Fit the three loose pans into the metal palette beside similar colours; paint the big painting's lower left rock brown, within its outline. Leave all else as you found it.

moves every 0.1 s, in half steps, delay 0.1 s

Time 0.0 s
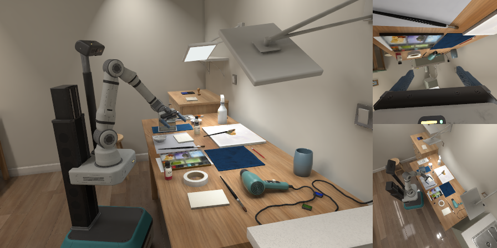C516 R483605620558535426581487558110e396521623

hold
B500500498
B500500492
B500500483
B500500470
R501500498 B500500459
B499500447
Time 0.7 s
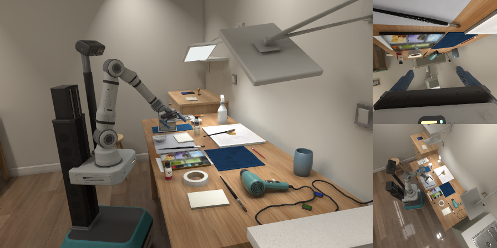C516 R483605617556535425582487556110e396521622

B499500437
R499500497 B499499427
B500499417
B500499407
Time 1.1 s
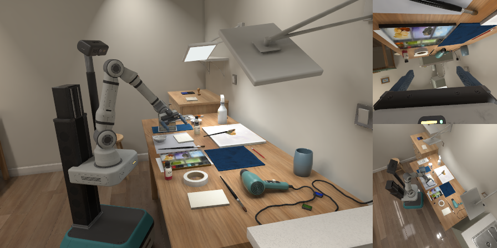C516 R483605603548535419588487546110e397521618

B500499399
B499499393
B499498388
R499500497500502500500 B499498383
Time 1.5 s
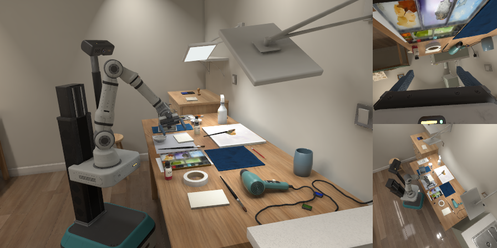C516 R480605580531535412595487528110e399521611

R500500500 B500496379
B500496375
B499497372
B500494374
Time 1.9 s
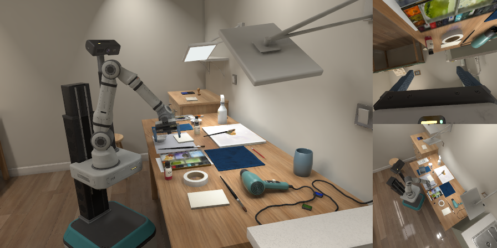C516 R470606554509535407599487504110e399521603

B498496377
B497495381
B499491388
B497494390
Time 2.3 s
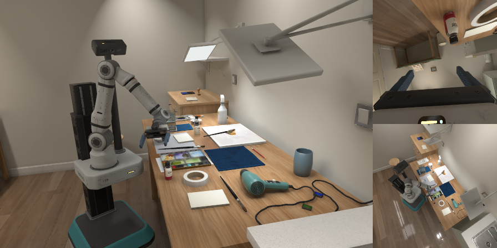C516 R453605529485535407597487480110e397521594

B497492397
B496490405
B495491410
B497488419
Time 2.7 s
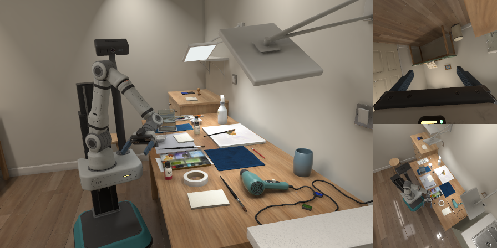C516 R435606511466535413590487459110e394521587

B496488427
B496488437
B498486449
R500500500500498500500 B498486458
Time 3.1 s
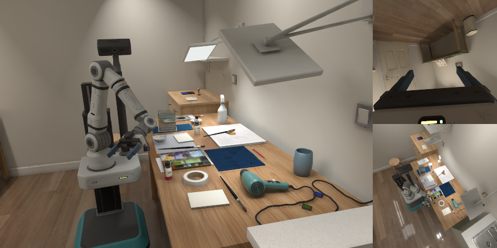C516 R420605502453535419584487447110e390521583

B498486471
R502500501 B500486481
B504485487
R503502499 B509485492
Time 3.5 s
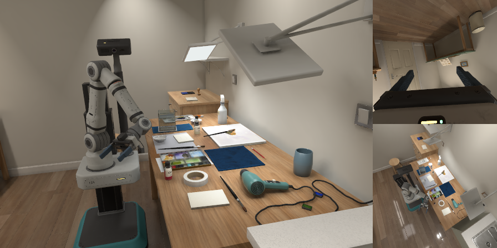C516 R414605499449535421581487442110e389521582

B515486499
R502500501 B522486506
B528487513
B534488516
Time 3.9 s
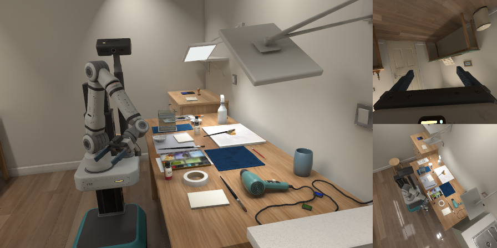C516 R410605491446535423578487439110e389521575

B539488517
B543489518
B547490517
B552490517
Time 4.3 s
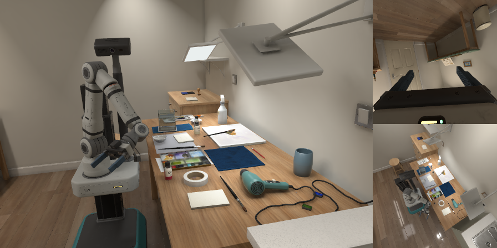C516 R412606475445535424578487439110e391521559

B555491517
B557492518
B559493518
B560494518
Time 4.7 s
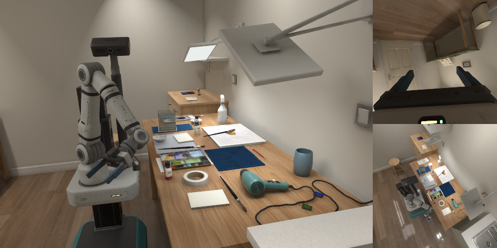C516 R416606453445535424578487438110e394521537

B561495517
B561495517
B560496517
B558497516
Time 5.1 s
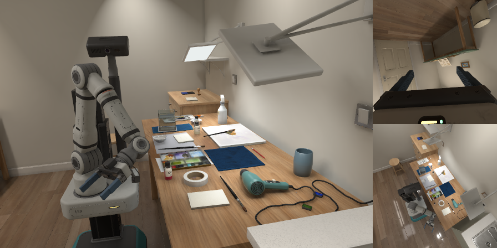C516 R419606428445535424578487438110e398521512

B556497516
B554498516
B551498515
B547499515
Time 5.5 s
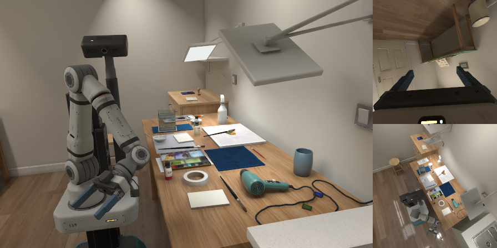C516 R423606405445535424578487438110e402521489

B543499515
B538500515
B533500515
B528500514
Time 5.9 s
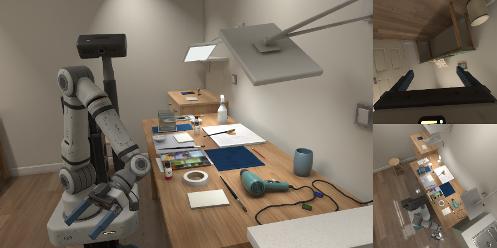C516 R426606387445535424578487438110e405521471

B522501514
B516501514
B510501512
hold
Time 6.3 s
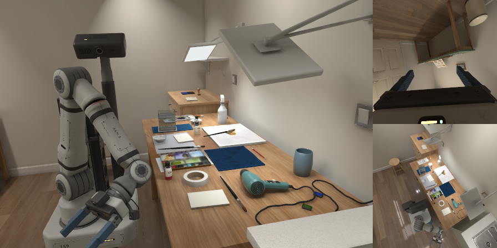C516 R428606378446535424578487439110e407521462

B501502512
B501502516
B503502523
B505502530
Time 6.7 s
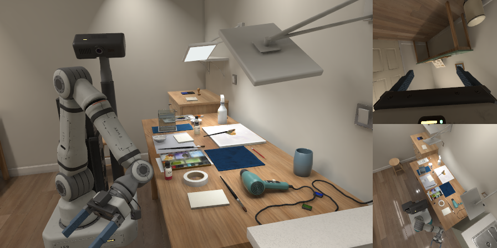C516 R430605378447535422579487440110e407521461

B506502540
R502500501 B506502549
B508503557
B509504566
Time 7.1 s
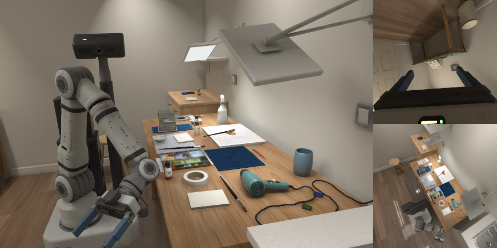C516 R438605379453535419583487446110e409521460

B510504573
B511504579
R502500501 B513505586
B513505591
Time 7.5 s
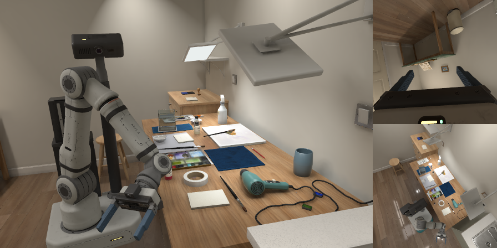C516 R455605384465535413590487459110e414521461

B514506595
R502500501 B515507596
B515507599
B515508601
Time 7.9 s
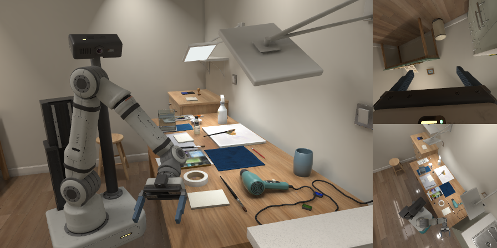C516 R478606397485535407597487479110e421521462

B516510601
B516510603
B518512604
B520513603
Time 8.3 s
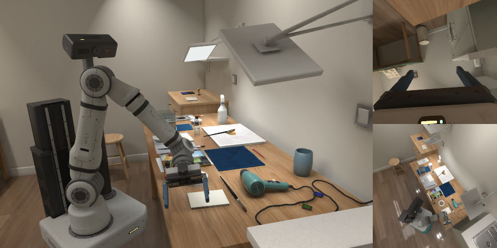C516 R497605417509535407599487504110e427521466

B517509598
B519514594
B519513589
B516511585
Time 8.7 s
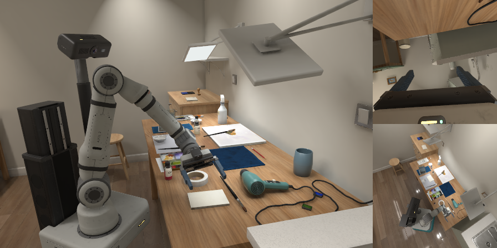C516 R517606445534535413594487532110e434521472

B518515581
B515511578
B514513575
B515516569
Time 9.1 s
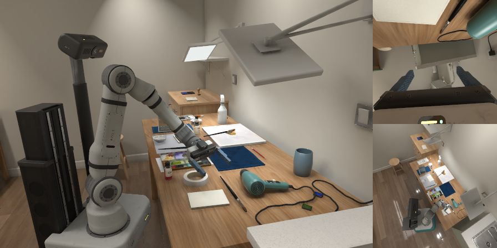C516 R524605471554535424583487554110e439521478

B511512564
R495494493 B510515561
B509515558
B507515555
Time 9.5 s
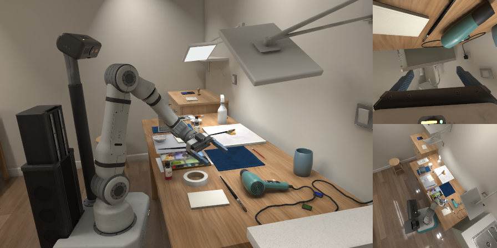C516 R528605494568535436572487569110e442521484

B507517547
R504504502 B505516539
B503517535
R500500500 B502518529
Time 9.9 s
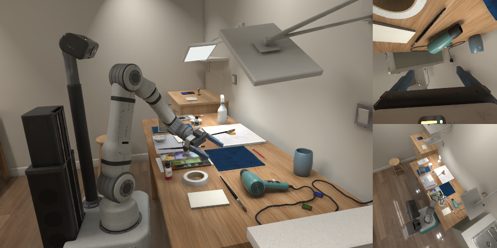C516 R527605510576535446561487578110e444521488

B500518525
B501501490
R502502501 B503503471
B502504469
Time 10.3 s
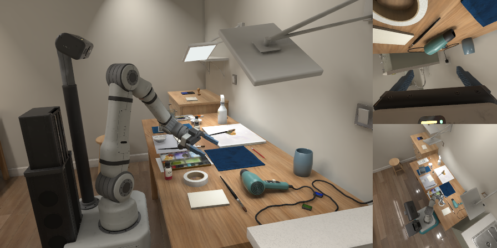C516 R524605514579534449558487581110e442521489

hold
hold
hold
hold
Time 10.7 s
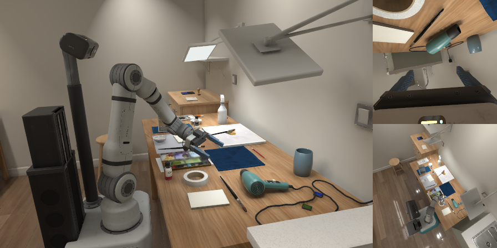C516 R529606509576535446561487578110e445521488

hold
hold
hold
hold
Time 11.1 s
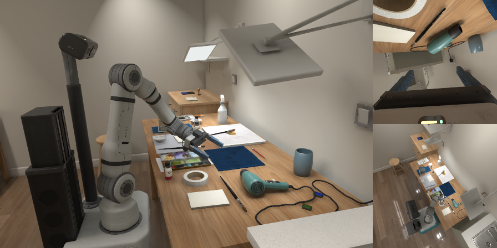C516 R528606509576535445562487578110e444521487

hold
B500500500
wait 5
B500500497
B499500493
B498500489
B498500489
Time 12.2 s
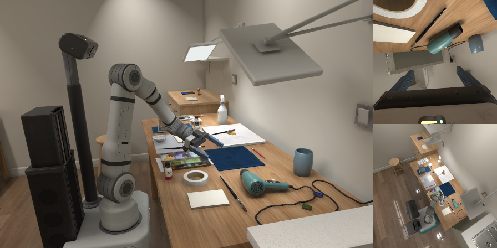C516 R528606508576535445562487577110e444521487

R501496498500500500466 B500500502
R508480497502500501500
R517464493504504500500
R541458480507510504500
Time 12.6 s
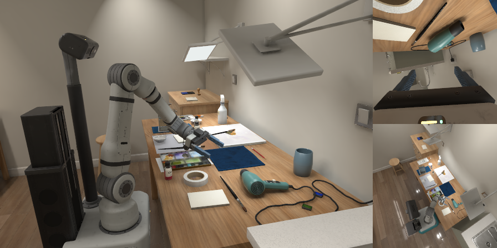C516 R529603507575535444563487576095e443520486

R568464466512514508500
R592482449512518517500
R602500436511518523500
R609518431511512528500
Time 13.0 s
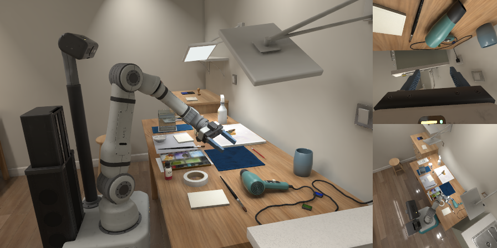C516 R544597499565546439572487568076e445520483

R608526428513506529500
R607532427513500529500
R608538426514494527500
R606542425513490524500
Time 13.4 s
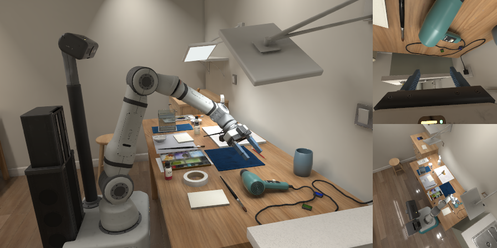C516 R566603484551563442576497565076e459524483

R601542425513486520500
R601546425513484515500
R601550425512482512500
R599558426509484509500
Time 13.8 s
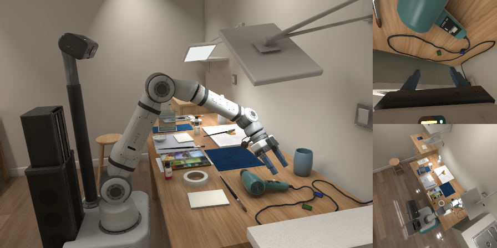C516 R588612468547575453570501571076e475530479

R592562431508486506500
R580568441505488503500
R562570455504492502500
R538562472
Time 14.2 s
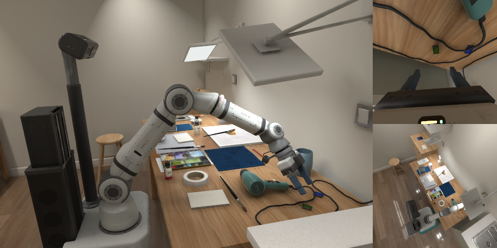C516 R606624455547579462563500578076e492540473

R520548487500498500500
R506526496500498500500
hold
hold
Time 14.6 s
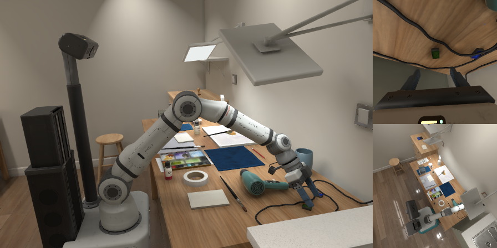C516 R610633452547580463562500578076e499546471

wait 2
R494510508500500500460
R489522517499498502460
R489530519499498502460
R493532514500498500467
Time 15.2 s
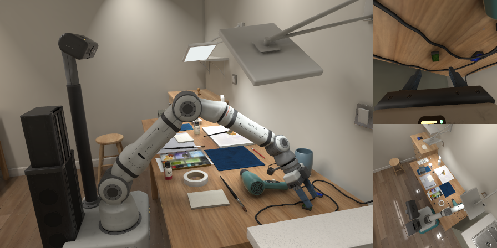C516 R609635454547580463562500579065e499546471

R495528506
R496520503
R500510500
hold
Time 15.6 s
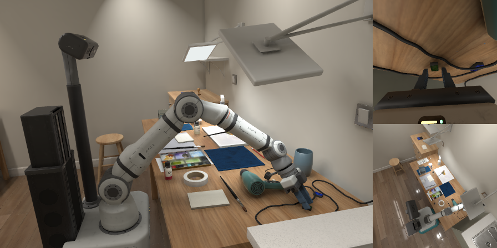C516 R608641456548580463561500579032e500547472

hold
R498498499
R498498499500500500468
hold
hold
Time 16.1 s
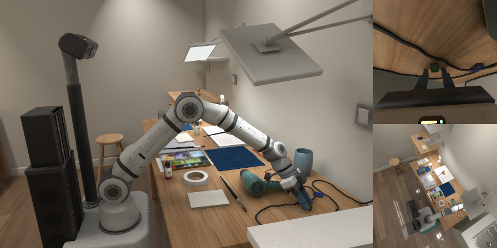C516 R608641456548580463561500579031e500547472

hold
hold
hold
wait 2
R499480502
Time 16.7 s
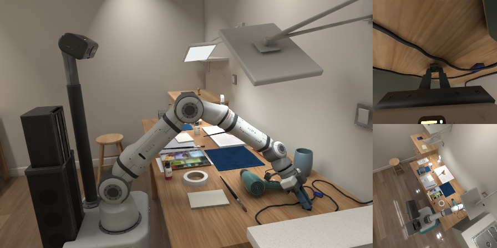C516 R608641456548580463561500579018e500547472

R496458505503502499500
R488434510508510493500
R478424518517522488500
R468422529528534485500
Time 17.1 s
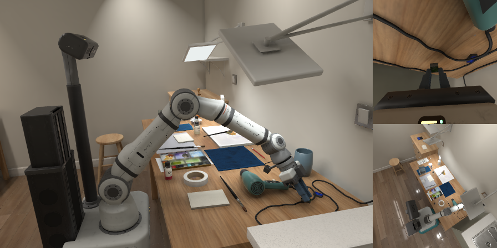C516 R606631457548580464565495576018e497544472

R457428537535542484500
R452440543537546483500
R450452547541550484500
R450464547542550487500
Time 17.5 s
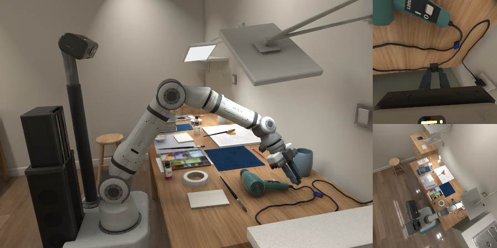C516 R597617465548582470582470549018e485535474

R452472548541550489500
R450478547540550491500
R452482548541550493500
R453486546540552495500
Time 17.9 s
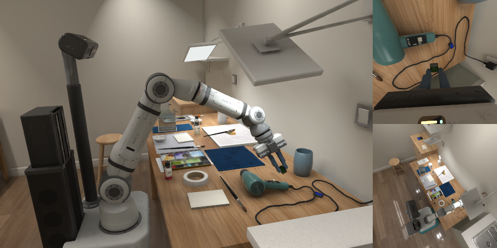C516 R587612475546586478589454506018e476529475

R456488545539552497500
R455490547538552499500
R456490545539552501500
R456494545538554503500
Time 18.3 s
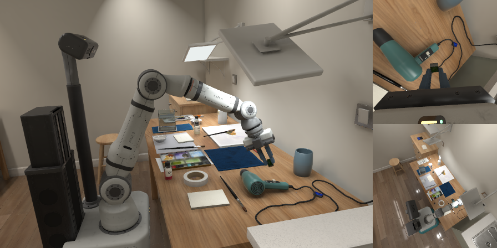C516 R577609485541590486581457460018e469526476

R456496545537554502500
R456496545536554504500
R456496545537554507500
R457498546535554510500
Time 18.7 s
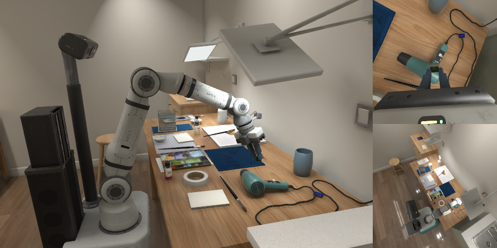C516 R568609494535594496558475423018e463524476

R456498545534554512500
R456500545533556514500
R456500545531556515500
R457500548530554517500
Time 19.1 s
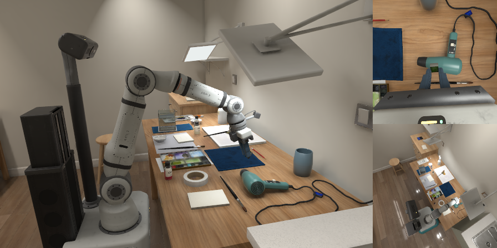C516 R559609504527596507523500403018e459523476

R456502545529554519500
R456504545529556523500
R455504547526556524500
R453504546525554526500
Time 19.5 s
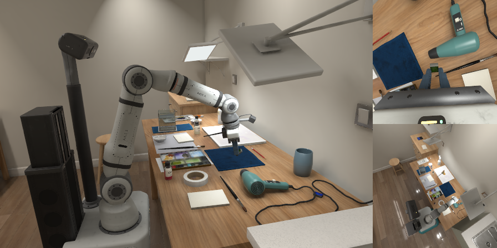C516 R550609514518597517482521404018e456522476

R453506546523554527500
R453508546521554530500
R450512547520554532500
R449514546516554535500
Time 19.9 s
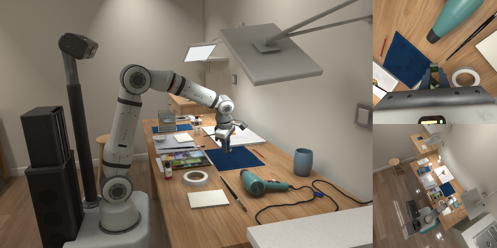C516 R540611523507596527442526423018e454521477

R449516546514552536500
R446522547512550539500
R441528547508550542500
R441538549503548544500
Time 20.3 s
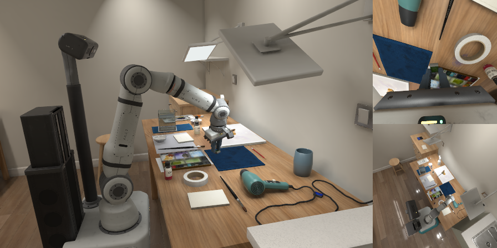C516 R528615533494593536413512453018e455522478

R440548546500544547500
R445560540499534539500
R454566531497524530500
R469560518498512517500
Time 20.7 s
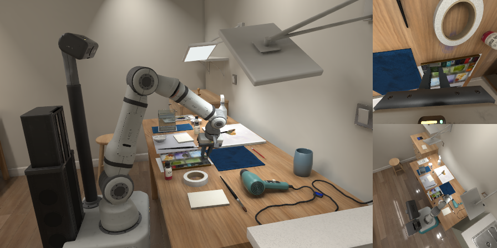C516 R516626542477589539403484480018e459524483

R482548509
R494526504
R497510501
hold
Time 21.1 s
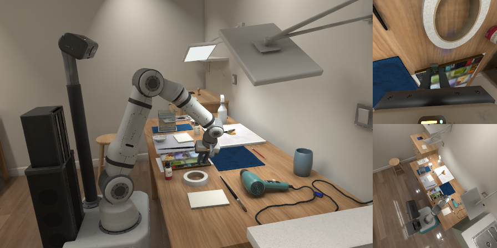C516 R513634544474588540404479483018e464526486

hold
hold
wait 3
R488504530
R476510557
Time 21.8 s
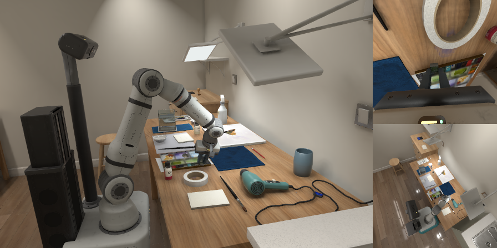C516 R513634544474588540404480483018e464526486

R474514563
R482512547500500500500
R489506526
hold
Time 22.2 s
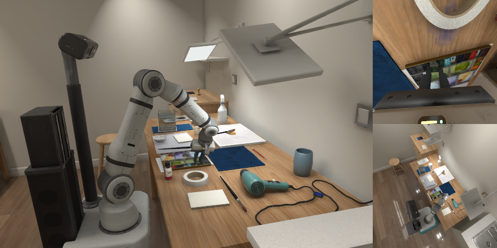C516 R508637556474588539404479483018e464527491

R500498500500500500500
hold
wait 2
R500504500
R500508500
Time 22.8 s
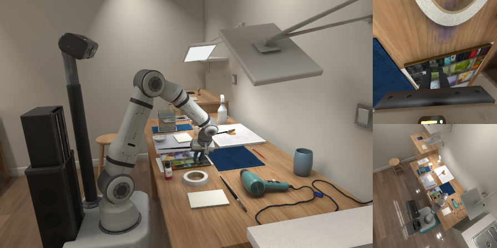C516 R508637556474588539404479483018e464527492

R500510500
R498510499
R498512499
R500512500
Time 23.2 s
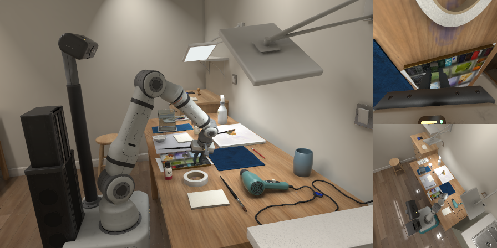C516 R508638556474588539404479483018e465528493

R500500500 B500500500
hold
hold
hold
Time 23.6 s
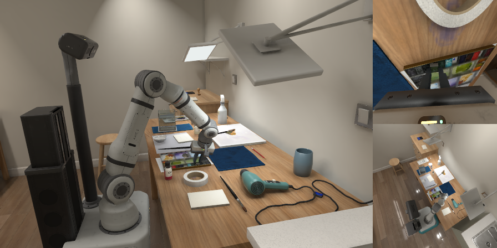C516 R508639556474588539404479483018e465528493

hold
hold
R501498503
R503498504
R503498504506500496500
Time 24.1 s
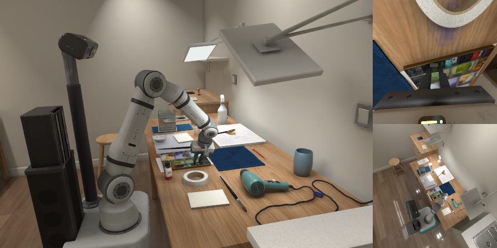C516 R508639556474588539404479483018e465528493

R502500501511500492500
R498500499518500486500
R499502497524500483500
R498502495527500482500
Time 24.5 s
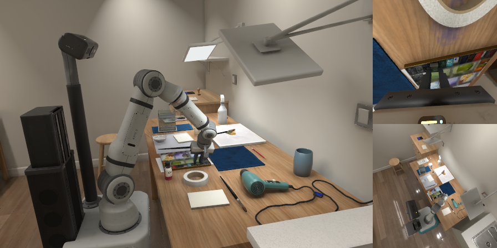C516 R508639557479586546403486482018e464527491

R498504495521500484500
R499502497512500488500
hold
hold
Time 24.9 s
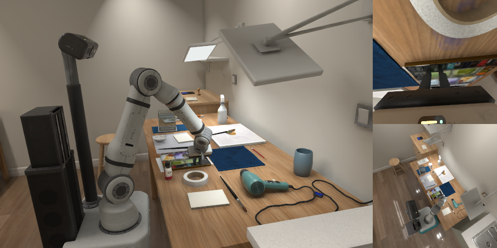C516 R508639556488580558402500480018e461525488

hold
R500500500500500500510
hold
hold
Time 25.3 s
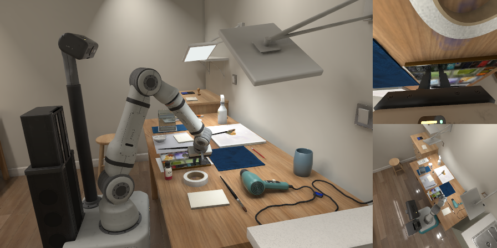C516 R508639556488580559402500480024e461525488

hold
hold
hold
R501480498500500500516
R504460497
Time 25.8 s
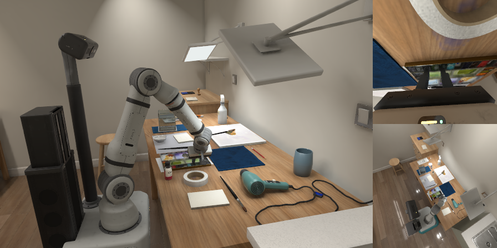C516 R508639556488580559402500480028e461525488

R519442489502494492500
R535434479503486481500
R554436466501474467500
R566444456499464457500
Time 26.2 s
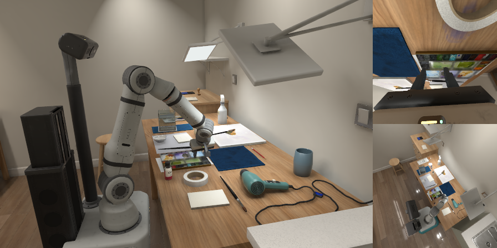C516 R513627553492580559404509474044e456523483

R572460453494456453500
R570472452491454455500
R568480453487452458500
R565486454486450460500
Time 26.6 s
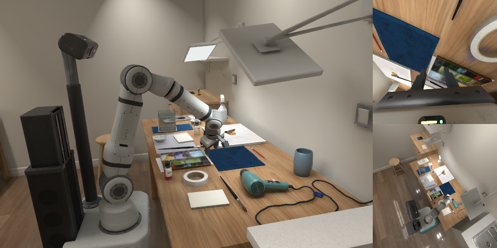C516 R528619543501584554424536445044e455522479

R560490456484448461500
R559492457483448463500
R557492457481448466500
R556494458480446468500
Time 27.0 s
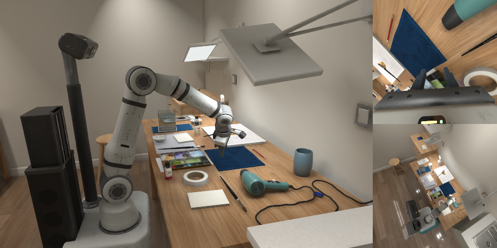C516 R541617534506589545462544419044e459523479

R556498458477446469500
R555498460477446469500
R553498459476444472500
R553496459477444475500
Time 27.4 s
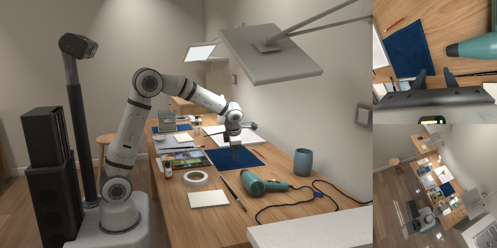C516 R552616525511593534507534406044e464525479

R556498458476444477500
R555498460473444478500
R555500460472444480500
R557500461471444481500
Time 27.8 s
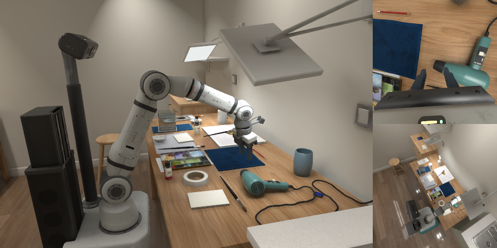C516 R564616517515597522548512413044e471528480

R558500459470444483500
R557500461469442485500
R558500459469442487500
R558500459468444489500
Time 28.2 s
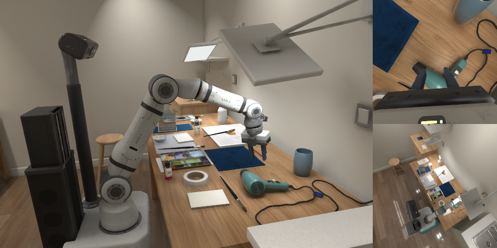C516 R576616508519598508580489441044e478531481

R560500460466444492500
R560500460465444494500
R562504459464444496500
R563504457464446496500
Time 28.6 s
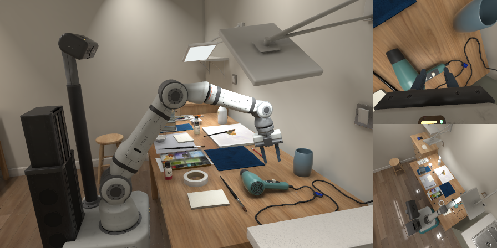C516 R588616500524597493595475482044e486537482

R568504457463446498500
R570506456462446501500
R574510454461448503500
R579516452458450504500
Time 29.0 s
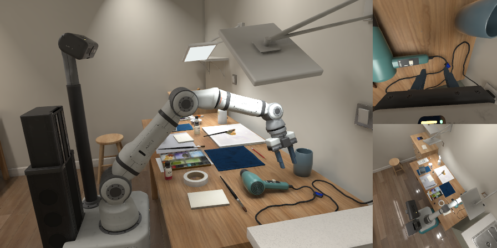C516 R603617491530593478593476527044e495544483

R584524447457452506500
R587532445459454507500
R584544447466464506500
R571554455476476504500
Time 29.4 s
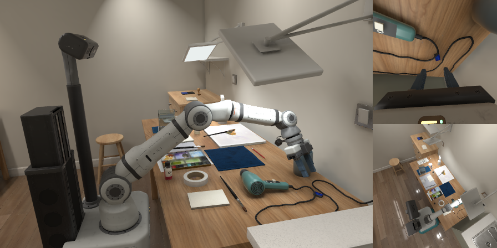C516 R620622480535586463579494561044e508558484

R548554470486488502500
R525544481
R509524495
hold
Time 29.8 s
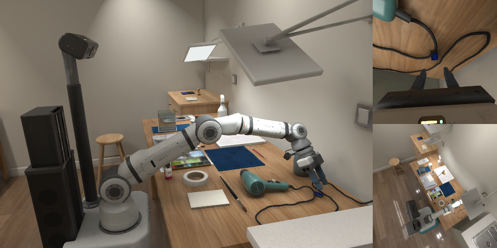C516 R629633474537583458574501567044e517572483

hold
hold
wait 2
R501512498502502501483
R501526498504502502500
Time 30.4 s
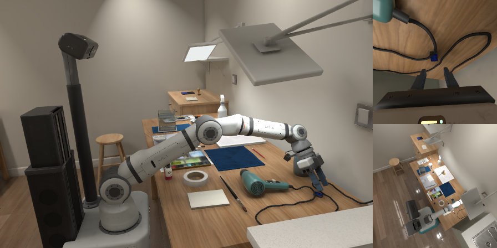C516 R629633474537583458574501567044e517572483

R501532498
R498528499
R500522500
R500516500
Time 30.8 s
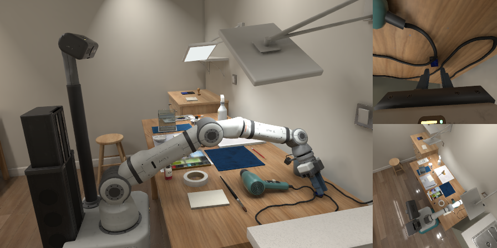C516 R630639474536584459575500567027e518574483

R500508500
hold
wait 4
R498500499500500500473
hold
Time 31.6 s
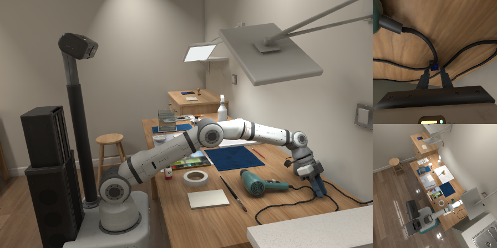C516 R630641474536584459575500567027e518575483

hold
hold
hold
hold
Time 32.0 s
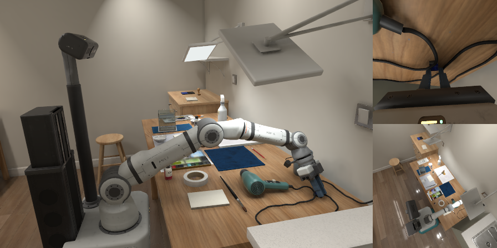C516 R629641474536584459575500567018e518575483

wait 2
R504496495
R509490491
R511482487
R507470490
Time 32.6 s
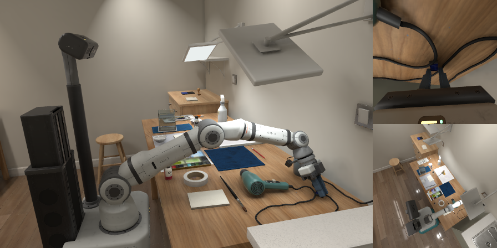C516 R631640473536584459575500567018e519576482

R497452496504504497500
R484432506509510495500
R458418517518522491500
R437416529526536488500
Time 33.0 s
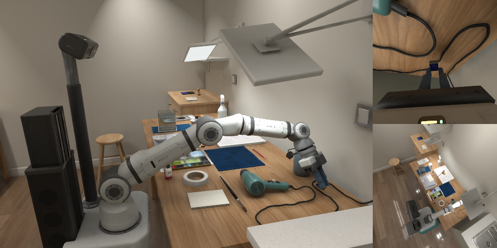C516 R629629473536585461578495563018e517572481

R418426536533546487500
R413444542537552489500
R412462544537554492500
R414472545537556493500
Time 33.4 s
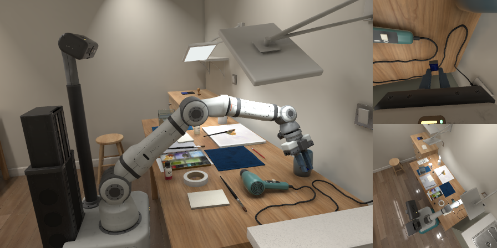C516 R612615480533590470592476530018e504553481

R417480542537558493500
R419484543536558495500
R421488544535558497500
R423492543533558501500
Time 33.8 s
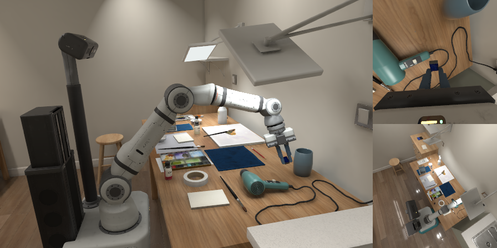C516 R595611489528594482594469484018e491541481

R426494542532560502500
R428494543530560502500
R428494543530560503500
R428496543529560505500
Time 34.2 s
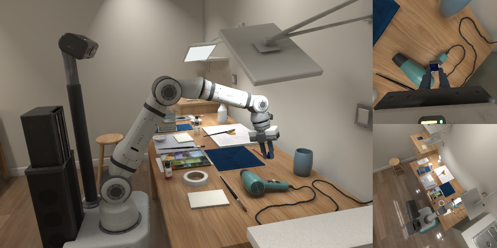C516 R580610498522597493577478440018e481533480

R431498542528560507500
R432498543527560509500
R432498543525562512500
R432500543524562514500
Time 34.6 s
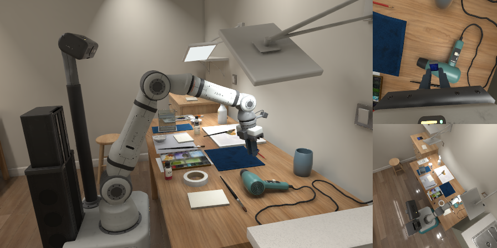C516 R565609507516599504544496410018e471528480

R432500544524562514500
R432500543523562516500
R433502541521560517500
R434502544520560519500
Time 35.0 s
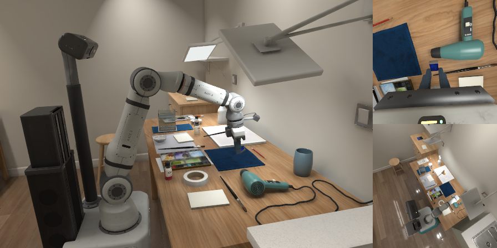C516 R551610516510598514500515401018e463524479

R432502543519560520500
R432504543517562524500
R431506542516560526500
R431508542514560527500
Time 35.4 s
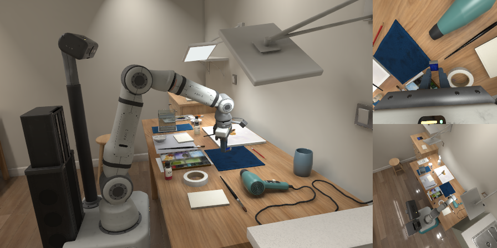C516 R537610525504597524455523414018e455522478

R429510541512558530500
R426514542511558532500
R423520540507558535500
R416526539504556538500
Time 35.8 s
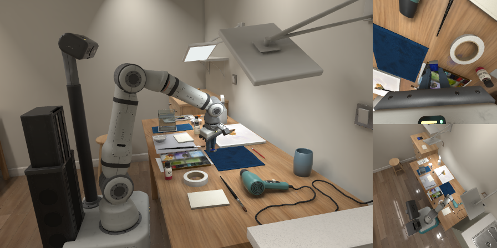C516 R522613534495595532420515443018e450520477

R414538540499552539500
R410548538494548539500
R418560531492536534500
R430568524494522526500
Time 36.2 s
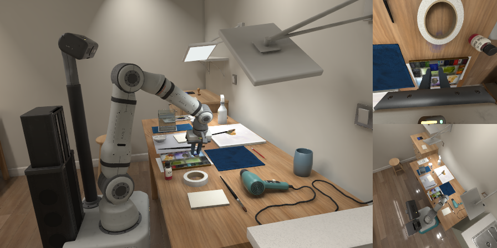C516 R503622542481592534404489476018e447520479

R455562514497510516500
R477550506
R492526503
R497510501
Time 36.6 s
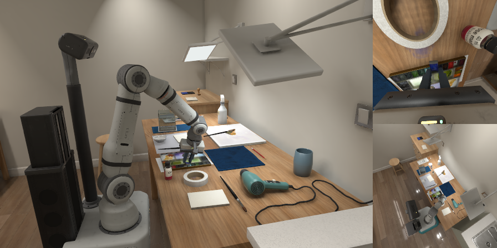C516 R495634544474591534404479483018e451522483

hold
hold
hold
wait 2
R496506527
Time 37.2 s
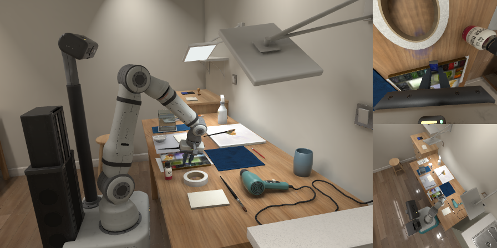C516 R495634544475591534404480482018e452522484

R490512553498502499500
R489518559
R491514545500500500500
R495508524
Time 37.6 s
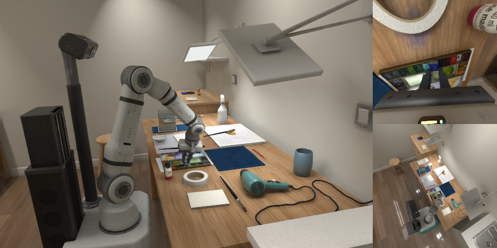C516 R493637554475591533404480483018e454523488

hold
hold
hold
hold
R500504500
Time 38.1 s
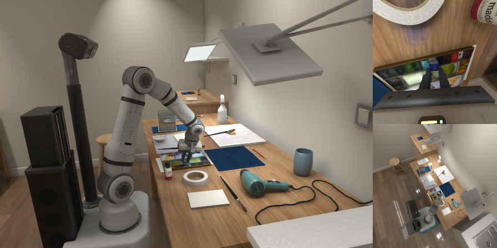C516 R493638556475591533404480483018e455524490

R500508500
R500512500
R500510500
R500510500
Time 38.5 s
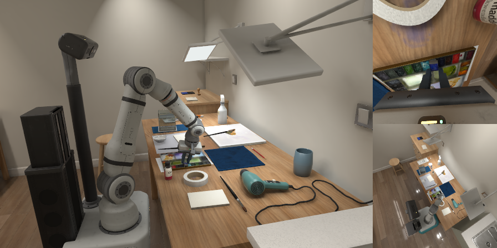C516 R493639556475591533404480483018e456524491

R500510500
R500500500
hold
hold
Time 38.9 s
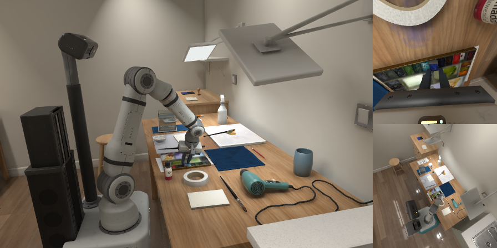C516 R493639556475591533404480483018e456524491

hold
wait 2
R502498501
hold
R501498503506500496500
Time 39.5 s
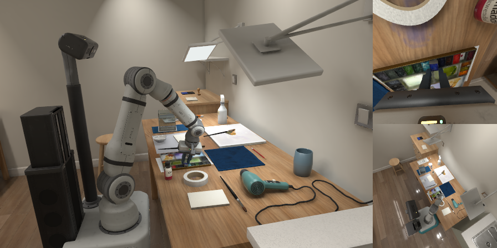C516 R493639556475591533404480483018e456524491

R501498503511500492500
R500498500518500486500
R498500499524500483500
R497502496527500482500
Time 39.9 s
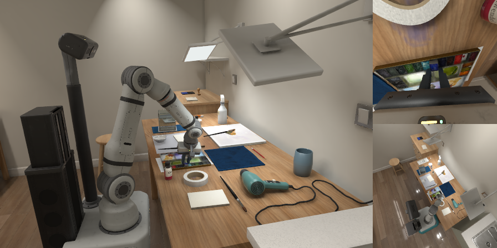C516 R493639556481589542403488481018e454523489

R499502497521500484500
R501500498514502489500
hold
R500500500500500500500
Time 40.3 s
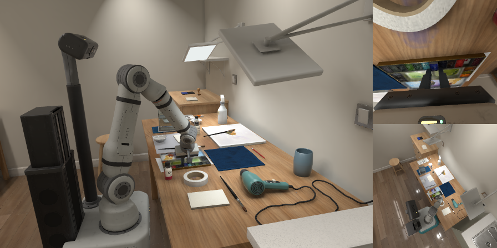C516 R493640556490584554402500481018e451522485

hold
hold
R498500499500500500510
hold
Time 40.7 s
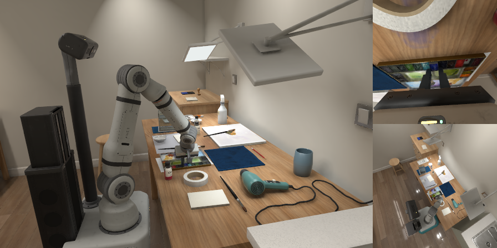C516 R493640556489584553402500481018e451522485

hold
hold
hold
hold
R501480498500500500532
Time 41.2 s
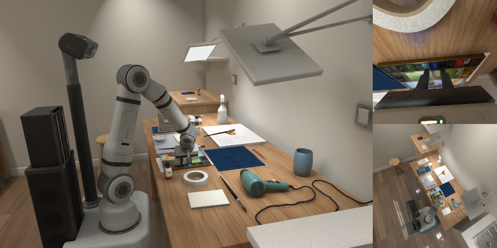C516 R493640556490584553402500481028e451522485

R504458495
R511434486504504497500
R521420470506510496500
R535410446511524492500
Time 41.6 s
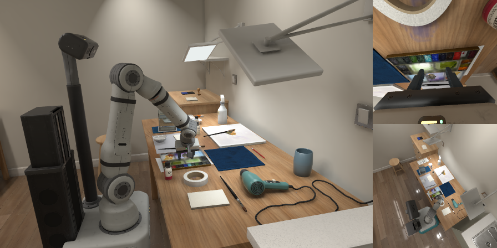C516 R494630554491583555402501483059e446520481

R549408426517538488500
R559414411521548488500
R566422401523556489500
R571432397524560492500
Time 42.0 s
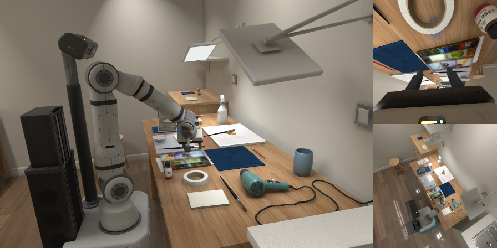C516 R505612538514575564401509511060e429518467

R572438393524562492500
R576444390523562494500
R575446388521562493500
R575450388521558493500
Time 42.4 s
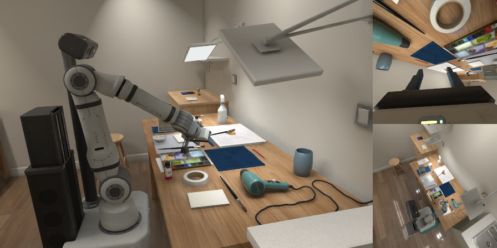C516 R520599515546563563416508554060e413519464

R574454389519554494500
R572460395516548494500
R564466406513540495500
R549476428509530495500
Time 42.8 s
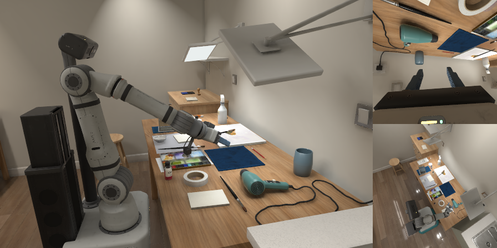C516 R534589493569552550441502580060e410520468

R534486448504520497500
R518492473501510498500
hold
hold
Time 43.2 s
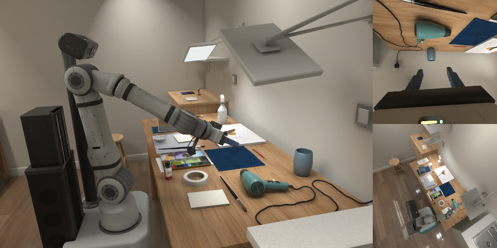C516 R540586484575550543451500587060e412519470

hold
B500500501
B498500506
B496500513
B493500523
B491500534
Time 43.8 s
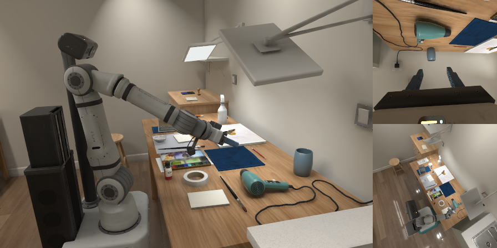C516 R539586485575550543450500587060e411519469

B489500543
R499500502 B487500552
B485499561
B483499570
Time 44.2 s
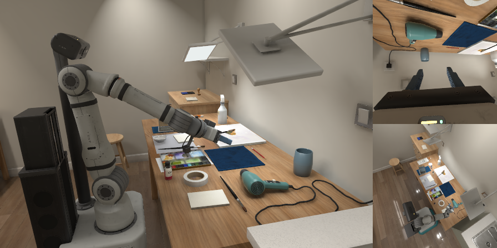C516 R533586493572550548444500583060e407519468

B481499578
R499500502 B479498586
B478498595
B477497601
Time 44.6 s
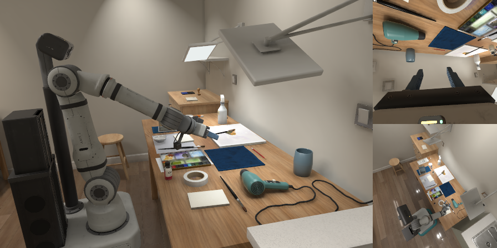C516 R520586508564550558433500574060e399519465

B476497607
B475495612
B473495614
R499500502500498500500 B473495617
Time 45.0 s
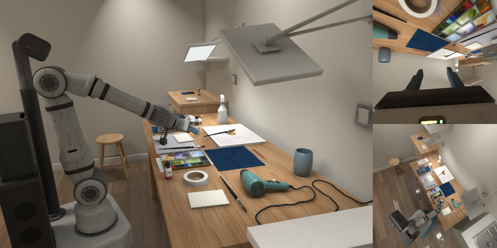C516 R498586527551550570419500558060e389519459

B471492618
B471494617
B472493616
B469490608
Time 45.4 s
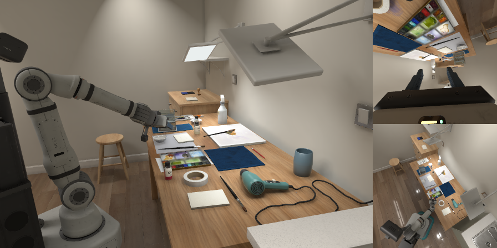C516 R466586546529550582406500533060e379519451

B473495600
B473492597
B470489590
B474495583
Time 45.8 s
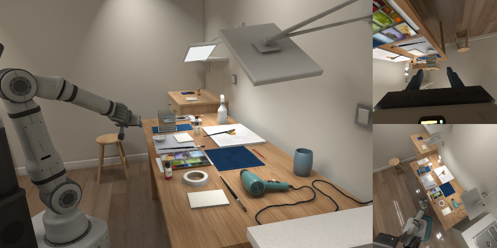C516 R428587555504550586400500505060e372519438

R495506511 B473491579
B476491577
B480493576
B477488565
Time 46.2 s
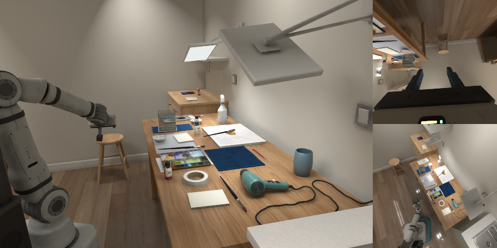C516 R393586552483549585402500480060e367519427

R512492490 B480490560
B483491557
B484488553
R504498497 B488489551
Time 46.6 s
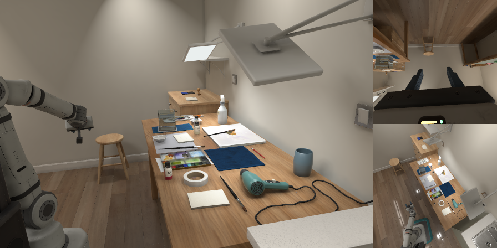C516 R369587544468550580407500463060e367519415

B489488549
B490487541
B492488536
B494487529
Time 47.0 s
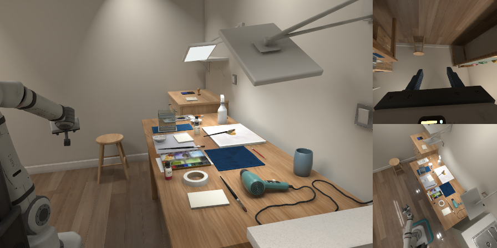C516 R353586537458550576413500451060e366519409

B496487522
R499502502500502500500 B498487516
R503500499
B503487505
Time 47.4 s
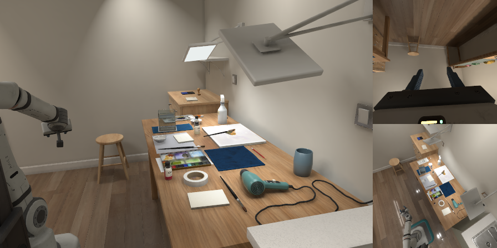C516 R346586533454550574415500447060e367519406

B506487505
B509487505
B513487505
B516487505
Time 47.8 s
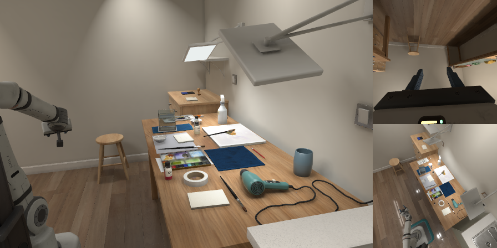C516 R346586535454550574415500447060e367519408

B520487509
B523488512
B526488515
B530489517
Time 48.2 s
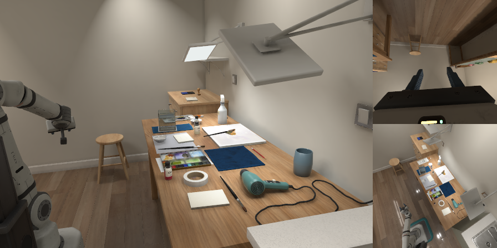C516 R347586543456550575414500449060e365519416

B533490518
B536490518
B539491518
B542491518
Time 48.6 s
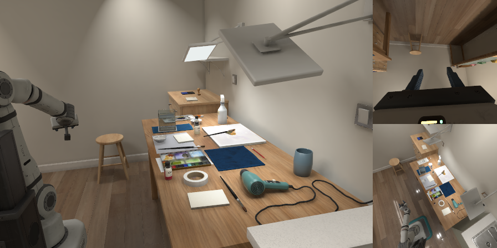C516 R346586556456550575414500449060e363519429

B545492518
B548493519
B550493519
B552494519
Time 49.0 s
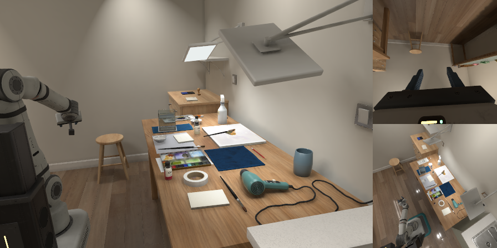C516 R343586575456550575414500449060e360519447

B554495519
B557496519
B558497519
B560497519
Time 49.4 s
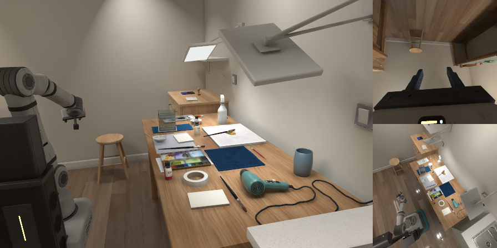C516 R339586597456550575414500449060e356519469

B561498519
B562499520
B563500520
B564501519
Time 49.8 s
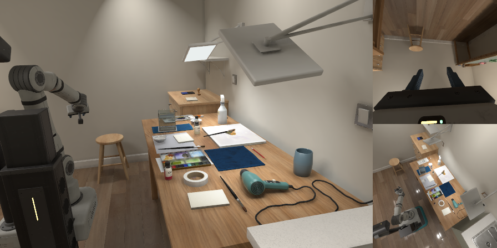C516 R334586622456550575414500449060e352519494

B565502518
B565502516
B566502514
B566503513
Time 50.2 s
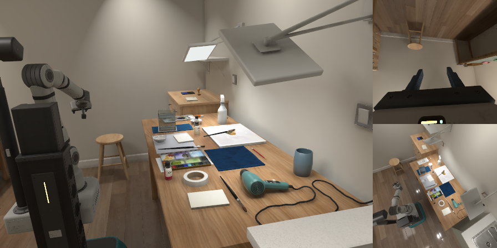C516 R328586648455550574415500448060e347519521

B565503512
B565503510
B564504507
B563504505
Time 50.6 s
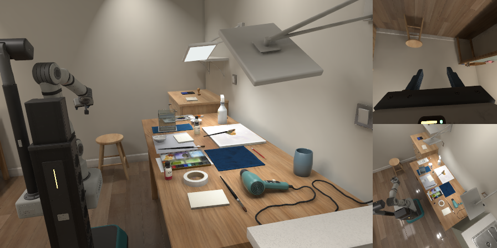C516 R321586675454550574415500447060e342519547

B563504502
B562503499
B560503497
B558503496
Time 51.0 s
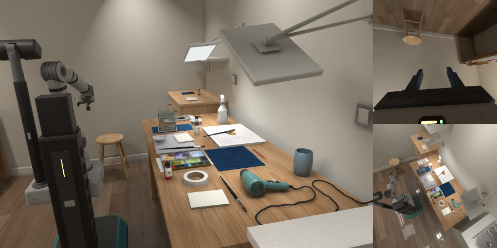C516 R314586700453550573416500446060e337519573

B557503496
B555502495
B552502494
B550502494
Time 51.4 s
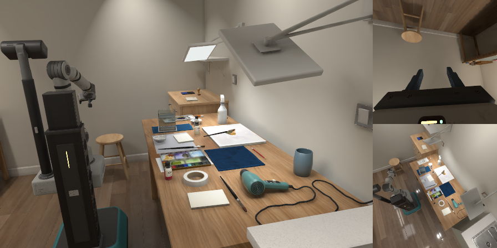C516 R308586723452550573416500445060e332519596

B548502494
B546501493
B543501493
B540501493
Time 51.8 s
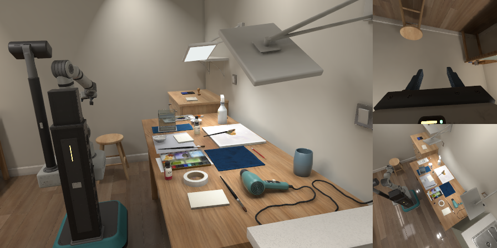C516 R304586743452550572417500445060e328519616

B537501493
B534501493
B531501493
B527500493
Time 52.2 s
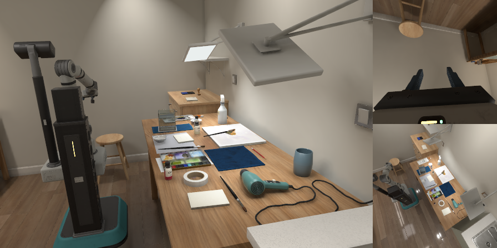C516 R300586758452550572417500445060e324519632

B524500493
B521500493
B517500493
B513500493
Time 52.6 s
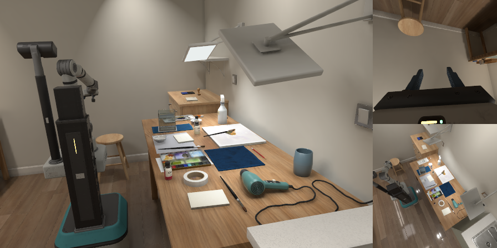C516 R298586769452550572417500445060e322519642

B510500493
B507500493
hold
B501500491
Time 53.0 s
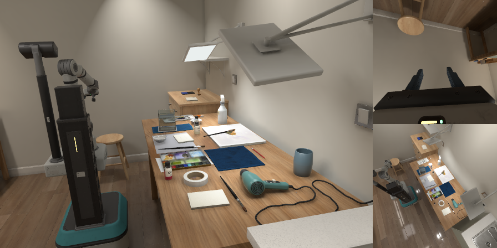C516 R297586773452550572417500445060e321519646

B502500486
B505499479
R501502503 B507500471
R502500501 B509500461
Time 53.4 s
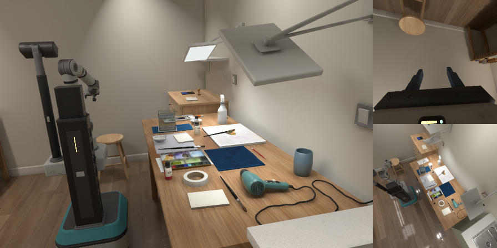C516 R299586775454550573415500447060e321519648

B511499451
B513499441
B515499431
R502500501 B517498422
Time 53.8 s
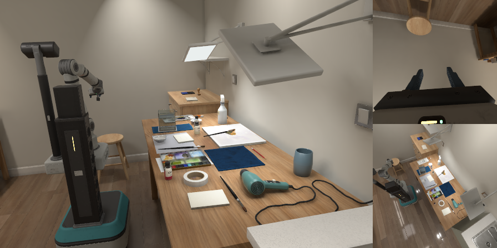C516 R309586781460550577412500453060e320519652

B519498413
B520498406
R501500498 B522497399
R503500499 B522497392
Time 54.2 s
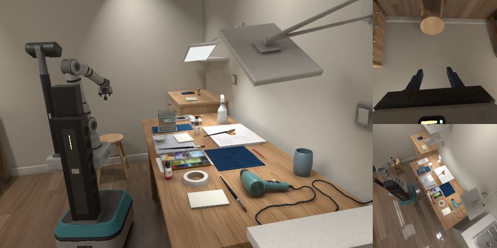C516 R329586789472550582405500468060e320519661

B524496386
B525496382
B526495377
B526495377
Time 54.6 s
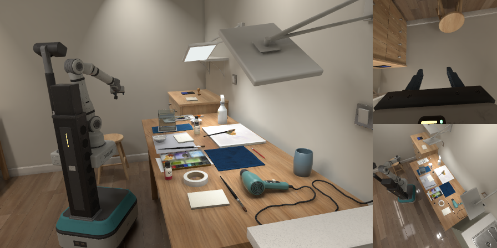C516 R358586795490550586401500489060e321519671

B527494377
B527493377
B527492377
B525493378
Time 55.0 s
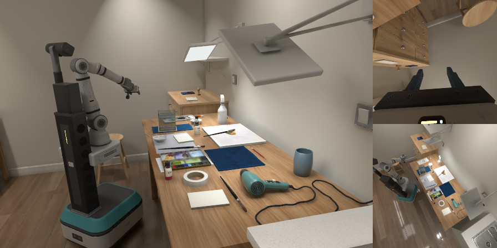C516 R393586793513550586401500515060e326519683

B526490382
B527490392
B524493401
B526489412
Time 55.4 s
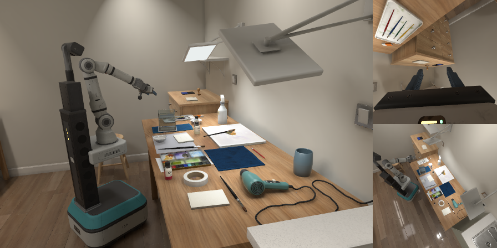C516 R430587778537550578410500543060e333519694

B523491419
B520492423
B520488432
R507504499 B516490436
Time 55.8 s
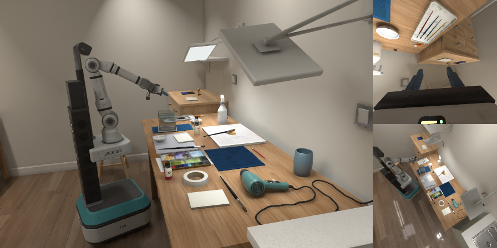C516 R456586761555549567423501564060e342519701

R491496505 B515488441
B514487448
B511488454
B510486460
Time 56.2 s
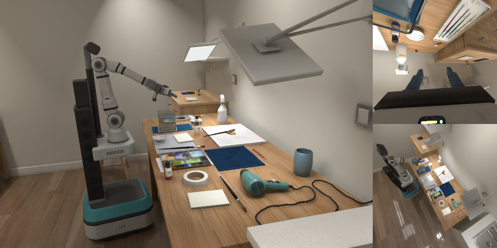C516 R474587744566550556435500576060e350519706

R503502499 B508486465
B505487470
B504486475
B502486480
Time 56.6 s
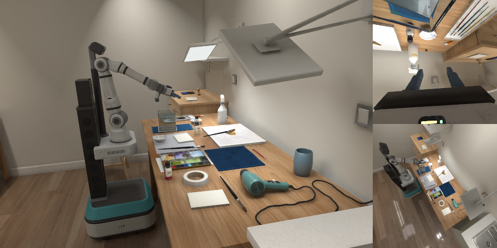C516 R481586735571550550443500582060e355519708

B500486487
R499500502
hold
hold
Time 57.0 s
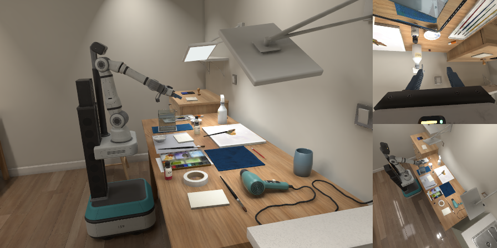C516 R482586731573550548445500584060e356519708

hold
hold
R514500511500500500506 B500500500
R532502527499498502500
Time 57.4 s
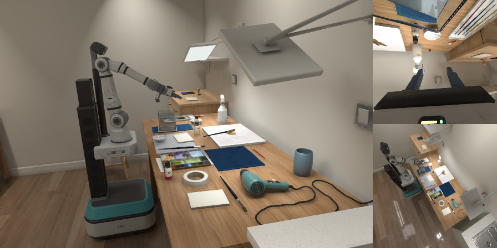C516 R482586731573550547445500584060e356519708

R554508544499494506500
R568512553498490508500
R584520561498488513500
R593526565497490516500
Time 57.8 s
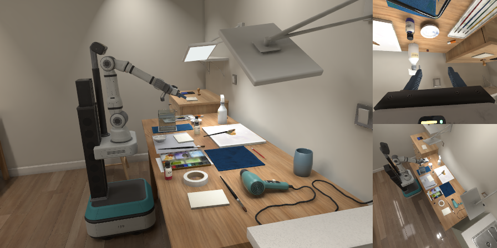C516 R492588739569553550442499581066e368518707

R596534567495492515500
R597538565493494514500
R596542563491498513500
R597546561491500513500
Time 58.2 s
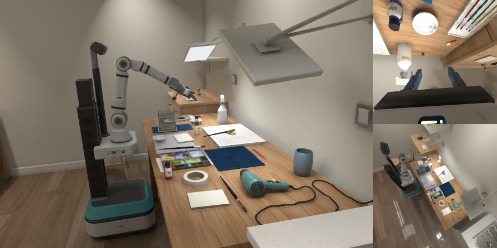C516 R512594753559562552437495578066e394520710

R596548558490502511500
R597550556491504509500
R598552555491506505500
R599554553493506501500
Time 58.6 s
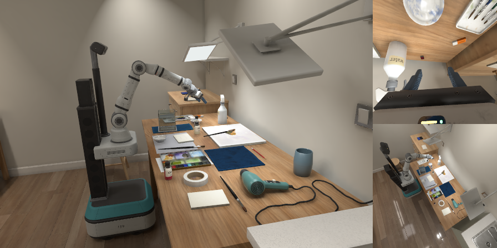C516 R532605765553571546439495579066e417529718

R598558550494508499500
R597558547495508497500
R598560546
R598560541499502497500
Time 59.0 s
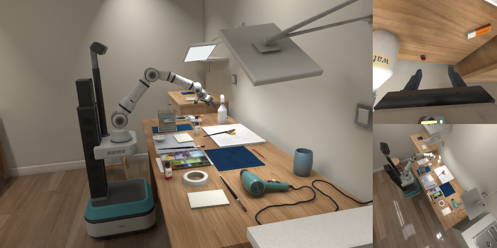C516 R553617776555573540443499582066e437544727

R591558533
R579550525
R560538514
R543528508
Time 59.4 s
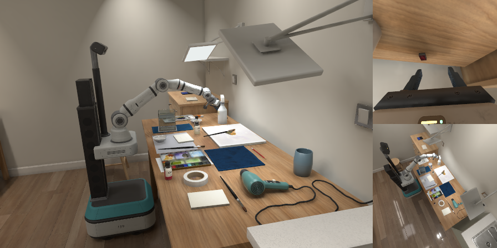C516 R571629784556573539443500582066e453564733

R521512502
hold
hold
R500498500
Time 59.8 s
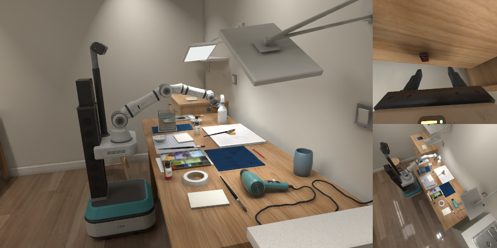C516 R577633785556573539443500582066e458572735

hold
hold
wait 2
R504510493498500499485
R505522485
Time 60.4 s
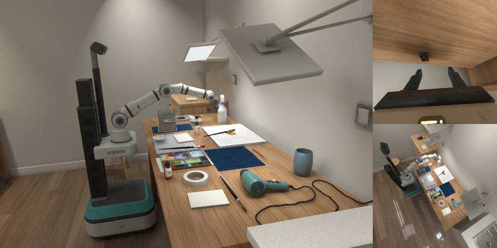C516 R577633785556573539443500582066e458572735

R506530483500502500500
R504528487
R502526492
R501520494
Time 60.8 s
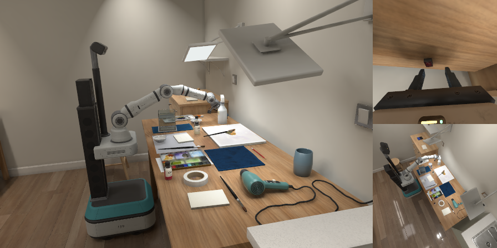C516 R578638782557573538444500583051e459574734

R499510497
hold
hold
hold
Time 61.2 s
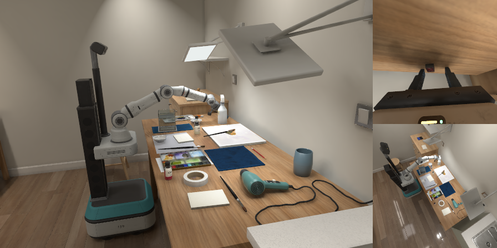C516 R579641781557573538444500583051e459575733

hold
hold
hold
R500498500
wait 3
R500500500500500500460
R500500500500500500460
R500500500500500500460
R499498502500500500460
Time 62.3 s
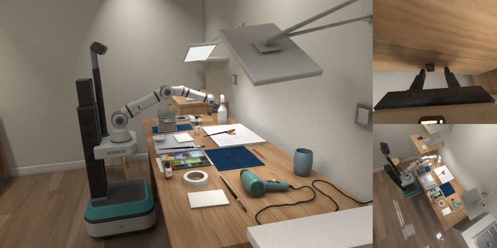C516 R579640781557573538444500583043e459575733

R499498502500500500466
hold
hold
hold
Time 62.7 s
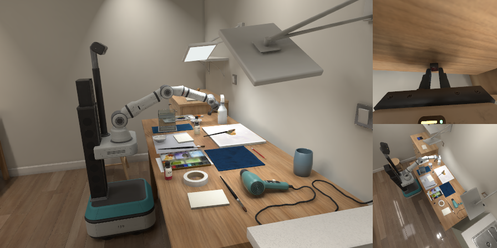C516 R579640782557573538444500583018e459575734

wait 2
R495488502
R486474506
R468460511
R446452514
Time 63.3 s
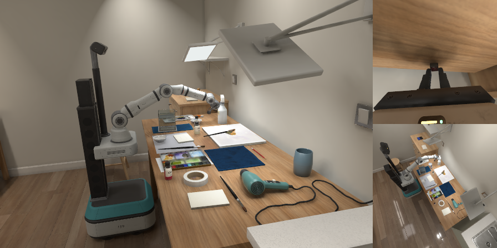C516 R577637782557573538444500583018e458573734

R420438510
R402430501
R390428488
R384432477
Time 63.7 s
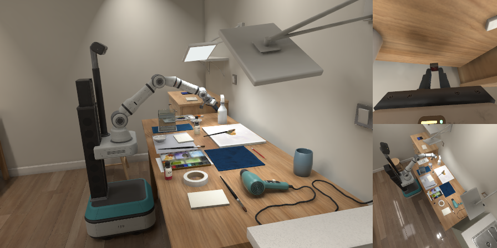C516 R559624783557573538444500583018e446554733

R384434459
R389438444502502501500
R398446426504508500500
R407452412505512498500
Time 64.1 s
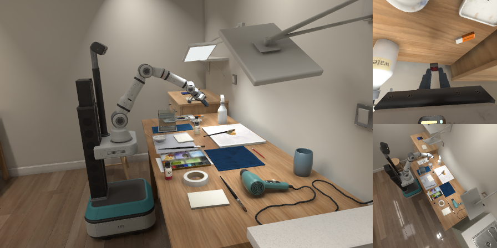C516 R536611774558572538445500584018e424534726

R417460397506518496500
R427468386505522494500
R438474376504526493500
R448480370500530491500
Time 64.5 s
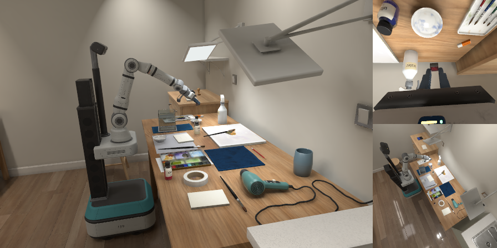C516 R519603753566568533457498590018e403523715

R455486364500536491500
R461492361498538490500
R467496357495540491500
R473500364495538491500
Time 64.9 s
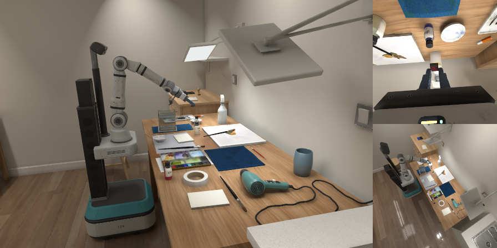C516 R509600725576563516480500598018e386519709

R480502404498528495500
R491504445499516497500
R500504469499510497500
R499502475499508497500
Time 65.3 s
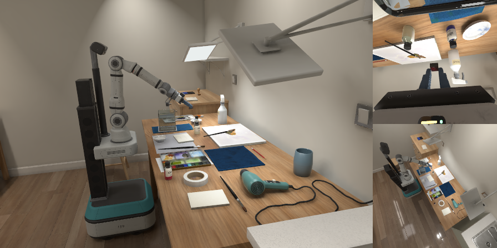C516 R506600709580560502497501600018e379518707

R496502476498508499500
R496502476498506499500
R495500478498508499500
R495500478498508499500
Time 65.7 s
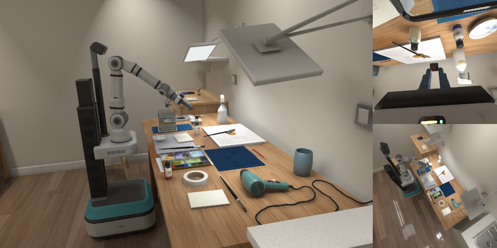C516 R505601704581559497502502600018e379518707

R495500478498508499500
R497500479498508499500
R497500479
R495500478500506500500
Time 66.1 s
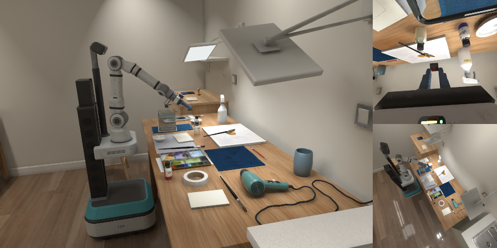C516 R504601699581558492507503600018e378518707

R492502461499512497500
R483506416495526496500
R477510378494538495500
R475510361494544495500
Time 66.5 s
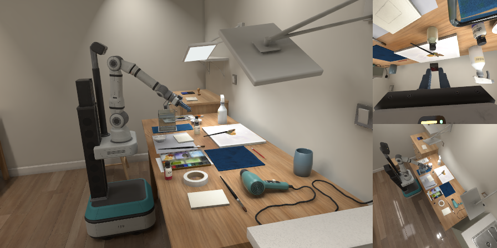C516 R502601687581556481520504598018e378518707

R474514358490546497500
R472516357488546501500
R471518359490548506500
R470518361492550512500
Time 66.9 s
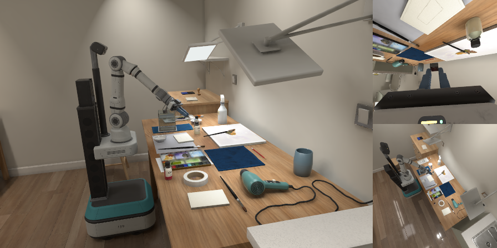C516 R496604658571553453550510586018e382518705

R470520361494550517500
R468522360498550521500
R467524362505548522500
R464526364509546522500
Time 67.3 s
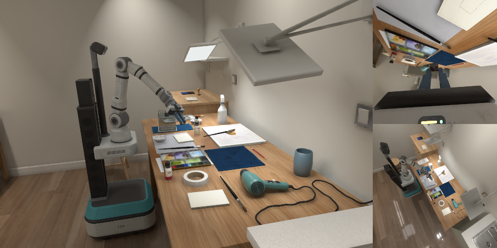C516 R490608629543559432575519564018e393520699

R464528364513546520500
R463530366516542517500
R462532368521538512500
R461534370522536509500
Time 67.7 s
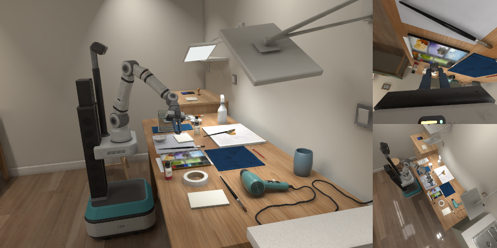C516 R483614601513570430588525541018e406526687

R460538372522532506500
R461542374519528503500
R462544381516522499500
R467548395512514499500
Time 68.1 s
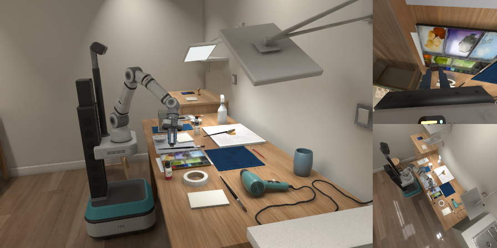C516 R475622574496581441594522524018e415535669

R475548414505506498500
R484544441
R493532465
R496516485
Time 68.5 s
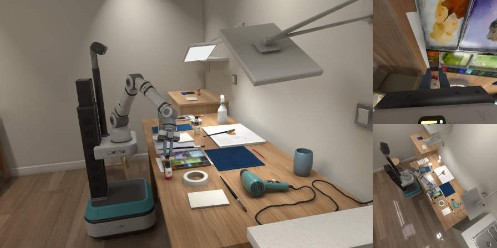C516 R470632558494583445596521521018e418545655

hold
hold
R502498501
hold
hold
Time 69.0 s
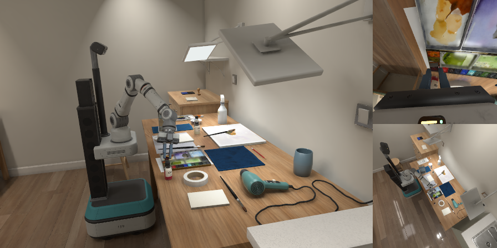C516 R470633557494583444596521521018e418546654

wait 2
R511508472
R519516447502500501500
R520522441
R516514454
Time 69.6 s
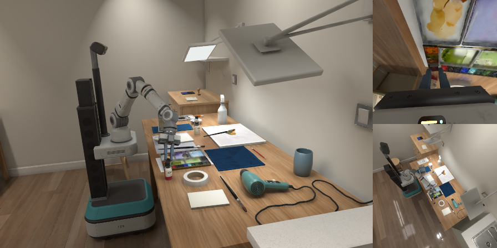C516 R472634552494583445596521521018e421551650

R510506476
R504504491
hold
hold
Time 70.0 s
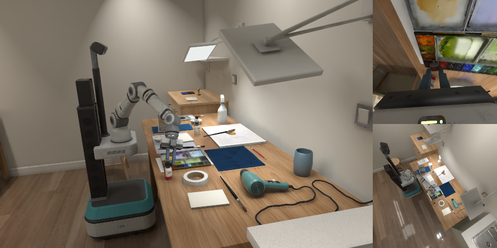C516 R474637546494583445596521521018e423557646

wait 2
R500500500
R500506500
R500510500
R500510500
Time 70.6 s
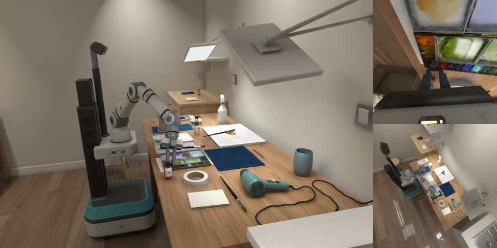C516 R474637546494583445596521521018e423557646

R500510500
R500500500
hold
hold
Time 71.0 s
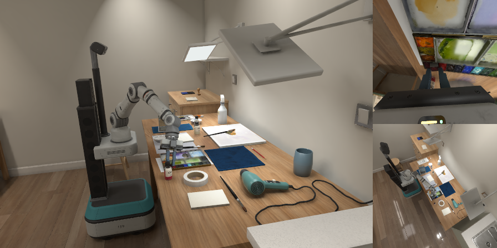C516 R474638546494583445595521521018e423557645

hold
hold
hold
hold
R501498498
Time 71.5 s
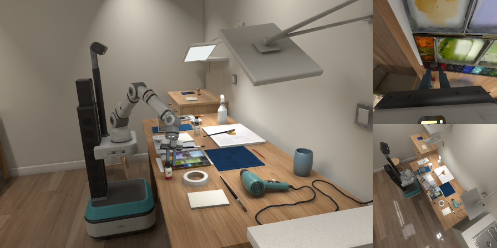C516 R474638546494583445595521521018e423557645

R503498499
R503498499496500494500
R500500500492500489500
R498500499487500480500
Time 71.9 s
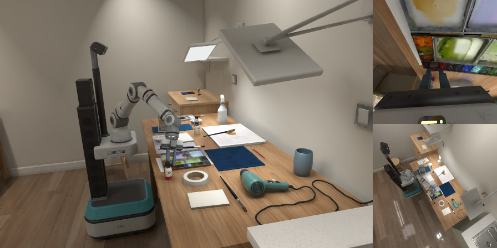C516 R475638545496582444596519521018e423557646

R498502499484500474500
R497502501483500472500
R496502503485500475500
hold
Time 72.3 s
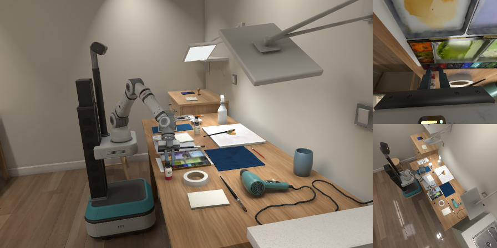C516 R474638546510575435598504519018e419552648

R499500502498500495500
hold
hold
R500500500499500502510
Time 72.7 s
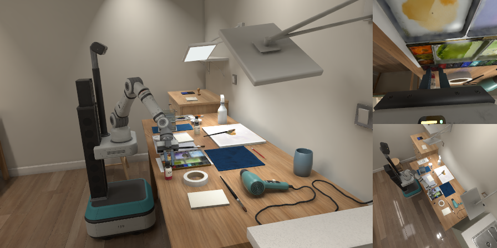C516 R474638546513573433598500519018e418550649

hold
R500500500500500500500
hold
hold
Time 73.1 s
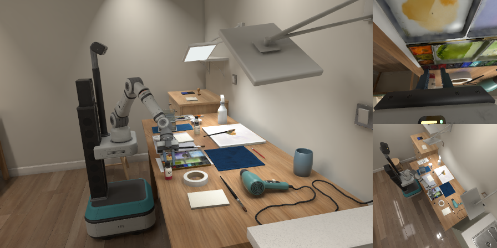C516 R474638546513573433598500519028e418550649

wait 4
R501482503500500500508
R505462507
R520446528497494501500
R535446551496488500500
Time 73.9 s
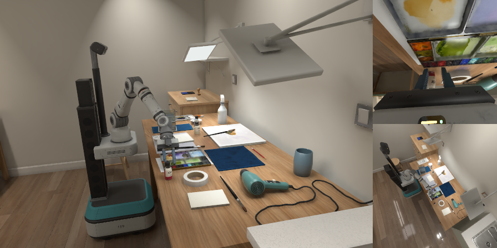C516 R474635546513573433598500519036e417548650

R553450579491478500500
R565458599487468500500
R575470610487458498500
R578478614490452497500
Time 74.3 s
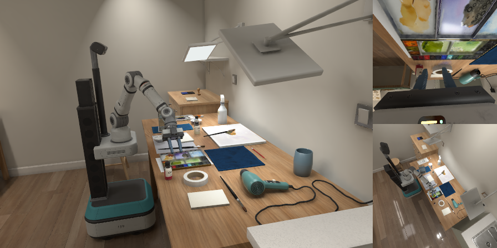C516 R484625561523569431594502534036e416540661

R577484616494450499500
R578488618496446498500
R579492616497444496500
R577496616497444496500
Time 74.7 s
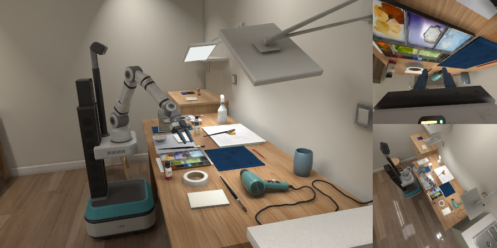C516 R501621586547565440577504564036e414534672

R577498616497444496500
R575500615496444494500
R575500615497444492500
R576502617496442494500
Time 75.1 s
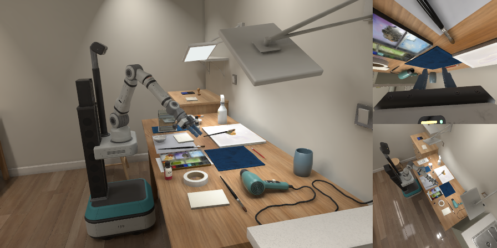C516 R517620610569562462546505589036e414532677

R576506617499442497500
R577508616500442500500
R579510616502442505500
R578512618502444510500
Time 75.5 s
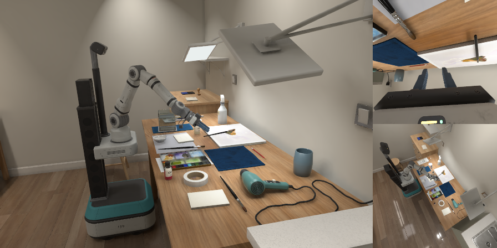C516 R532621634580560491507506600036e420534679

R577516616498450513500
R574522612497454512500
R568530602497464512500
R559536589498476508500
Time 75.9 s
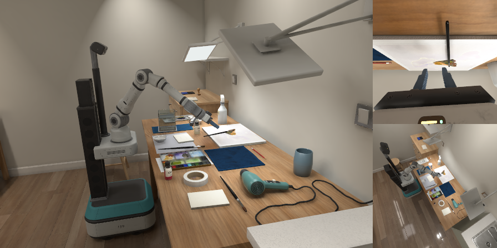C516 R548624659572566519470506595036e431541681

R543536563498488504500
R524534536
R511520514
R502508505
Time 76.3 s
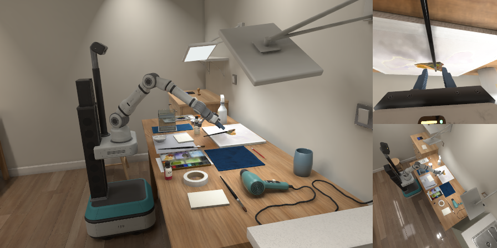C516 R557632672567570526459505591036e440548684

hold
hold
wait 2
R500500500500498500486
R503502499
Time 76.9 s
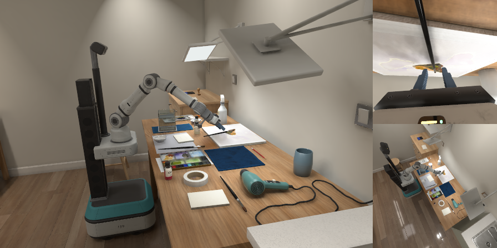C516 R557633673567570526459505591036e441548684

R504506497
R503508495
R503510495
R502510496
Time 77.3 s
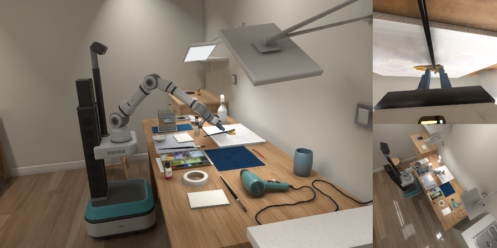C516 R558634673567570526458505591022e442549684

R501510498500498500500
R501508498
R501510498
R500510500
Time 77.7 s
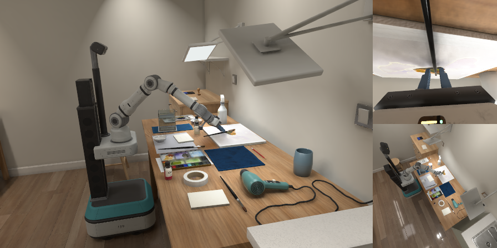C516 R558636672566570527458505590022e443551683

R500510500
R500510500
R500510500
R500500500
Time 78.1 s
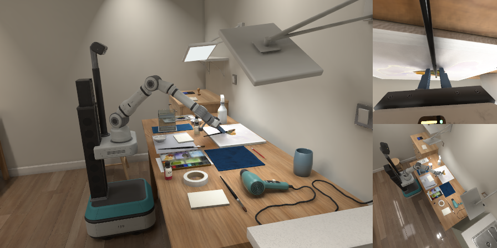C516 R559638672567569527458505590022e444551683

R500500500
hold
hold
hold
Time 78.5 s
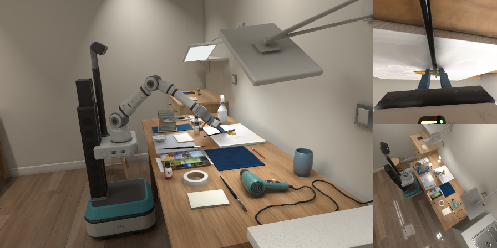C516 R559638672567570527458505590022e444551683

hold
R500500500500500500478
hold
hold
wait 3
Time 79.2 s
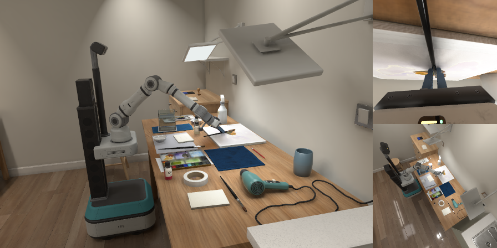C516 R559638672566570527458505590008e444551683

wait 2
R500482500
R498460499
R498436499496498498500
R495420496491494496500
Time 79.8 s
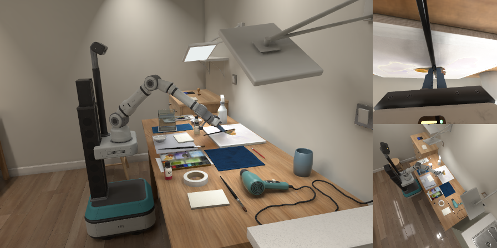C516 R558634672567570527458505590008e442550683

R481400497483486494500
R461390499475478497500
R433398505467472504500
R412414511462468510500
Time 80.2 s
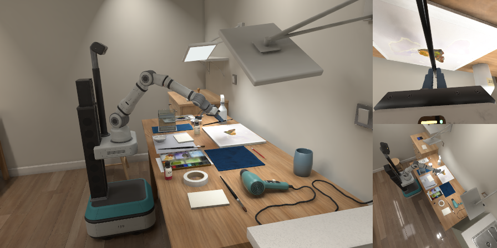C516 R554615672566570525450517585008e434541686

R401428516457464515500
R398436521455462518500
R403444526452462521500
R407444530449462522500
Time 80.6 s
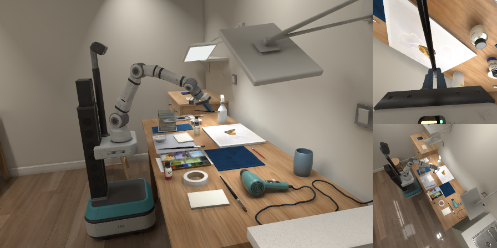C516 R535599674554582517429534562008e418530692

R414448536449462522500
R417450542449464522500
R419454547447464521500
R419454552447464521500
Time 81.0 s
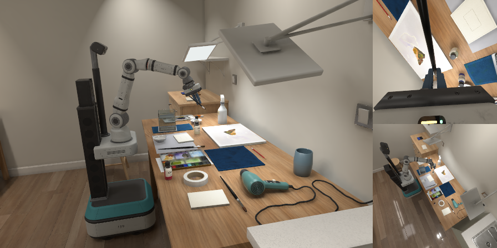C516 R516588681539592498412539527008e403523701

R419458556447462521500
R417464560448462519500
R415468565447462517500
R409472567448460515500
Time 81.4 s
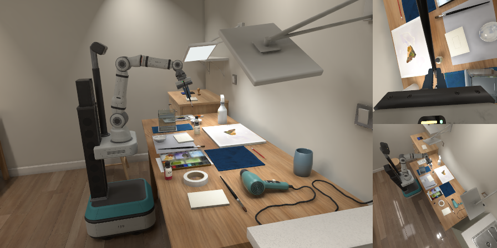C516 R499579692531591471405529489008e389519707

R402476568451458514500
R396482567454458511500
R391492564462458506500
R390504557470462503500
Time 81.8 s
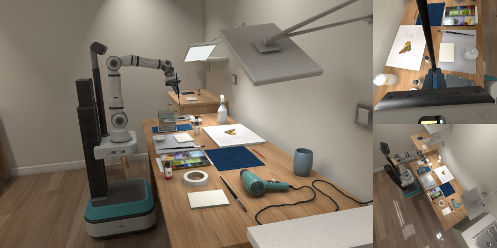C516 R479574706535579450412510454008e371518707

R406530541481474502500
R431558527492486503500
R463582513
R484588506
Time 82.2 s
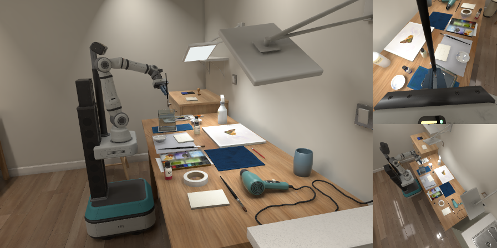C516 R460579715546571446423501436008e358519697

R498578504
R501558503
R498530499500500500500
hold
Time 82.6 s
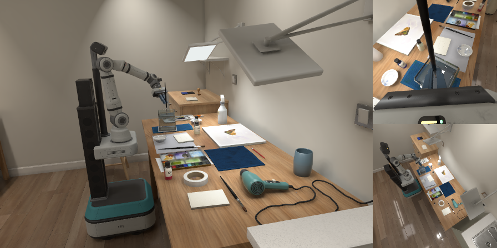C516 R459595716545571446423500436008e361519699

R500500500
hold
hold
hold
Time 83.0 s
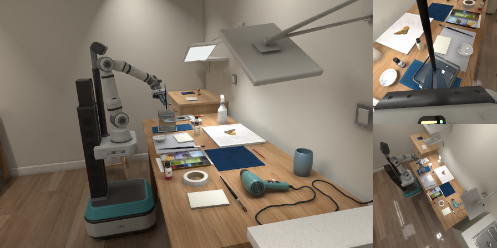C516 R458596716545571446423500436008e361519699

R500480500
R500456500
R501432498
R503420490
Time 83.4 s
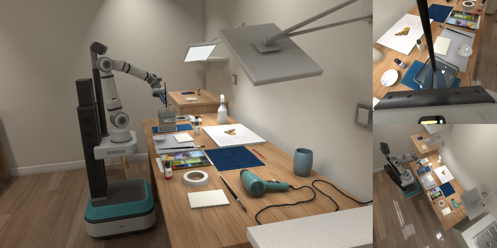C516 R458592716545571446423500436008e360519698

R513420464501508498500
R524434434501516498500
R532460402501526498500
R537480382498534499500
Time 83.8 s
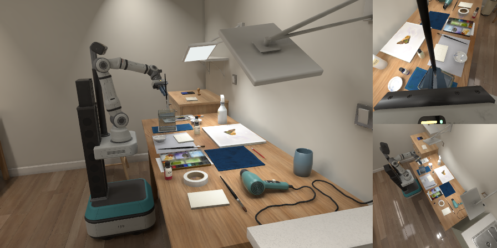C516 R461576708543571444420501440008e356520698

R538496372497538501500
R537508369498538504500
R534512367498534504500
R531516368498530504500
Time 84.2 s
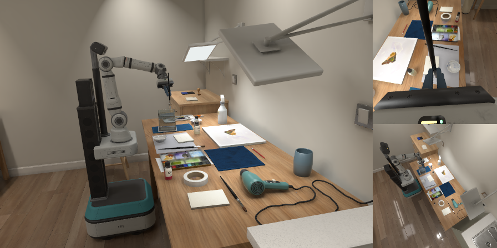C516 R468574683526572436407500462008e363518705

R528518369498528504500
R527520368498526504500
R525522367499524502500
R520524367499520502500
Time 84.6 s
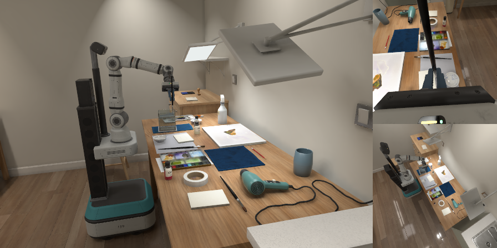C516 R474578656510572432402498482008e378518706

R518524368499518502500
R516524367499516502500
R515526369500516500500
R513528368498514499500
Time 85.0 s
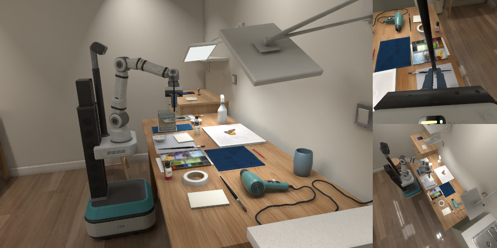C516 R478582629500573432400496496008e393520700

R510530369498512499500
R509532368498512499500
R509534368498510499500
R510536371496508498500
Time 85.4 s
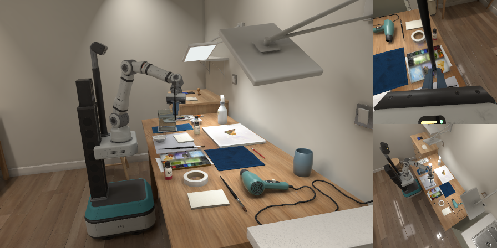C516 R480588602493573432400497506008e406526687

R509540373495508497500
R508544375495508496500
R507550377497508496500
R508556384496508498500
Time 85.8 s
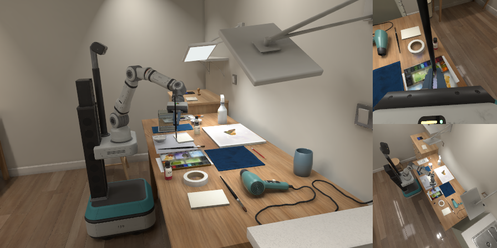C516 R482595575490572431401498513008e417535672

R509562400
R508566419496502498500
R507560450
R506548474
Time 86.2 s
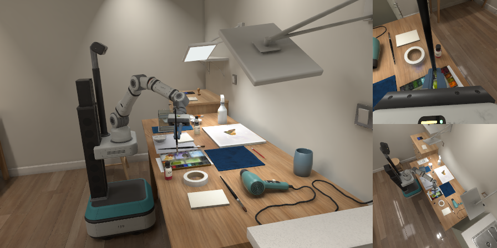C516 R483607554488571431401500517008e425548658

R504526491500500500500
hold
R500502500
hold
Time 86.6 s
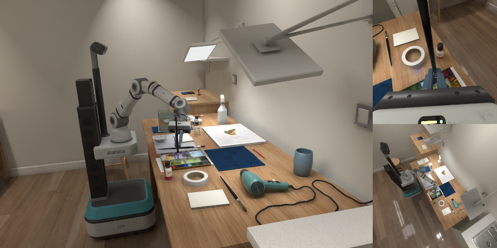C516 R484614550488571430401500517008e427552654

hold
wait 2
R499502502
R497506501
R496508500
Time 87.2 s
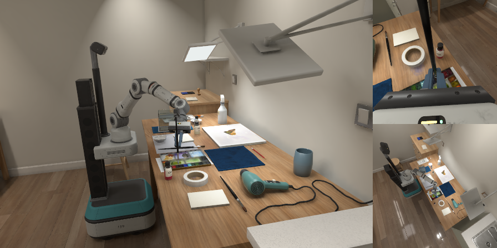C516 R484614550488571430401500517008e427552654

R496510500
R497510501
R499510502
R500512500
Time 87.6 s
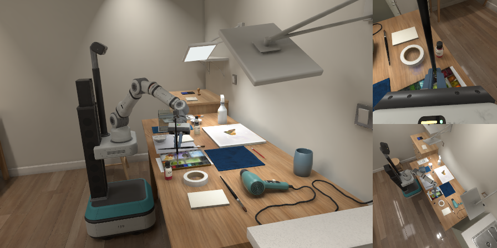C516 R483616550488571430401500517008e426552654

R500512500
R500512500
R500500500
hold
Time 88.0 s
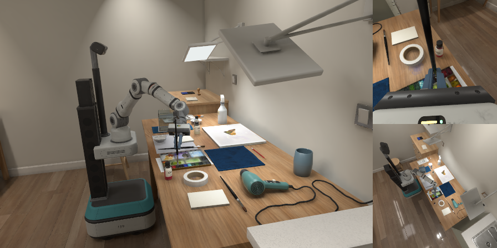C516 R483617551488570430401500517008e427552654

hold
hold
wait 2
R505500498
R508500497
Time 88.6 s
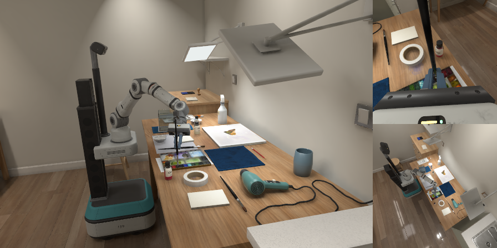C516 R483617551488571430401500517008e427552654

R503500499
R493500501
R488500503
R490500502
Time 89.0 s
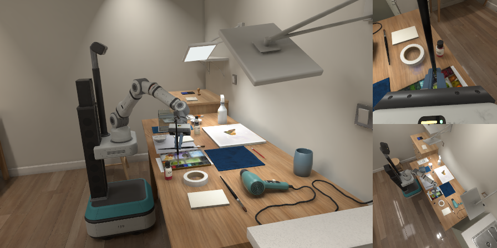C516 R483617550488571430401500517008e427552654

R497500501
R505500498
R510500498
R510500498
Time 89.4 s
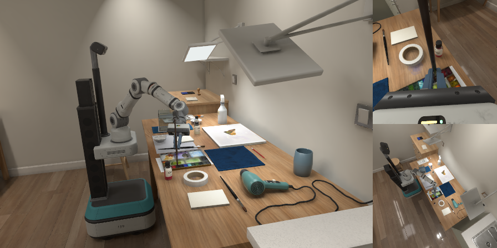C516 R483617551488571430401500517008e426552654

R503500499
R495500502
R490500502
R490500502
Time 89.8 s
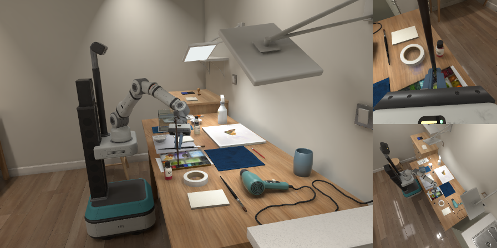C516 R483617550488571430401500517008e427552654

R496500500
R503500499
R505500498
hold
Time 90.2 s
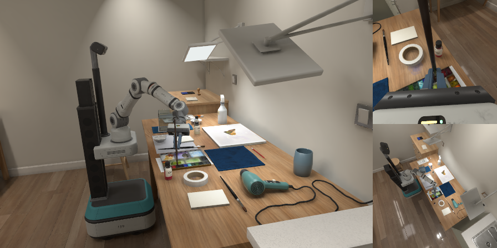C516 R483617551488571430401500517008e426552654

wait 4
R501502498
hold
hold
R500502500
hold
hold
R504502500
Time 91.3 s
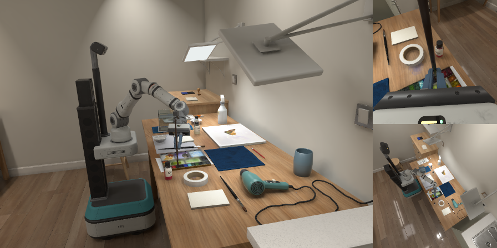C516 R483617550488571430401500517008e427552654

R507502499
R504502500
R496502500
R490502502
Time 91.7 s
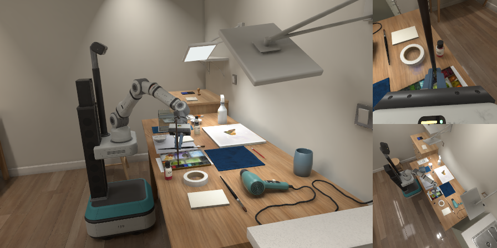C516 R484617550488571430401500517008e427553654

R488502501
R496502500
R503502499
R505502498
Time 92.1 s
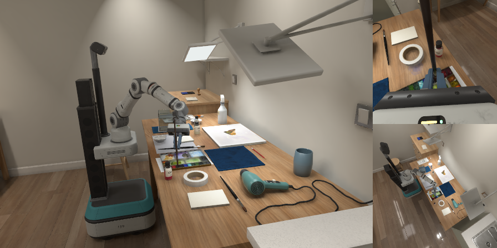C516 R483617551488571430401500517008e426551654

hold
hold
hold
R504484506
R510464516500498500500
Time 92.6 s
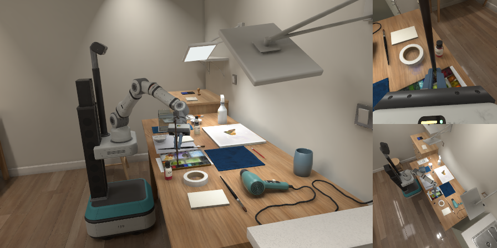C516 R483617551488571430401500517008e427552654

R525446541498494499500
R538444568500490500500
R553450593500484500500
R561460608500478500500
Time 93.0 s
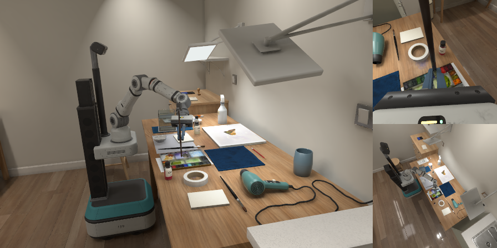C516 R489607561492571430401500512008e426547660

R566470615500476500500
R567478617502474501500
R567484617502474501500
R569486618502474501500
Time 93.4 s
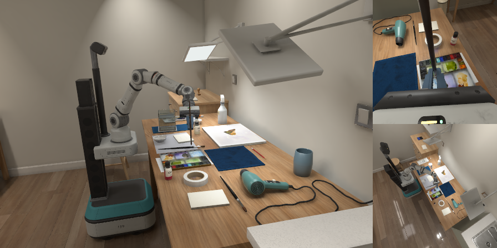C516 R503601585504571429400500494008e424539673

R569490618502474501500
R569492618502472501500
R568496620500472500500
R569498618500472500500
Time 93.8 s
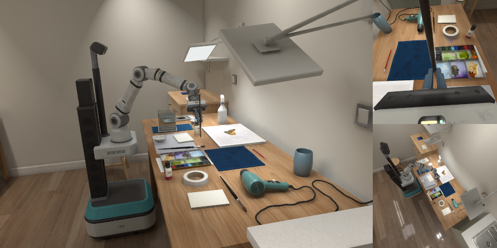C516 R517599610517571432403499475008e425535684

R569500618501472498500
R567500617501472498500
R566504619501474498500
R566510619500474500500
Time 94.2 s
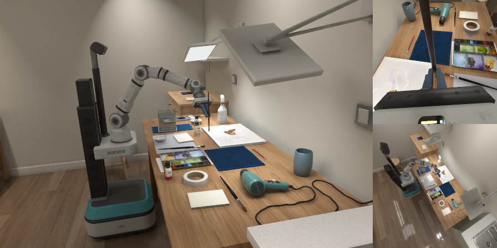C516 R531599635531571436410499456008e426534693

R566512619501474498500
R566514619501476498500
R565520617501476498500
R565528612500478500500
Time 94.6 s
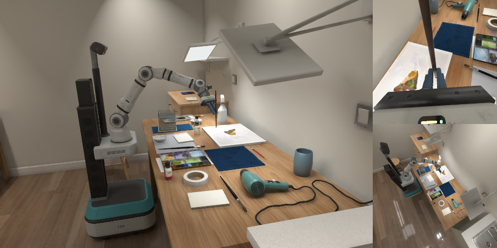C516 R545602660542570443419500441008e431537701

R559534602500482500500
R551540587500488500500
R534540559
R517536533
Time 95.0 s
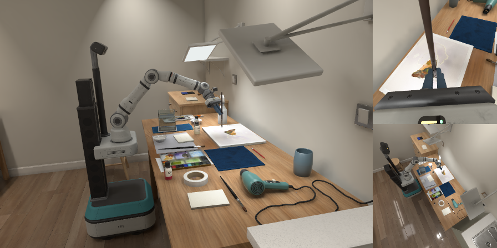C516 R557609680548571448426500432008e439543708

R507522512501498498500
R503508504
hold
hold
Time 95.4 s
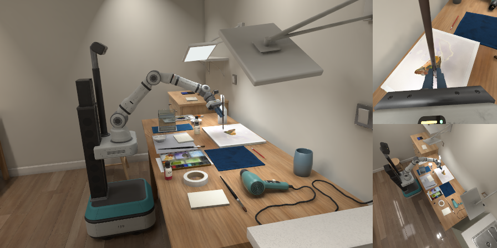C516 R559613682549570448427501432008e441545710

hold
R499500497501500503500
R497504496501502503500
R497508496501502503500
R497510496
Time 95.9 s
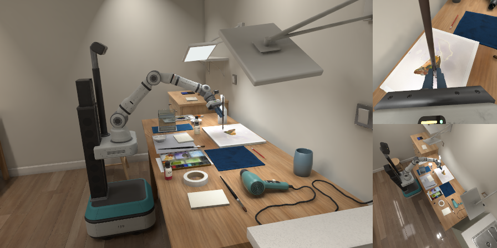C516 R558614682548571448426500432008e442545710

R497508496
R499510497
R500510500
R500510500
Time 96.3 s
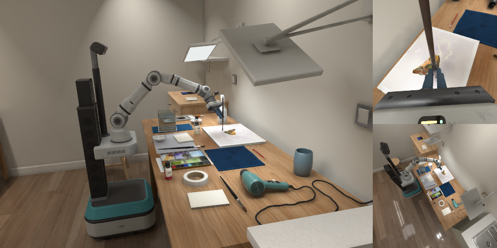C516 R558616681547571448426500432008e442546709

R500500500
R500500500
hold
hold
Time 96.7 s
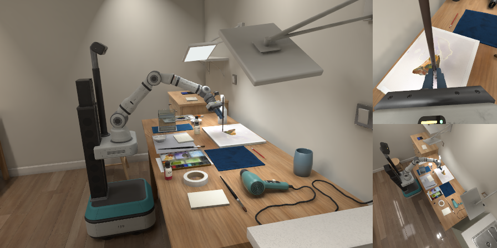C516 R558616681547571448426500432008e442546709

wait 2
R501500498
R504502497
R505502498
R505502503
R506502505
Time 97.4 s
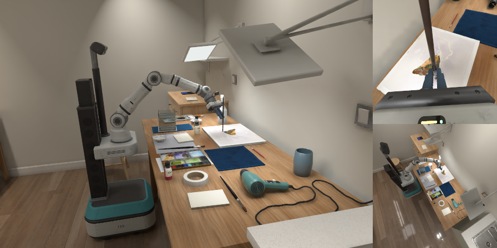C516 R559616681547572448426499432008e443546709

R505500504502500501500
R504498502
R502496501
R496494507
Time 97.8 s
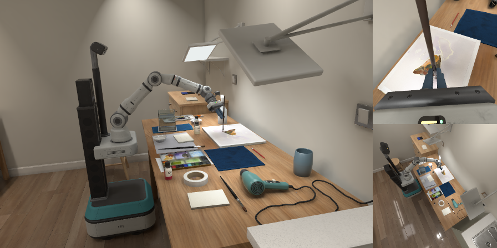C516 R559616682546572449426499432008e444547710

R493496514
R495500511
R498506504
R495506496
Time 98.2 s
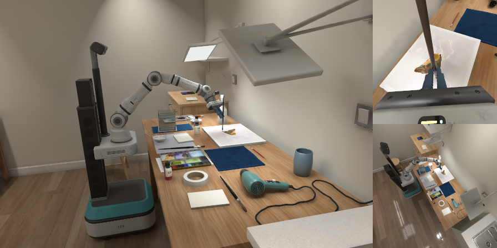C516 R559615684547572449426499432008e443547710

R490502493
R489502490
R489500490
R489500490
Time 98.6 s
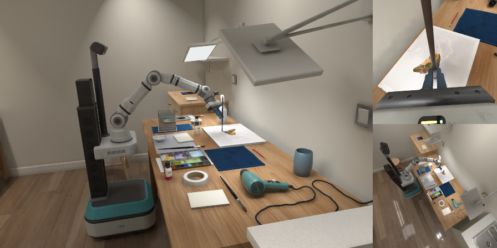C516 R557616683547572449426500432008e442546710

R489500490
R493500492
hold
R498498499
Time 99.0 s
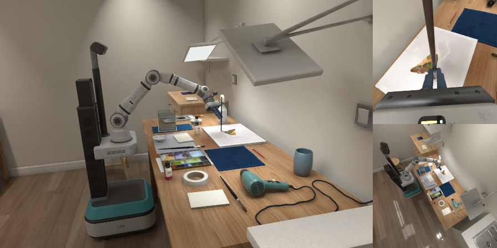C516 R555616681547572449426500432008e440544709

R498494499
R490494502
R485498504
R488502503
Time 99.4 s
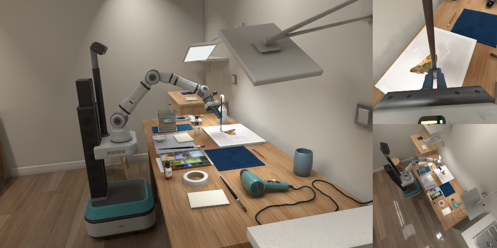C516 R555615681546572449426499432008e440543709

R496504503
R505504504
R509502509
R511500510
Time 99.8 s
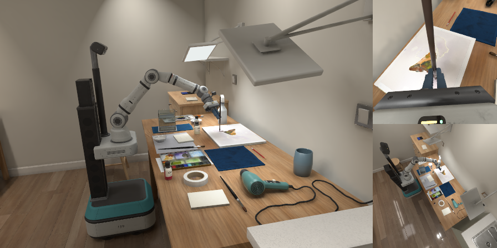C516 R553616682547572448426499432008e439543709

R511500510
R509500509
R509500509
R511500510
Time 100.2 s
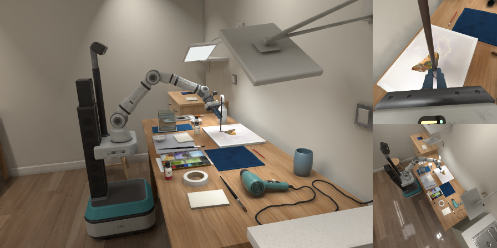C516 R555616683546572448426499432008e441544710

R511500510
R509500509
R509500509
R508500506
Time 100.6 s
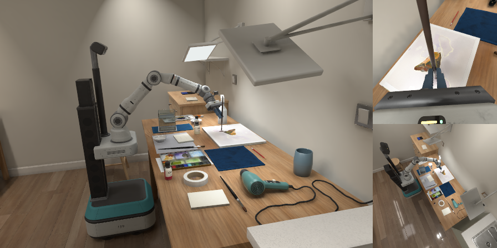C516 R557616685546572448426499432008e442546711

hold
R500498500
R499494502
R498494508
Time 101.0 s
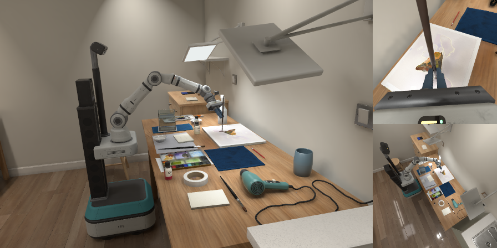C516 R558616686546572449426499432008e443547711

R496496513
R497502512
R498506504
R498506499
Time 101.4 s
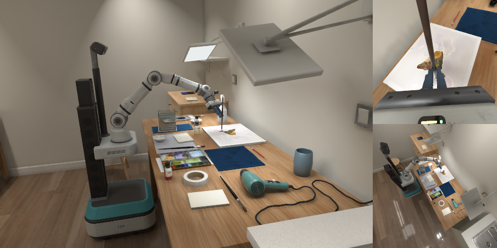C516 R558615688547572449426499432008e442546712

R495502496
R492500494
R489500490
R489500490
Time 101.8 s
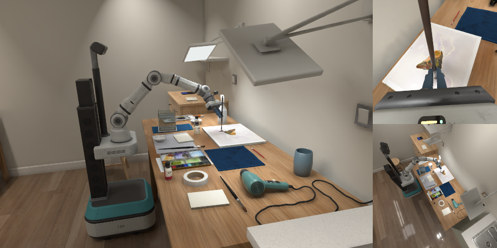C516 R557616688547572449426500432008e442546712

R489500490
R489500490
R489500490
R491500491
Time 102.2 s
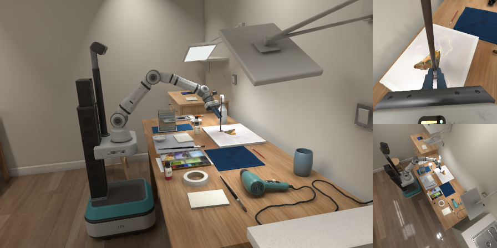C516 R555616686547572449426500432008e440544711

R491500491
R489500490
R489500490
R489500490
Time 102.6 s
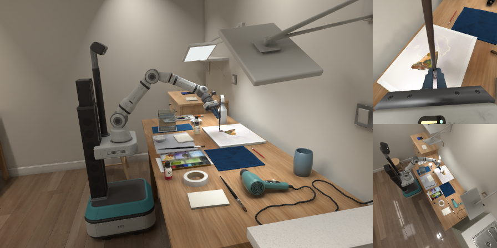C516 R553616684547572449426500432008e439542710

R491500491
R489500490
R491500491
R493500492
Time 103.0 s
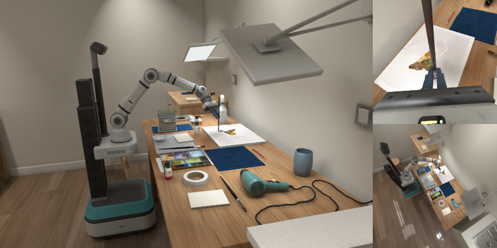C516 R551616682547572449426499432008e437541709

hold
hold
hold
R498498499498502499500
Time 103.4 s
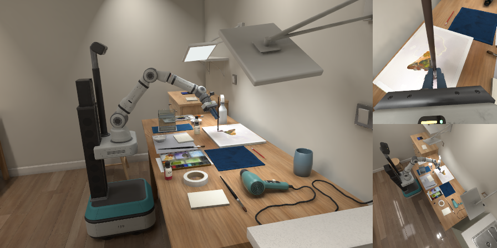C516 R550616681547572449426500432008e436541709

R497496501497502496500
R489496504
R482496505
R486500502
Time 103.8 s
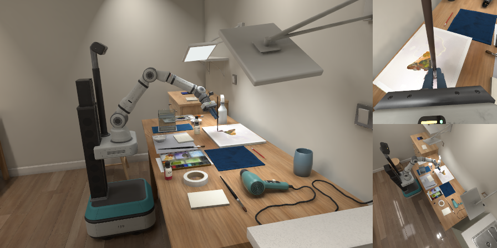C516 R548615681547571447426500433008e435540709

R496506500
R502506501
R503502504
R506502505
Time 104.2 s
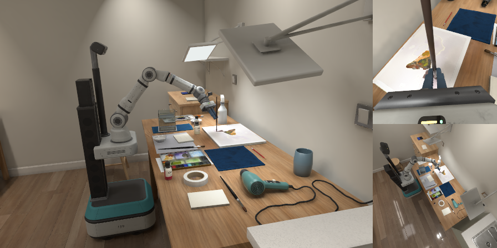C516 R547616682547570447426500433008e434539710

R509502509500500500500
R511502510
R511502510
R511502510
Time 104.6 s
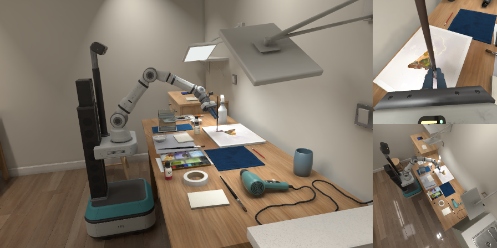C516 R549616683547570447425499433008e436540710

R513502511
R513502511
R511502510
R511502510
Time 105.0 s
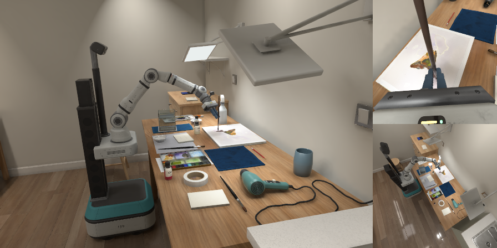C516 R551616685547570447426499433008e437542711

R512502508
R512502508
R511502510
R511502510
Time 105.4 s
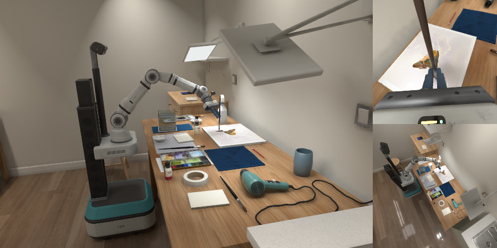C516 R553616687547570447426499433008e439543712

R511502510
R511502510
R509502509
R509504509
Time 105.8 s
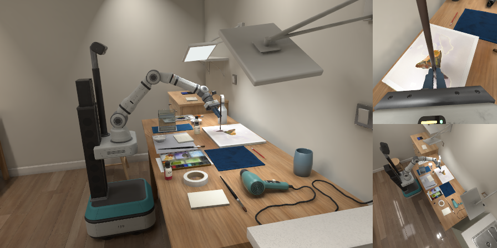C516 R555616689548570447426500433007e440544713

R511504510
R510504507
hold
R502502501
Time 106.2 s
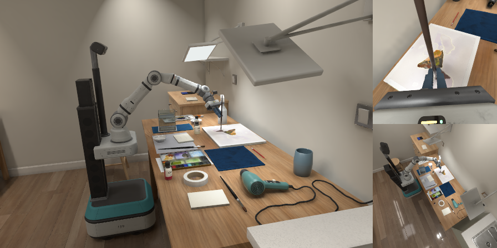C516 R557616690547570447426499433008e442546714

R501498503
R498498508
R495498511
R494502508
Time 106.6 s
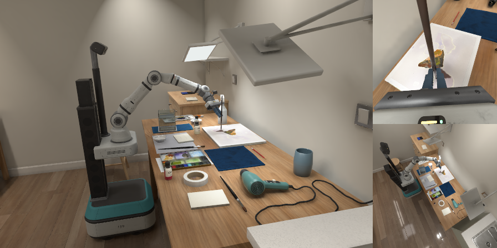C516 R557616692547570447426500433008e442546714

R496504503
R495504497
R492504494
R489504490
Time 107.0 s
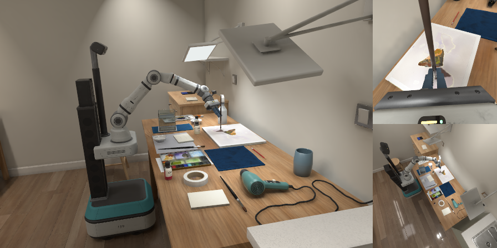C516 R556616692548570447426500433008e441545714

R490504488
R492504489
hold
R497500496
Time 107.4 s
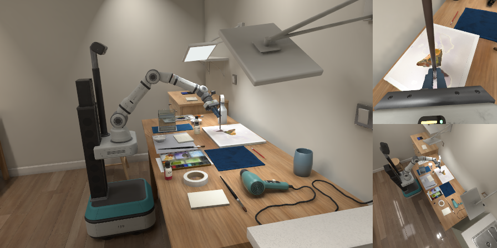C516 R554616691548570447426501433008e440544714

R499498497
R499492497
R498486499
hold
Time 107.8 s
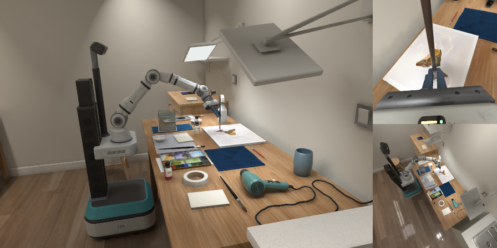C516 R554615690547570447426500433008e439544713

hold
hold
R497480501
R489458504501500498500
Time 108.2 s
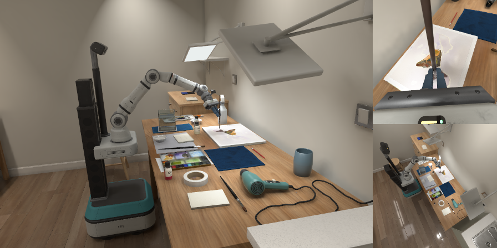C516 R554614690547570447426500433008e439543713

R470436507502502496500
R447428512499504497500
R424422519499506497500
R407426526500506500500
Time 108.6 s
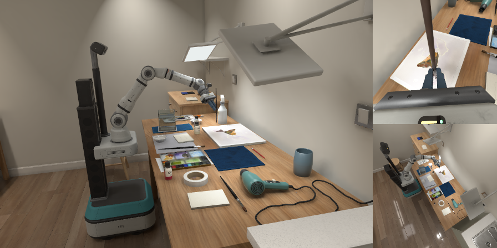C516 R546601692548569446425501434008e431537714

R395432529501508503500
R389440531501510503500
R385446531499510502500
R382450531498508504500
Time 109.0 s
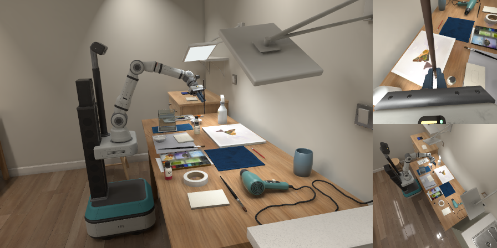C516 R524587698545570444421501439008e412526714

R381454533498508504500
R381458533501508503500
R380460532
R376462531
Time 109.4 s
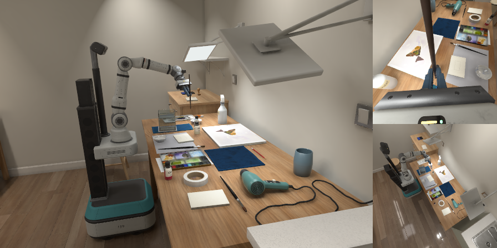C516 R500578705541570442418500442008e392520713

R375468532500498500500
R376474531498496499500
R379490530500492500500
R387512527500488500500
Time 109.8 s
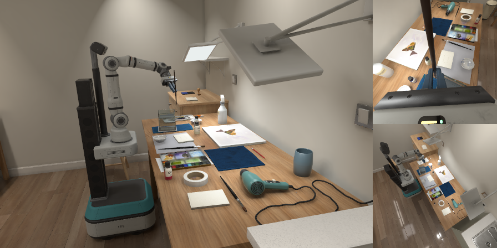C516 R474572711543569442420501441008e369518706

R417544520499490502500
R449572513501494503500
R479588507
R492586503
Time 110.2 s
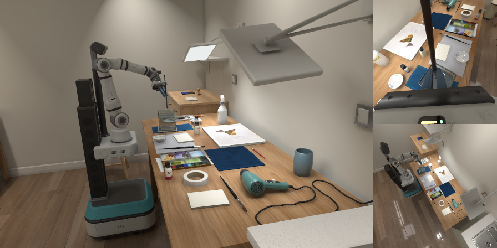C516 R459582715547569445423500436008e357519697

R497572501
R500554500
R500528500
R500510500
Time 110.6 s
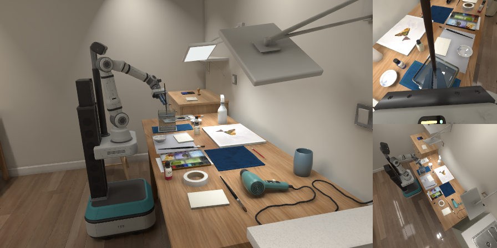C516 R458596715546569445423500436008e361519699

hold
hold
R502478501
R502456501
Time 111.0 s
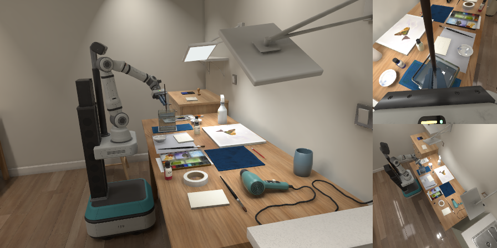C516 R458596715546570445423500436008e361519699

R501432498
R503420490500502500500
R512420466501508498500
R522432437499516497500
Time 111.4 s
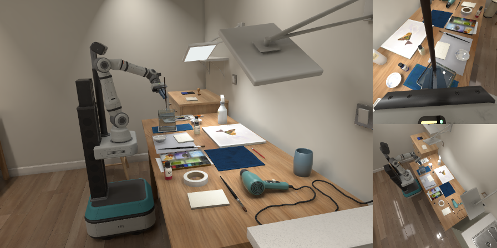C516 R459582714546570445423501436008e357519697

R530456406499526497500
R537480384498534499500
R538496372499536502500
R536506371498536504500
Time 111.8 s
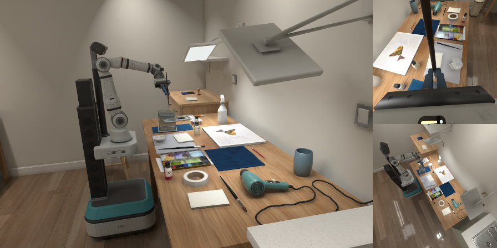C516 R465574693535570437412501453008e357519701

R533512369498534504500
R531516368498532504500
R527518368498530504500
R525520367498526504500
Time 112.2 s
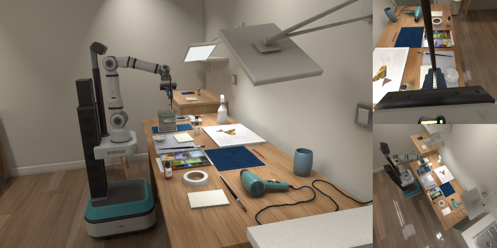C516 R472576666517571431403498475008e369518707

R522522368499522502500
R520522367499522502500
R518524368499520502500
R518526368499518502500
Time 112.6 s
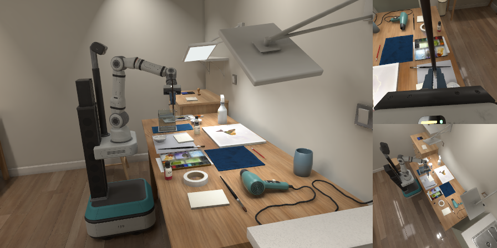C516 R476580639503571430400496492008e385519704

R513526368500516500500
R511528368498514499500
R509530368498512499500
R510532369498510499500
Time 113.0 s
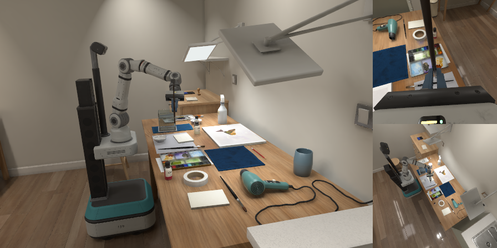C516 R479585612495571430400496503008e399522695

R508534370499510497500
R508538370497510496500
R507540372496510498500
R508544375496508498500
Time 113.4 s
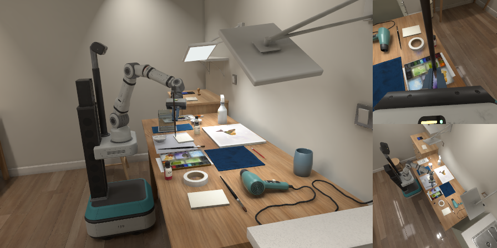C516 R480592585491571430401498511008e411529681

R509550377495506497500
R508556384495506496500
R508564402496504498500
R507566421498502499500
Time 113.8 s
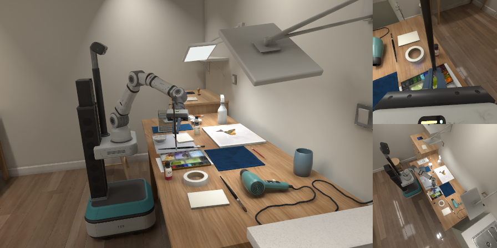C516 R481602560488570429401500516008e421541664

R507560450
R504548473
R504526491
hold
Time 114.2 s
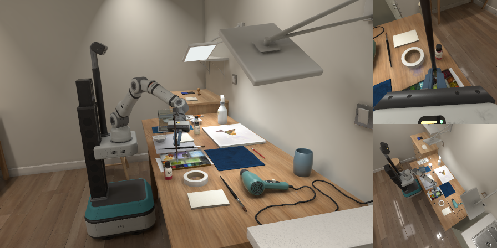C516 R483613550488569429401500517008e426550655

R500502500
hold
hold
hold
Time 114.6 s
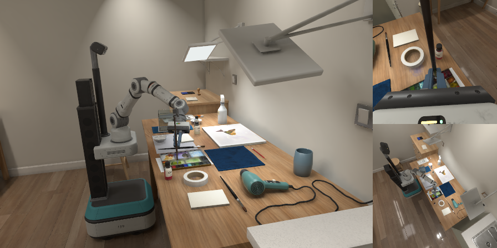C516 R483614550488569429401500517008e426551655

hold
R500502500500502500500
R502506501
R502510501
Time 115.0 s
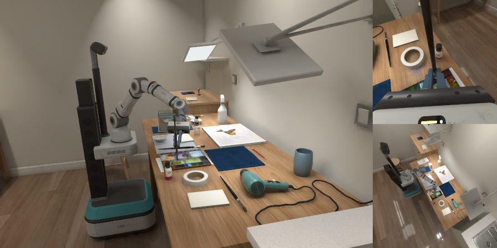C516 R483614550487569429402500517008e426551655

R500510500
R500510500
R501508498
R500508500
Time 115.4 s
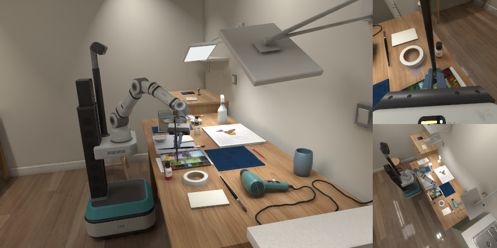C516 R483616550487569429402500518008e427552655

R500508500
R500510500
R500500500
hold
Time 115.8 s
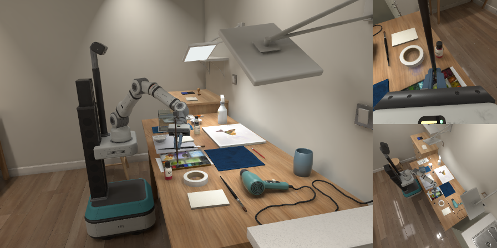C516 R483617550488569429402500517008e427552654

hold
hold
hold
hold
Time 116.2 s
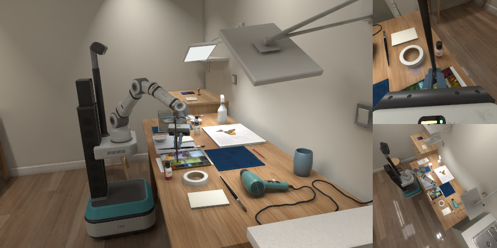C516 R483617550487569429402500517008e427552654

R504500500
R507500499
R503500499
R496500500
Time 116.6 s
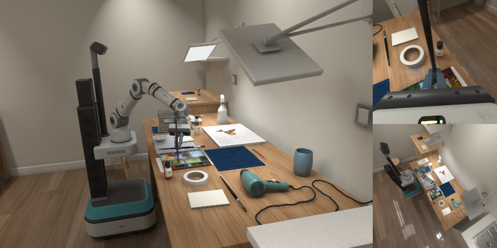C516 R484617550487569429402500518008e427553654

R488500501
R490500502
R497500501
R505500498
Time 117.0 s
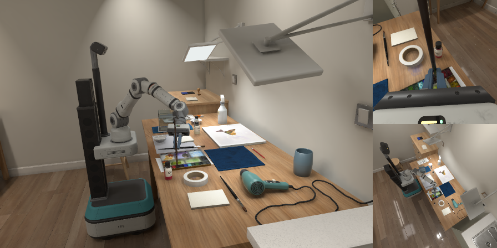C516 R482617550488569429402500517008e426551655

R510500498
R510500498
R504500500
R495500502
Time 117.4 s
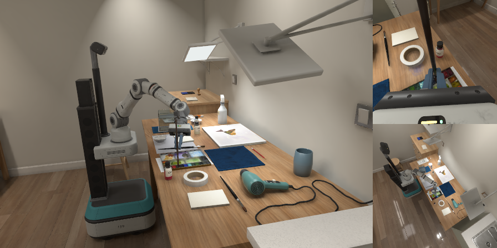C516 R484617550487569429402500518008e427553654

R488500503
R488500501
R497500501
R504500500
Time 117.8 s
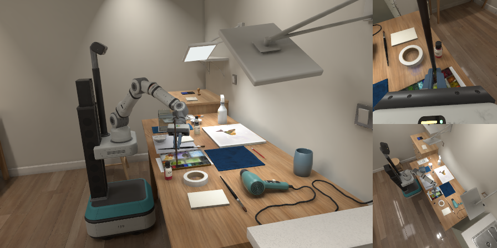C516 R482617550488569429402500517008e426551655

R507500499
hold
hold
hold
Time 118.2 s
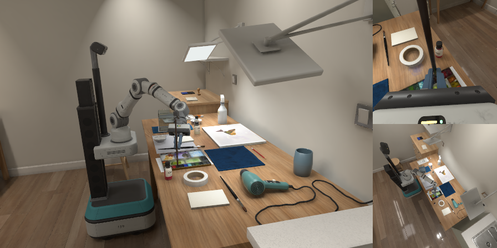C516 R483617550487569429402500518008e427552654

R505500498
R508500497
R503500499
R493500501
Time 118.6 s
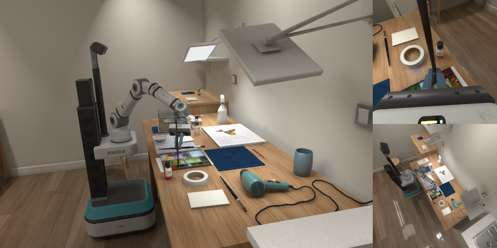C516 R484617550487569429402500518008e427553654

R488500503
R488500501
R497500501
R504500500
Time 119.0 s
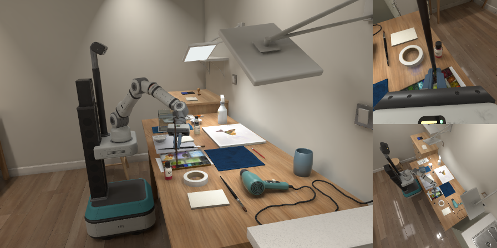C516 R482617550488569429402500517008e426551655

R507500499
hold
hold
hold
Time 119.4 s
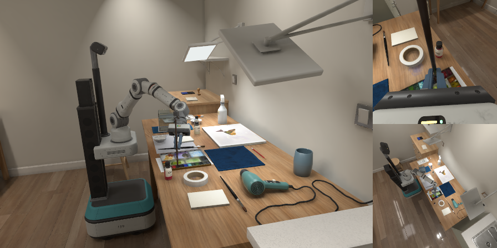C516 R483617550487569429402500518008e427552654

R504480506
R509460518
R522446546498494499500
R536448573500488500500
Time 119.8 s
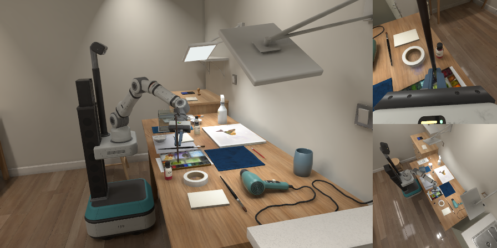C516 R484612553488569429401500517008e426551656

R550452598500484500500
R558460613500480500500
R563472622501476503500
R562478624501474503500
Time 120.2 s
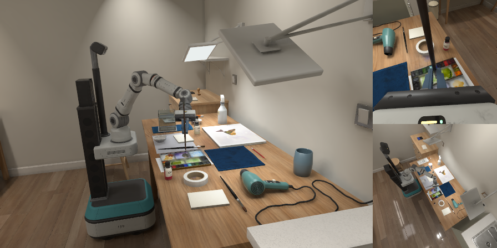C516 R495603574497569427400500504008e425542668

R563484622502474501500
R564486625502474501500
R564490625502474501500
R564496625500474500500
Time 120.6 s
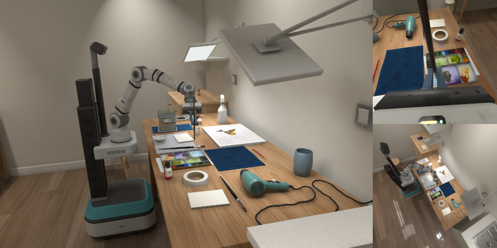C516 R508600600510569428401499485008e423535681

R562496624501474498500
R564498625500474500500
R562500624500472500500
R563504626501472498500
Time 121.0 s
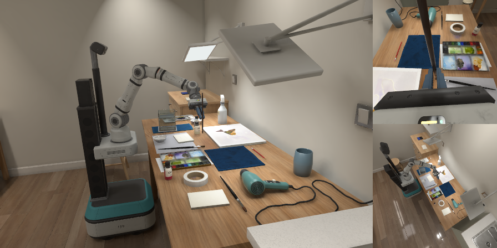C516 R521599626523569431406499467008e423533691

R561506626501474498500
R562510624501474498500
R563514622500474500500
R562516624501476498500
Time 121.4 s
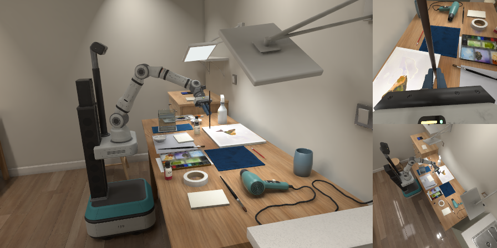C516 R534601652536569437414500450008e425533700

R562522624501476498500
R560528618500478500500
R555536607500482500500
R546540592502486501500
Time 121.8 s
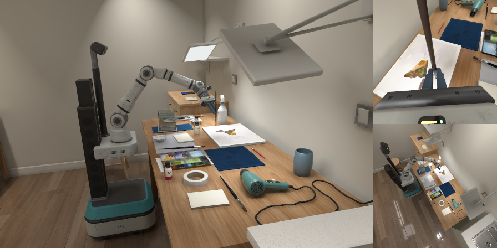C516 R547605677546569444423499436008e431536708

R532542562
R518538536
R508524515
hold
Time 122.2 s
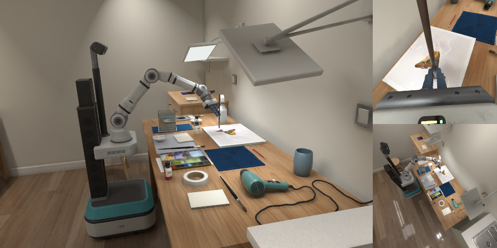C516 R553614689548569446426500433008e438542713

hold
hold
hold
hold
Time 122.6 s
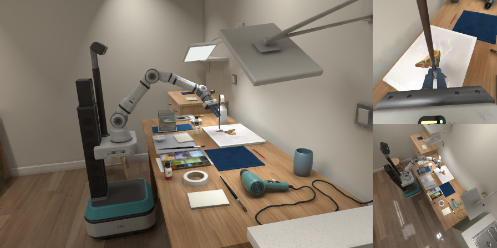C516 R553614689548569446426500433008e438542713

R503502504
R506504505500498500500
R508506506
R505506504
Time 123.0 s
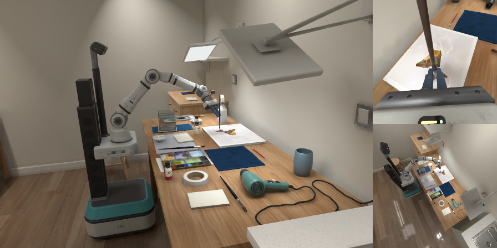C516 R554615690549569447426500432008e439543713

R503510504
R501510503
R500510500
R500500500
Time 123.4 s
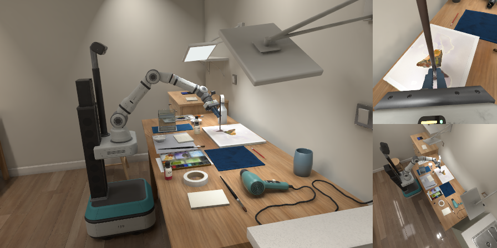C516 R555616691549569446426500432008e440544714

hold
hold
hold
hold
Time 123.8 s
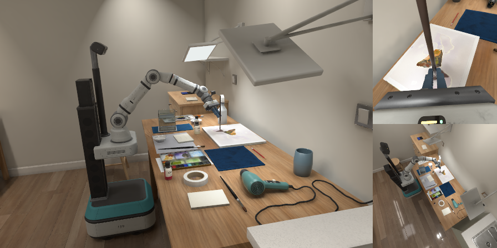C516 R555616691549569447426500432008e440544714

hold
R498500499
hold
R495502497
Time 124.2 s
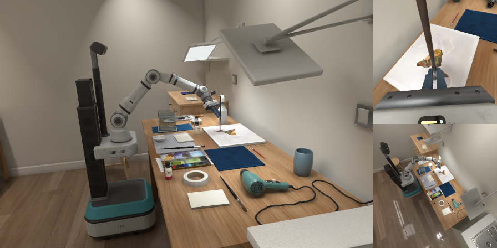C516 R555616691549569447426500432008e439544714

R490502493
R487502489
R487502489
R489500490
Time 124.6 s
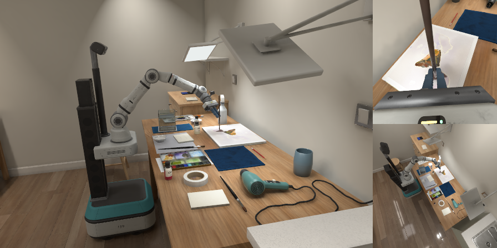C516 R553616689549569447426500432008e438542713

R489500490
R491500491
R489500490
R489500490
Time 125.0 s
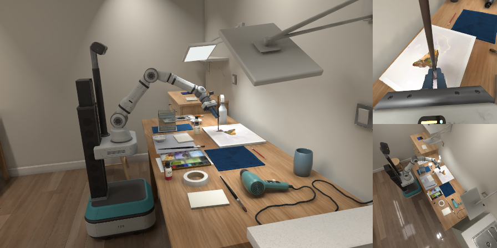C516 R551616687549569447426500432008e437541712

R489500490
R491500491
R489500490
R489500490
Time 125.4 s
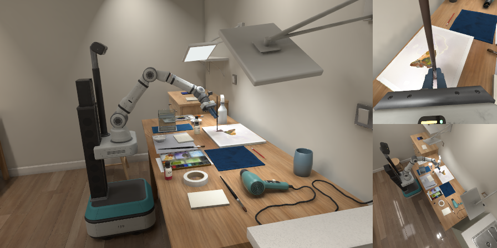C516 R549616686549569447426500432008e435540712

R489500490
R491500491
R491500491
R489500490
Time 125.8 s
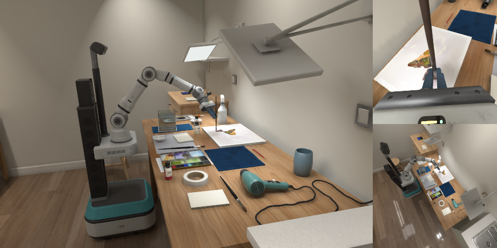C516 R547616684549569447426500432008e433538711

R488500492
R492500494
hold
R499498497
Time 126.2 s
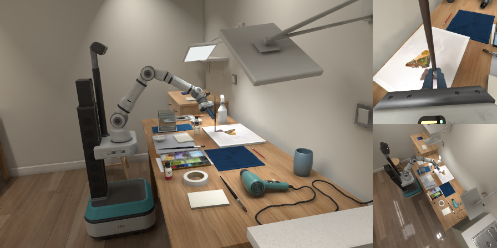C516 R545616682549569447426500432008e432537710

R500494500
R495494506
R492496512
R493502510
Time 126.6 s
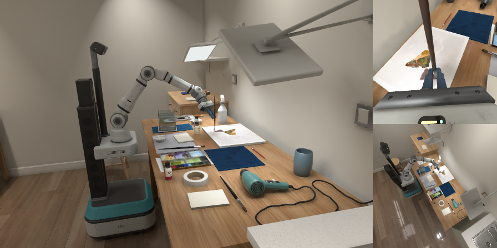C516 R544615683549569447426500432008e431537710

R498506504
R501506503
R505502504
R507500508
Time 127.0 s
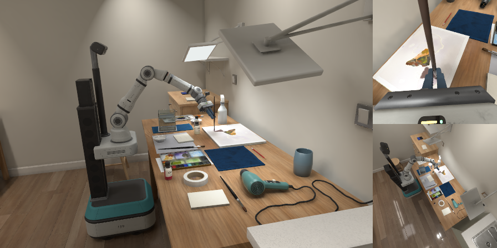C516 R544616684549569446426500432008e431537711

R510500507
R510500507
R510500507
R509500509
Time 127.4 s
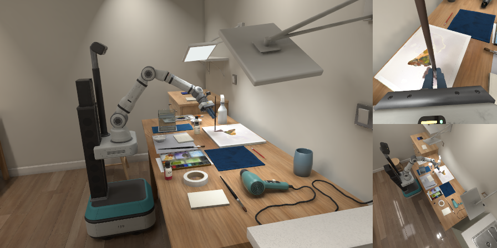C516 R546616686549569447426500432008e433538711

R511502510
R511502510
R511500510
R511500510
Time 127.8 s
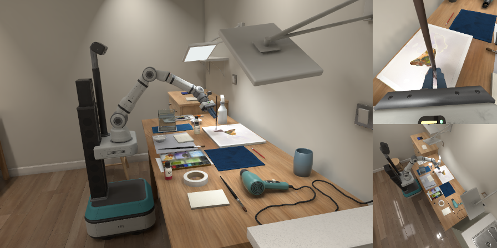C516 R548616687548569446426499432008e434539712

R511502510
R511502510
R509502509
R511502510
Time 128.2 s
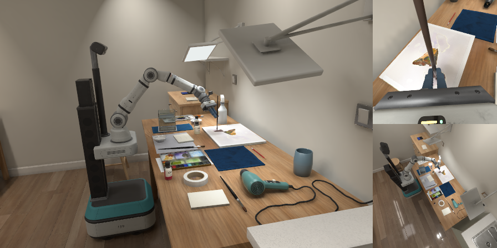C516 R550616689549569446426499432008e436540713

R512502508
R512502508
R510502507
R511502510
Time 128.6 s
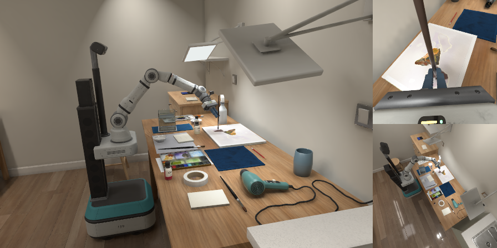C516 R552616691549569446426499433008e438542714

R511502510
R511502510
R511502510
R511502510
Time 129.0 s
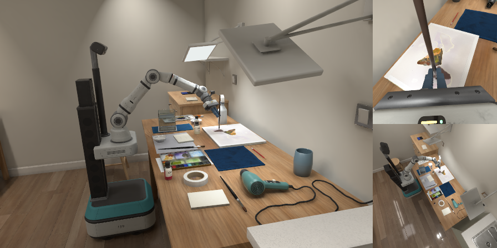C516 R554616693549569446426499432008e439543715

R510502507
R508502506
hold
hold
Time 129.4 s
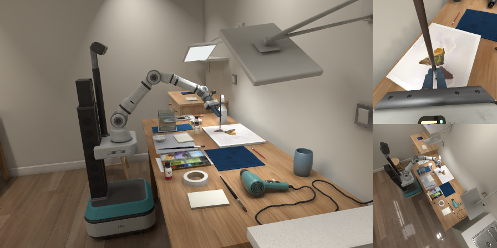C516 R556616694549569446426499433008e441545716

R502502501
hold
hold
R503498499504502500500
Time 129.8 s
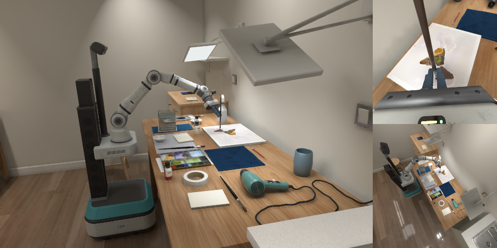C516 R556616695549569446426499432008e441545716

R503496499506504501500
R498496504
R493496510
R495500511
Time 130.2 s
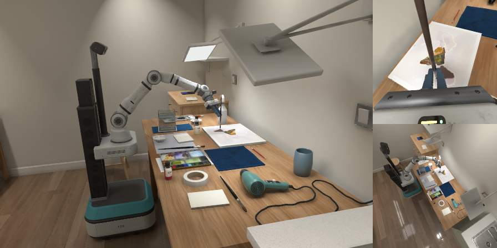C516 R556615695547571448425501434008e441545715

R498504504
R499504497
R495502496
R492502494
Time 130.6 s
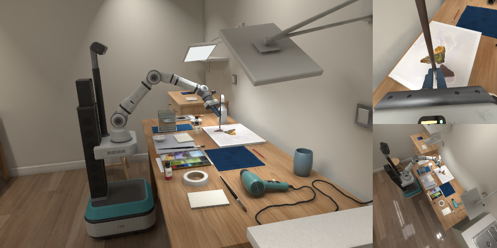C516 R555616696548571447425501434008e441545716

R489502490
R489502490
R489502490
R489502490
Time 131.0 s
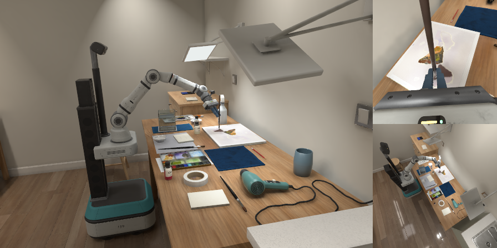C516 R553616694548570448425501434008e439543715

R489502490
R489502490
R489502490
R489502490
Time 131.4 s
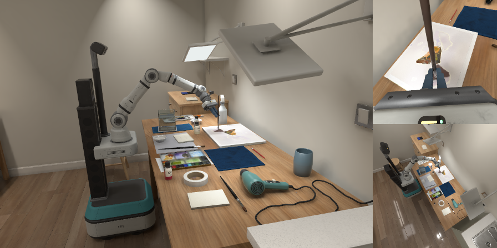C516 R551616693548570448425502434008e438542714

R489502490
R489502490
R489502490
R490502488
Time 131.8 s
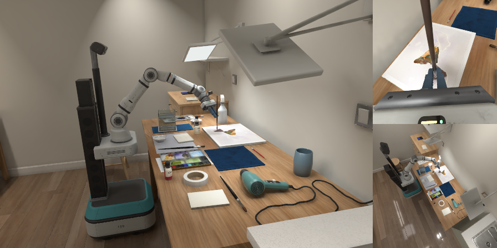C516 R549616691548570448425502434008e436540714

R490502488
R489502490
R489502490
R489502490
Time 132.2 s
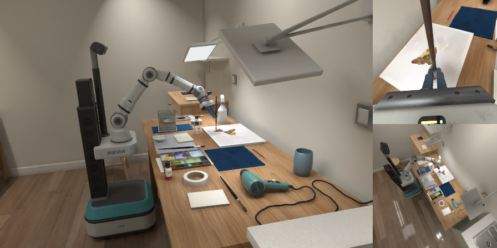C516 R547616689548570448425501434008e434539713

R489502490
R492502494
R495500496
R499498497
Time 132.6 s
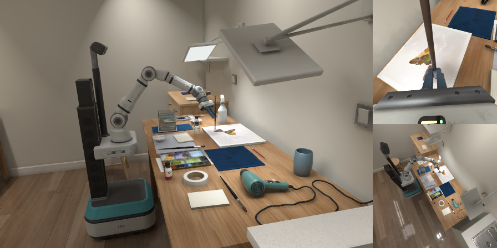C516 R545616687548570448425502434008e433538712

R500494500
R500490500
R500486500
R500490500
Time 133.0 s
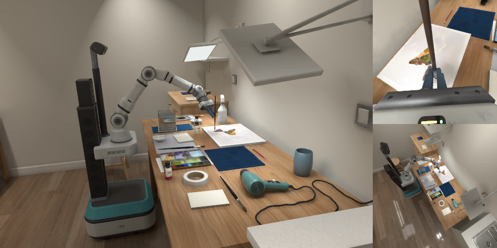C516 R545615687547571447425501434008e432538712

hold
hold
hold
R495478502
R487456505499502497500
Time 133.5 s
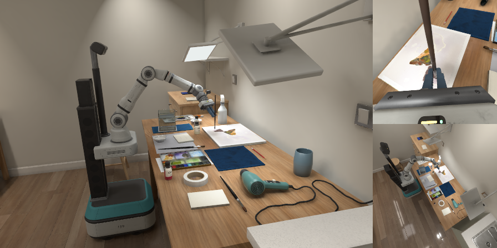C516 R545614687547571447425501434008e432537712

R466432510
R446424518500504496500
R422416527500506496500
R404420533498508499500
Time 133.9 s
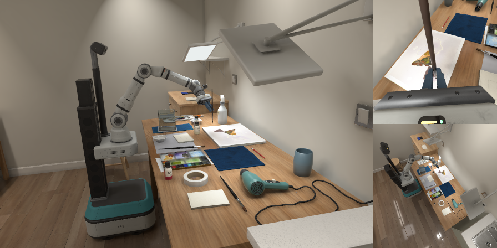C516 R539602689548569446424502435008e423532712

R392428539499508502500
R387436540500510504500
R382442540500510504500
R381446542498508504500
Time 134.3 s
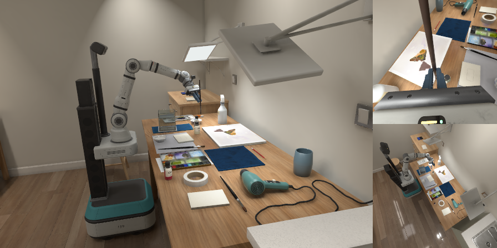C516 R517587697545569444421502439008e403523713

R380450541499506502500
R378454540501506503500
R376458540501502503500
R375464541501498503500
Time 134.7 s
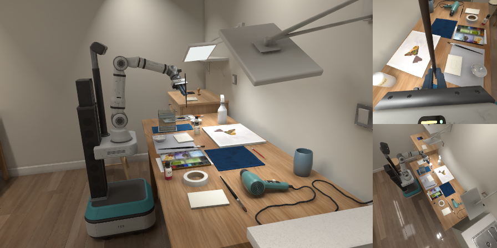C516 R492576705542569441418501443008e382518710

R374480539501492503500
R380500535501488503500
R406534528499490502500
R439568519499494502500
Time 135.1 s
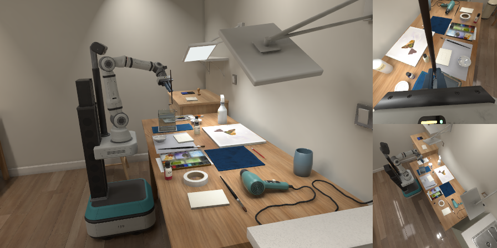C516 R467572713545570444421501438008e361519701

R472590511
R489592504501498503500
R497576501
R500556500
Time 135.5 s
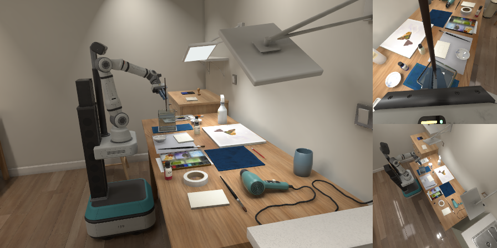C516 R458588716546570445423500436008e360519698

R500530500
hold
hold
hold
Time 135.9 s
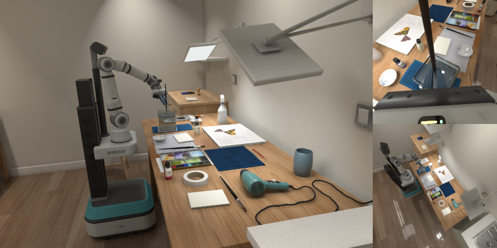C516 R458596716546570445423499436008e362519700

R500480500
R500456500
R501432498
R505420489500502500500
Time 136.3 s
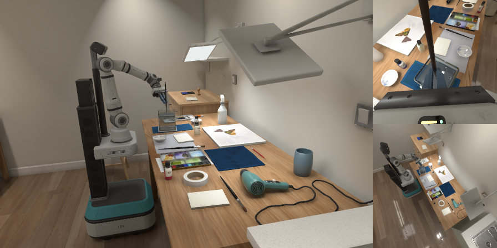C516 R458591716546570445423500436008e360519698

R514420462501508498500
R522434433501516498500
R530458401499528497500
R536482382498536499500
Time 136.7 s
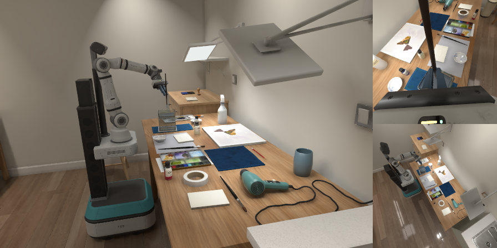C516 R461576708543571444420501440008e356520698

R538500372499538502500
R537508369498536504500
R533512369498534504500
R531516368498530504500
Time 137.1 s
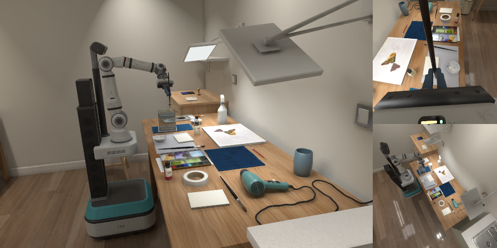C516 R468574683526571435407500463008e363518705

R527518368499528502500
R525520367499526502500
R522522368499524502500
R520524367501522503500
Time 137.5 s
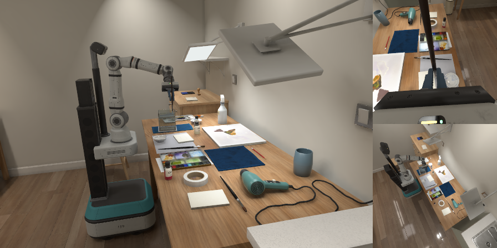C516 R474577656511572431402498483008e378518707

R518526368501518503500
R515526369499516502500
R513528368497516501500
R511528368498514499500
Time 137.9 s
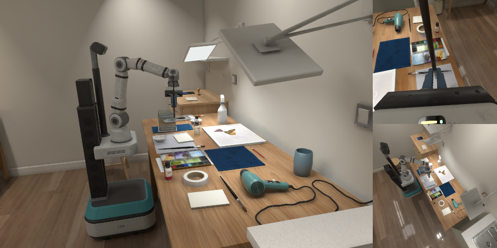C516 R478582629499572431400496497008e393520700

R509532368498512499500
R508532370499512497500
R508534370499510497500
R508536370497508496500
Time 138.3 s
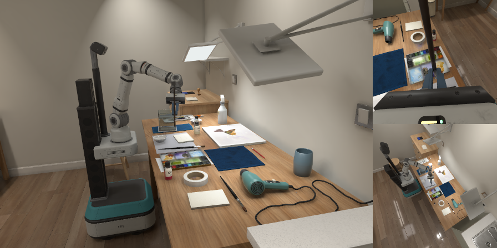C516 R479588601493572431400496507008e406525688

R507540372496508498500
R508544375496508498500
R509552377496508498500
R508558384495506496500
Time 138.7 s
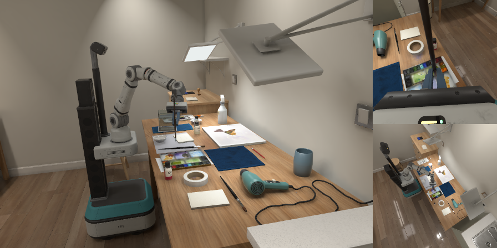C516 R481595575489572431401498513008e416535672

R508564402496504498500
R507566421498504499500
R507560450498502499500
R504548473
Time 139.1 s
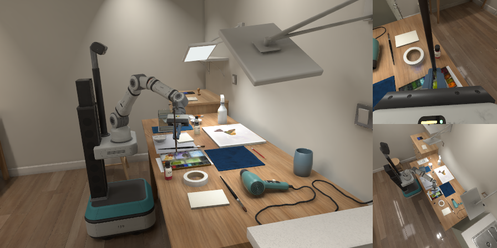C516 R482607554487571430402499517008e424548658

R502526492
hold
hold
hold
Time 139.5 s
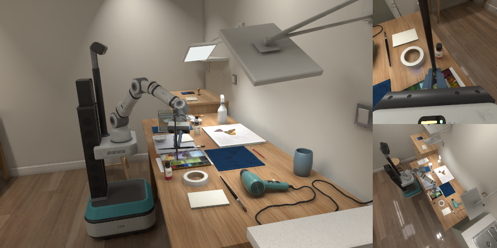C516 R483614550488570430402500517008e426551655

hold
hold
hold
R500502500
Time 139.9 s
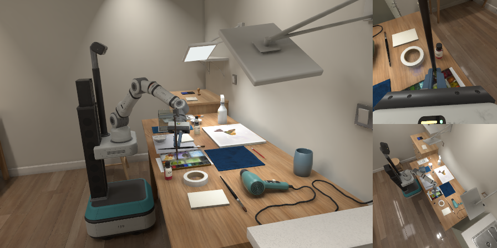C516 R483614550488570430402500517008e426551655

R503506499
R503510499
R503510499
R502510501
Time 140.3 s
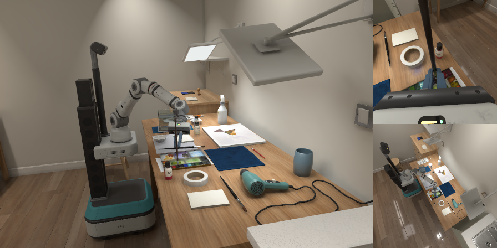C516 R483615550488570430402500517008e427552654

R500510500
R500510500
R500510500
R500500500
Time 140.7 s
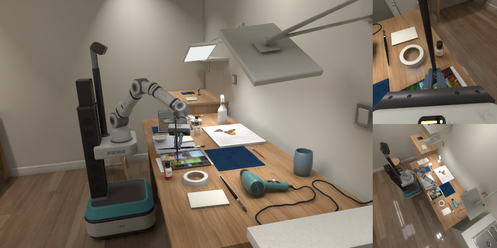C516 R483617550488570430402500517008e427552654

hold
hold
hold
hold
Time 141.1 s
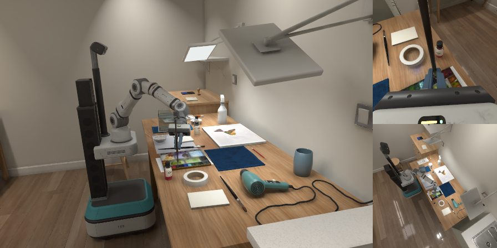C516 R483617550488570430402500517008e427552654

hold
hold
R504500500
R507500499
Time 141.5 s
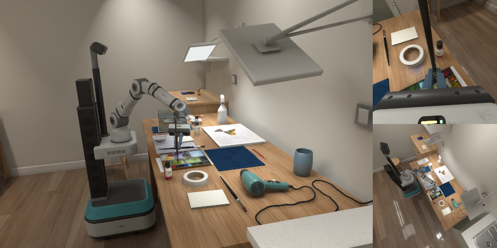C516 R483617550488570430402500517008e427552654

R503500499
R495500502
R489500504
R490500502
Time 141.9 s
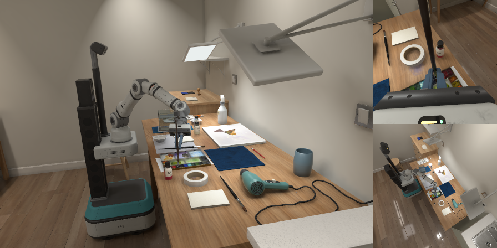C516 R484617550488570430402500517008e427553654

R496500498
R505500498
R510500498
R512500499
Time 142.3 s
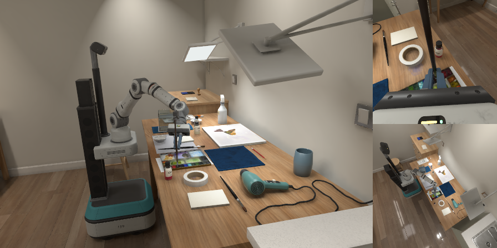C516 R483617550487570430402500517008e427552654

R503500499
R495500502
R488500503
R488500501
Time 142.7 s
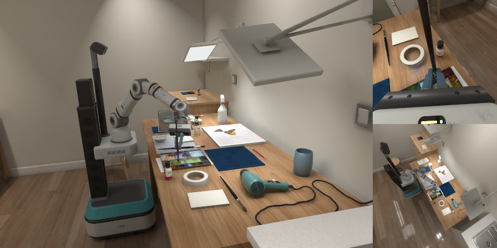C516 R484617550488570430402500517008e427553654

R496500498
R505500498
hold
hold
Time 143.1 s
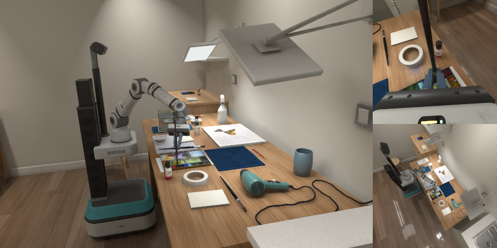C516 R483617550487570430402500517008e427552654

hold
R505500498
R510500498
R503500499
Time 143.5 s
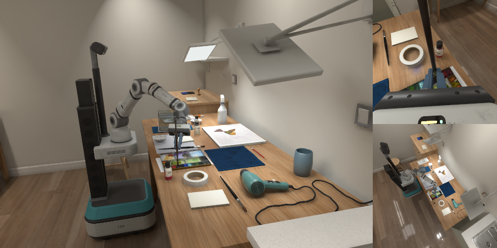C516 R483617550488570430402500517008e427553654

R492500503
R488500503
R490500502
R498500499
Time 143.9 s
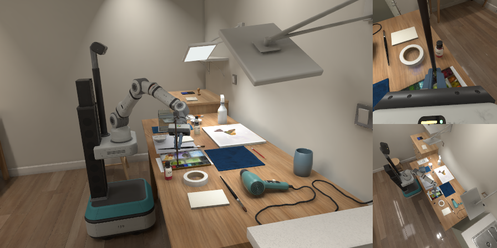C516 R483617550488570430402500517008e427552654

R505500498
hold
hold
hold
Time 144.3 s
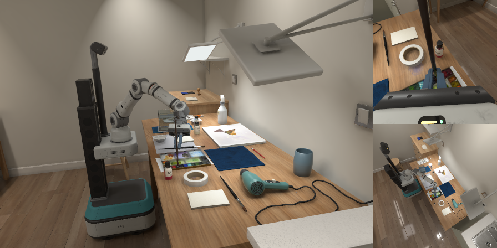C516 R483617550487570430402500517008e427552654

R504482506
R509462518500498500500
R520446545498494499500
R532446571498490499500
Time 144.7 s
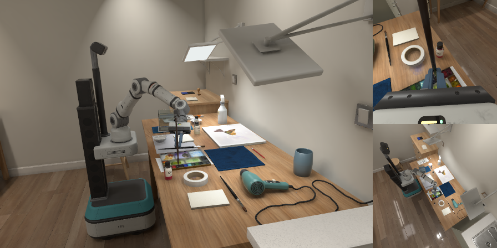C516 R484614552488570430401500517008e427551656

R544450597500484500500
R552460612502480501500
R557470621502478501500
R557478624502476501500
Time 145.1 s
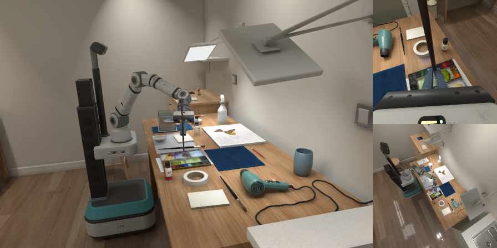C516 R492604570496570428400500506008e424542668

R557482624502476501500
R558486626500476500500
R558490626500474500500
R558492626500474500500
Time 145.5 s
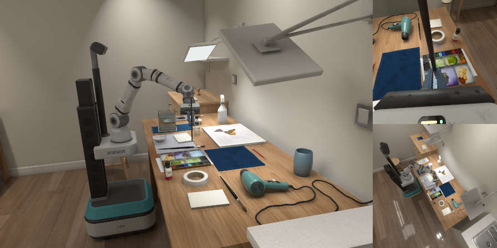C516 R504600596508570429401500489008e422535681

R557496624500474500500
R559500625500474500500
R557502626500472500500
R557502626501472498500
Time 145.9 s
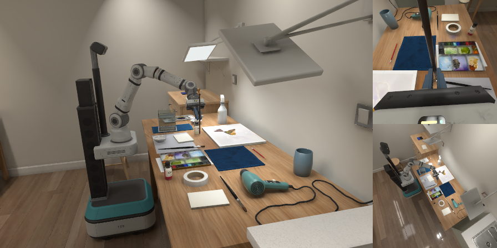C516 R517599623521569431404499470008e421531691

R555506625501474498500
R557508626501474498500
R557512626500474500500
R557516624500476500500
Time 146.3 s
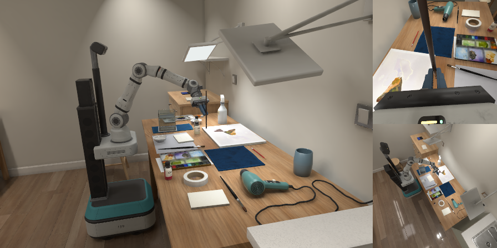C516 R528600649534569436412500453008e421531700

R557522621502476501500
R555526620503478499500
R549536609500482500500
R543542590500486500500
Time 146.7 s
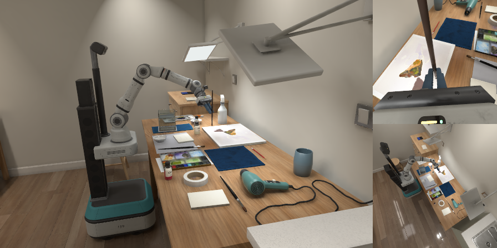C516 R540604675544569443421500439008e427534708

R530544561
R516536535
R506522516
hold
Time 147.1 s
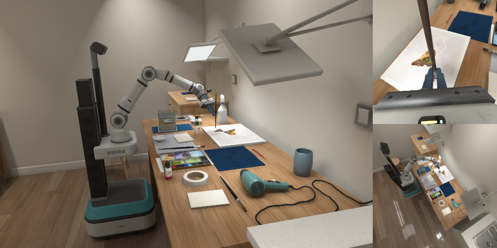C516 R547613689547569446425500434008e433538713

hold
R501498498
hold
hold
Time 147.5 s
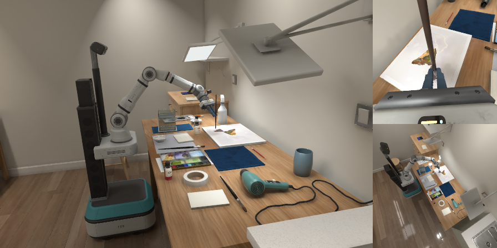C516 R547614690548569446425500434008e434539713

hold
R500500500
R501504498
R503508499502500501500
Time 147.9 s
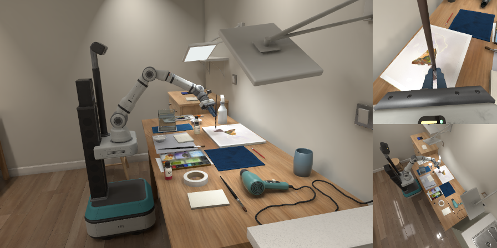C516 R547614689548569446425500434008e434539713

R503510499
R501508498
R498508499
R500508500
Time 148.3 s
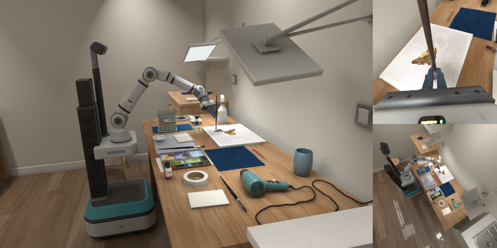C516 R548615689547570447425500434008e435539713

R500508500
R500500500
hold
hold
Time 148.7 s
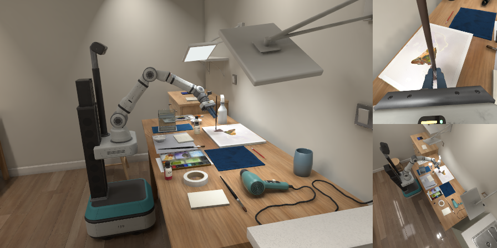C516 R547616689548570446425500434008e435539713

hold
hold
hold
R501500498
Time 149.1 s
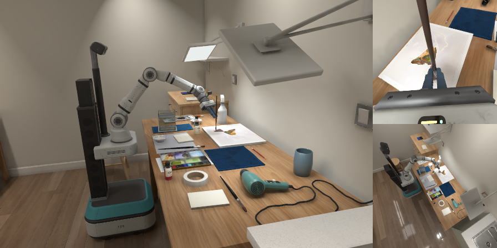C516 R548616689547570447425500434008e435539713

R503500499
R501502498
R499502497
R494502495
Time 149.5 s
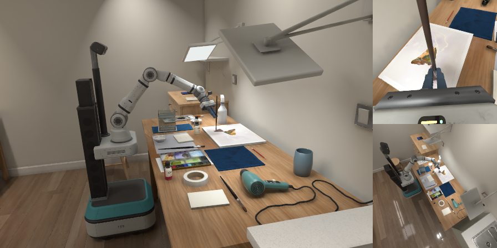C516 R548616689547570446425500434008e435540713

R491500491
R489500490499500502500
R489500490
R489500490
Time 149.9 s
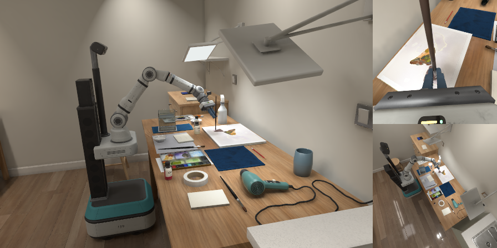C516 R546616688547570447425500434008e434539712

R489500490
R492500489
R491500491
R493500492
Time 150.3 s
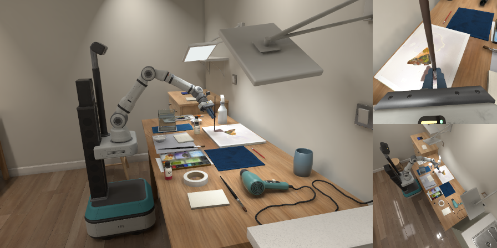C516 R544616686547570447425500434008e432538711

R495500496
R499498497
R499494502
R496494507
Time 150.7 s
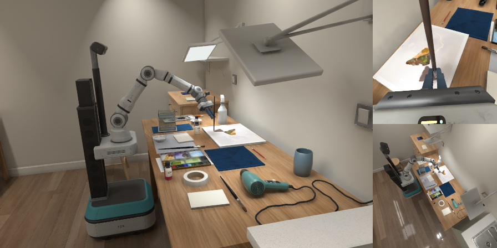C516 R543616685547570447425500434008e432537711

R493496514
R495502511
R499506506
R503506504
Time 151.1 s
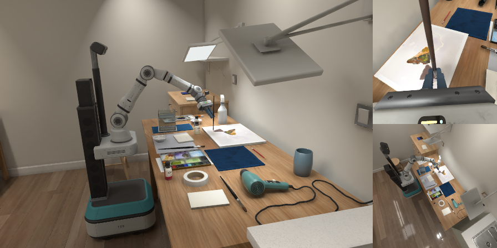C516 R542615687547570446425500434008e431536712

R505502504
R507500508
R511500510
R511500510
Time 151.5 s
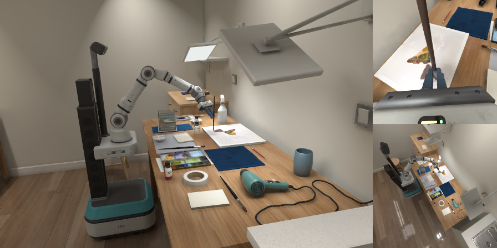C516 R543616687547570446425500434008e432537712

R510500507
R509500509
R509500509
R509500509
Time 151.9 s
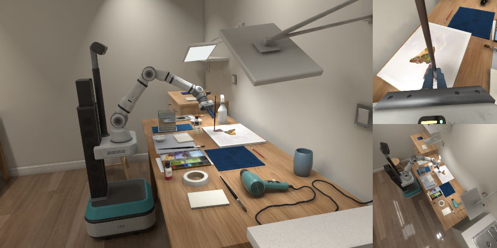C516 R545616689547570446425500434008e433538713

R510500507
R511500510
R511500510
R511502510
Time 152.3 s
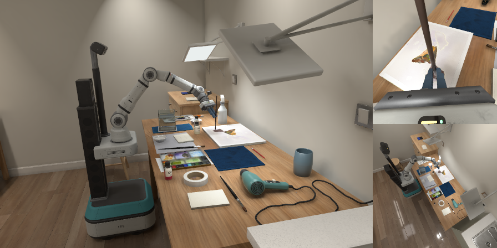C516 R547616691547570446425500434008e435540714

R509502509
R511502510
R511502510
R511502510
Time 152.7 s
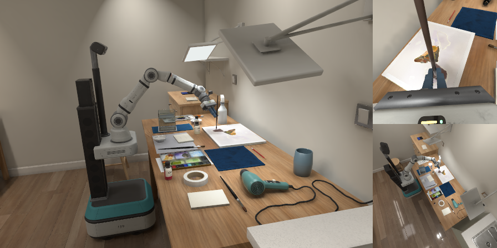C516 R550616693547570446425499434008e437541715

R511502510
R511502510
R509502509
R509502509
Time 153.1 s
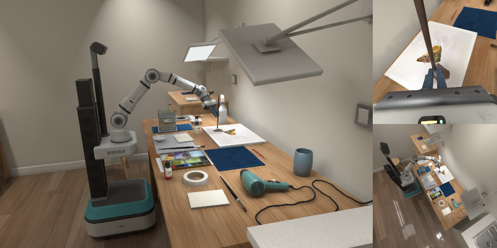C516 R552616695547570446425499434008e438543716

R511502510
R511502510
R509502509
R508502506
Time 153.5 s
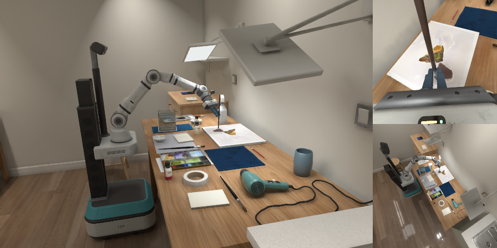C516 R554616697547570446425499434008e440544717

hold
hold
R502502501
hold
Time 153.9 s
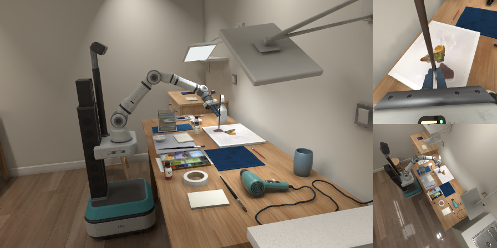C516 R554616698547570446425499434008e441545717

hold
R499498502501498498500
R498496504500496496500
R494496508
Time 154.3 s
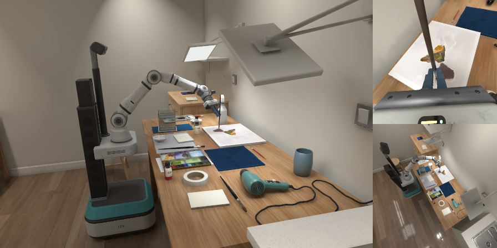C516 R555616698547570446425500434008e440545717

R491496509
R494502508
R496506503
R495504496
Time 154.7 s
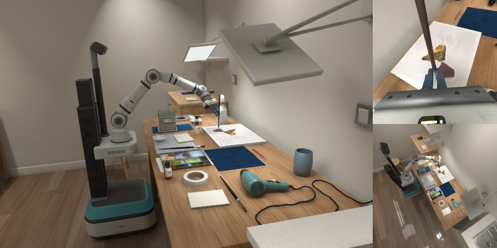C516 R553616700549569447426501433008e439543718

R491502491
R488502488
R489502490
R489502490499500502500
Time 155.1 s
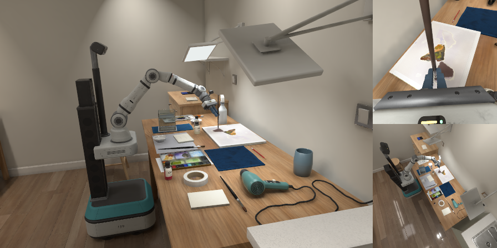C516 R552616698550569447426501432008e438542717

R489502490
R489502490
R489502490
R490502488
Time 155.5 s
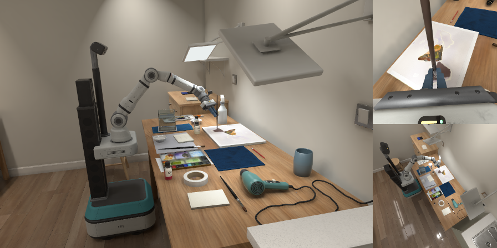C516 R550616697550569447426501432008e436541716

R490502488
R489502490
R489502490
R493502492
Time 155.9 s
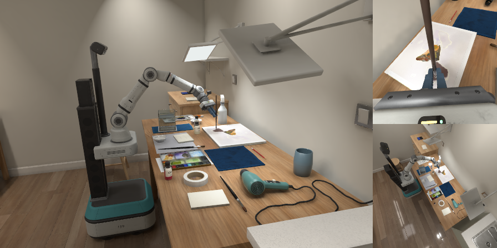C516 R548616695550569447426501432008e434539715

R496502494
R497498496
R497496496
R495496493
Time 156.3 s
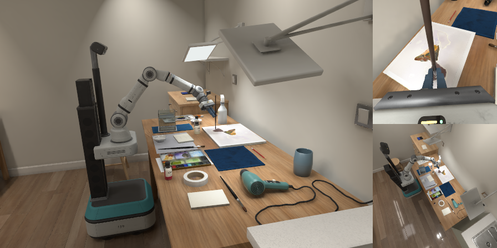C516 R547616694549569447426501432008e434539715

R489496490
R490500493
R496504498
R498506499
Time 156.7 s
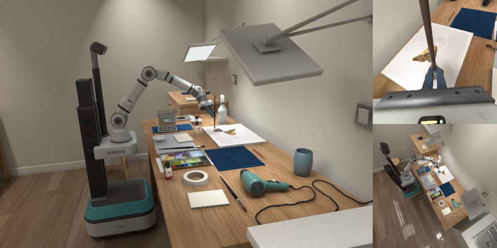C516 R545616692549569447426501432008e432538714

R497502496
R492502494
R491502491
R489502490
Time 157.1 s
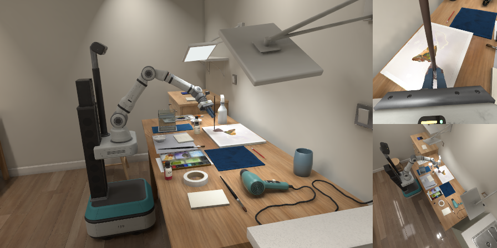C516 R545616692550569447426501432008e432537714

R489502490
R493502492
R496502494
R499498497
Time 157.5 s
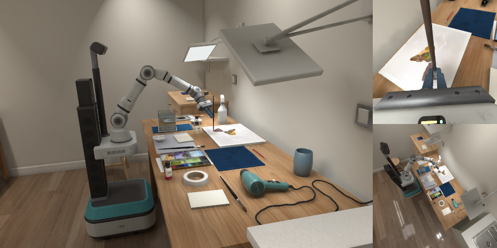C516 R543616690550569447426501432008e430536713

R500496500
R513496515
R524496532
R531500542
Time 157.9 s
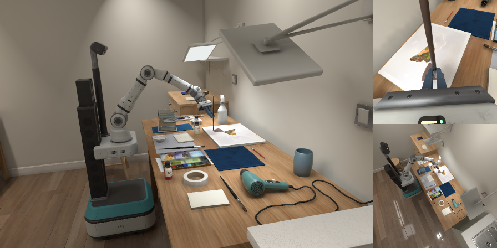C516 R543616691549569447426501432008e431537713

R527500540
R517502524
R508504511
R504502502
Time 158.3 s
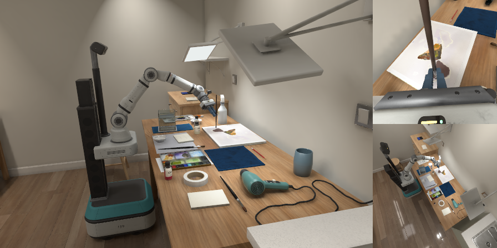C516 R549616698549569447426500433008e435540717

R505502504
R508502506
R511502510
R511502510
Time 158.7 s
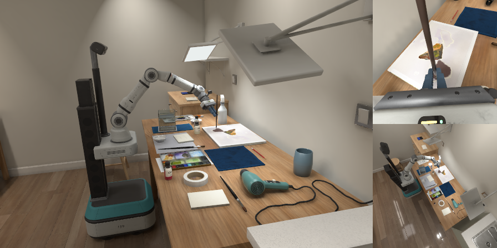C516 R550616699549569446426500433008e436541717

R509502509
R508502506
hold
R502498501
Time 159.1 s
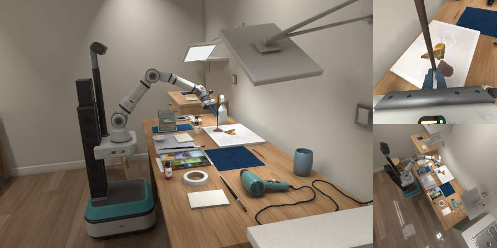C516 R552616701549569447426500433008e438543718

R500494500
R500488500
R500486500
R500490500
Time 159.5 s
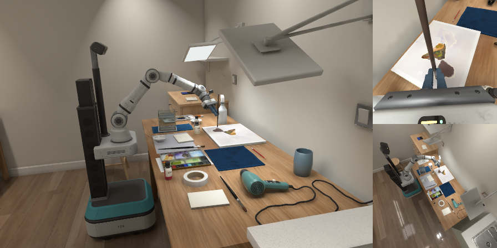C516 R552615701549569447426501432008e438542718

hold
hold
hold
R500486496506504496500
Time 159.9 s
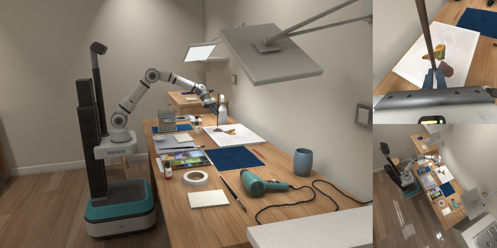C516 R552614701549569447426500432008e437542718

R503472490514508494500
R503468479529516490500
R506478470542524487500
R507492463549530486500
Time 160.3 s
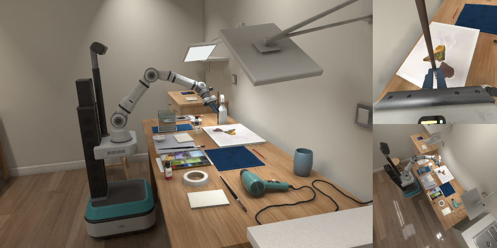C516 R552610699549572451423511438008e436541716

R508504461554532486500
R509514464555532487500
R508516466557532488500
R508520470554534489500
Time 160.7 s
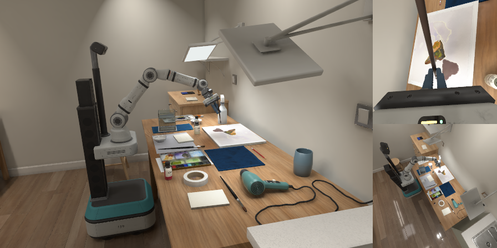C516 R554610691548583470414537466008e436540708

R508520470554536489500
R507522472554536489500
R504522473554536489500
R506524474554538489500
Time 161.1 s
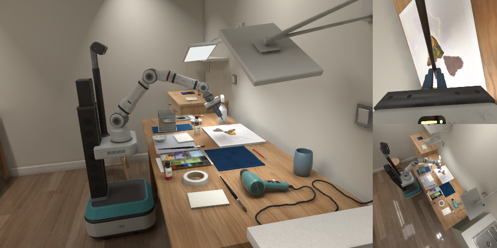C516 R556614685550586492414550506008e437542700

R506526474552538490500
R504528473551540491500
R505528476551542491500
R505532476550542493500
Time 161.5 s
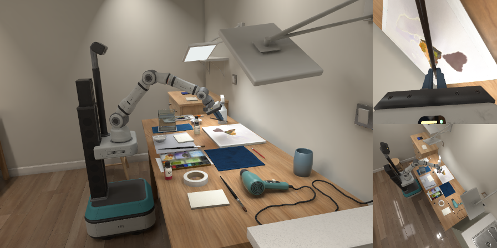C516 R557620680556582509425546548008e438543693

R506538474549542495500
R503544475546542496500
R502546479539538497500
R501546485527526500500
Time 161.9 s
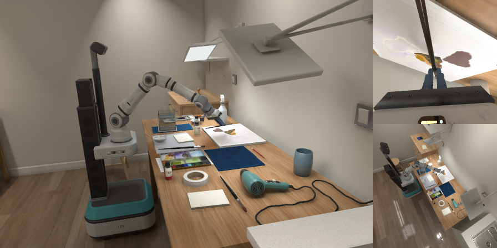C516 R558627675564575519447525581008e440546688

R502540492515514501500
R502524496507506499500
hold
R498498499500500500500
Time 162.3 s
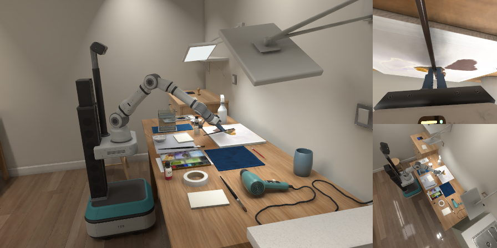C516 R558635672567572521458513590008e442549685

hold
hold
R500500500
R502504501
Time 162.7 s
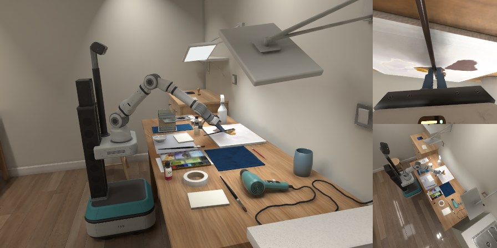C516 R558635672567572521458513590008e442549685

R502510501
R499512502
R497510501
R500510500
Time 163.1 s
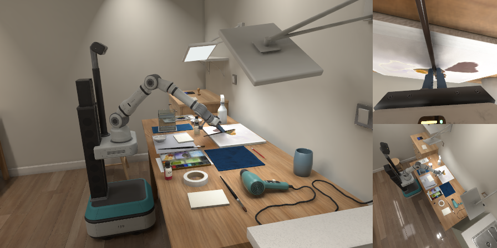C516 R558637673567572521458513590008e443550685

R500512500
R500500500
hold
hold
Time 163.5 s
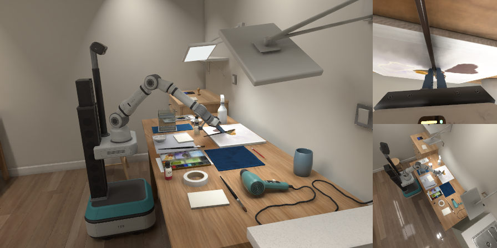C516 R558638673567571521458513590008e443550685

hold
hold
hold
R500500500500500500510
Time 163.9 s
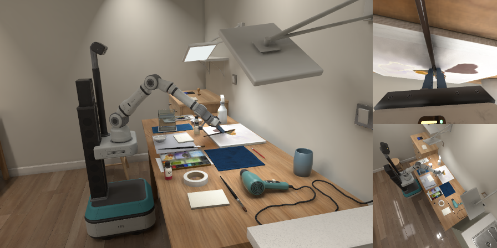C516 R558638673567572521458513590008e443550685

R500500500500500500509
hold
hold
hold
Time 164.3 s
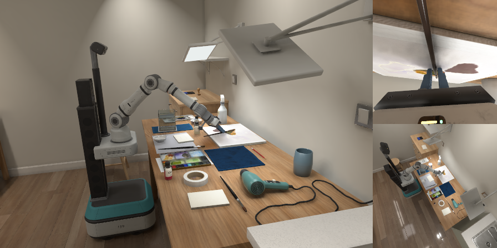C516 R558637672567571521458513590017e443550685

hold
hold
R500498500500500500540
R499486502500500500540
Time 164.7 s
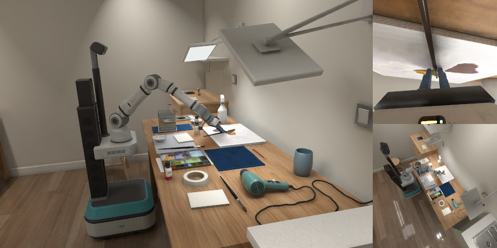C516 R558637672567571521458513590017e443550685

R497468501500500500540
R493448501500500500540
R483436503500500500535
R465426507
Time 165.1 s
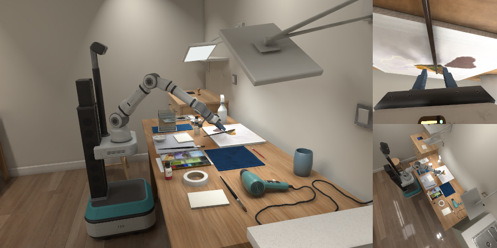C516 R558632673567571521458513590044e440547686

R448418510
R436420513
R429426514
R429436514
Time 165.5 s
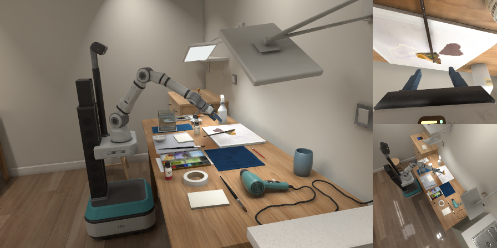C516 R548616675567571520458513590070e428537689

R432446511
R446462511
R461472508
R479486506
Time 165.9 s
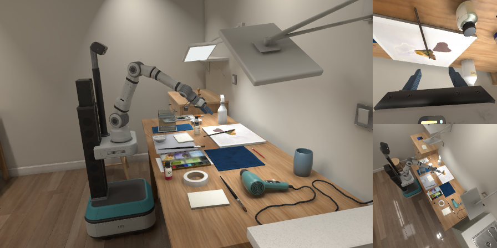C516 R534604677567571520458513590070e414528693

hold
hold
hold
hold
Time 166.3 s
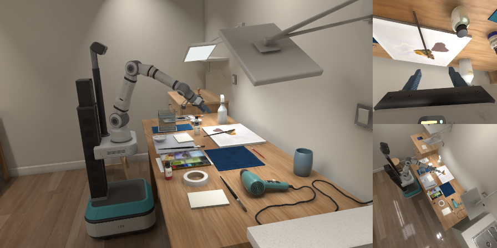C516 R532603678567571520458513590070e411526694

hold
hold
hold
hold
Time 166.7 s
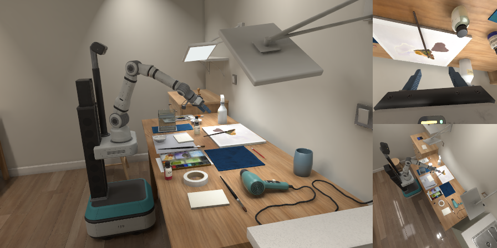C516 R532603678567572521458513590070e411526694

hold
hold
hold
hold
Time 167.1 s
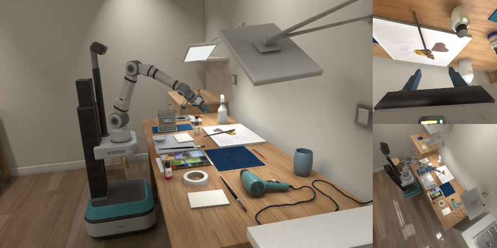C516 R532603678567572521458513590070e411526694

hold
hold
hold
hold
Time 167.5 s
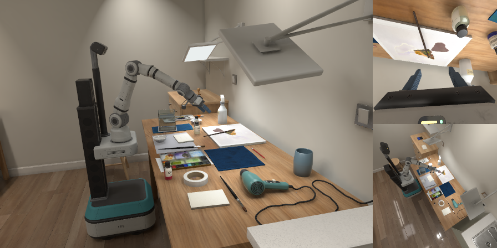C516 R532603678567572521458513590070e411526694

done
